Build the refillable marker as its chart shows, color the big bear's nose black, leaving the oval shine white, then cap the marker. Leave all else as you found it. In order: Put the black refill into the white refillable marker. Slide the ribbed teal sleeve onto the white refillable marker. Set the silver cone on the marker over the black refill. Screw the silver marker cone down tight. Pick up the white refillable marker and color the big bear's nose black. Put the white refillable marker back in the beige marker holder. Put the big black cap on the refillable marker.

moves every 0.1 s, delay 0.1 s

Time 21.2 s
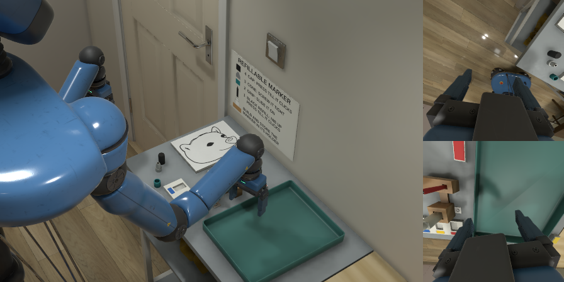C542 R523855569500600500578500437094e469808511 L405842657500600500578500437094e373807588

hold
B500502497
B500508489
B500516479
B500524469
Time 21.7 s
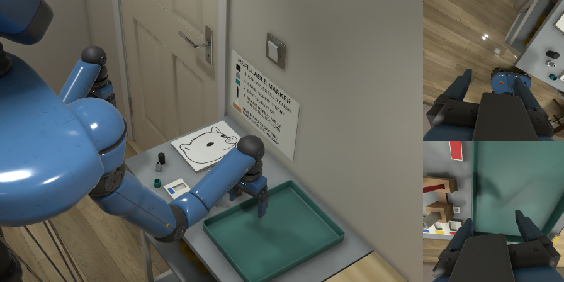C542 R523856566500600500576500435094e467808510 L408842658500600500576500435094e374807590

B500531459
B500537450
B500542442
B501547435
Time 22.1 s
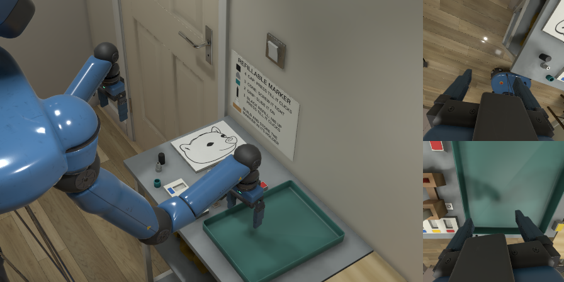C542 R520855557500600500567500426094e459808509 L417842663500600500567500426094e375807598

R500500500 L500500500 B502551430
B502554426
B502556423
B503557422
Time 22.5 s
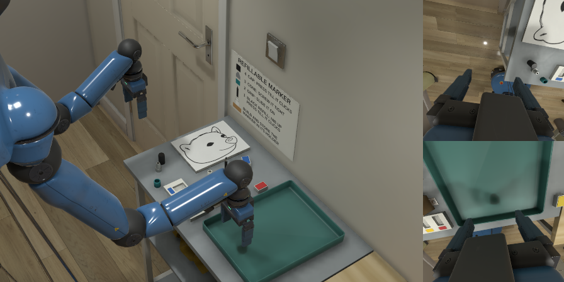C542 R512855539500600500547500412094e439808508 L438842667500600500547500411094e382807616

B503557423
B502555424
B502552427
B502549432
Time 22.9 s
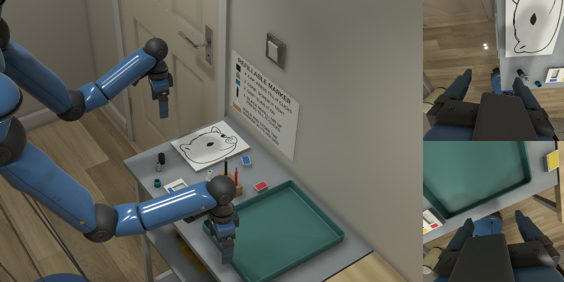C542 R500855526500600500525500403094e422808512 L459842667500600500525500403094e392807631

B501545438
B500540445
B500534453
B500528462
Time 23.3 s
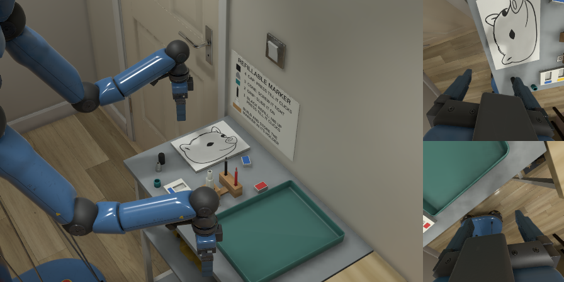C542 R490855517500600500508500400094e411808517 L474842664500600500507500400094e401807639

B500521472
B500513482
B500505493
hold
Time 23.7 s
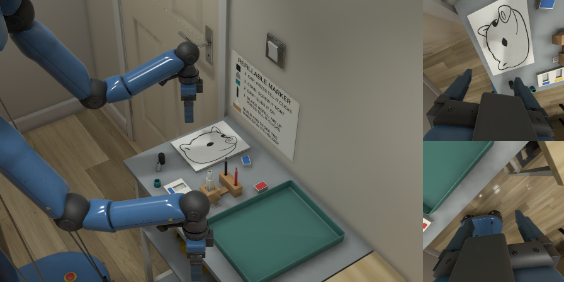C542 R486855515500600500502500400094e407808520 L479842663500600500501500400094e405807642

hold
hold
hold
hold
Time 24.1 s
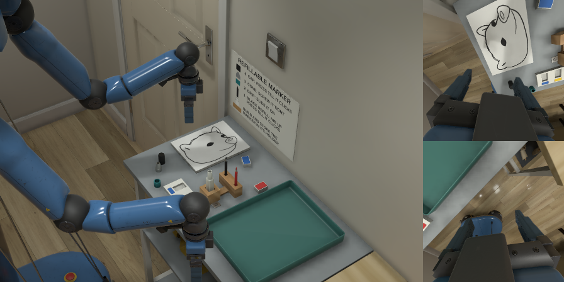C542 R486855515500600500502500400094e407808520 L479842662500600500502500400094e405807642

hold
hold
hold
L506499489500501498460
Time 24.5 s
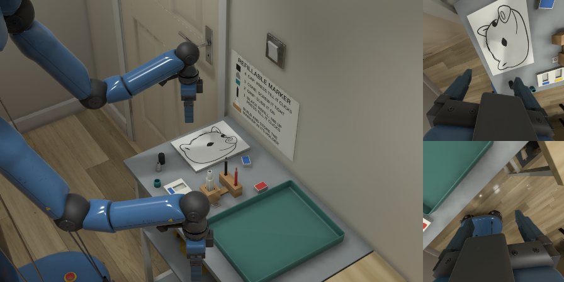C542 R486855515500600500502500400094e407808520 L479842662500600500502500400094e405807642

L513499477500502497460
L520499466500503495460
L525499458500503494500
L527499455499503494460
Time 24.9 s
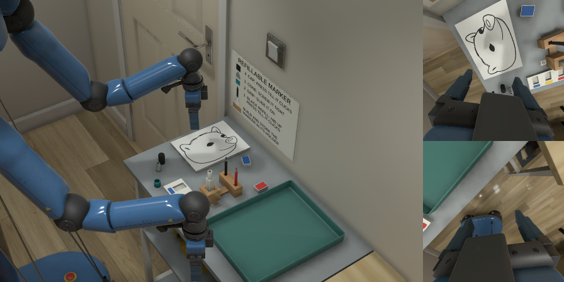C542 R486855515500600500502500400094e407808520 L487842648507600500498500400077e407806637

L528499454499504493460
L527499454500504493472
L527499455500504493500
L526498456499503493500
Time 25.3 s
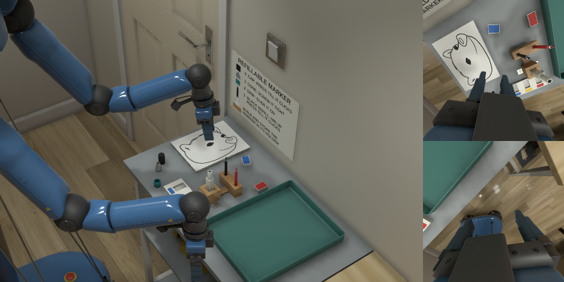C542 R486855515500600500502500400094e407808520 L497842630515599499493500400035e411805631

L524499458499503494500
L520499467499503495500
L513499478499502496500
L506499489
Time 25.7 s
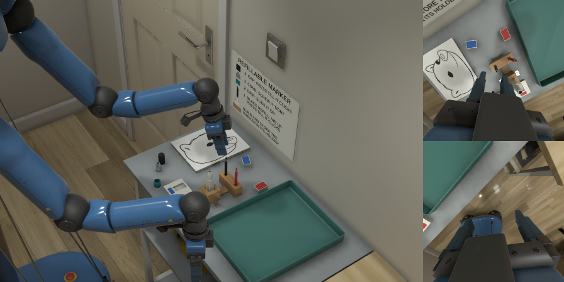C542 R486855515500600500502500400094e407808520 L508842613523597497488500401035e416801624

hold
hold
hold
hold
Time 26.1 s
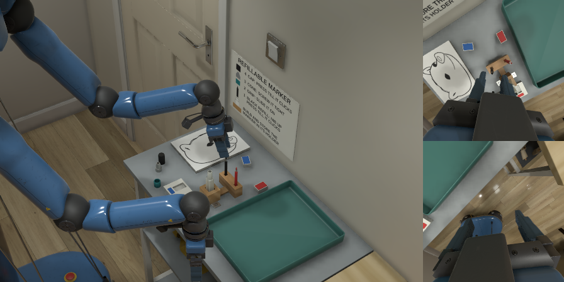C542 R486855515500600500502500400094e407808520 L508841612524597497488500401035e416800624

hold
L501508501501500500489
L501517502
L501523501
L501524501
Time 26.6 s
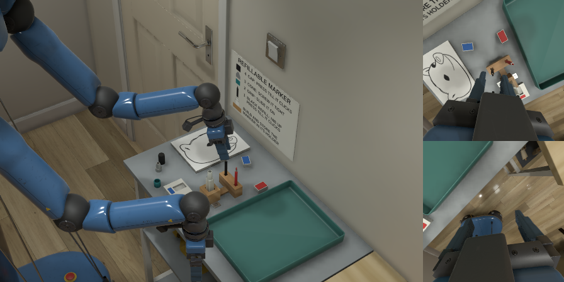C542 R486855515500600500502500400094e407808520 L508847613524597498488500401032e416801624

L500520500
L500515500
L500509500
hold
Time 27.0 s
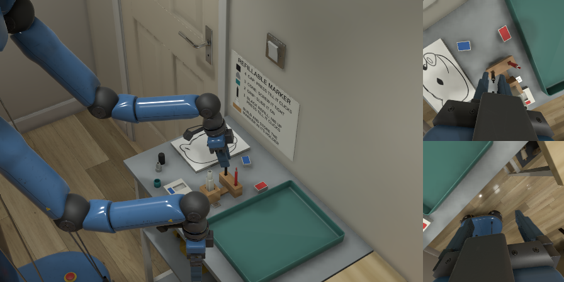C542 R486855515500600500502500400094e407808520 L509855613524597498488500401024e415801624

hold
L499499500500500500477
hold
hold
hold
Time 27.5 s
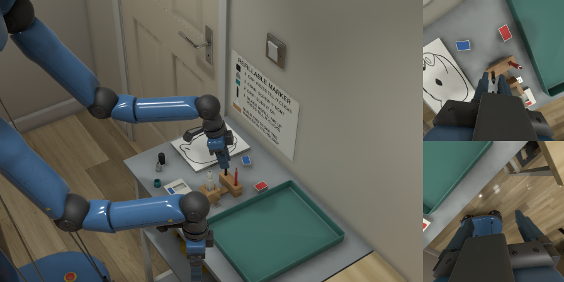C542 R486855515500600500502500400094e407808520 L508855613524597498488501401015e415801624

hold
hold
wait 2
L500488500500501500500
L500475500500503500500
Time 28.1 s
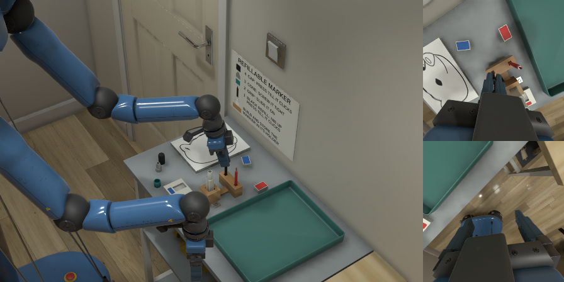C542 R486855515500600500502500400094e407808520 L508855613524597498488501401007e415801624

L500465500500504500500
L498461498500504500500
L493463492500503500500
L488467484500504500500
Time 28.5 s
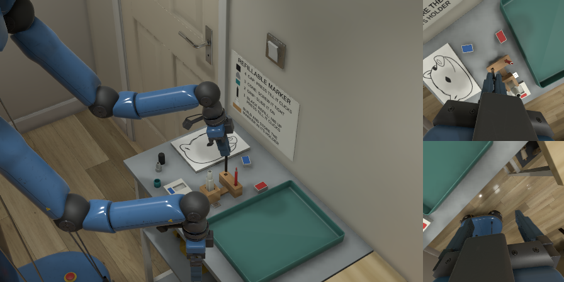C542 R486855515500600500502500400094e407808520 L508839612524597496482501402007e416800623

L483470476500504501500
L480472472500504501500
L482479477500503500500
L487487484499502500500
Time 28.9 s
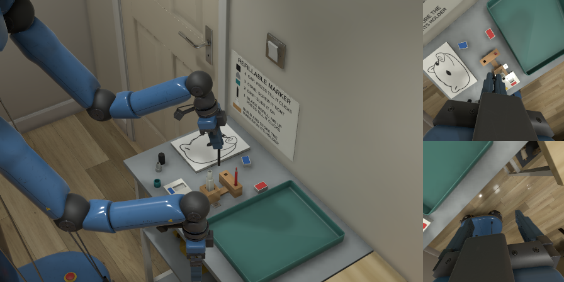C542 R486855515500600500502500400094e407808520 L500826602524597495477501403007e414801619

L493494492
L498498498500501500500
hold
hold
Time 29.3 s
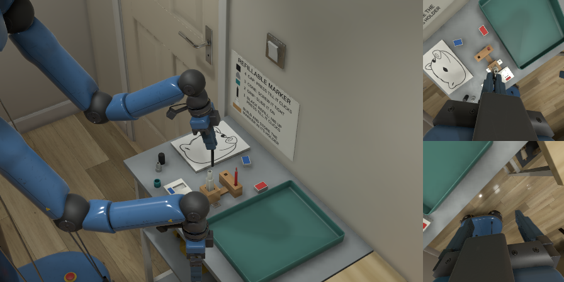C542 R486855515500600500502500400094e407808520 L498824599524597494475500403007e413802618

L496502494
L493505489
L494506492
L498505498
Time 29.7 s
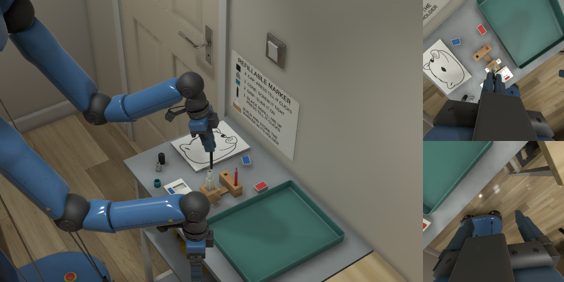C542 R486855515500600500502500400094e407808520 L496825597524597494475500403007e412802618

L500505500
L500504500
L499502500
hold
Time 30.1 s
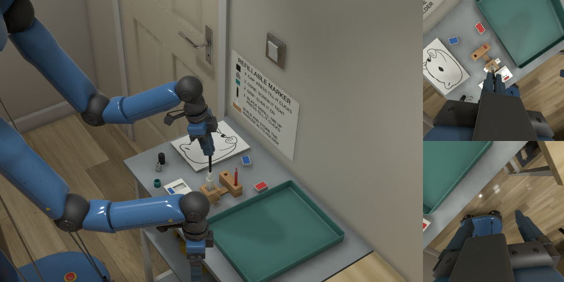C542 R486855515500600500502500400094e407808520 L496827596524597494475500403007e411803617

hold
hold
L500512500
L500526500
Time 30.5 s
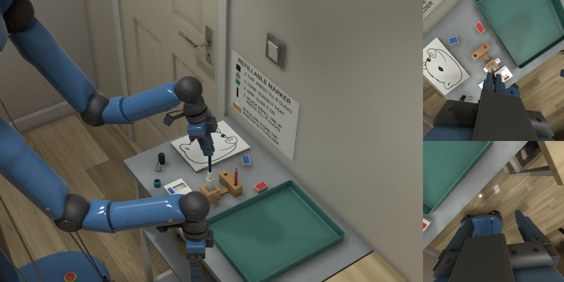C542 R486855515500600500502500400094e407808520 L496828596524597494475500403007e410804618

L500534501
L500535501
L500527500
L499518500
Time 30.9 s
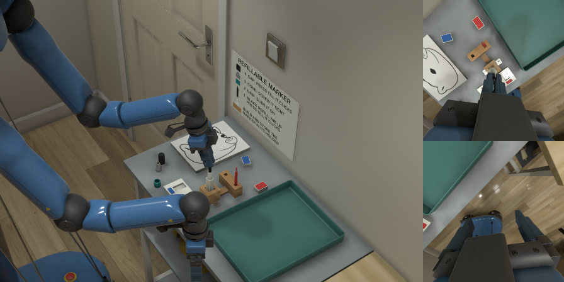C542 R486855515500600500502500400094e407808520 L496842596524597494475500403007e407806619

L499512500
L499510500
L500511500500500501500
hold
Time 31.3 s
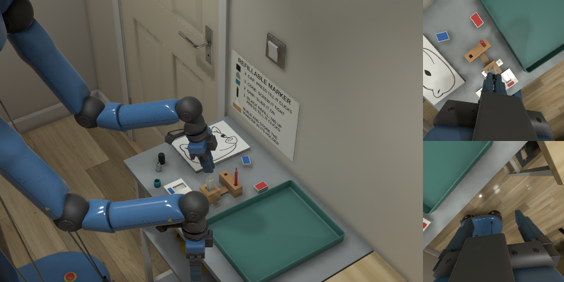C542 R486855515500600500502500400094e407807520 L496845596525597494475501403007e406806619

hold
L500506500
L499501500500500501535
hold
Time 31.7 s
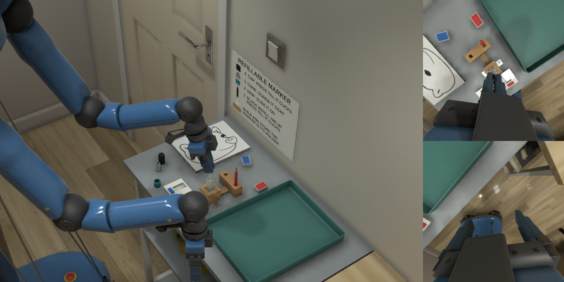C542 R486855515500600500502500400094e407808520 L496845596524597494475500403007e406806619

hold
L499500500
hold
hold
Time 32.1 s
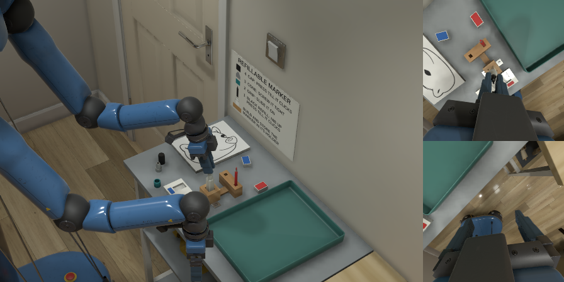C542 R486855515500600500502500400094e407808520 L495845596524597494475500403028e406806619

hold
hold
L498500501500500500508
L488506504500501502500
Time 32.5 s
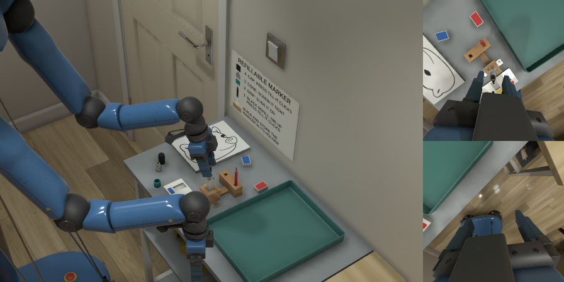C542 R486855515500600500502500400094e407808520 L495845596523597494475500403049e406806619

L476512508501502504500
L463518512502503506500
L455522514502504507500
L452524515502505508500
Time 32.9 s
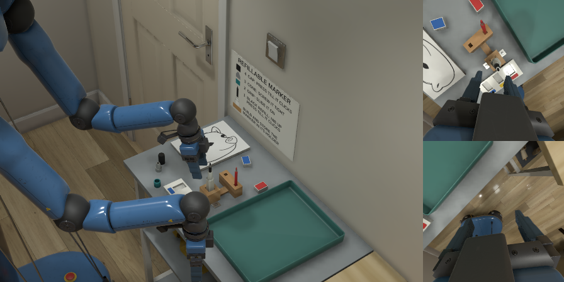C542 R486855515500600500502500400094e407808520 L486850599518598495472500404050e399810621

L452524516503505508500
L452524516503504507500
L455522514502504507500
L464517511502504506500
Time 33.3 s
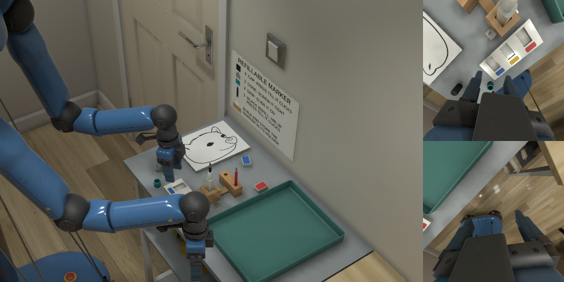C542 R486855515500600500502500400094e407808520 L462862607506600498465500406050e380817626

L475512508502502504500
L487507504501501503500
hold
hold
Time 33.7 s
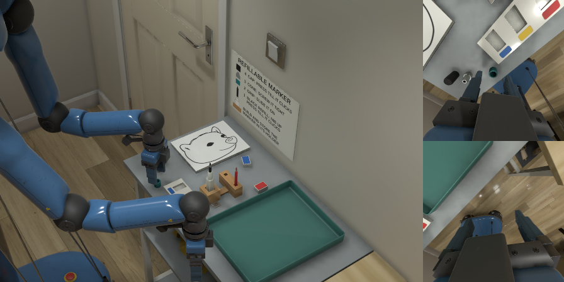C542 R486855515500600500502500400094e407808520 L453867610500600500462500408050e376818627

hold
L500509500500500500486
L500519501
L499521501
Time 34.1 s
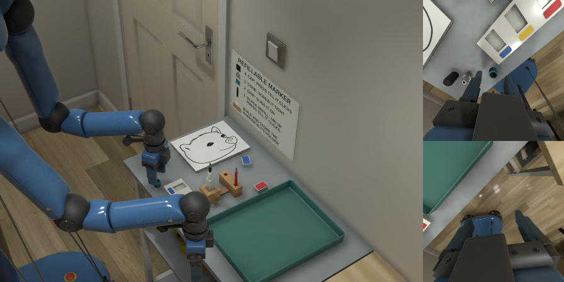C542 R486855515500600500502500400094e407808520 L453870610500600500462500408050e375818627

L500517500
L500509500
L500502500
hold
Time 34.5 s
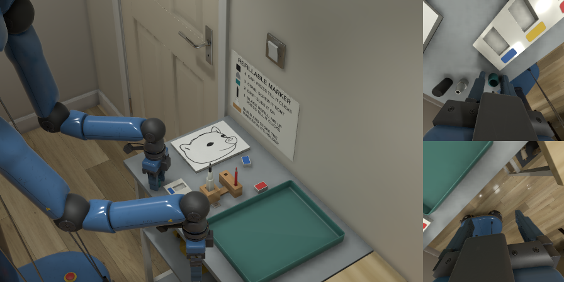C542 R486855515500600500502500400094e407808520 L453876610500600500462500408036e375818627

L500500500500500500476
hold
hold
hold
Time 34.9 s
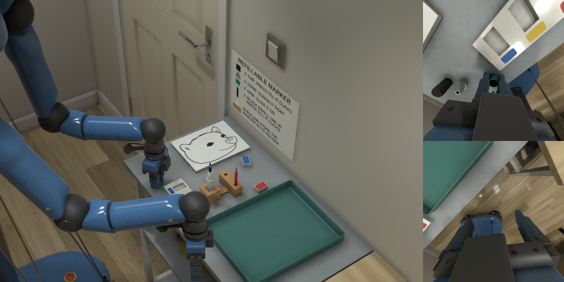C542 R486855515500600500502500400094e407808520 L453876610500600500462500408021e375818627

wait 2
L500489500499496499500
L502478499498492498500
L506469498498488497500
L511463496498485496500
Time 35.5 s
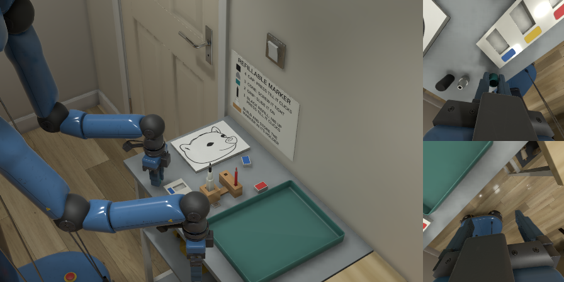C542 R486855515500600500502500400094e407808520 L453871610501600499467499406021e375818627

L517462494497485496500
L521465493497485497500
L526468492497484497500
L529471490497484496500
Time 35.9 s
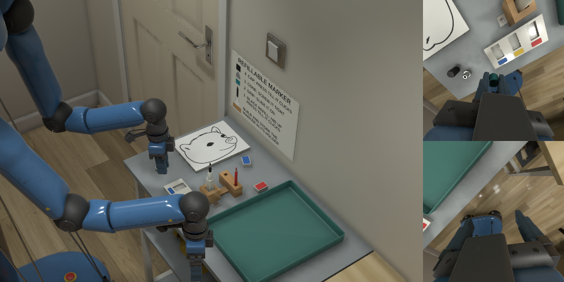C542 R486855515500600500502500400094e407808520 L462853607508600495493496400021e383816626

L532474489497485496500
L534476489497485496500
L535478488497485496500
L536480488497485496500
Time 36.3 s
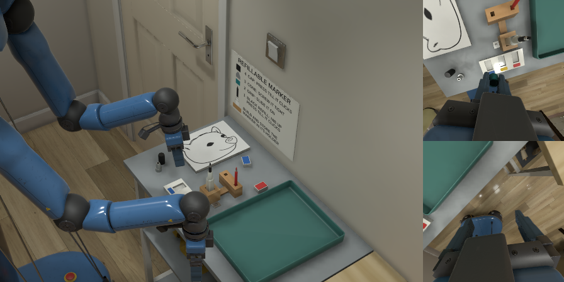C542 R486855515500600500502500400094e407808520 L476842602515599494516491402021e396812622

L537483488497485496500
L535486489497485496500
L528490492498489497500
L518494495499493498500
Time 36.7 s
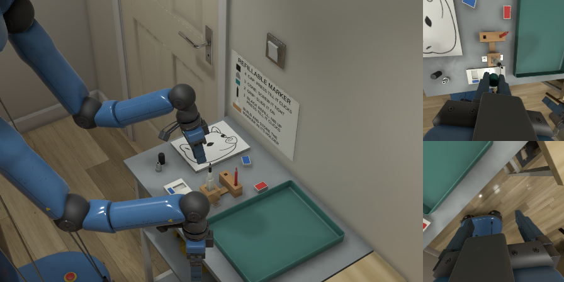C542 R486855515500600500502500400094e407808520 L490835598521598494535486407021e405807619

L509496497499496499500
hold
hold
hold
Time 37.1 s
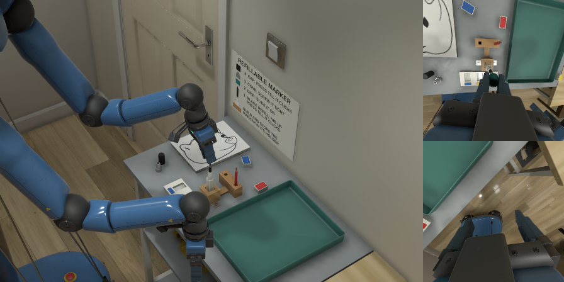C542 R486855515500600500502500400094e407808520 L496834596523597494542484410021e409804618

L501513500
L502525499
L500525500
L498518501
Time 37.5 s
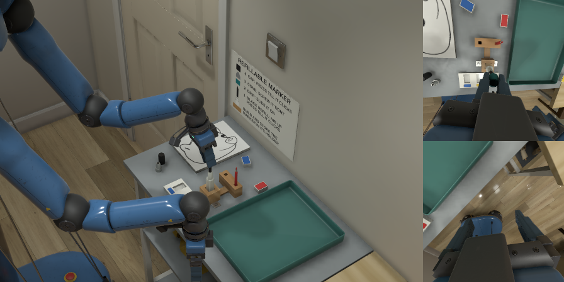C542 R486855515500600500502500400094e407808520 L496841596523597494542485410021e408805618

L497511501
L497506500
L498504500501500501500
L500503500501500502500
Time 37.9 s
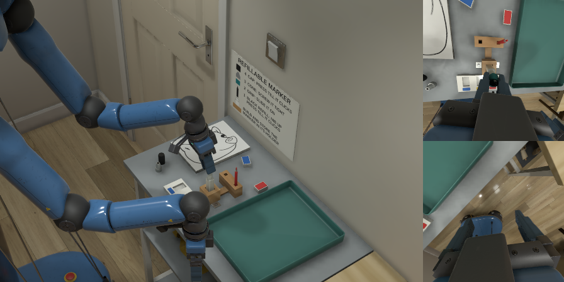C542 R486855515500600500502500400094e407808520 L495845596523597494542485410021e406806619

L501502500
L500501500500500501500
hold
hold
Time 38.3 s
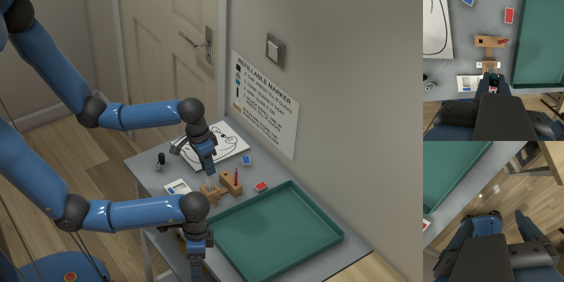C542 R486855515500600500502500400094e407808520 L495846596521598495542486410021e407806619

hold
L501500500501500506500
L502501500503500512500
L502501499504500513500
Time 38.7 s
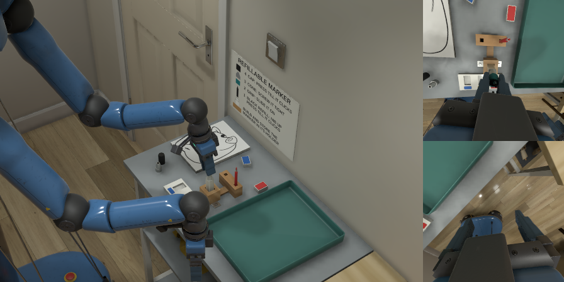C542 R486855515500600500502500400094e407808520 L495846596512599497543492410021e412802617

L501502499503500512500
L500506500502500508500
L500511501
L499513500
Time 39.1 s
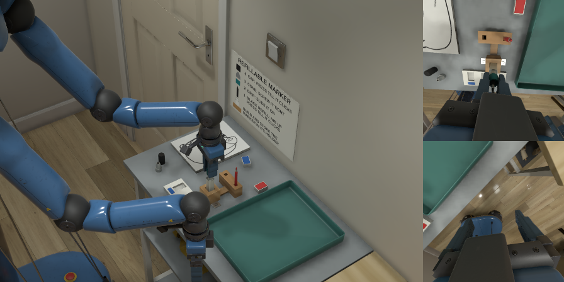C542 R486855515500600500502500400094e407808520 L496850596500600500543500410021e419797616

L499512500500500500521
L500507500
hold
L500500500
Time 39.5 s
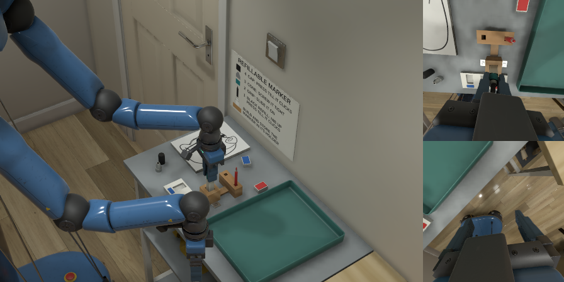C542 R486855515500600500502500400094e407808520 L496853596500600500543501410024e419797616

hold
hold
L498500499500499500508
L490500496500495500500
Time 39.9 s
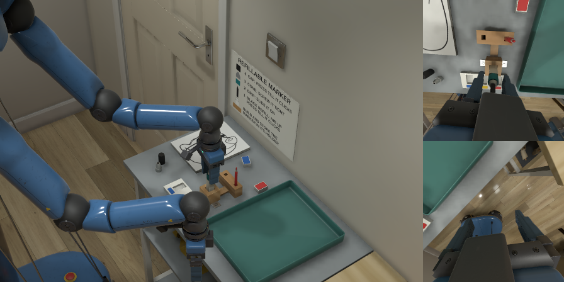C542 R486855515500600500502500400094e407808520 L496853596500600500543500410049e419797616

L481500493500491500500
L475502499500488499500
L472504508500486499500
L470506516500484500500
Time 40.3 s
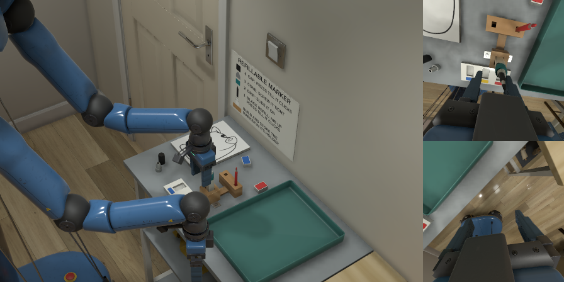C542 R486855515500600500502500400094e407808520 L485854596501600500559500419050e409805617

L471508522499483501500
L472509524499483501500
L474509524500483500500
L474509525501483500500
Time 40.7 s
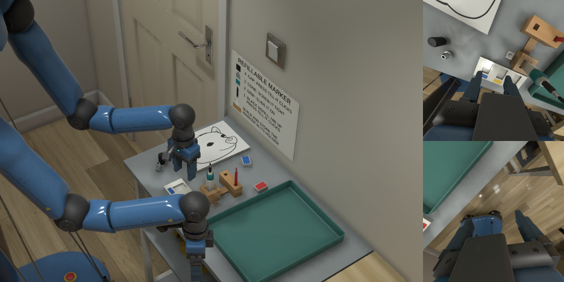C542 R486855515500600500502500400094e407808520 L473858606500600500578499437050e396812623

L474508526500483500500
L474508526500483500500
L474509527500483501500
L475509527500484501500
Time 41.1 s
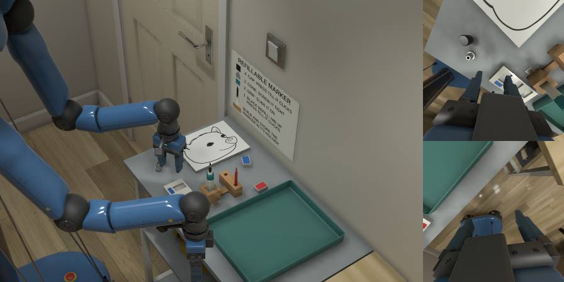C542 R486855515500600500502500400094e407808520 L462861618500600500592500460050e383816628

L476508526500484500500
L481507521501487500500
L486505515501491500500
L493502508500495500500
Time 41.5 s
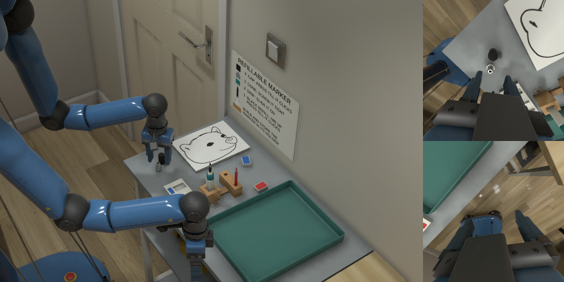C542 R486855515500600500502500400094e407808520 L454864627500600500597500477050e376818630

hold
L500500500
hold
L500502500500500500486
L500512500
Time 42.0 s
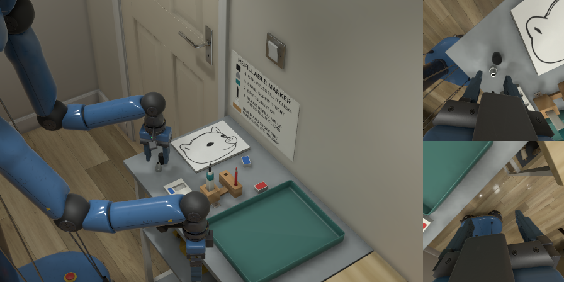C542 R486855515500600500502500400094e407808520 L453865628500600500598500480050e374818630

L500523500
L500525500
L500521500
L500513500
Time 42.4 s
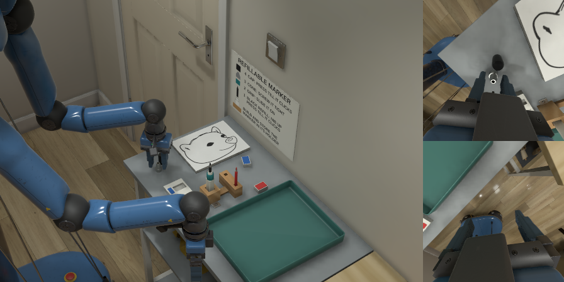C542 R486855515500600500502500400094e407808520 L453874628500600500598500480036e373818630

hold
hold
L500499500500500500476
hold
hold
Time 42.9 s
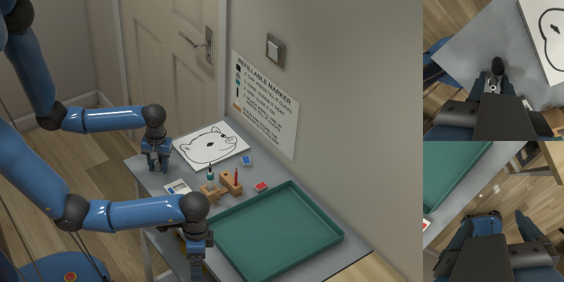C542 R486855515500600500502500400094e407808520 L453876628500600500598500480036e373818630

hold
hold
hold
hold
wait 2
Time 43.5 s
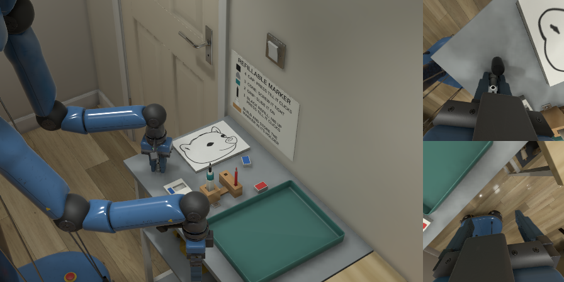C542 R486855515500600500502500400094e407808520 L453876628500600500598500480021e373818630

hold
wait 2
L502488499500498500500
L506476495500495500500
L515467488500492500500
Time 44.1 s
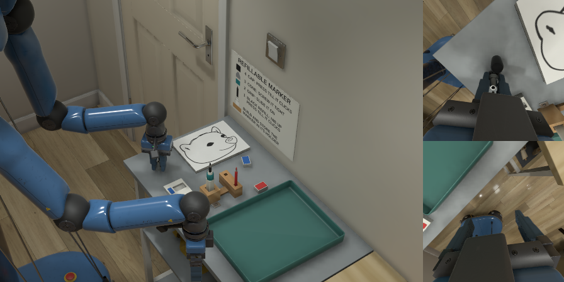C542 R486855515500600500502500400094e407808520 L454871627501600500599499484021e374818630

L524463482500491501500
L531463478500490501500
L533465475500489500500
L534467474500490500500
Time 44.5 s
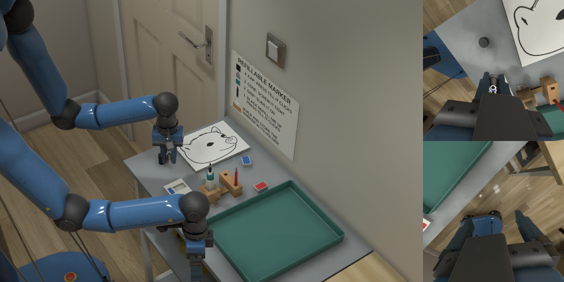C542 R486855515500600500502500400094e407808520 L467855618500600500600500499021e389814627

L535469474500490500500
L536470474500490500500
L536471473500490500500
L536473473500490499500
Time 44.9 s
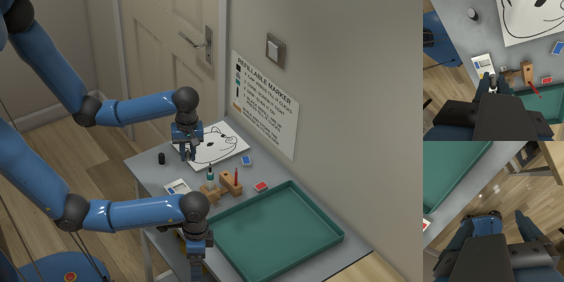C542 R486855515500600500502500400094e407808520 L481843607499600500599500513021e403808623

L536477474500490499500
L529485479499492500500
L519493486499495500500
L509498493
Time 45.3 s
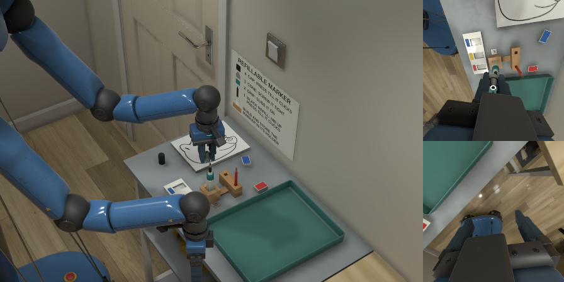C542 R486855515500600500502500400094e407808520 L494835597499600500597501526021e419797616

hold
L499500501500500499500
hold
hold
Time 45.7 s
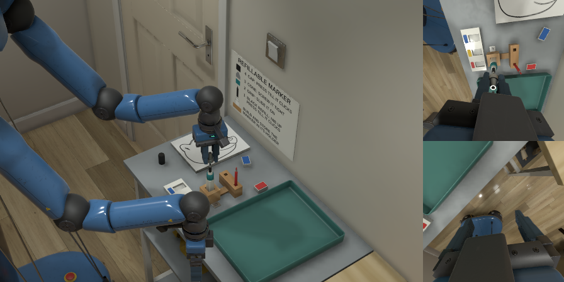C542 R486855515500600500502500400094e407808520 L496835596500600500596500527021e421796615

L500507500
L500515500
L500519500
L500519500
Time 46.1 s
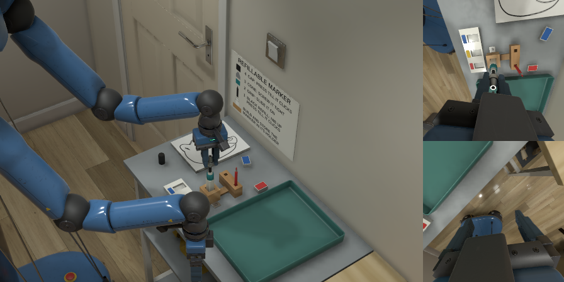C542 R486855515500600500502500400094e407808520 L496841596500600500596500527021e420796615

L500515500
L500510500500503500500
L499506500500522500500
L500503500500542500500
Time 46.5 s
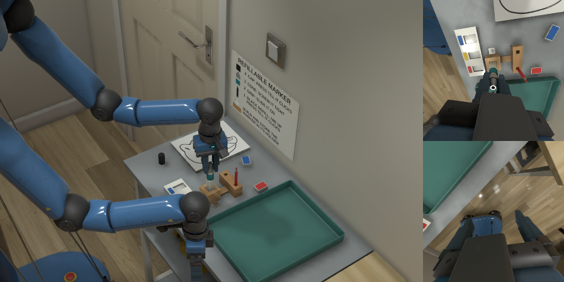C542 R486855515500600500502500400094e407808520 L496846596500600500598500520021e419797616

L500501500500551500500
L500500500500552500500
L499501500500552500500
L499502500500553500500
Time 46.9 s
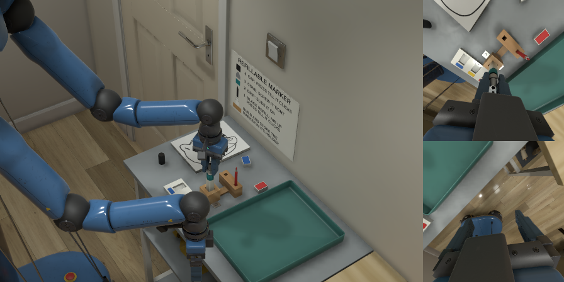C542 R486855515500600500502500400094e407808520 L496846596500600500579500439021e419797616

L500501500500553500500
L500501500500552500500
L500501500500552500500
L499501500500552500500
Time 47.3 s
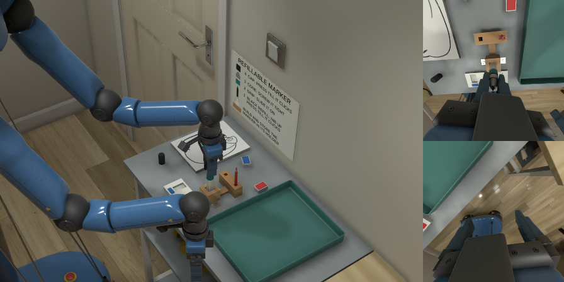C542 R486855515500600500502500400094e407808520 L496847596500600500511500401021e419797616

L500501500500551500500
L500501500500550500500
L500500500500549500500
L500500500500549499500
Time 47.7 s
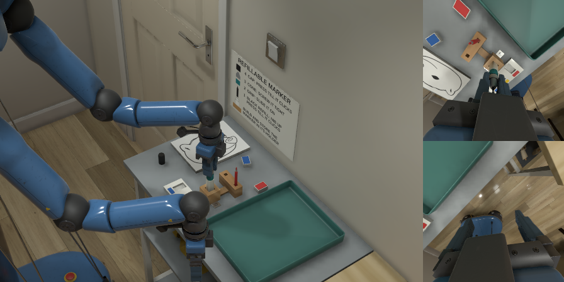C542 R486855515500600500502500400094e407808520 L496847596500600500447500415021e419797616

L500501500500549499500
L501501500500549500500
L501501500500548500500
L500501500500548499500
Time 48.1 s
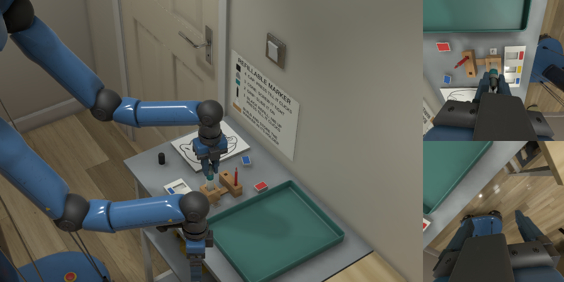C542 R486855515500600500502500400094e407808520 L496847596499600500401499483021e419797616

L500501500500549499500
L501501500500549500500
L501500500500549500500
L500500500500549500500
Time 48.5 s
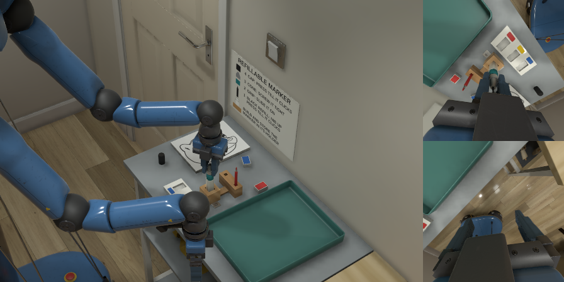C542 R486855515500600500502500400094e407808520 L496847596500600500416499554021e419797616

L500501500500549499500
L500501500500549499500
L500501500500549500500
L500501500500545500500
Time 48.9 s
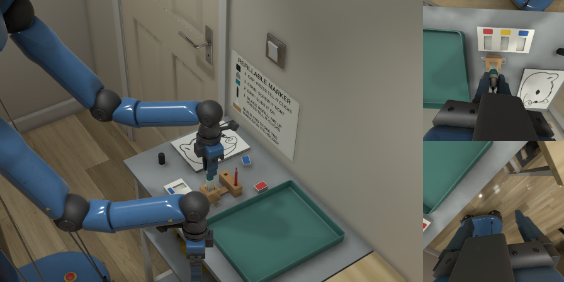C542 R486855515500600500502500400094e407808520 L496847596500600500476500597021e419797616

L500501500500528500500
hold
hold
L500500500500500500500
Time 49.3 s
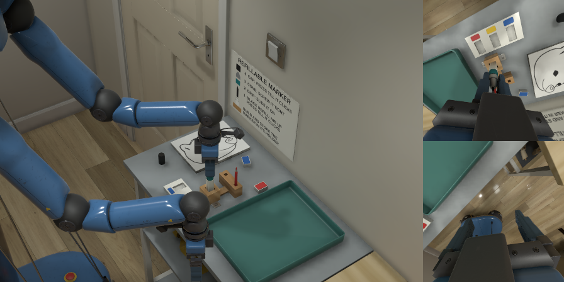C542 R486855515500600500502500400094e407808520 L496847596500600500501500600021e419797616

hold
L500501500500500500510
L500501500500500500509
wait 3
L500499500
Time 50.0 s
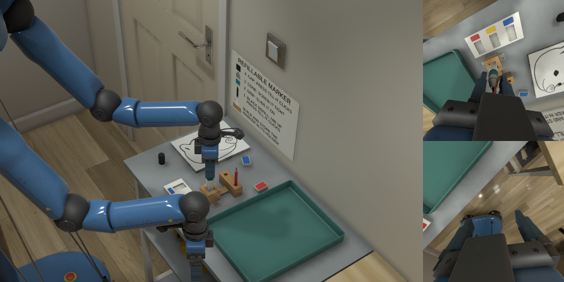C542 R486855515500600500502500400094e407808520 L496848596500600500501500600030e419797616

L500499500500496500500
L500499500500478500500
L500499500500458500500
L500500500500449500500
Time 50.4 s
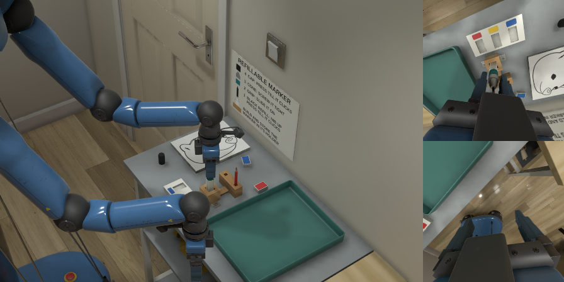C542 R486855515500600500502500400094e407808520 L496848596500600500477500597030e419797615

L500500500500448500500
L500499500500448499500
L500499500500448499500
L499500500500448500500
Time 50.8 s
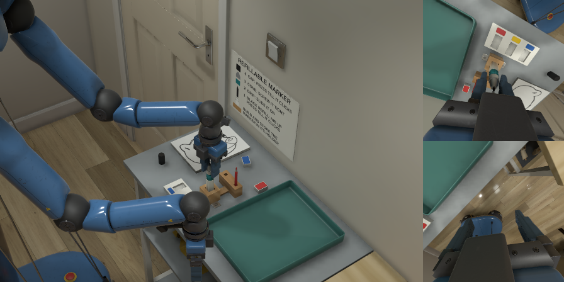C542 R486855515500600500502500400094e407808520 L496847596500600500415500552030e419797616

L499500500500448500500
L500500500500448500500
L500500500500448500500
L500499500500448500500
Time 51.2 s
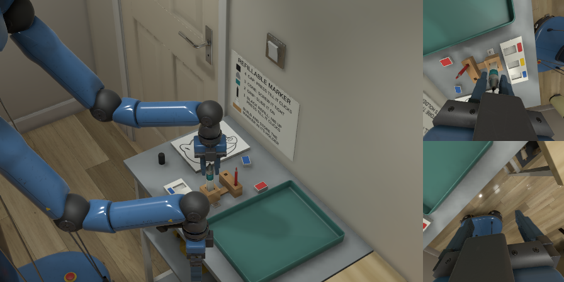C542 R486855515500600500502500400094e407808520 L496848596500600500403500476030e419797616

L499499500500448500500
L499500500500448500500
L500500500500448500500
L500500500500448500500
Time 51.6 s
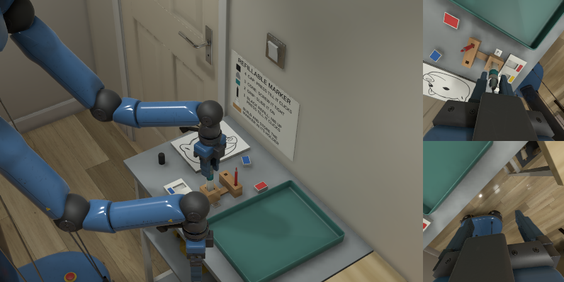C542 R486855515500600500502500400094e407808520 L496848596500600500441500419030e419797615

L500500500500448499500
L500500500500448499500
L500499500499448500500
L499499500499448500500
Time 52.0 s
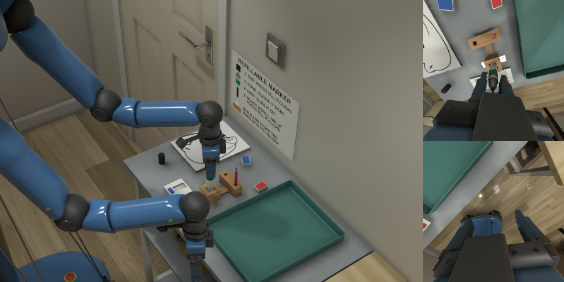C542 R486855515500600500502500400094e407808520 L496848596500600500526500404030e419797616

L499500500500448500500
L500500500500448500500
L500499500500448500500
L500500500500448500500
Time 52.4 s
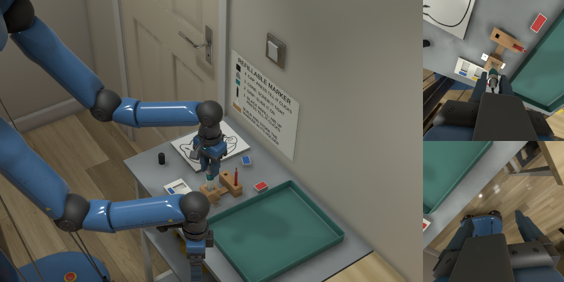C542 R486855515500600500502500400094e407808520 L496848596500600500582500443030e419797616

L500500500500448500500
L500500500500448500500
L500499500500448500500
L500499500500448500500
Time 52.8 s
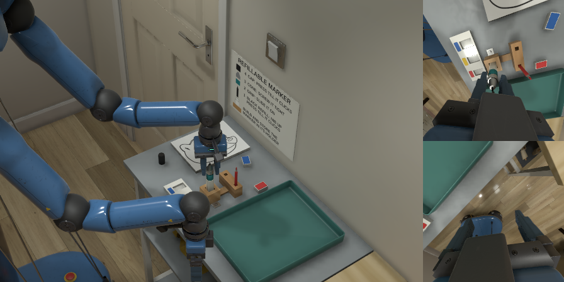C542 R486855515500600500502500400094e407808520 L496848596500600500598500519030e419797616

L500499500500452500500
L500500500500470500500
hold
hold
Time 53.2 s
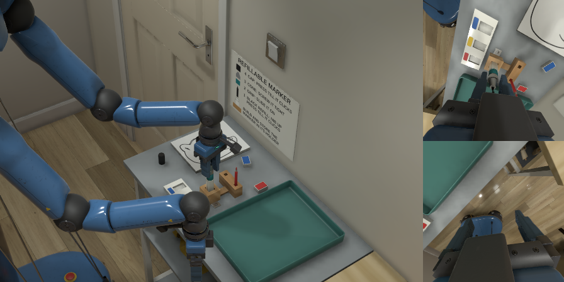C542 R486855515500600500502500400094e407808520 L496848596499600500567500574030e419797616

L499499500500500499483
hold
hold
L500500500
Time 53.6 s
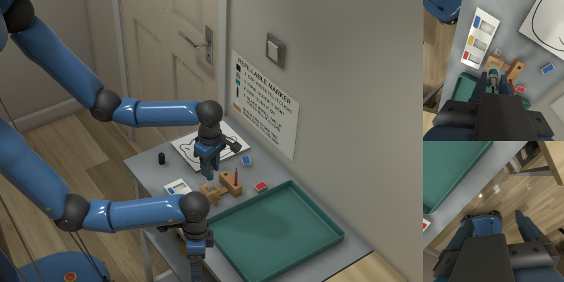C542 R486855515500600500502500400094e407808520 L496847596500600500566500575030e419797616

hold
hold
L500500500500504500500
L500500500500522500500
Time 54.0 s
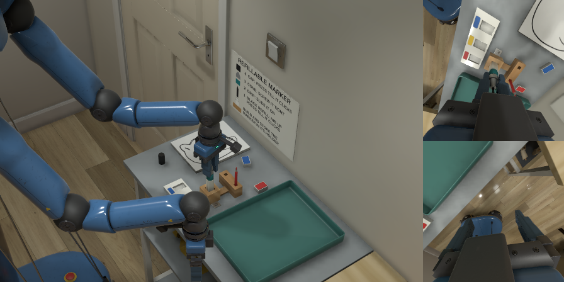C542 R486855515500600500502500400094e407808520 L496847596500600500566500575021e419797616

L500500500500542500490
L500500500500550500500
L500500500500552500500
L500500500500552500500
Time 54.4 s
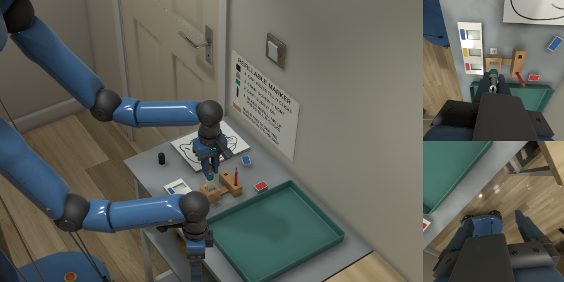C542 R486855515500600500502500400094e407808520 L496848596500600500597500522021e419797616

L500500500500552500500
L500500500500552500500
L500500500500552500500
L500500500500552500500
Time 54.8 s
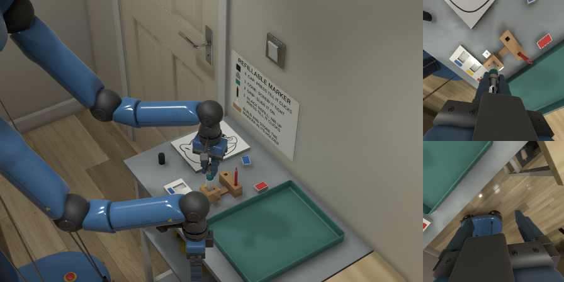C542 R486855515500600500502500400094e407808520 L496848596500600500589500455021e419797616

L500500500500552499500
L501500500500552499500
L501500500500552500500
L501500500500552499500
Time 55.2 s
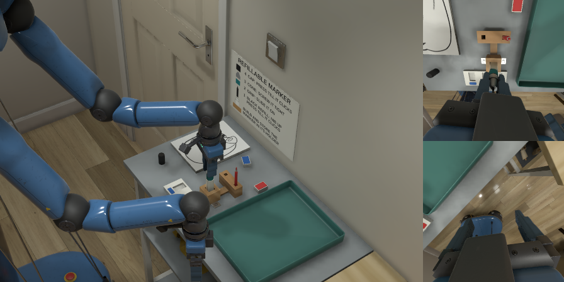C542 R486855515500600500502500400094e407808520 L496848596499600500521500402021e419797616

L501500500500552499500
L501500500500552499500
L501500500500552499500
L501500500500552499500
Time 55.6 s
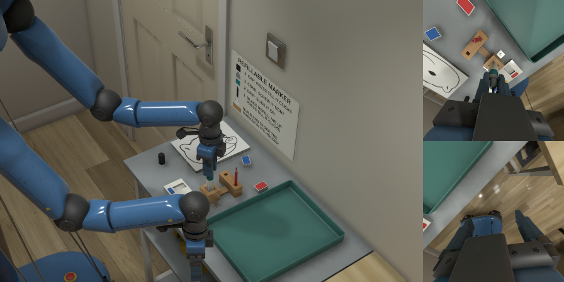C542 R486855515500600500502500400094e407808520 L496848596499600500453500412021e419797616

L501500500500552499500
L501500499500552499500
L501500499500553500500
L501500499499553500500
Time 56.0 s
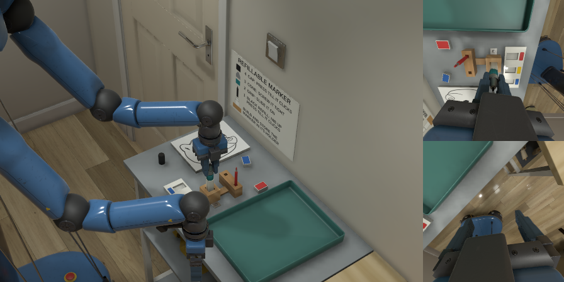C542 R486855515500600500502500400094e407808520 L496848596499600501402500481021e419797615

L500500500499552499500
L500500499499552499500
L500500499500552500500
L500500499500552500500
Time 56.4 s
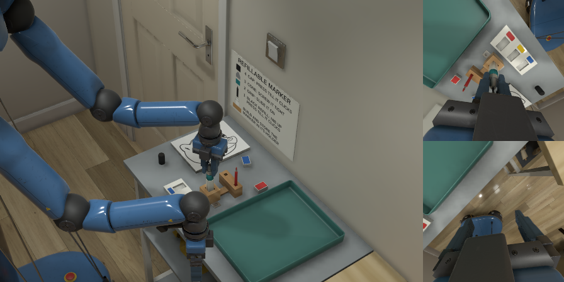C542 R486855515500600500502500400094e407808520 L496848596500600500413500549021e419797616

L500500500499552500500
L500500500499552500500
L500500500499548500500
L500500499500530500500
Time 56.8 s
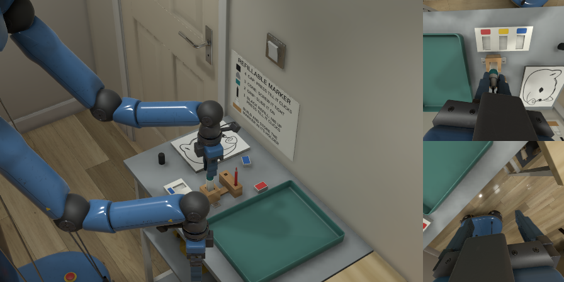C542 R486855515500600500502500400094e407808520 L496848596500600500483500599021e419797616

hold
L500500500500502500500
hold
hold
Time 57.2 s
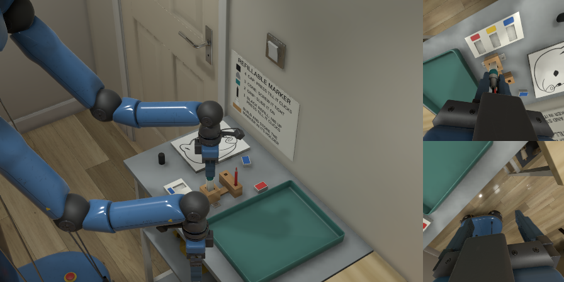C542 R486855515500600500502500400094e407808520 L496848596500600500501500600021e419797615

L500500500500499500510
hold
hold
hold
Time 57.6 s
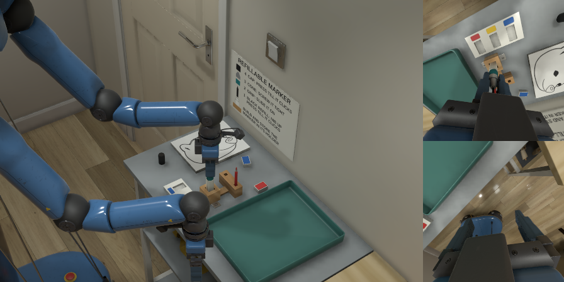C542 R486855515500600500502500400094e407808520 L496848596500600500500500600021e419797615

L500500500500497500500
L499500500500478500500
L499499500500458500500
L500499500500450499500
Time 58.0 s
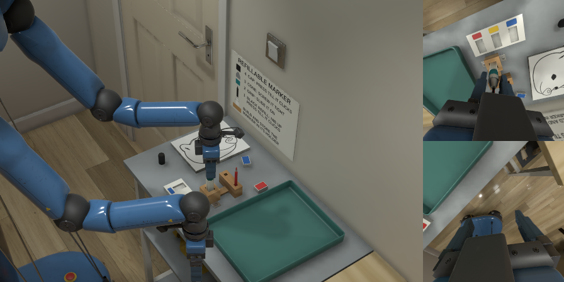C542 R486855515500600500502500400094e407808520 L496848596500600500477500597031e419797615

L500499500500448499500
L499500500500448500500
L500500500500448500500
L500500500500448500500
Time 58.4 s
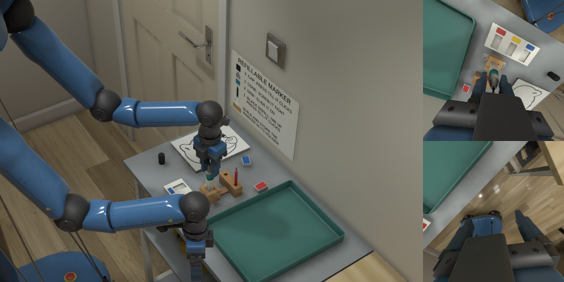C542 R486855515500600500502500400094e407808520 L496848596500600500415500552031e419797616

L500500500500448500500
L499500500500448500500
L500499500500448500500
L500499500500448500500
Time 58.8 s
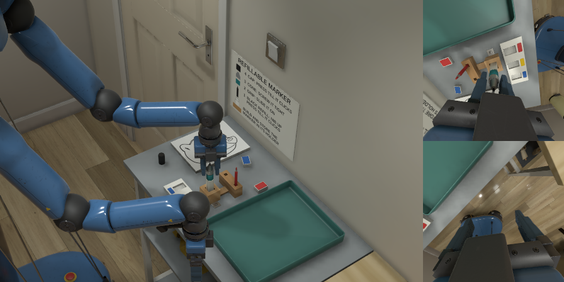C542 R486855515500600500502500400094e407808520 L496848596500600500403500476031e419797615

L500500500500448500500
L499500500500448500500
L500499500500448499500
L500499500500448499500
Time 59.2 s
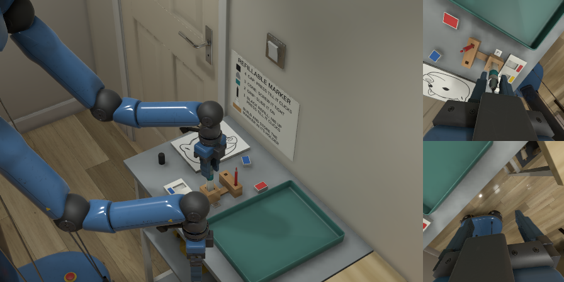C542 R486855515500600500502500400094e407808520 L496848596500600500441500419031e419797615

L499500500500448500500
L499500500499448500500
L500500500499448500500
L500500500500448500500
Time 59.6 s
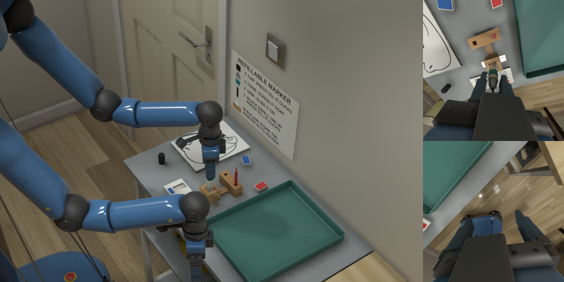C542 R486855515500600500502500400094e407808520 L496848596500600500517500401031e419797616

L500500500500448500500
L500500500500448500500
L500500500500448500500
L500499500500448500500
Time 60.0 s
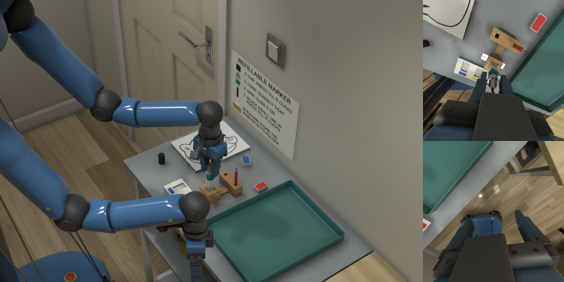C542 R486855515500600500502500400094e407808520 L496848596500600500582500443031e419797616

L500499500500448500500
L500499500500448500500
L499500500500448500500
L499500500500448500500
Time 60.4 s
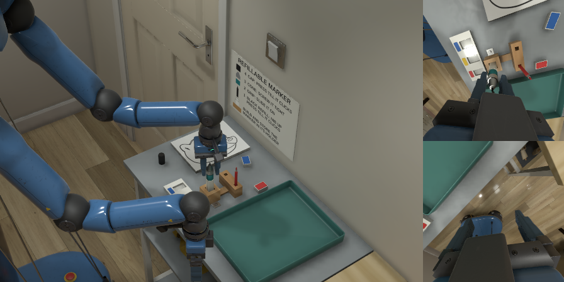C542 R486855515500600500502500400094e407808520 L496848596500600500598500518031e419797616

L500500500500452500500
L500499500500470499500
hold
L500500500500498500500
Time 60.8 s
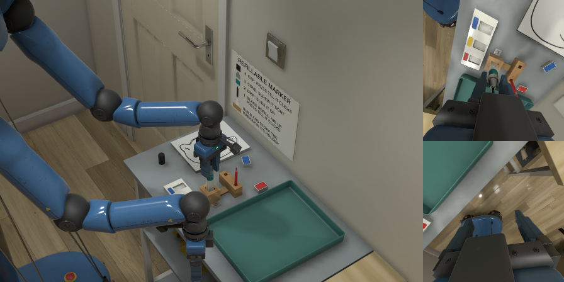C542 R486855515500600500502500400094e407808520 L496848596500600500566500575031e419797616

L500500500500500500483
hold
hold
hold
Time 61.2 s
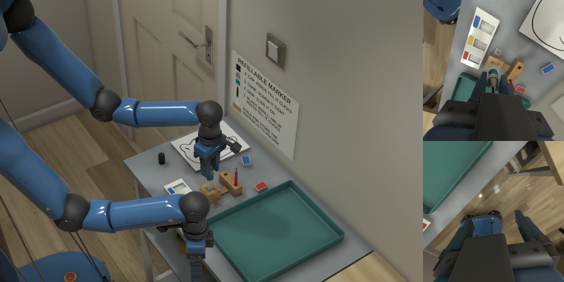C542 R486855515500600500502500400094e407808520 L496848596500600500566500575031e419797616

hold
hold
L499500500500504501500
L499500500500522501500
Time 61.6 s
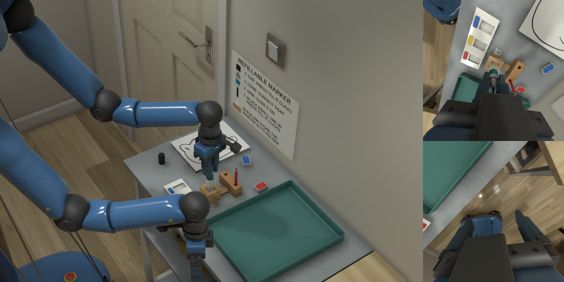C542 R486855515500600500502500400094e407808520 L496848596500600500567500575021e419797616

L499500500500541500490
L499500500500550500500
L500500500500552500500
L500500501500552500500
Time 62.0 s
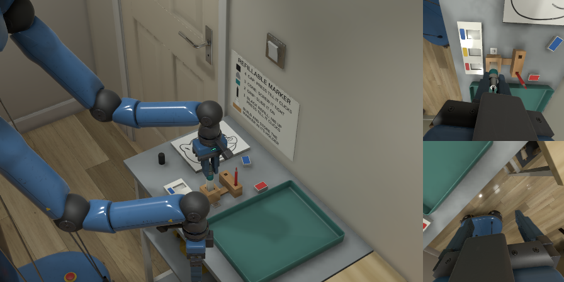C542 R486855515500600500502500400094e407808520 L496848596500600500598500522021e419797616

L500500501501552500500
L500500501501552500500
L500500501501552500500
L501500501501552500500
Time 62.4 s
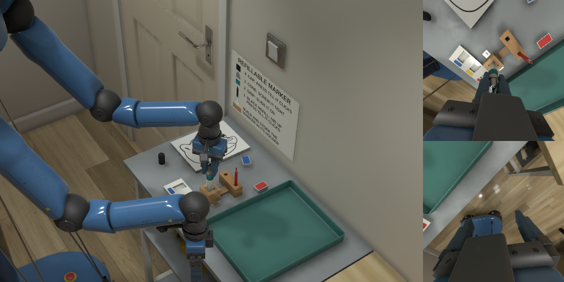C542 R486855515500600500502500400094e407808520 L496848596500600500589500454021e419797616

L501500501501552500500
L501500501500552499500
L501500500500552499500
L501500500501552499500
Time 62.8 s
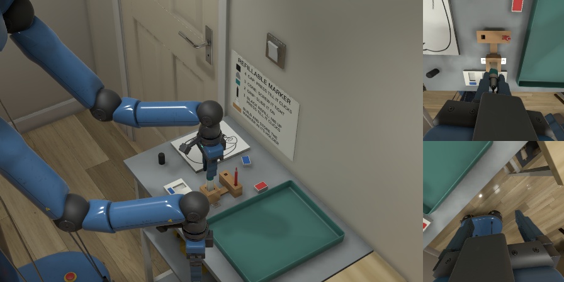C542 R486855515500600500502500400094e407808520 L496848596499600499530500405021e419797616

L501500500501552499500
L501500500500552499500
L501500500500552499500
L501500500500552499500
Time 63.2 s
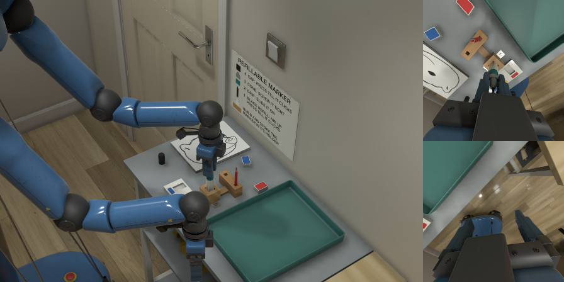C542 R486855515500600500502500400094e407808520 L495848596499600500444500417021e419797616

L501500500500552499500
L501500499500552499500
L501500499500552499500
L501500499499552499500
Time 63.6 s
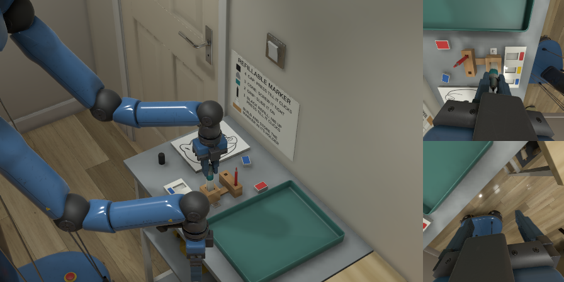C542 R486855515500600500502500400094e407808520 L496848596499600501402500481021e419797616

L501500499499552500500
L501500499499552500500
L500500499499553499500
L500500499499552499500
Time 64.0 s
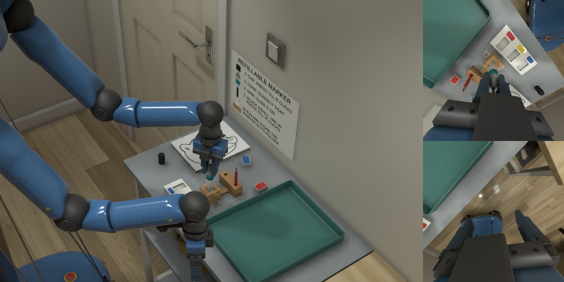C542 R486855515500600500502500400094e407808520 L496848596499600501418499557021e419797616

L500500499499552500500
L500500499499552500500
L500500499499549500500
L500500499499530500500
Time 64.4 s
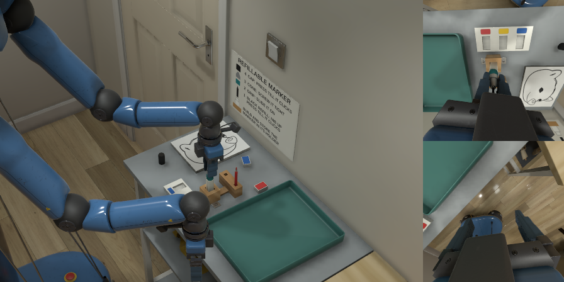C542 R486855515500600500502500400094e407808520 L496848596500600500483499599021e419797615

L499500499499510500500
hold
hold
L500500500500500500510
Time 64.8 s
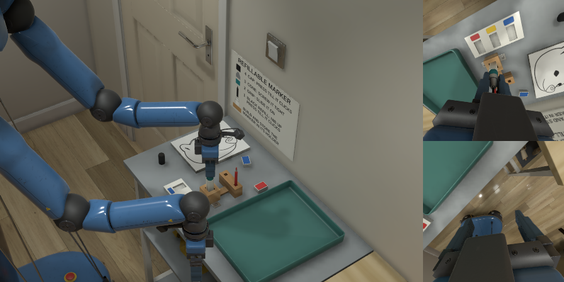C542 R486855515500600500502500400094e407808520 L496848596500600500500500600021e419797616

hold
hold
hold
hold
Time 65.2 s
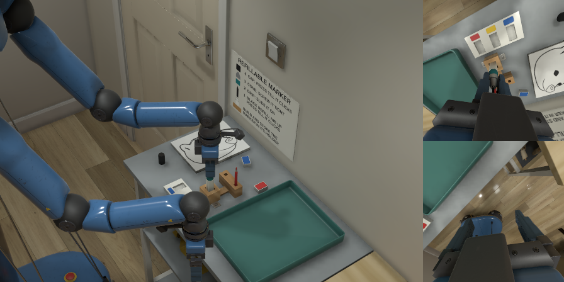C542 R486855515500600500502500400094e407808520 L496848596500600501501499600030e419797615

hold
L499499500499496500500
L499499500499478500500
L500500500500459500500
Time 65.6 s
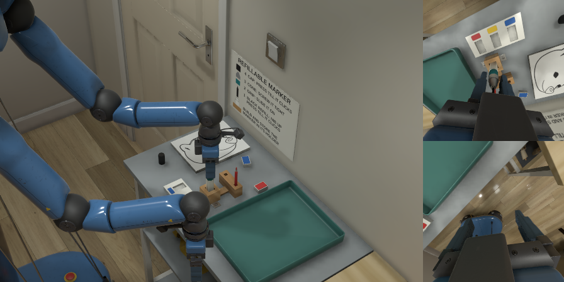C542 R486855515500600500502500400094e407808520 L496848596500600500486500599031e419797616

L500500500500450500500
L500500500500448500500
L500500500500448500500
L500499500500448500500
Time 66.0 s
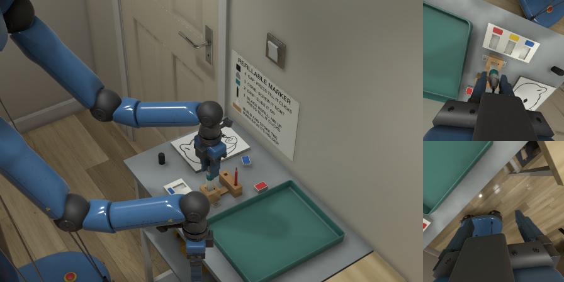C542 R486855515500600500502500400094e407808520 L496848596500600500427500568031e419797616

L499499500500448500500
L499500500500448500500
L499500500500448500500
L500500500500448500500
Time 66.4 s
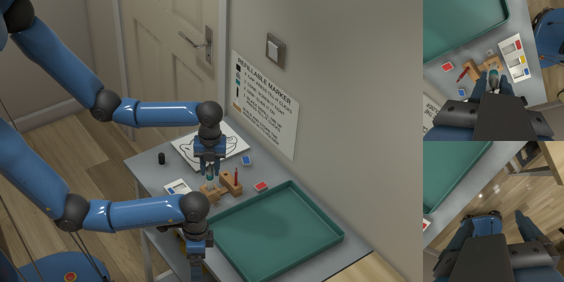C542 R486855515500600500502500400094e407808520 L496848596500600500401500486031e419797616

L500500500500448500500
L500499500500448500500
L500499500500448500500
L500499500500448500500
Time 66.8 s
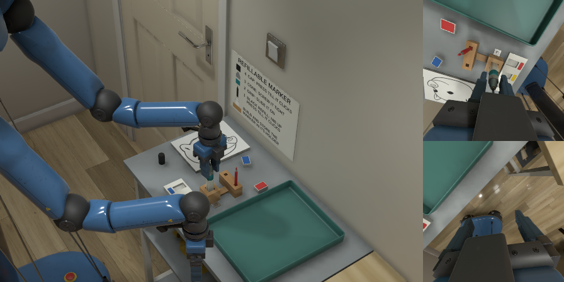C542 R486855515500600500502500400094e407808520 L496848596500600500433500426031e419797616

L500500500500448500500
L500500500500448500500
L500500500500448500500
L499499500500448500500
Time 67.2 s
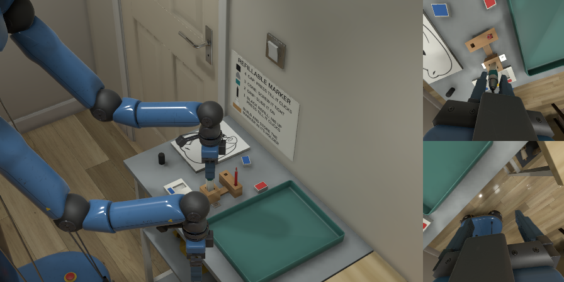C542 R486855515500600500502500400094e407808520 L496848596500600501516501401031e419797615

L499499500500448499500
L500500500500448499500
L500500500499448500500
L500500500499448500500
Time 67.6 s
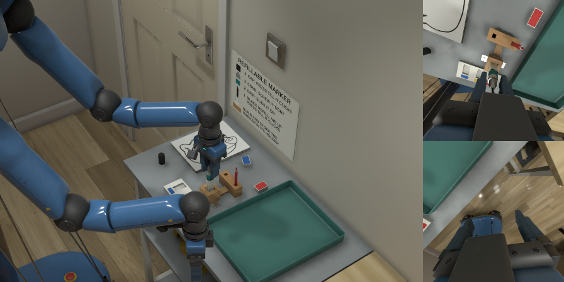C542 R486855515500600500502500400094e407808520 L496848596500600500576500435031e419797615

L500500500500448500500
L500500500500448500500
L500499500500448500500
L499499500500448500500
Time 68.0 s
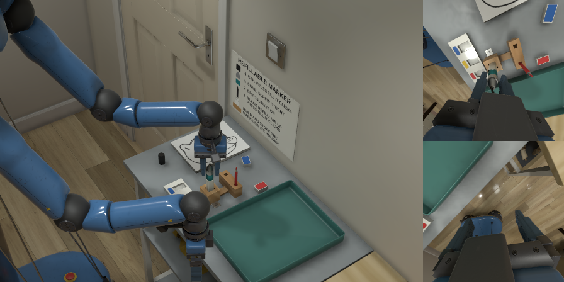C542 R486855515500600500502500400094e407808520 L496848596500600500598500518031e419797616

L499499500500448500500
L500500500500451500500
L500500500500470500500
L500500500500490500500
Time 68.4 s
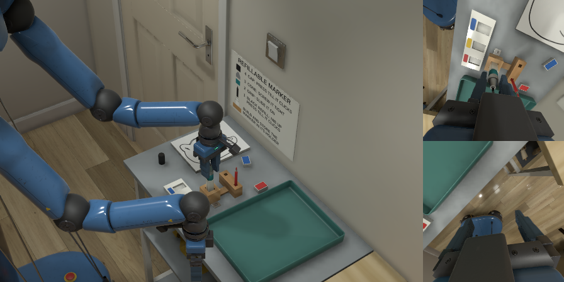C542 R486855515500600500502500400094e407808520 L496848596500600500567500574031e419797616

hold
L500499500500500500480
hold
hold
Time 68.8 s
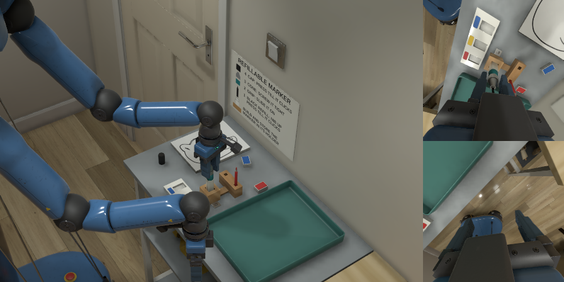C542 R486855515500600500502500400094e407808520 L496848596500600500566500575022e419797616

hold
L500500500500504500500
L499500500500522500500
L499500500500542500500
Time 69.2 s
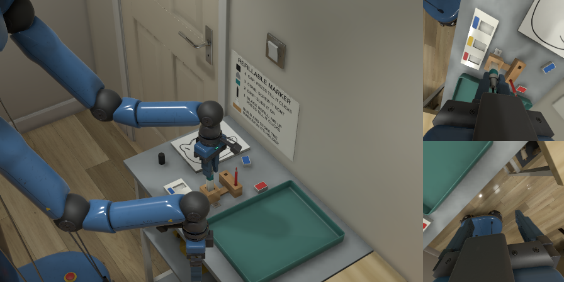C542 R486855515500600500502500400094e407808520 L496848596500600500576500565021e419797616

L500500500500551500500
L500500500500552500500
L500500500500552500500
L500500500500552500500
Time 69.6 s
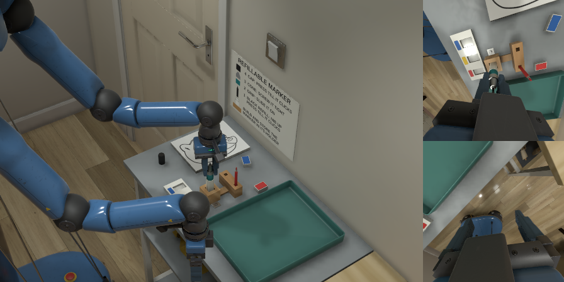C542 R486855515500600500502500400094e407808520 L496848596500600500600500492021e419797616

L500500500500552500500
L500500501500552500500
L500500501500552500500
L500500500500552499500
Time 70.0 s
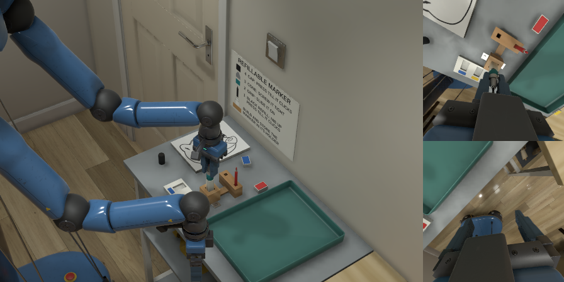C542 R486855515500600500502500400094e407808520 L496848596499600500564500423021e419797616

L501500500500552499500
L501500500500552500500
L501500500500552500500
L501500500500552499500
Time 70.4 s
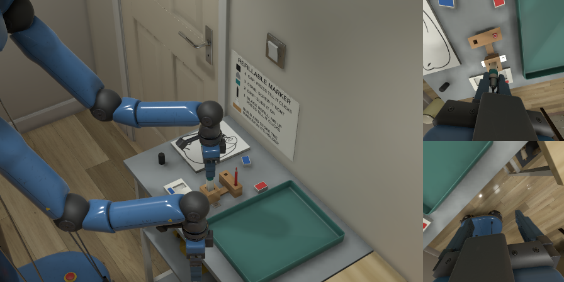C542 R486855515500600500502500400094e407808520 L496848596499600500491500400021e419797616

L501500500500552499500
L501500500500552499500
L501500500500552499500
L501500500500552499500
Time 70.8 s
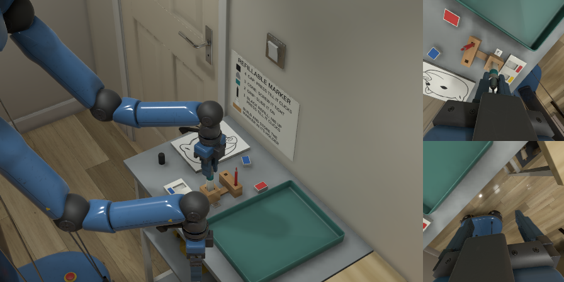C542 R486855515500600500502500400094e407808520 L496848596499600500422500437021e419797616

L501500499500552499500
L501500499500552499500
L501500499500552500500
L501500499499552500500
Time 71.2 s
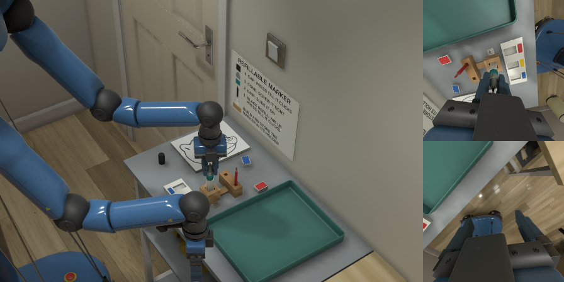C542 R486855515500600500502500400094e407808520 L496848596499600501400499501021e419797616

L500500499499552499500
L500500499499552499500
L500500499500553500500
L500500499500553500500
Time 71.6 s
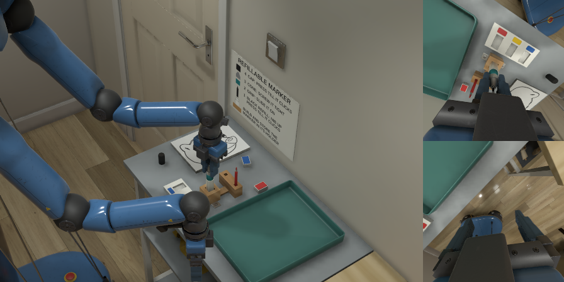C542 R486855515500600500502500400094e407808520 L496848596500600501438499578021e419797615

L500500499499553500500
L500500500499550500500
L500500500500532500500
hold
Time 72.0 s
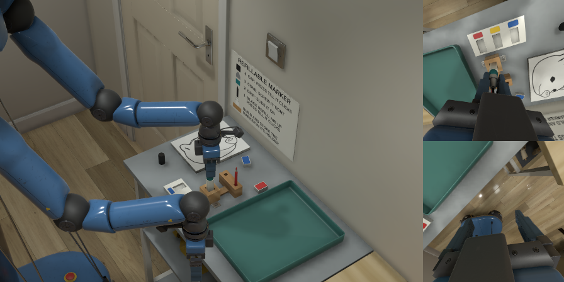C542 R486855515500600500502500400094e407808520 L496848596500600500498500600021e419797616

hold
hold
L500500500500501500530
hold
hold
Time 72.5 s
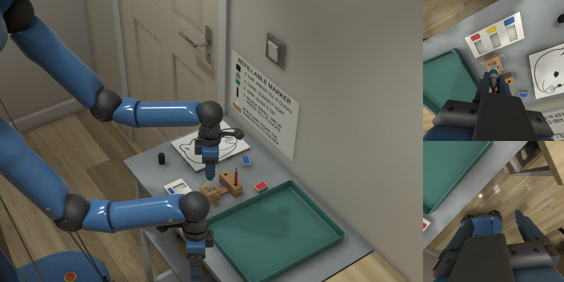C542 R486855515500600500502500400094e407808520 L496848596500600500499500600021e419797616

hold
L500500500500501500500
hold
L500501500501499496500
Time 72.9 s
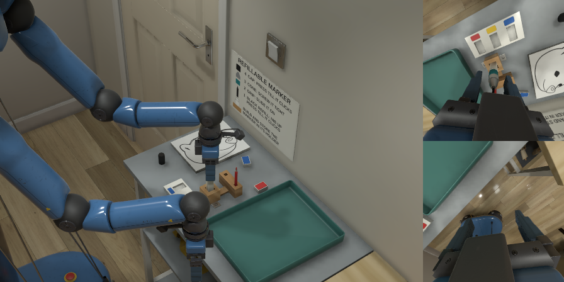C542 R486855515500600500502500400094e407808520 L496848596500600500500500600051e419797616

L501504500502498488500
L501506500503497483500
L502505500503496482500
L503505501503496482500
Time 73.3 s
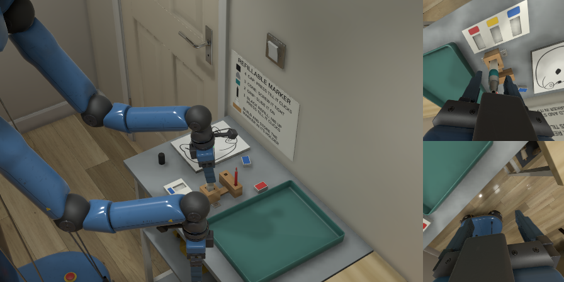C542 R486855515500600500502500400094e407808520 L497850596518598504496497600051e412803616

L502506501503496482500
L502506501504496482500
L502505500504496482500
L502504500503496482500
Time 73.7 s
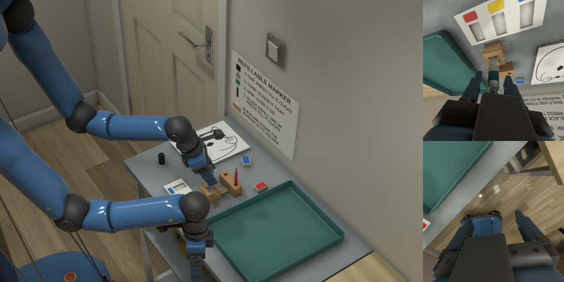C542 R486855515500600500502500400094e407808520 L498853596547588511488494599051e396811617

L502504500503497482500
L501504501503496482500
L501504501503496482500
L501504501504496482500
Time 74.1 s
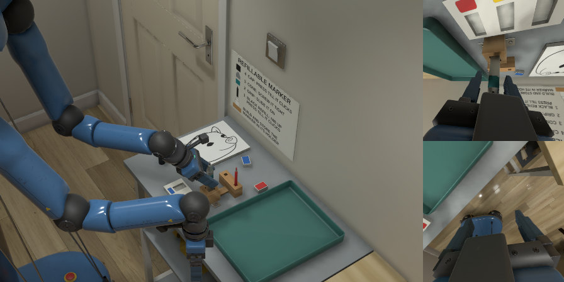C542 R486855515500600500502500400094e407808520 L499855597568571518480494598051e386815619

L501503501504496482500
L500503501503496482500
L500503501503496482500
L500503500504496482488
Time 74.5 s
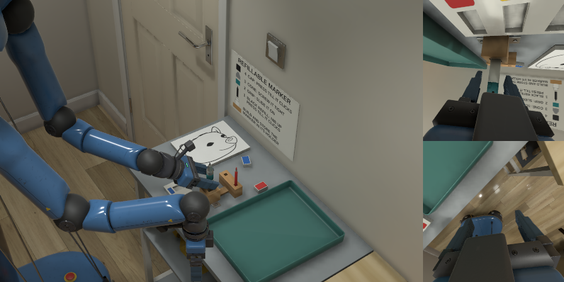C542 R486855515500600500502500400094e407808520 L499856597583549526473495596051e381816620

L500502500504496482500
L500502501503497482500
L499502501503496481500
L499501500502497485500
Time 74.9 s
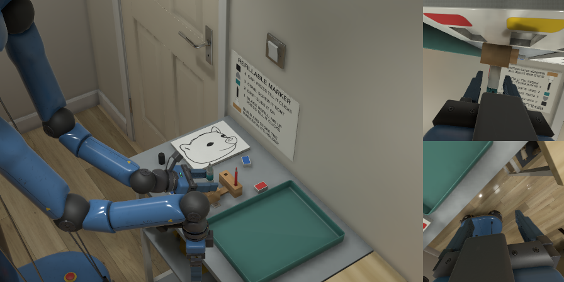C542 R486855515500600500502500400094e407808520 L499858597591523533466499594039e382816618

L500499500501499493500
hold
hold
L499500500500500500462
hold
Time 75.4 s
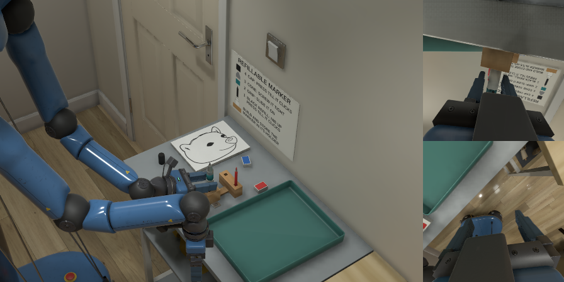C542 R486855515500600500502500400094e407808520 L499858597592517534465500594039e383815617

L500500500
hold
hold
hold
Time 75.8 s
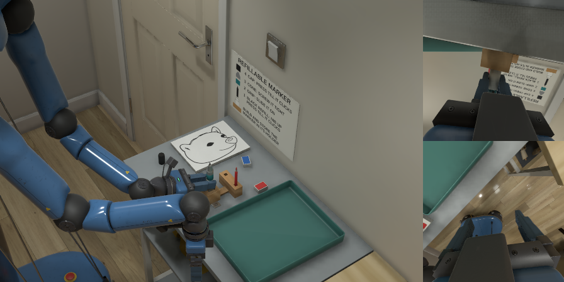C542 R486855515500600500502500400094e407808520 L499858597592517534465500594022e383815617

hold
hold
L500490500500496500500
L500481501500492500500
L500477501500489500500
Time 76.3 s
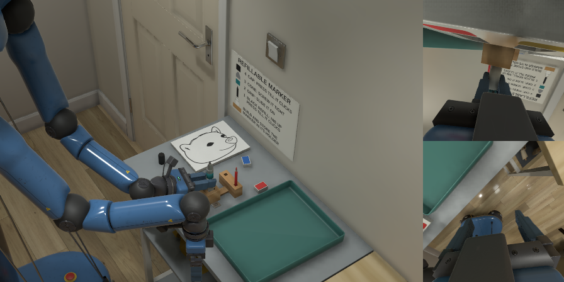C542 R486855515500600500502500400094e407808520 L499854597590517540460500592021e384815615

L499476501500488500500
L499478501500490500500
L499483501497491498500
L500490501482491488500
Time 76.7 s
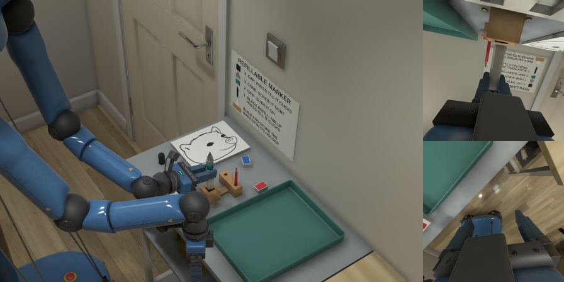C542 R486855515500600500502500400094e407808520 L498845598583517553446502584021e387813612

L500496500466491478500
L499500500459492473500
L499500500458492472500
L500500500459491472500
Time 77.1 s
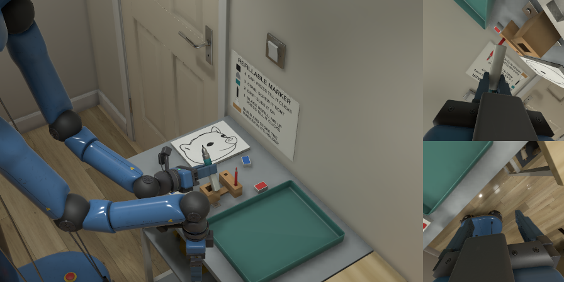C542 R486855515500600500502500400094e407808520 L498844598583518554449565557021e387813612

L500500500458491472500
L500499500458491472500
L500499500458491472500
L500500500458491472500
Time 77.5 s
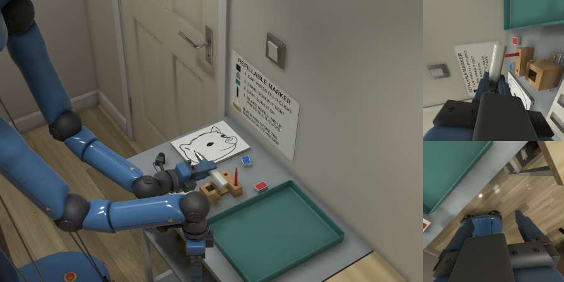C542 R486855515500600500502500400094e407808520 L498844598582517554482598496021e388813611

L499500500458491472500
L500499500458491472500
L500500500458491472500
L500500500458491472500
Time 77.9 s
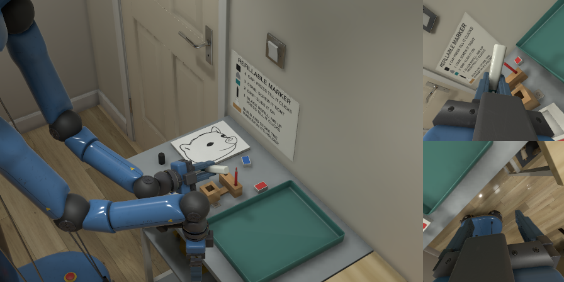C542 R486855515500600500502500400094e407808520 L498844598582517554525575438021e388813611

L500500500458492472500
L500499500458492472500
L501499501461492474500
L507498507476498483500
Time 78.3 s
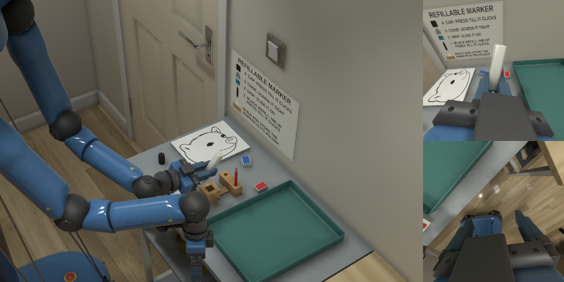C542 R486855515500600500502500400094e407808520 L499844598583517554553509416021e388813611

L516496514494505493500
L525495522502512498500
L531496528504516498500
L530500532505517499500
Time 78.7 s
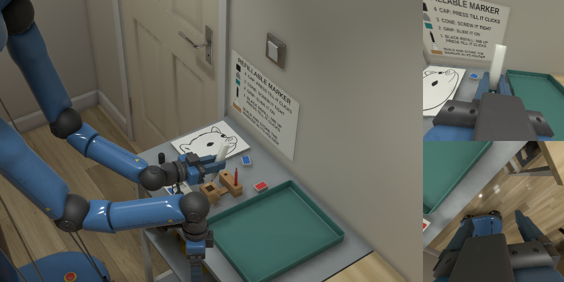C542 R486855515500600500502500400094e407808520 L509842607591513540540503408021e387814618

L527504533505517500500
L522507534504518502500
L517511534504518503500
L512512534504517504500
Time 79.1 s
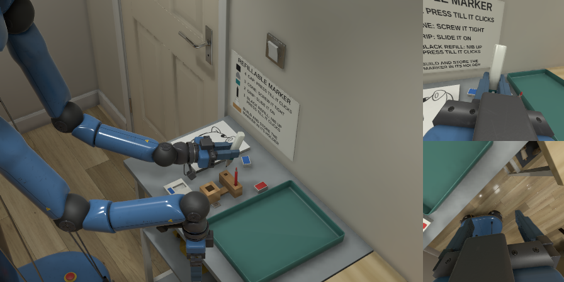C542 R486855515500600500502500400094e407808520 L520846621598513516514509402021e387815626

L508511534504517505500
L504510534503517506500
L502510533503516507500
L500508533504515508500
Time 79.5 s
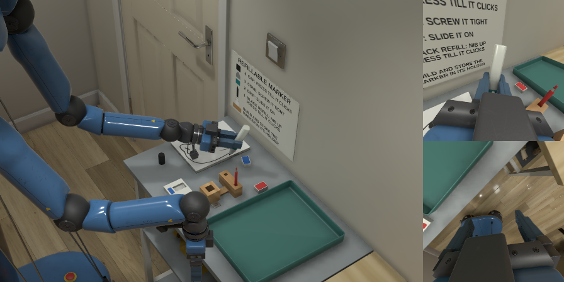C542 R486855515500600500502500400094e407808520 L522850636597522492488515402021e389815633

L498505533504515508500
L496504532504516508500
L495503531504515509500
L494502526503512508500
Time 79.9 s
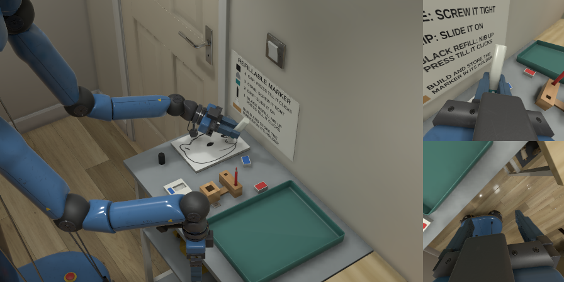C542 R486855515500600500502500400094e407808520 L521852651589535472464518408021e395812642

L494501519502509506500
L496500509
L499499502501501501500
hold
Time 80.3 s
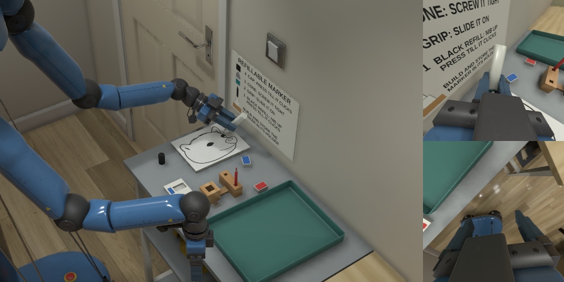C542 R486855515500600500502500400094e407808520 L519853656585540465456518412021e398810646

L500499499500500500500
hold
hold
L508504498
L516509495
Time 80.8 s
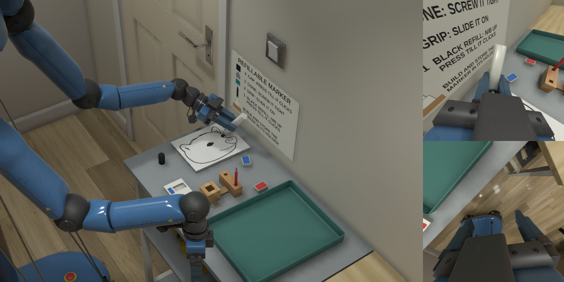C542 R486855515500600500502500400094e407808520 L519853656585540465456517412021e398810646

L519511495
L517512496
L511509497
L504506498
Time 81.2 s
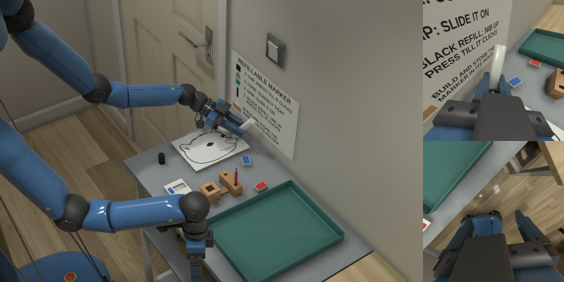C542 R486855515500600500502500400094e407808520 L527858654585540465456517412021e409803648

L500503497
L498501496
L496501497
L495501499
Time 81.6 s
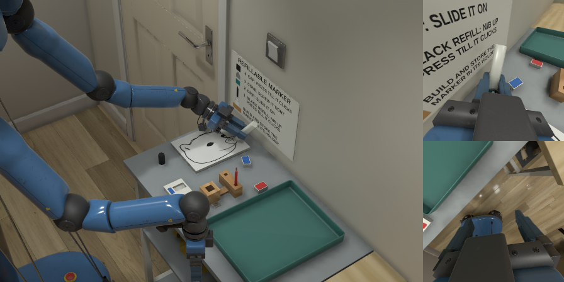C542 R486855515500600500502500400094e407808520 L527859653585540465456518412021e409804648

L496501499
L498501499
L502501499
L505501500
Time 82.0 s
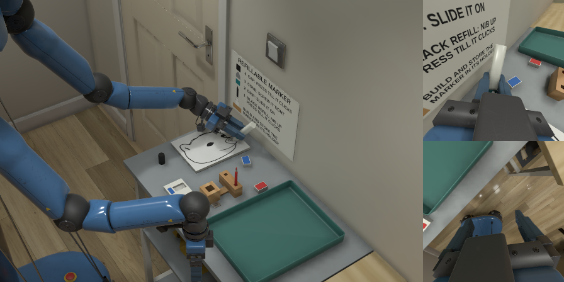C542 R486855515500600500502500400094e407808520 L527859652585540465456518412021e408804647

L505500501
L503500503
L501500505
L499501507
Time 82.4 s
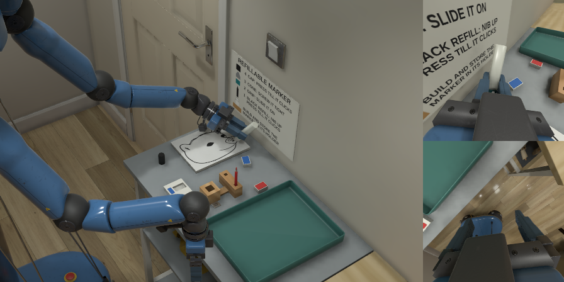C542 R486855515500600500502500400094e407808520 L528859653585541465456518412021e410803648

L499501507
L500501504
L501501498
L502501493
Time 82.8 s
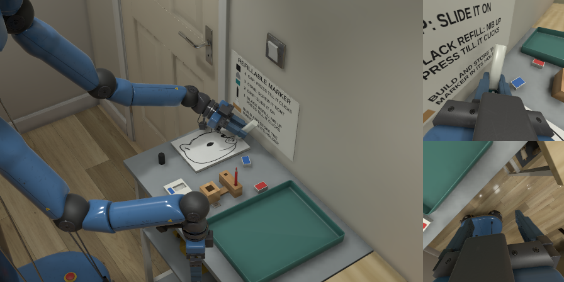C542 R486855515500600500502500400094e407808520 L528859655585540465456518412021e411802649

L501500491
L499500493
L496500496
L494501498
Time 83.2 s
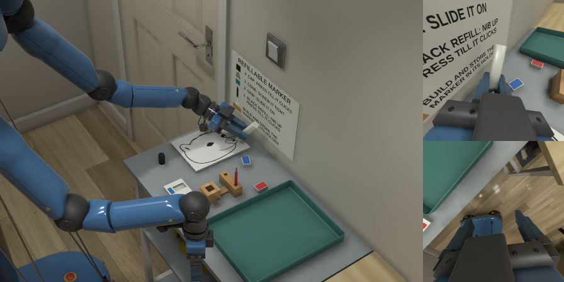C542 R486855515500600500502500400094e407808520 L529859652585540466456518412021e409803647

L492501499
L491501500
L493501500
L497501499
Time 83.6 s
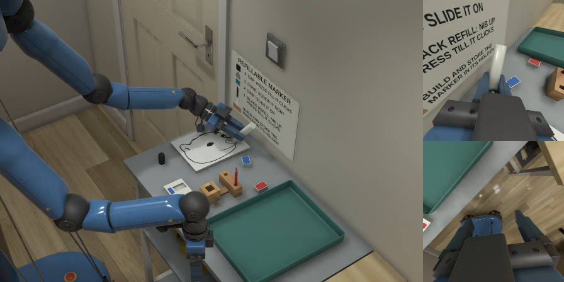C542 R486855515500600500502500400094e407808520 L525859652585540465456518412021e406806646

L502501498
L507501498
L509500500
L509500501
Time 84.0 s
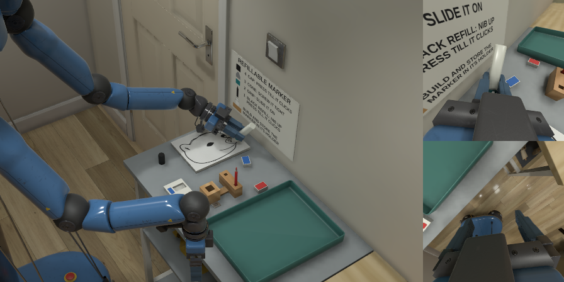C542 R486855515500600500502500400094e407808520 L526859651585541465456518412021e407805647

L506501502
L503500504
L501500506
L499501508
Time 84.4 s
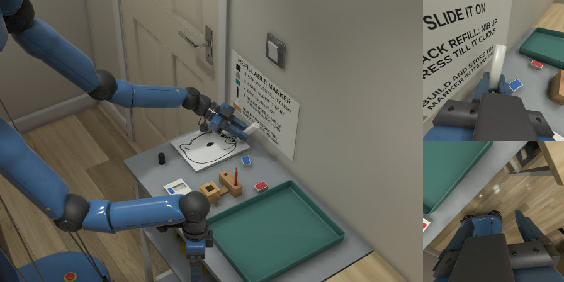C542 R486855515500600500502500400094e407808520 L529859652585541465456518412021e411802648

L498501509
L497501509
L496501508
L496501505
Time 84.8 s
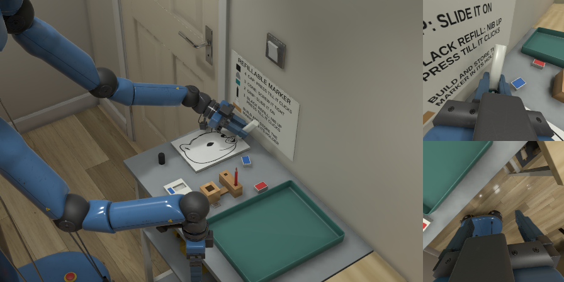C542 R486855515500600500502500400094e407808520 L529859655585540465456518412021e411801650

L497501503
hold
hold
hold
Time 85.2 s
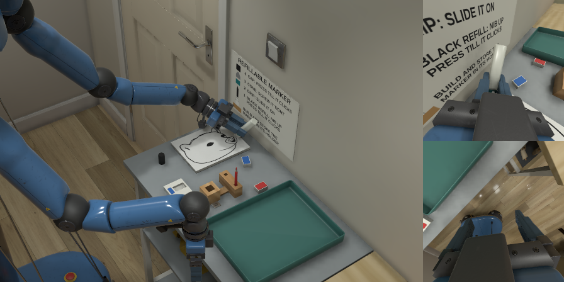C542 R486855515500600500502500400094e407808520 L528859657585540465456518412021e411802650

L498501500
hold
L500501499
L502501497
L502501495
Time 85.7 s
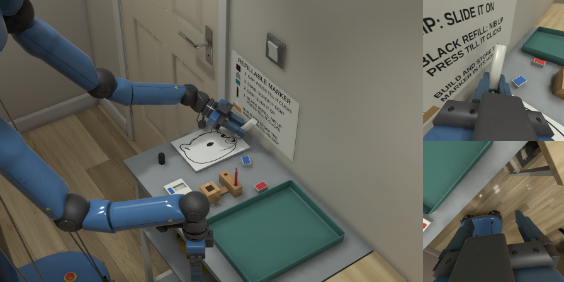C542 R486855515500600500502500400094e407808520 L528859657585540466456518412021e411802650

L501500494
L499500493
L496500493
L494500493
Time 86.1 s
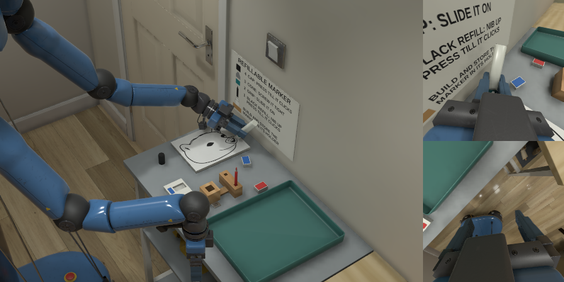C542 R486855515500600500502500400094e407808520 L528859654585540465456518412021e409803648

L493500493
L492501495
L492501497
L493501499
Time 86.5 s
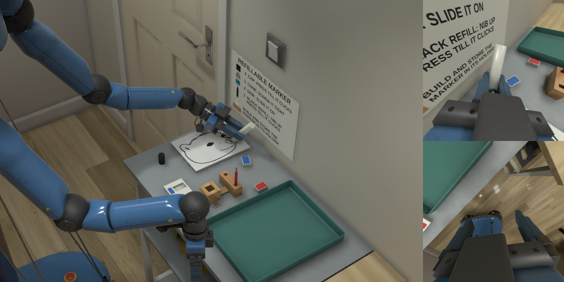C542 R486855515500600500502500400094e407808520 L525859652585540465456518412021e406806646

L494501500
L495501502
L496501504
L498501504
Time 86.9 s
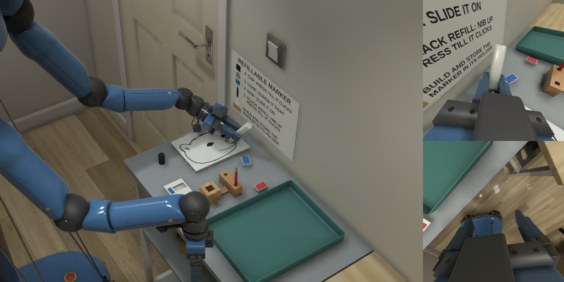C542 R486855515500600500502500400094e407808520 L523859652585540465456518412021e403807646

L500501502
L500501499
L501501496
L504501496
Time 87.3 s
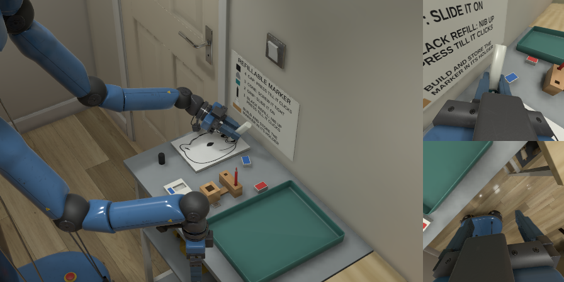C542 R486855515500600500502500400094e407808520 L522859652585540466456518412021e403807646

L506500497
L509500497
L510500498
L510500500
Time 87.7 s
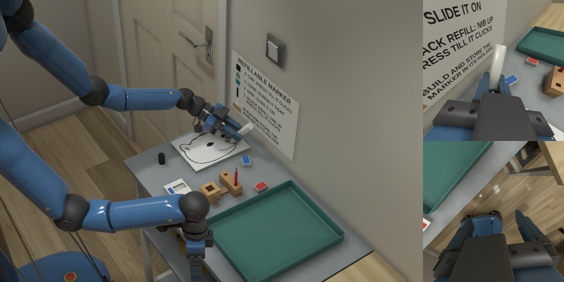C542 R486855515500600500502500400094e407808520 L525859651585541465456518412021e405806646

L510500501
L508500502
L505500503
L503500506
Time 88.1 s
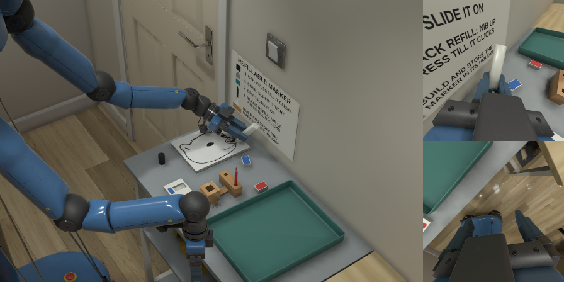C542 R486855515500600500502500400094e407808520 L529859651585540465456517412021e411802648

L501501509
L499501510
L497501510
L496501510
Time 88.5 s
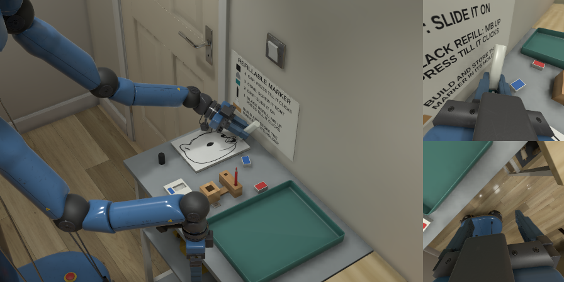C542 R486855515500600500502500400094e407808520 L529859655585540465456518412021e412801650

L495501507
L494501503
L493501500
L494501499
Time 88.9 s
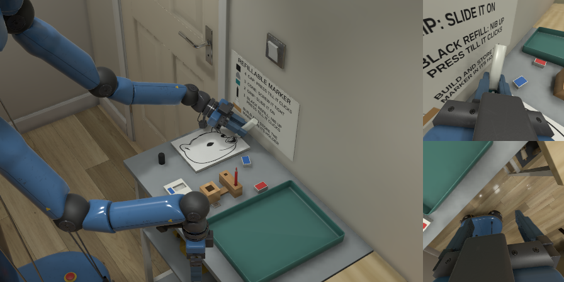C542 R486855515500600500502500400094e407808520 L528859657585540465456518412021e410802650

L495501500
L494501499
L492501497
L492501495
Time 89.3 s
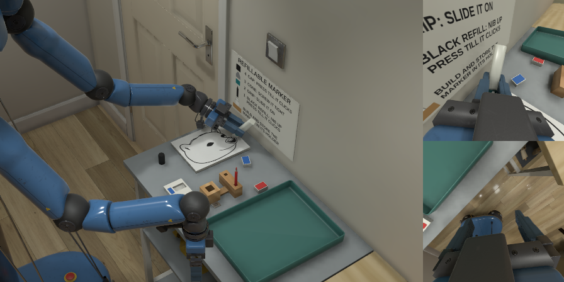C542 R486855515500600500502500400094e407808520 L526859656585540465456518412021e408804649

L493500494
L494501493
L495501492
L497501492
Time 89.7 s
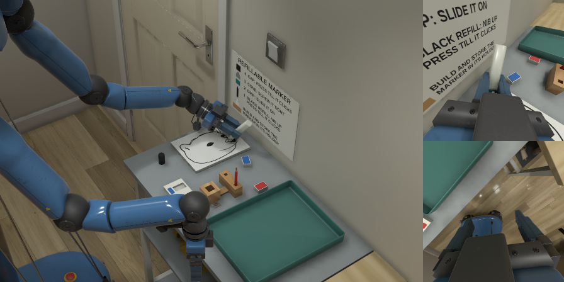C542 R486855515500600500502500400094e407808520 L523859654585540465456518412021e403807646

L498501493
L501501494
L503501496
L506500497
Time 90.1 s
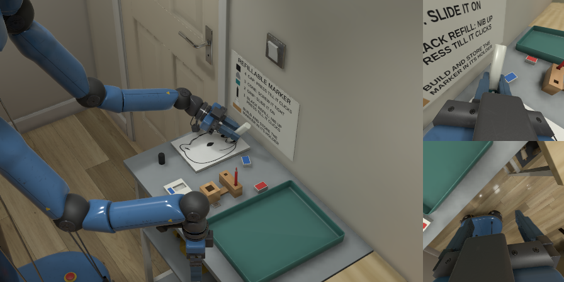C542 R486855515500600500502500400094e407808520 L522859651585541466456518412021e403808645

L508500498
L509500499
L509500499
L509500499
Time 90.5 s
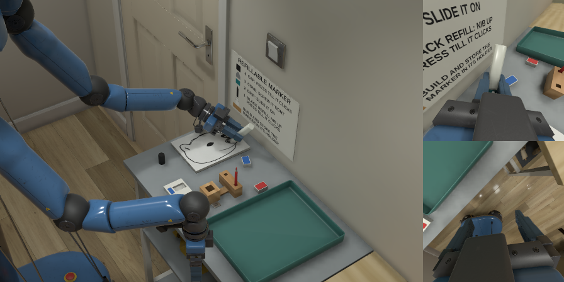C542 R486855515500600500502500400094e407808520 L525859650585541465456518412021e405806646

L508500500
L507500501
L506501502
L505500504
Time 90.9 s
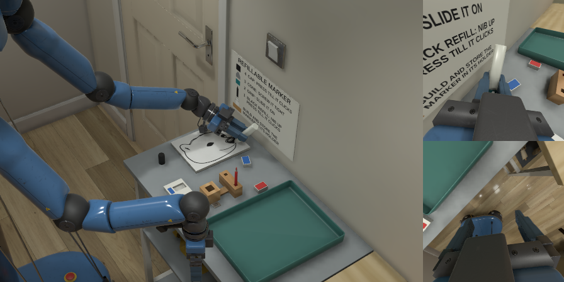C542 R486855515500600500502500400094e407808520 L529859650585541465456517412021e410803647

L502500506
L501501508
L500501509
L498501510
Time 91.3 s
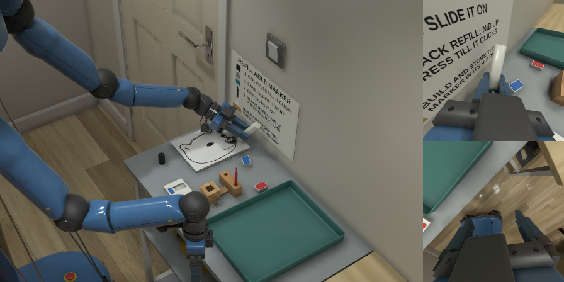C542 R486855515500600500502500400094e407808520 L530859653585540465456517412021e413801649

L497501510
L496501508
L495501507
L494501505
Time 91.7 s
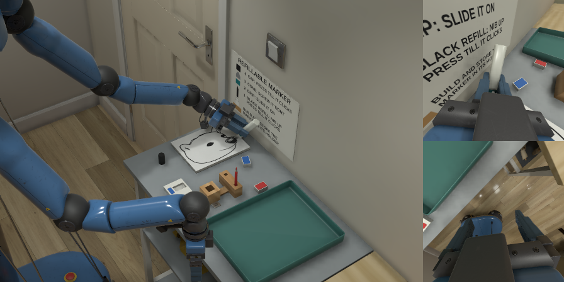C542 R486855515500600500502500400094e407808520 L529859657585540465456518412021e412801651

L494501502
L493501499
L493501498
L495501498
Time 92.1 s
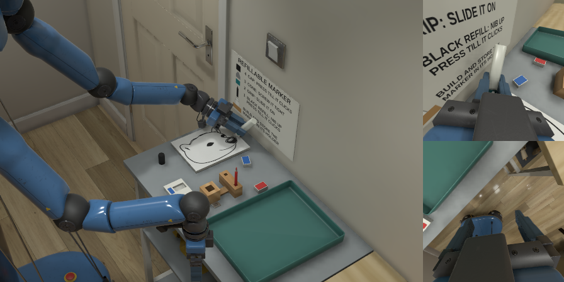C542 R486855515500600500502500400094e407808520 L527859657585540465456518412021e410802650

hold
hold
hold
L498501500
L497501500
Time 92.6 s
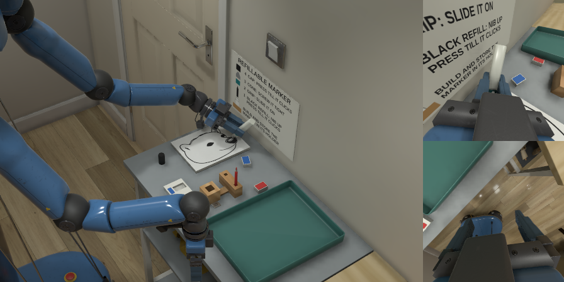C542 R486855515500600500502500400094e407808520 L526859657585540465456518412021e408804649

L494501499
L492501497
L492501495
L493501493
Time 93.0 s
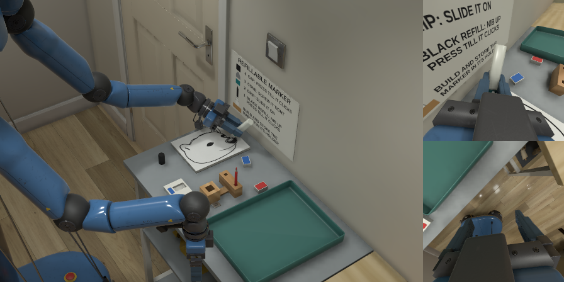C542 R486855515500600500502500400094e407808520 L524859656585540465456518412021e406805648

L494501492
L496501492
L497501492
L499501492
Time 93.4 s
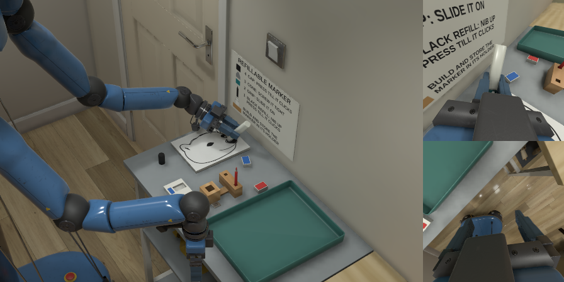C542 R486855515500600500502500400094e407808520 L522859653585540465456518412021e402808646

L502500494
L504500496
L506500497
L508500498
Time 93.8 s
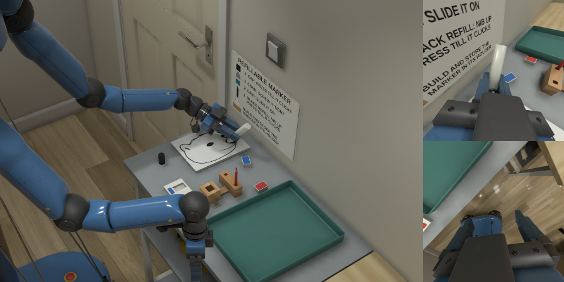C542 R486855515500600500502500400094e407808520 L522859651585541465456518412021e402808645

L509500498
L509501498
L509500499
L508500500
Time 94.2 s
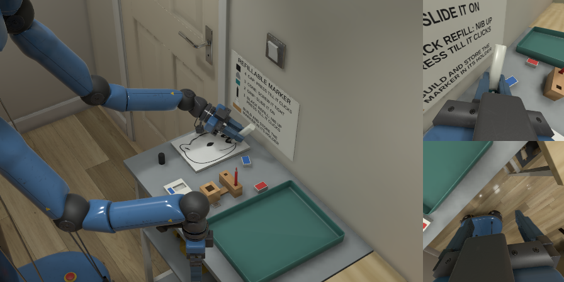C542 R486855515500600500502500400094e407808520 L526859650585541465456518412021e406806646

L508500501
L507500502
L505500504
L503500506
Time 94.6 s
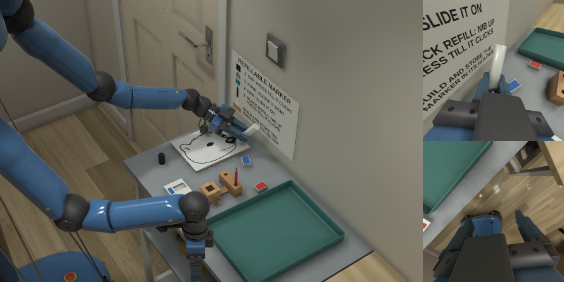C542 R486855515500600500502500400094e407808520 L529859650585540465456518412021e411803647

L502501508
L501501509
L499501509
L498501509
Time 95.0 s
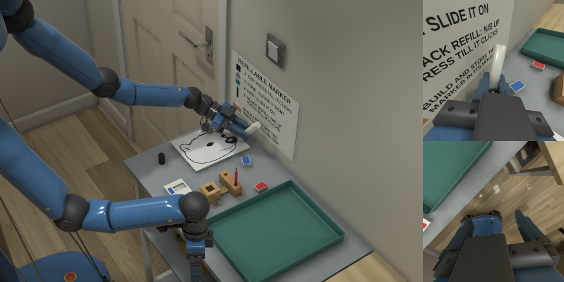C542 R486855515500600500502500400094e407808520 L530859653585540465456518412021e413800649

L497501509
L496501509
L495501507
L494501505
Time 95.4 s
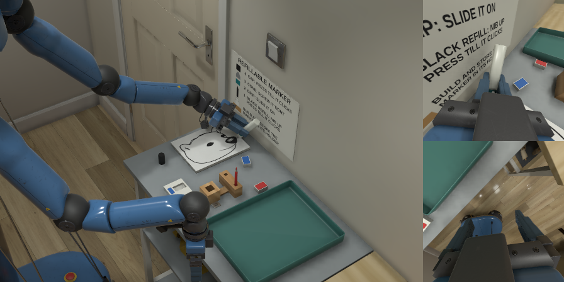C542 R486855515500600500502500400094e407808520 L529859657585540465456518412021e413800651

L493501502
L493501500
L493501498
L493501496
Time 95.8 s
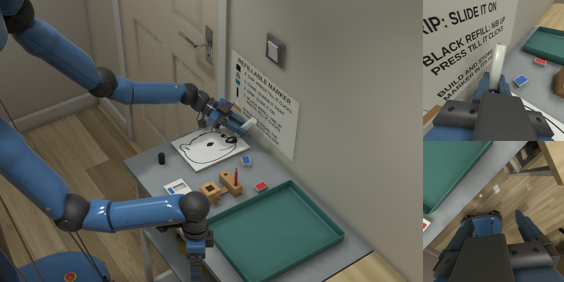C542 R486855515500600500502500400094e407808520 L527859658585540465456518412021e409803650

L495501495
L497501495
L496501496
L495501496
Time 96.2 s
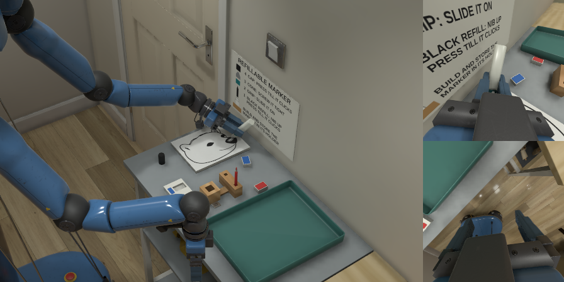C542 R486855515500600500502500400094e407808520 L525859656585540465456518412021e407804649

L495501495
L495501495
L496501495
L497501495
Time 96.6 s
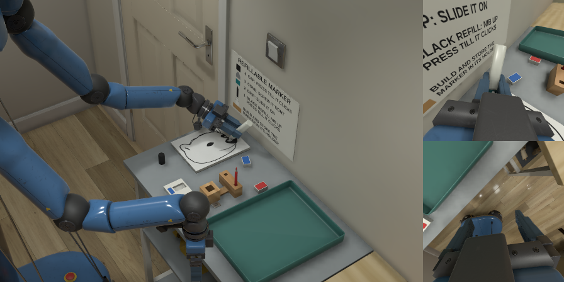C542 R486855515500600500502500400094e407808520 L523859654585540465456518412021e404807647

L498501495
L500501495
L501501495
L502500496
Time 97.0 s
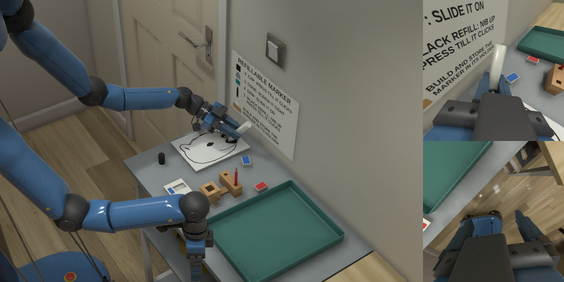C542 R486855515500600500502500400094e407808520 L523859653585540466456518412021e403807646

L503500498
L504501500
L505501501
L505500502
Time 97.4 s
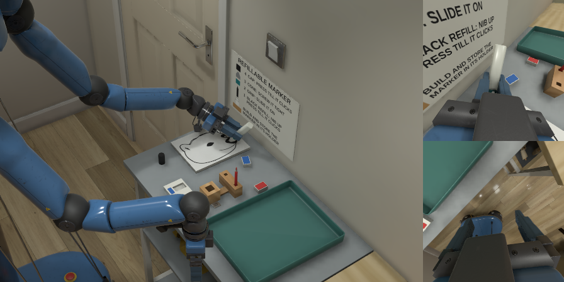C542 R486855515500600500502500400094e407808520 L524859652585541465456518412021e405806646

L505500503
L505500505
L504500505
L503500505
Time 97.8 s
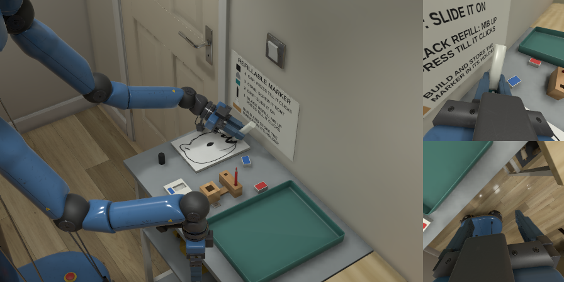C542 R486855515500600500502500400094e407808520 L527859653585540465456517412021e408804648

L503501505
L502501505
L500501504
L499501504
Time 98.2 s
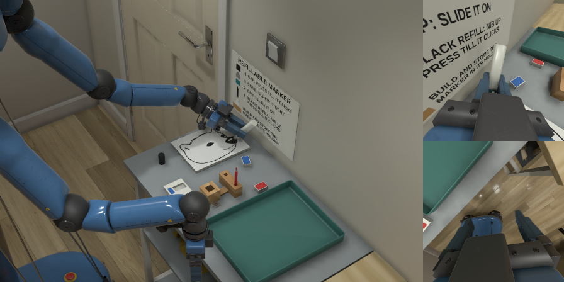C542 R486855515500600500502500400094e407808520 L528859655585540465456518412021e410802649

L498501504
L497501502
L495501501
L494501500
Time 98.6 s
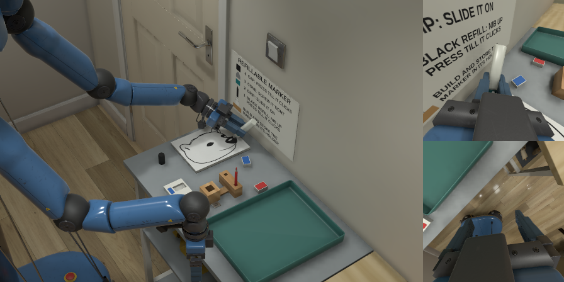C542 R486855515500600500502500400094e407808520 L527859656585540465456518412021e410803650

L495501499
L495499498
L493493498
L491485500
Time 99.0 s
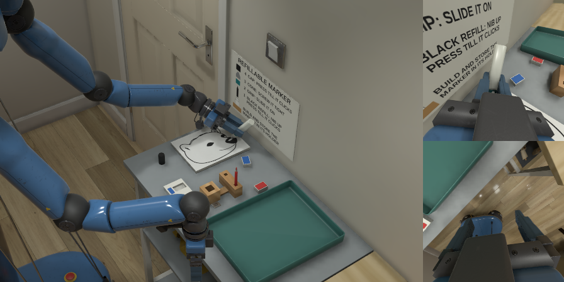C542 R486855515500600500502500400094e407808520 L524859656585540465456518412021e405806648

L488483501
L486487501
L491493501
hold
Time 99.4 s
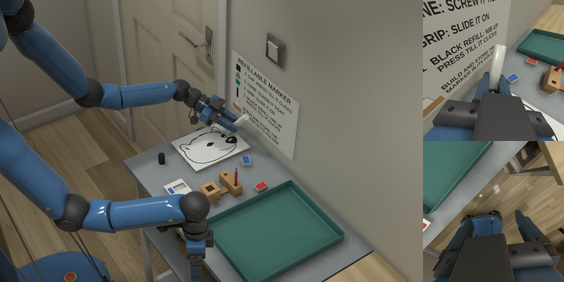C542 R486855515500600500502500400094e407808520 L520853656585540465456518412021e399809646

L500500500
hold
hold
hold
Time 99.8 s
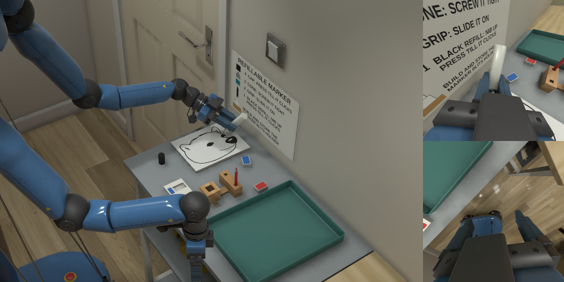C542 R486855515500600500502500400094e407808520 L519853656585540465456517412021e398810646

L504499489499495497500
L507500479498490494500
L507499471497487492500
L507496468496485491500
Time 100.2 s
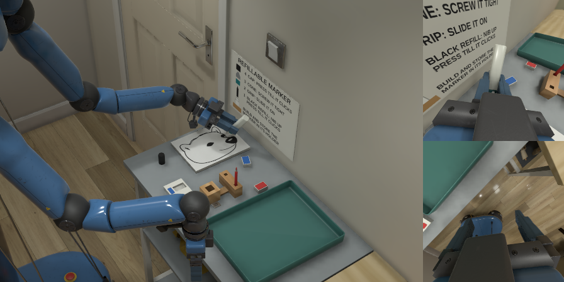C542 R486855515500600500502500400094e407808520 L521853652589536471463518409021e396811643

L504495466496484491500
L501493466497484491500
L498491467497484492500
L495488468497484493500
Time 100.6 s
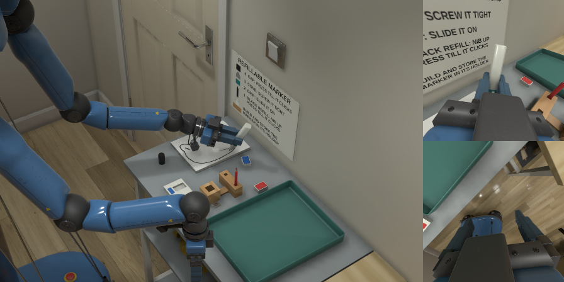C542 R486855515500600500502500400094e407808520 L523851635598521494491515402021e389815631

L492486469496483493500
L488487469496483494500
L484487469496483496500
L480490469496482497500
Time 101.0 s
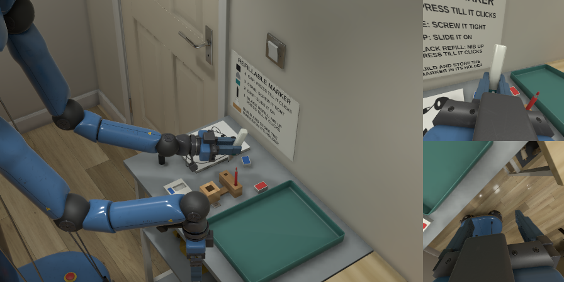C542 R486855515500600500502500400094e407808520 L519846623598513515514510402021e386815626

L475494468496482498500
L472497467495483500500
L470500467495484501500
L471503470496485502500
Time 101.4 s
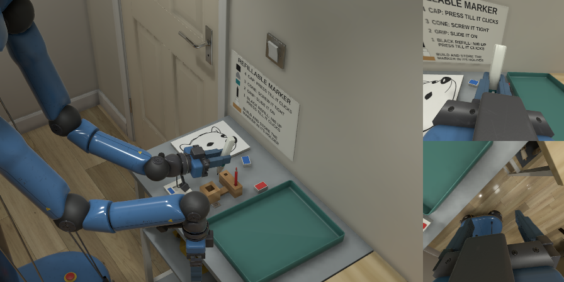C542 R486855515500600500502500400094e407808520 L508843608591513540540503408021e386815619

L478503478497489502500
L487502486502494503500
L495500494518501512500
L499499499533506522500
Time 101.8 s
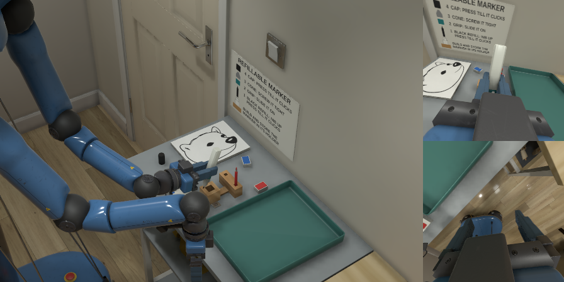C542 R486855515500600500502500400094e407808520 L498845598583517553554502416021e387813612

L500500501540508527500
L500500501542509528500
L500499500542509528500
L500499500542509528500
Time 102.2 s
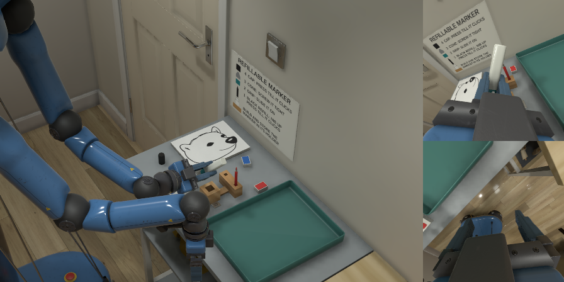C542 R486855515500600500502500400094e407808520 L498845598582518554532565431021e387813611

L500500500542509528500
L500500500542509528500
L500499500542509528500
L500499500542509528500
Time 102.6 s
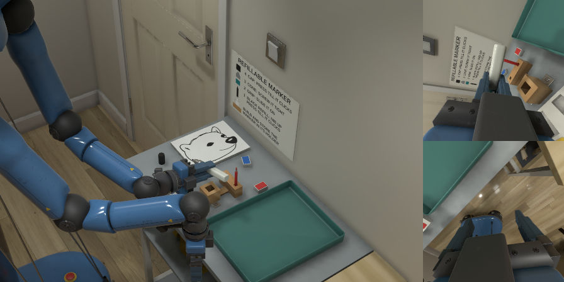C542 R486855515500600500502500400094e407808520 L498845598582518554489598484021e388813611

L500500500542509527500
L500500500542509527500
L500499500542509528500
L500499500542509528500
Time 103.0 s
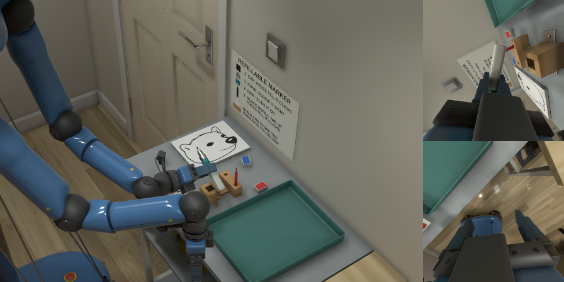C542 R486855515500600500502500400094e407808520 L498845598582517554451568554021e388813611

L499500500542509528500
L499501500540508526500
L500504500525505516500
L500507500
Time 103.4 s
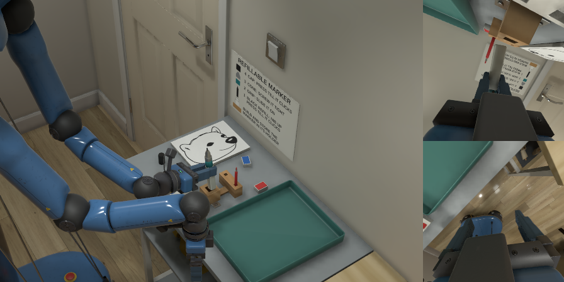C542 R486855515500600500502500400094e407808520 L498845598582517554444509582021e388813611

L500507500501500501500
L500506500
L500504500
L500504500
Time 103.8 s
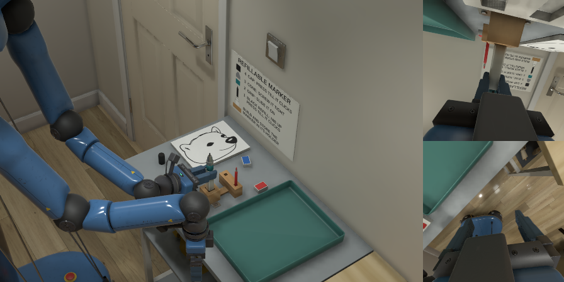C542 R486855515500600500502500400094e407808520 L498848598582517554445500583021e389812610

hold
hold
hold
L500509500500506500500
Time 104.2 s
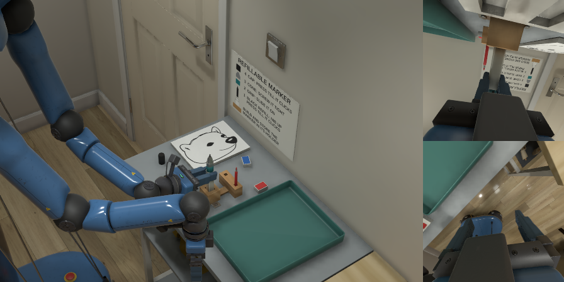C542 R486855515500600500502500400094e407808520 L498849598582517554445500583021e389812610

L500518499500512500500
L500519499500514499500
L500517499500512500529
L500511499500507500500
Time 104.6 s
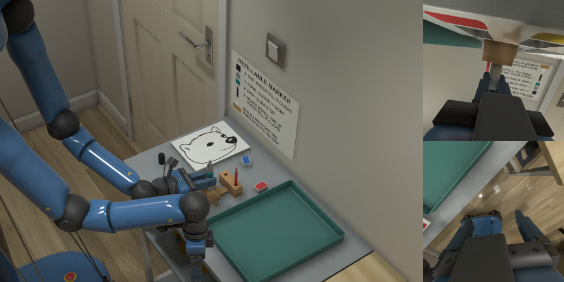C542 R486855515500600500502500400094e407808520 L498857597591517538461500592021e384815615

hold
hold
hold
hold
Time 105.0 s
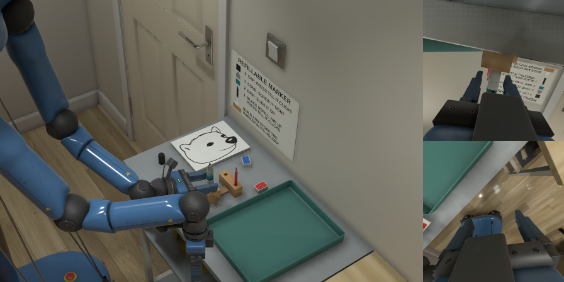C542 R486855515500600500502500400094e407808520 L499858597592517537463500593050e384815616

L498500500500500501500
L490499497498500506500
L482499493495500511500
L476499493493499514500
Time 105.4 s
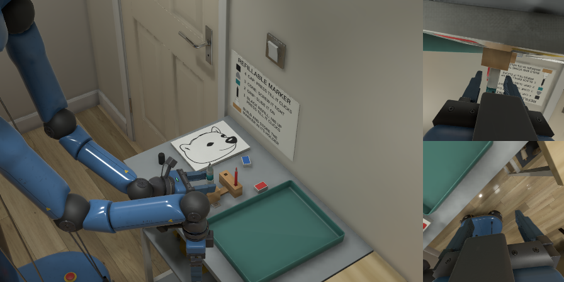C542 R486855515500600500502500400094e407808520 L495858596590526536463500593050e380816618

L472500496493499515500
L473501504493500516500
L476502512493500516500
L480504519493499516500
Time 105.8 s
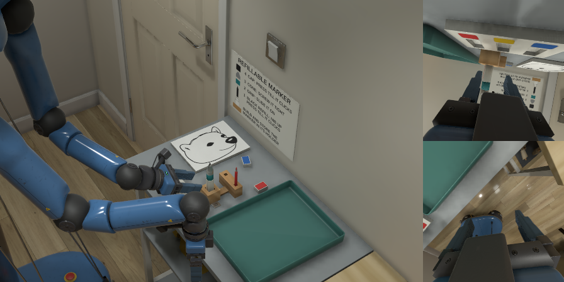C542 R486855515500600500502500400094e407808520 L483858597580550532462501593050e371818624

L483505522494499516500
L484504523494500516500
L484504524493499516500
L484504524493499516500
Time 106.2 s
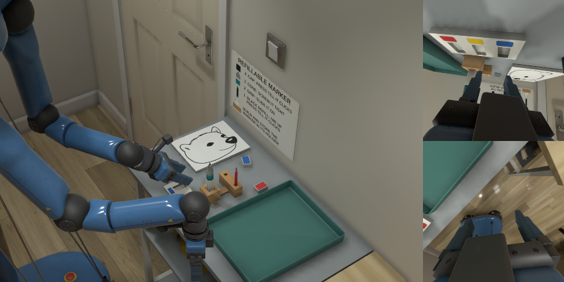C542 R486855515500600500502500400094e407808520 L476860607565571527461501592050e366819628

L484504523493499516500
L484504523493499516500
L484503523494500516500
L484503523494500516500
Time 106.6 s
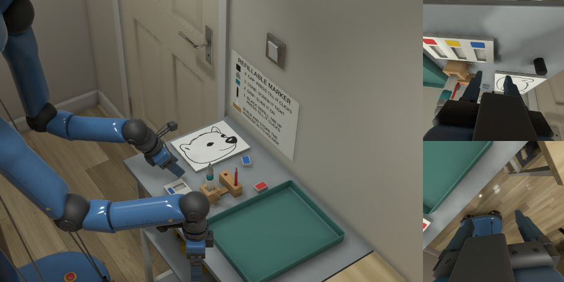C542 R486855515500600500502500400094e407808520 L468862618545587519461501592050e366819629

L483503523493499516500
L483502523493499516500
L483502523494499515500
L483502523494499516500
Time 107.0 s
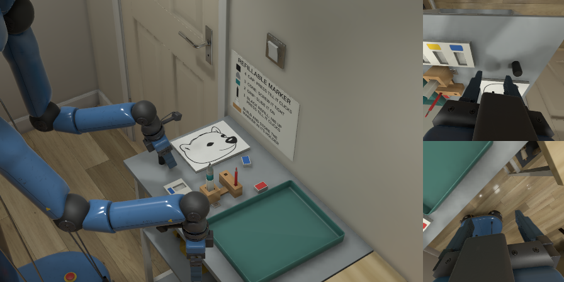C542 R486855515500600500502500400094e407808520 L461863628523597509460501591050e369818630

L484502522493500516500
L486501520494500514500
L488500516496499511500
L493500509498499506500
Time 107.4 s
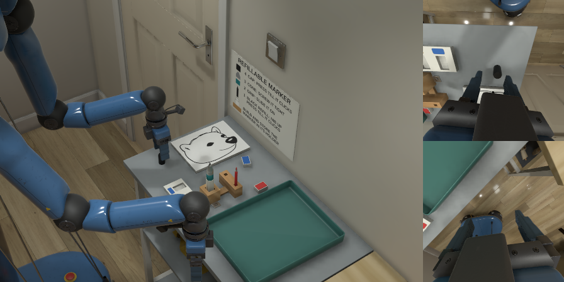C542 R486855515500600500502500400094e407808520 L455864637502600500459500591050e375818631

hold
hold
L500499499
hold
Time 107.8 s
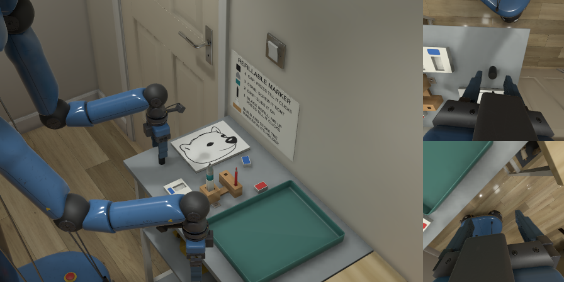C542 R486855515500600500502500400094e407808520 L454864637500600500459500591050e375818631

hold
L502512501500500500486
L503524501
L502526500
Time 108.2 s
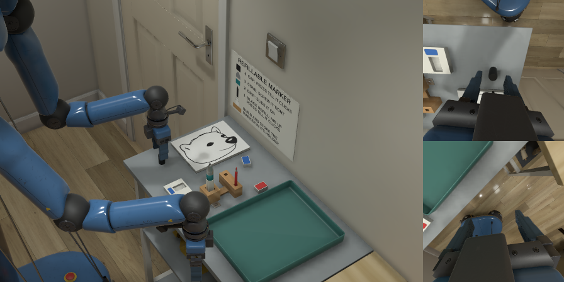C542 R486855515500600500502500400094e407808520 L455867637500600500459500591050e376818631

L501521500
L500512500
hold
hold
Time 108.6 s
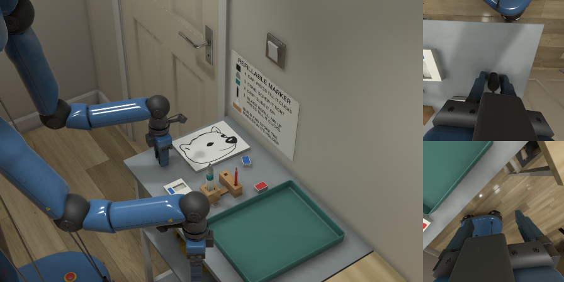C542 R486855515500600500502500400094e407808520 L455875637500600500459500591036e375818631

L500500500500500500476
L500500500
hold
hold
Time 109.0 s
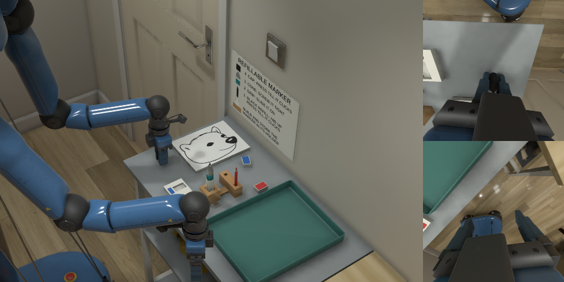C542 R486855515500600500502500400094e407808520 L455875637500600500459500591022e376818631

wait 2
L501489499500500499500
L503478497500500498500
L509469490499500497500
L516464483499500496500
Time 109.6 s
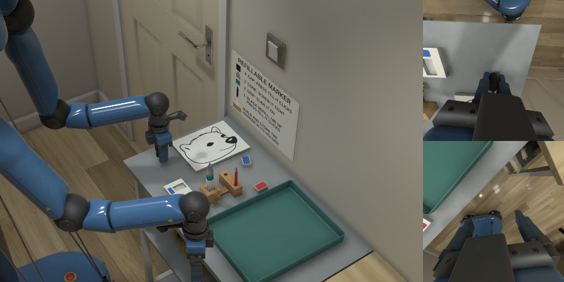C542 R486855515500600500502500400094e407808520 L456870637502600500459501591022e375818631

L522464478499500496500
L526468474498499496500
L529471471498499495500
L529473470499500495500
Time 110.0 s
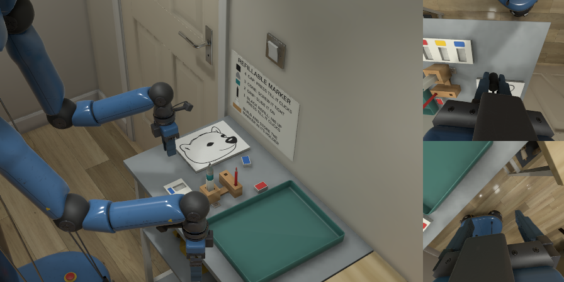C542 R486855515500600500502500400094e407808520 L467853626509600498458506591022e386816629

L530475470499500496500
L531476469498500496500
L531477468498500495500
L531479468499499495500
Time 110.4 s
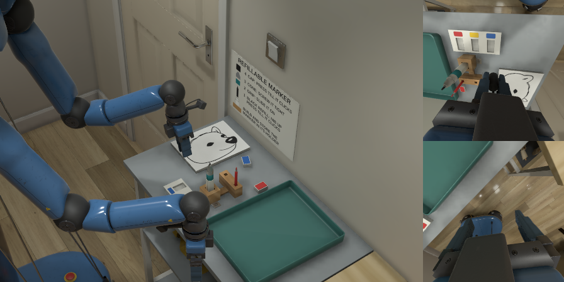C542 R486855515500600500502500400094e407808520 L480842612516599496458510590022e398811624

L530481469499499495500
L528483471498500495500
L521487478
L513491486499500498500
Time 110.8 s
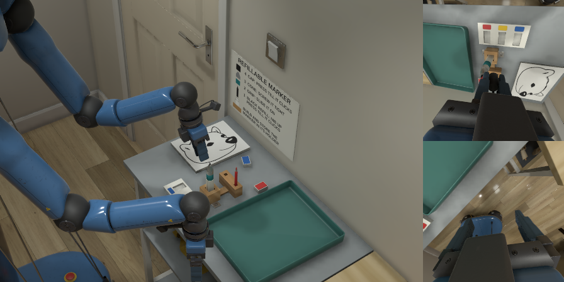C542 R486855515500600500502500400094e407808520 L492835600522597495458514590022e406807620

L506496494
L502499499
hold
hold
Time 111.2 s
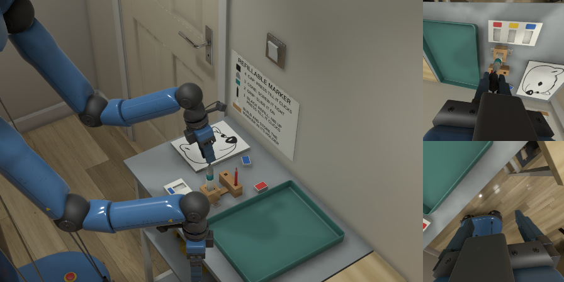C542 R486855515500600500502500400094e407808520 L495833596523597494459516590022e409804618

L499508500
L498515500
L498515500
L499512500
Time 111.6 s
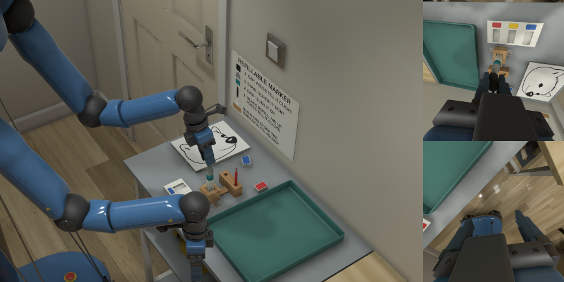C542 R486855515500600500502500400094e407808520 L495837596523597494459516590022e407806619

L501507500
L503503500
L502502499
L501502499
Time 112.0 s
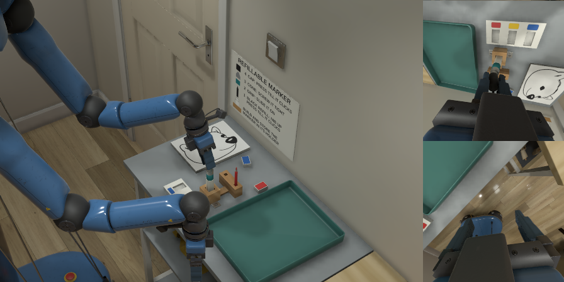C542 R486855515500600500502500400094e407808520 L495840596523597494459516590022e407806619

L500501500501500501500
hold
L500500500500500500500
L500500500
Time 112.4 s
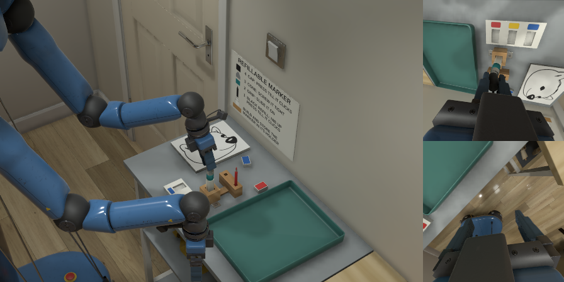C542 R486855515500600500502500400094e407808520 L496841596523597494459515590022e408805618

hold
L499499500500500501500
L499500500502500506500
L500501500503500512500
L501501500503500515500
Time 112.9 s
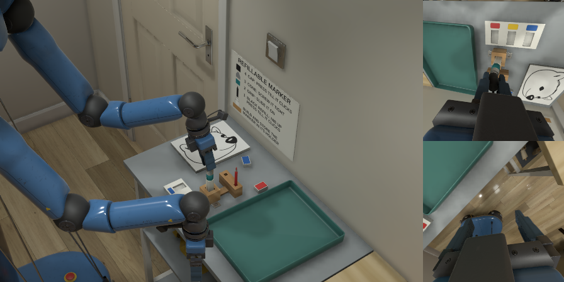C542 R486855515500600500502500400094e407808520 L495841596519598495458512590022e410804618

L500501500503500514500
L499504500502500508500
L499507500
L499509500
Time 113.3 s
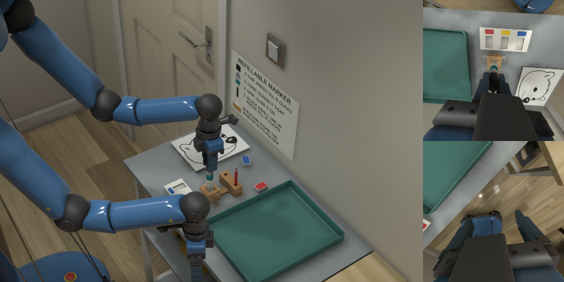C542 R486856515500600500502500400094e407808520 L496843596500600500457500590022e419797616

L499510501
L499511501
hold
hold
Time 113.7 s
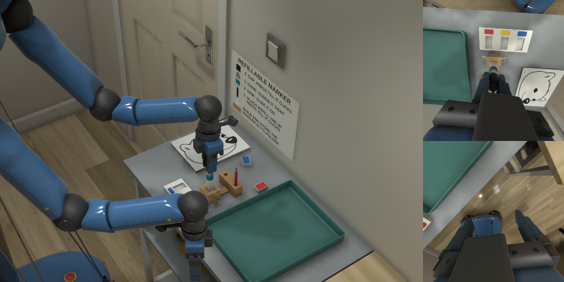C542 R486855515500600500502500400094e407807520 L496843596501600500457501590022e419797616

L500510500500500501500
hold
hold
L499505501
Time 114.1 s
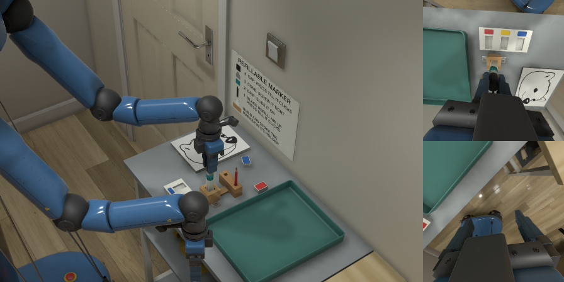C542 R486855515500600500502500400094e407808520 L496843596500600500457500590022e419796615

L499501501500500500521
L500500500
hold
hold
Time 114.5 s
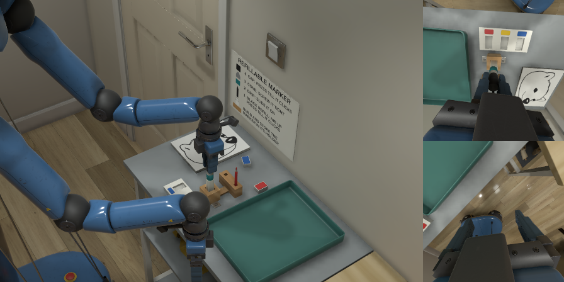C542 R486856515500600500502500400094e407808520 L496843596500600500457500590037e419797616

hold
hold
L498499499500500500540
L491496494499500498540
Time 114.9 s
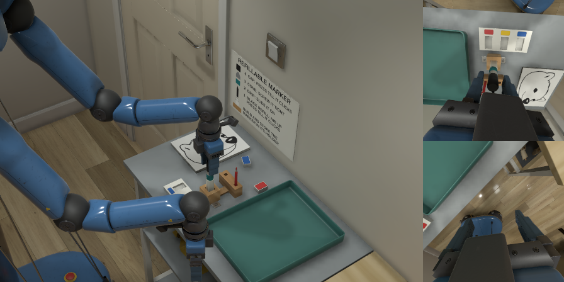C542 R486855515500600500502500400094e407808520 L495843596500600500457500590057e419797616

L481492486498500496537
L471487479497500495500
L464483475496500494500
L461483472496500493500
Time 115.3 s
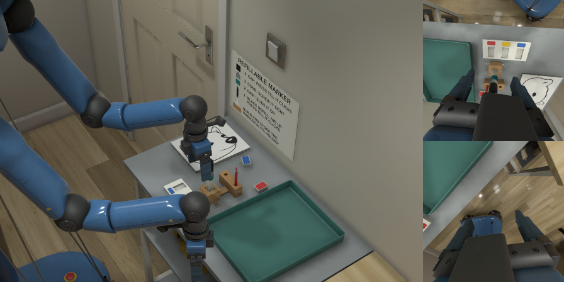C542 R486855515500600500502500400094e407808520 L484838588508600495457508590084e407805615

L462483472496500493500
L463483473496500493500
L464484474496500493500
L471488479496500495500
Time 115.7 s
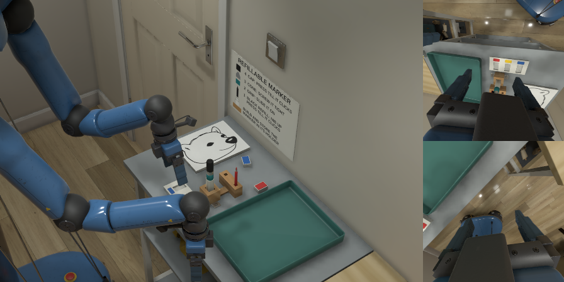C542 R486855515500600500502500400094e407808520 L467830576520597490459518589094e393812614

L480492486497500497500
L490496493
hold
hold
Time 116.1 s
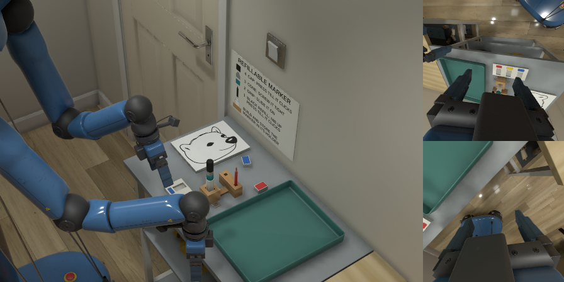C542 R486855515500600500502500400094e407808520 L461828572523597487459522589094e389813614

hold
hold
hold
hold
hold
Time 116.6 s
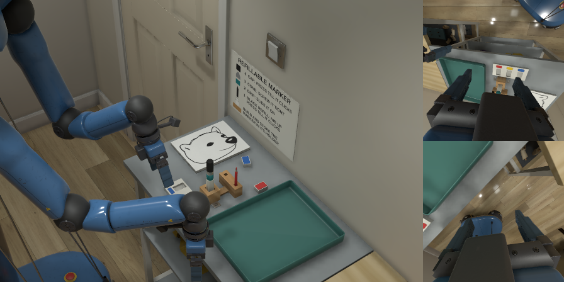C542 R486855515500600500502500400094e407808520 L462828572522597487459521589094e390813614

hold
hold
hold
hold
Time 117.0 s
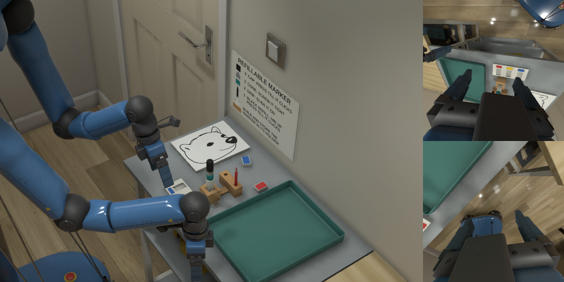C542 R486855515500600500502500400094e407808520 L462828572522597487459521589094e390813614

hold
hold
hold
hold
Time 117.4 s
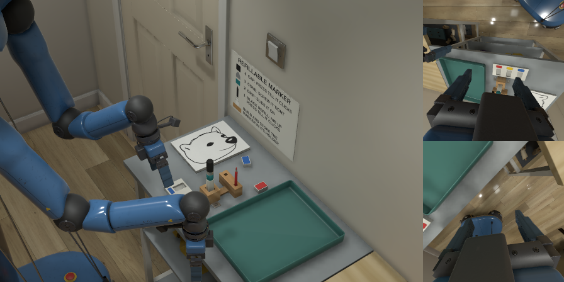C542 R486855515500600500502500400094e407808520 L462828572522597487459521589094e390813614

done
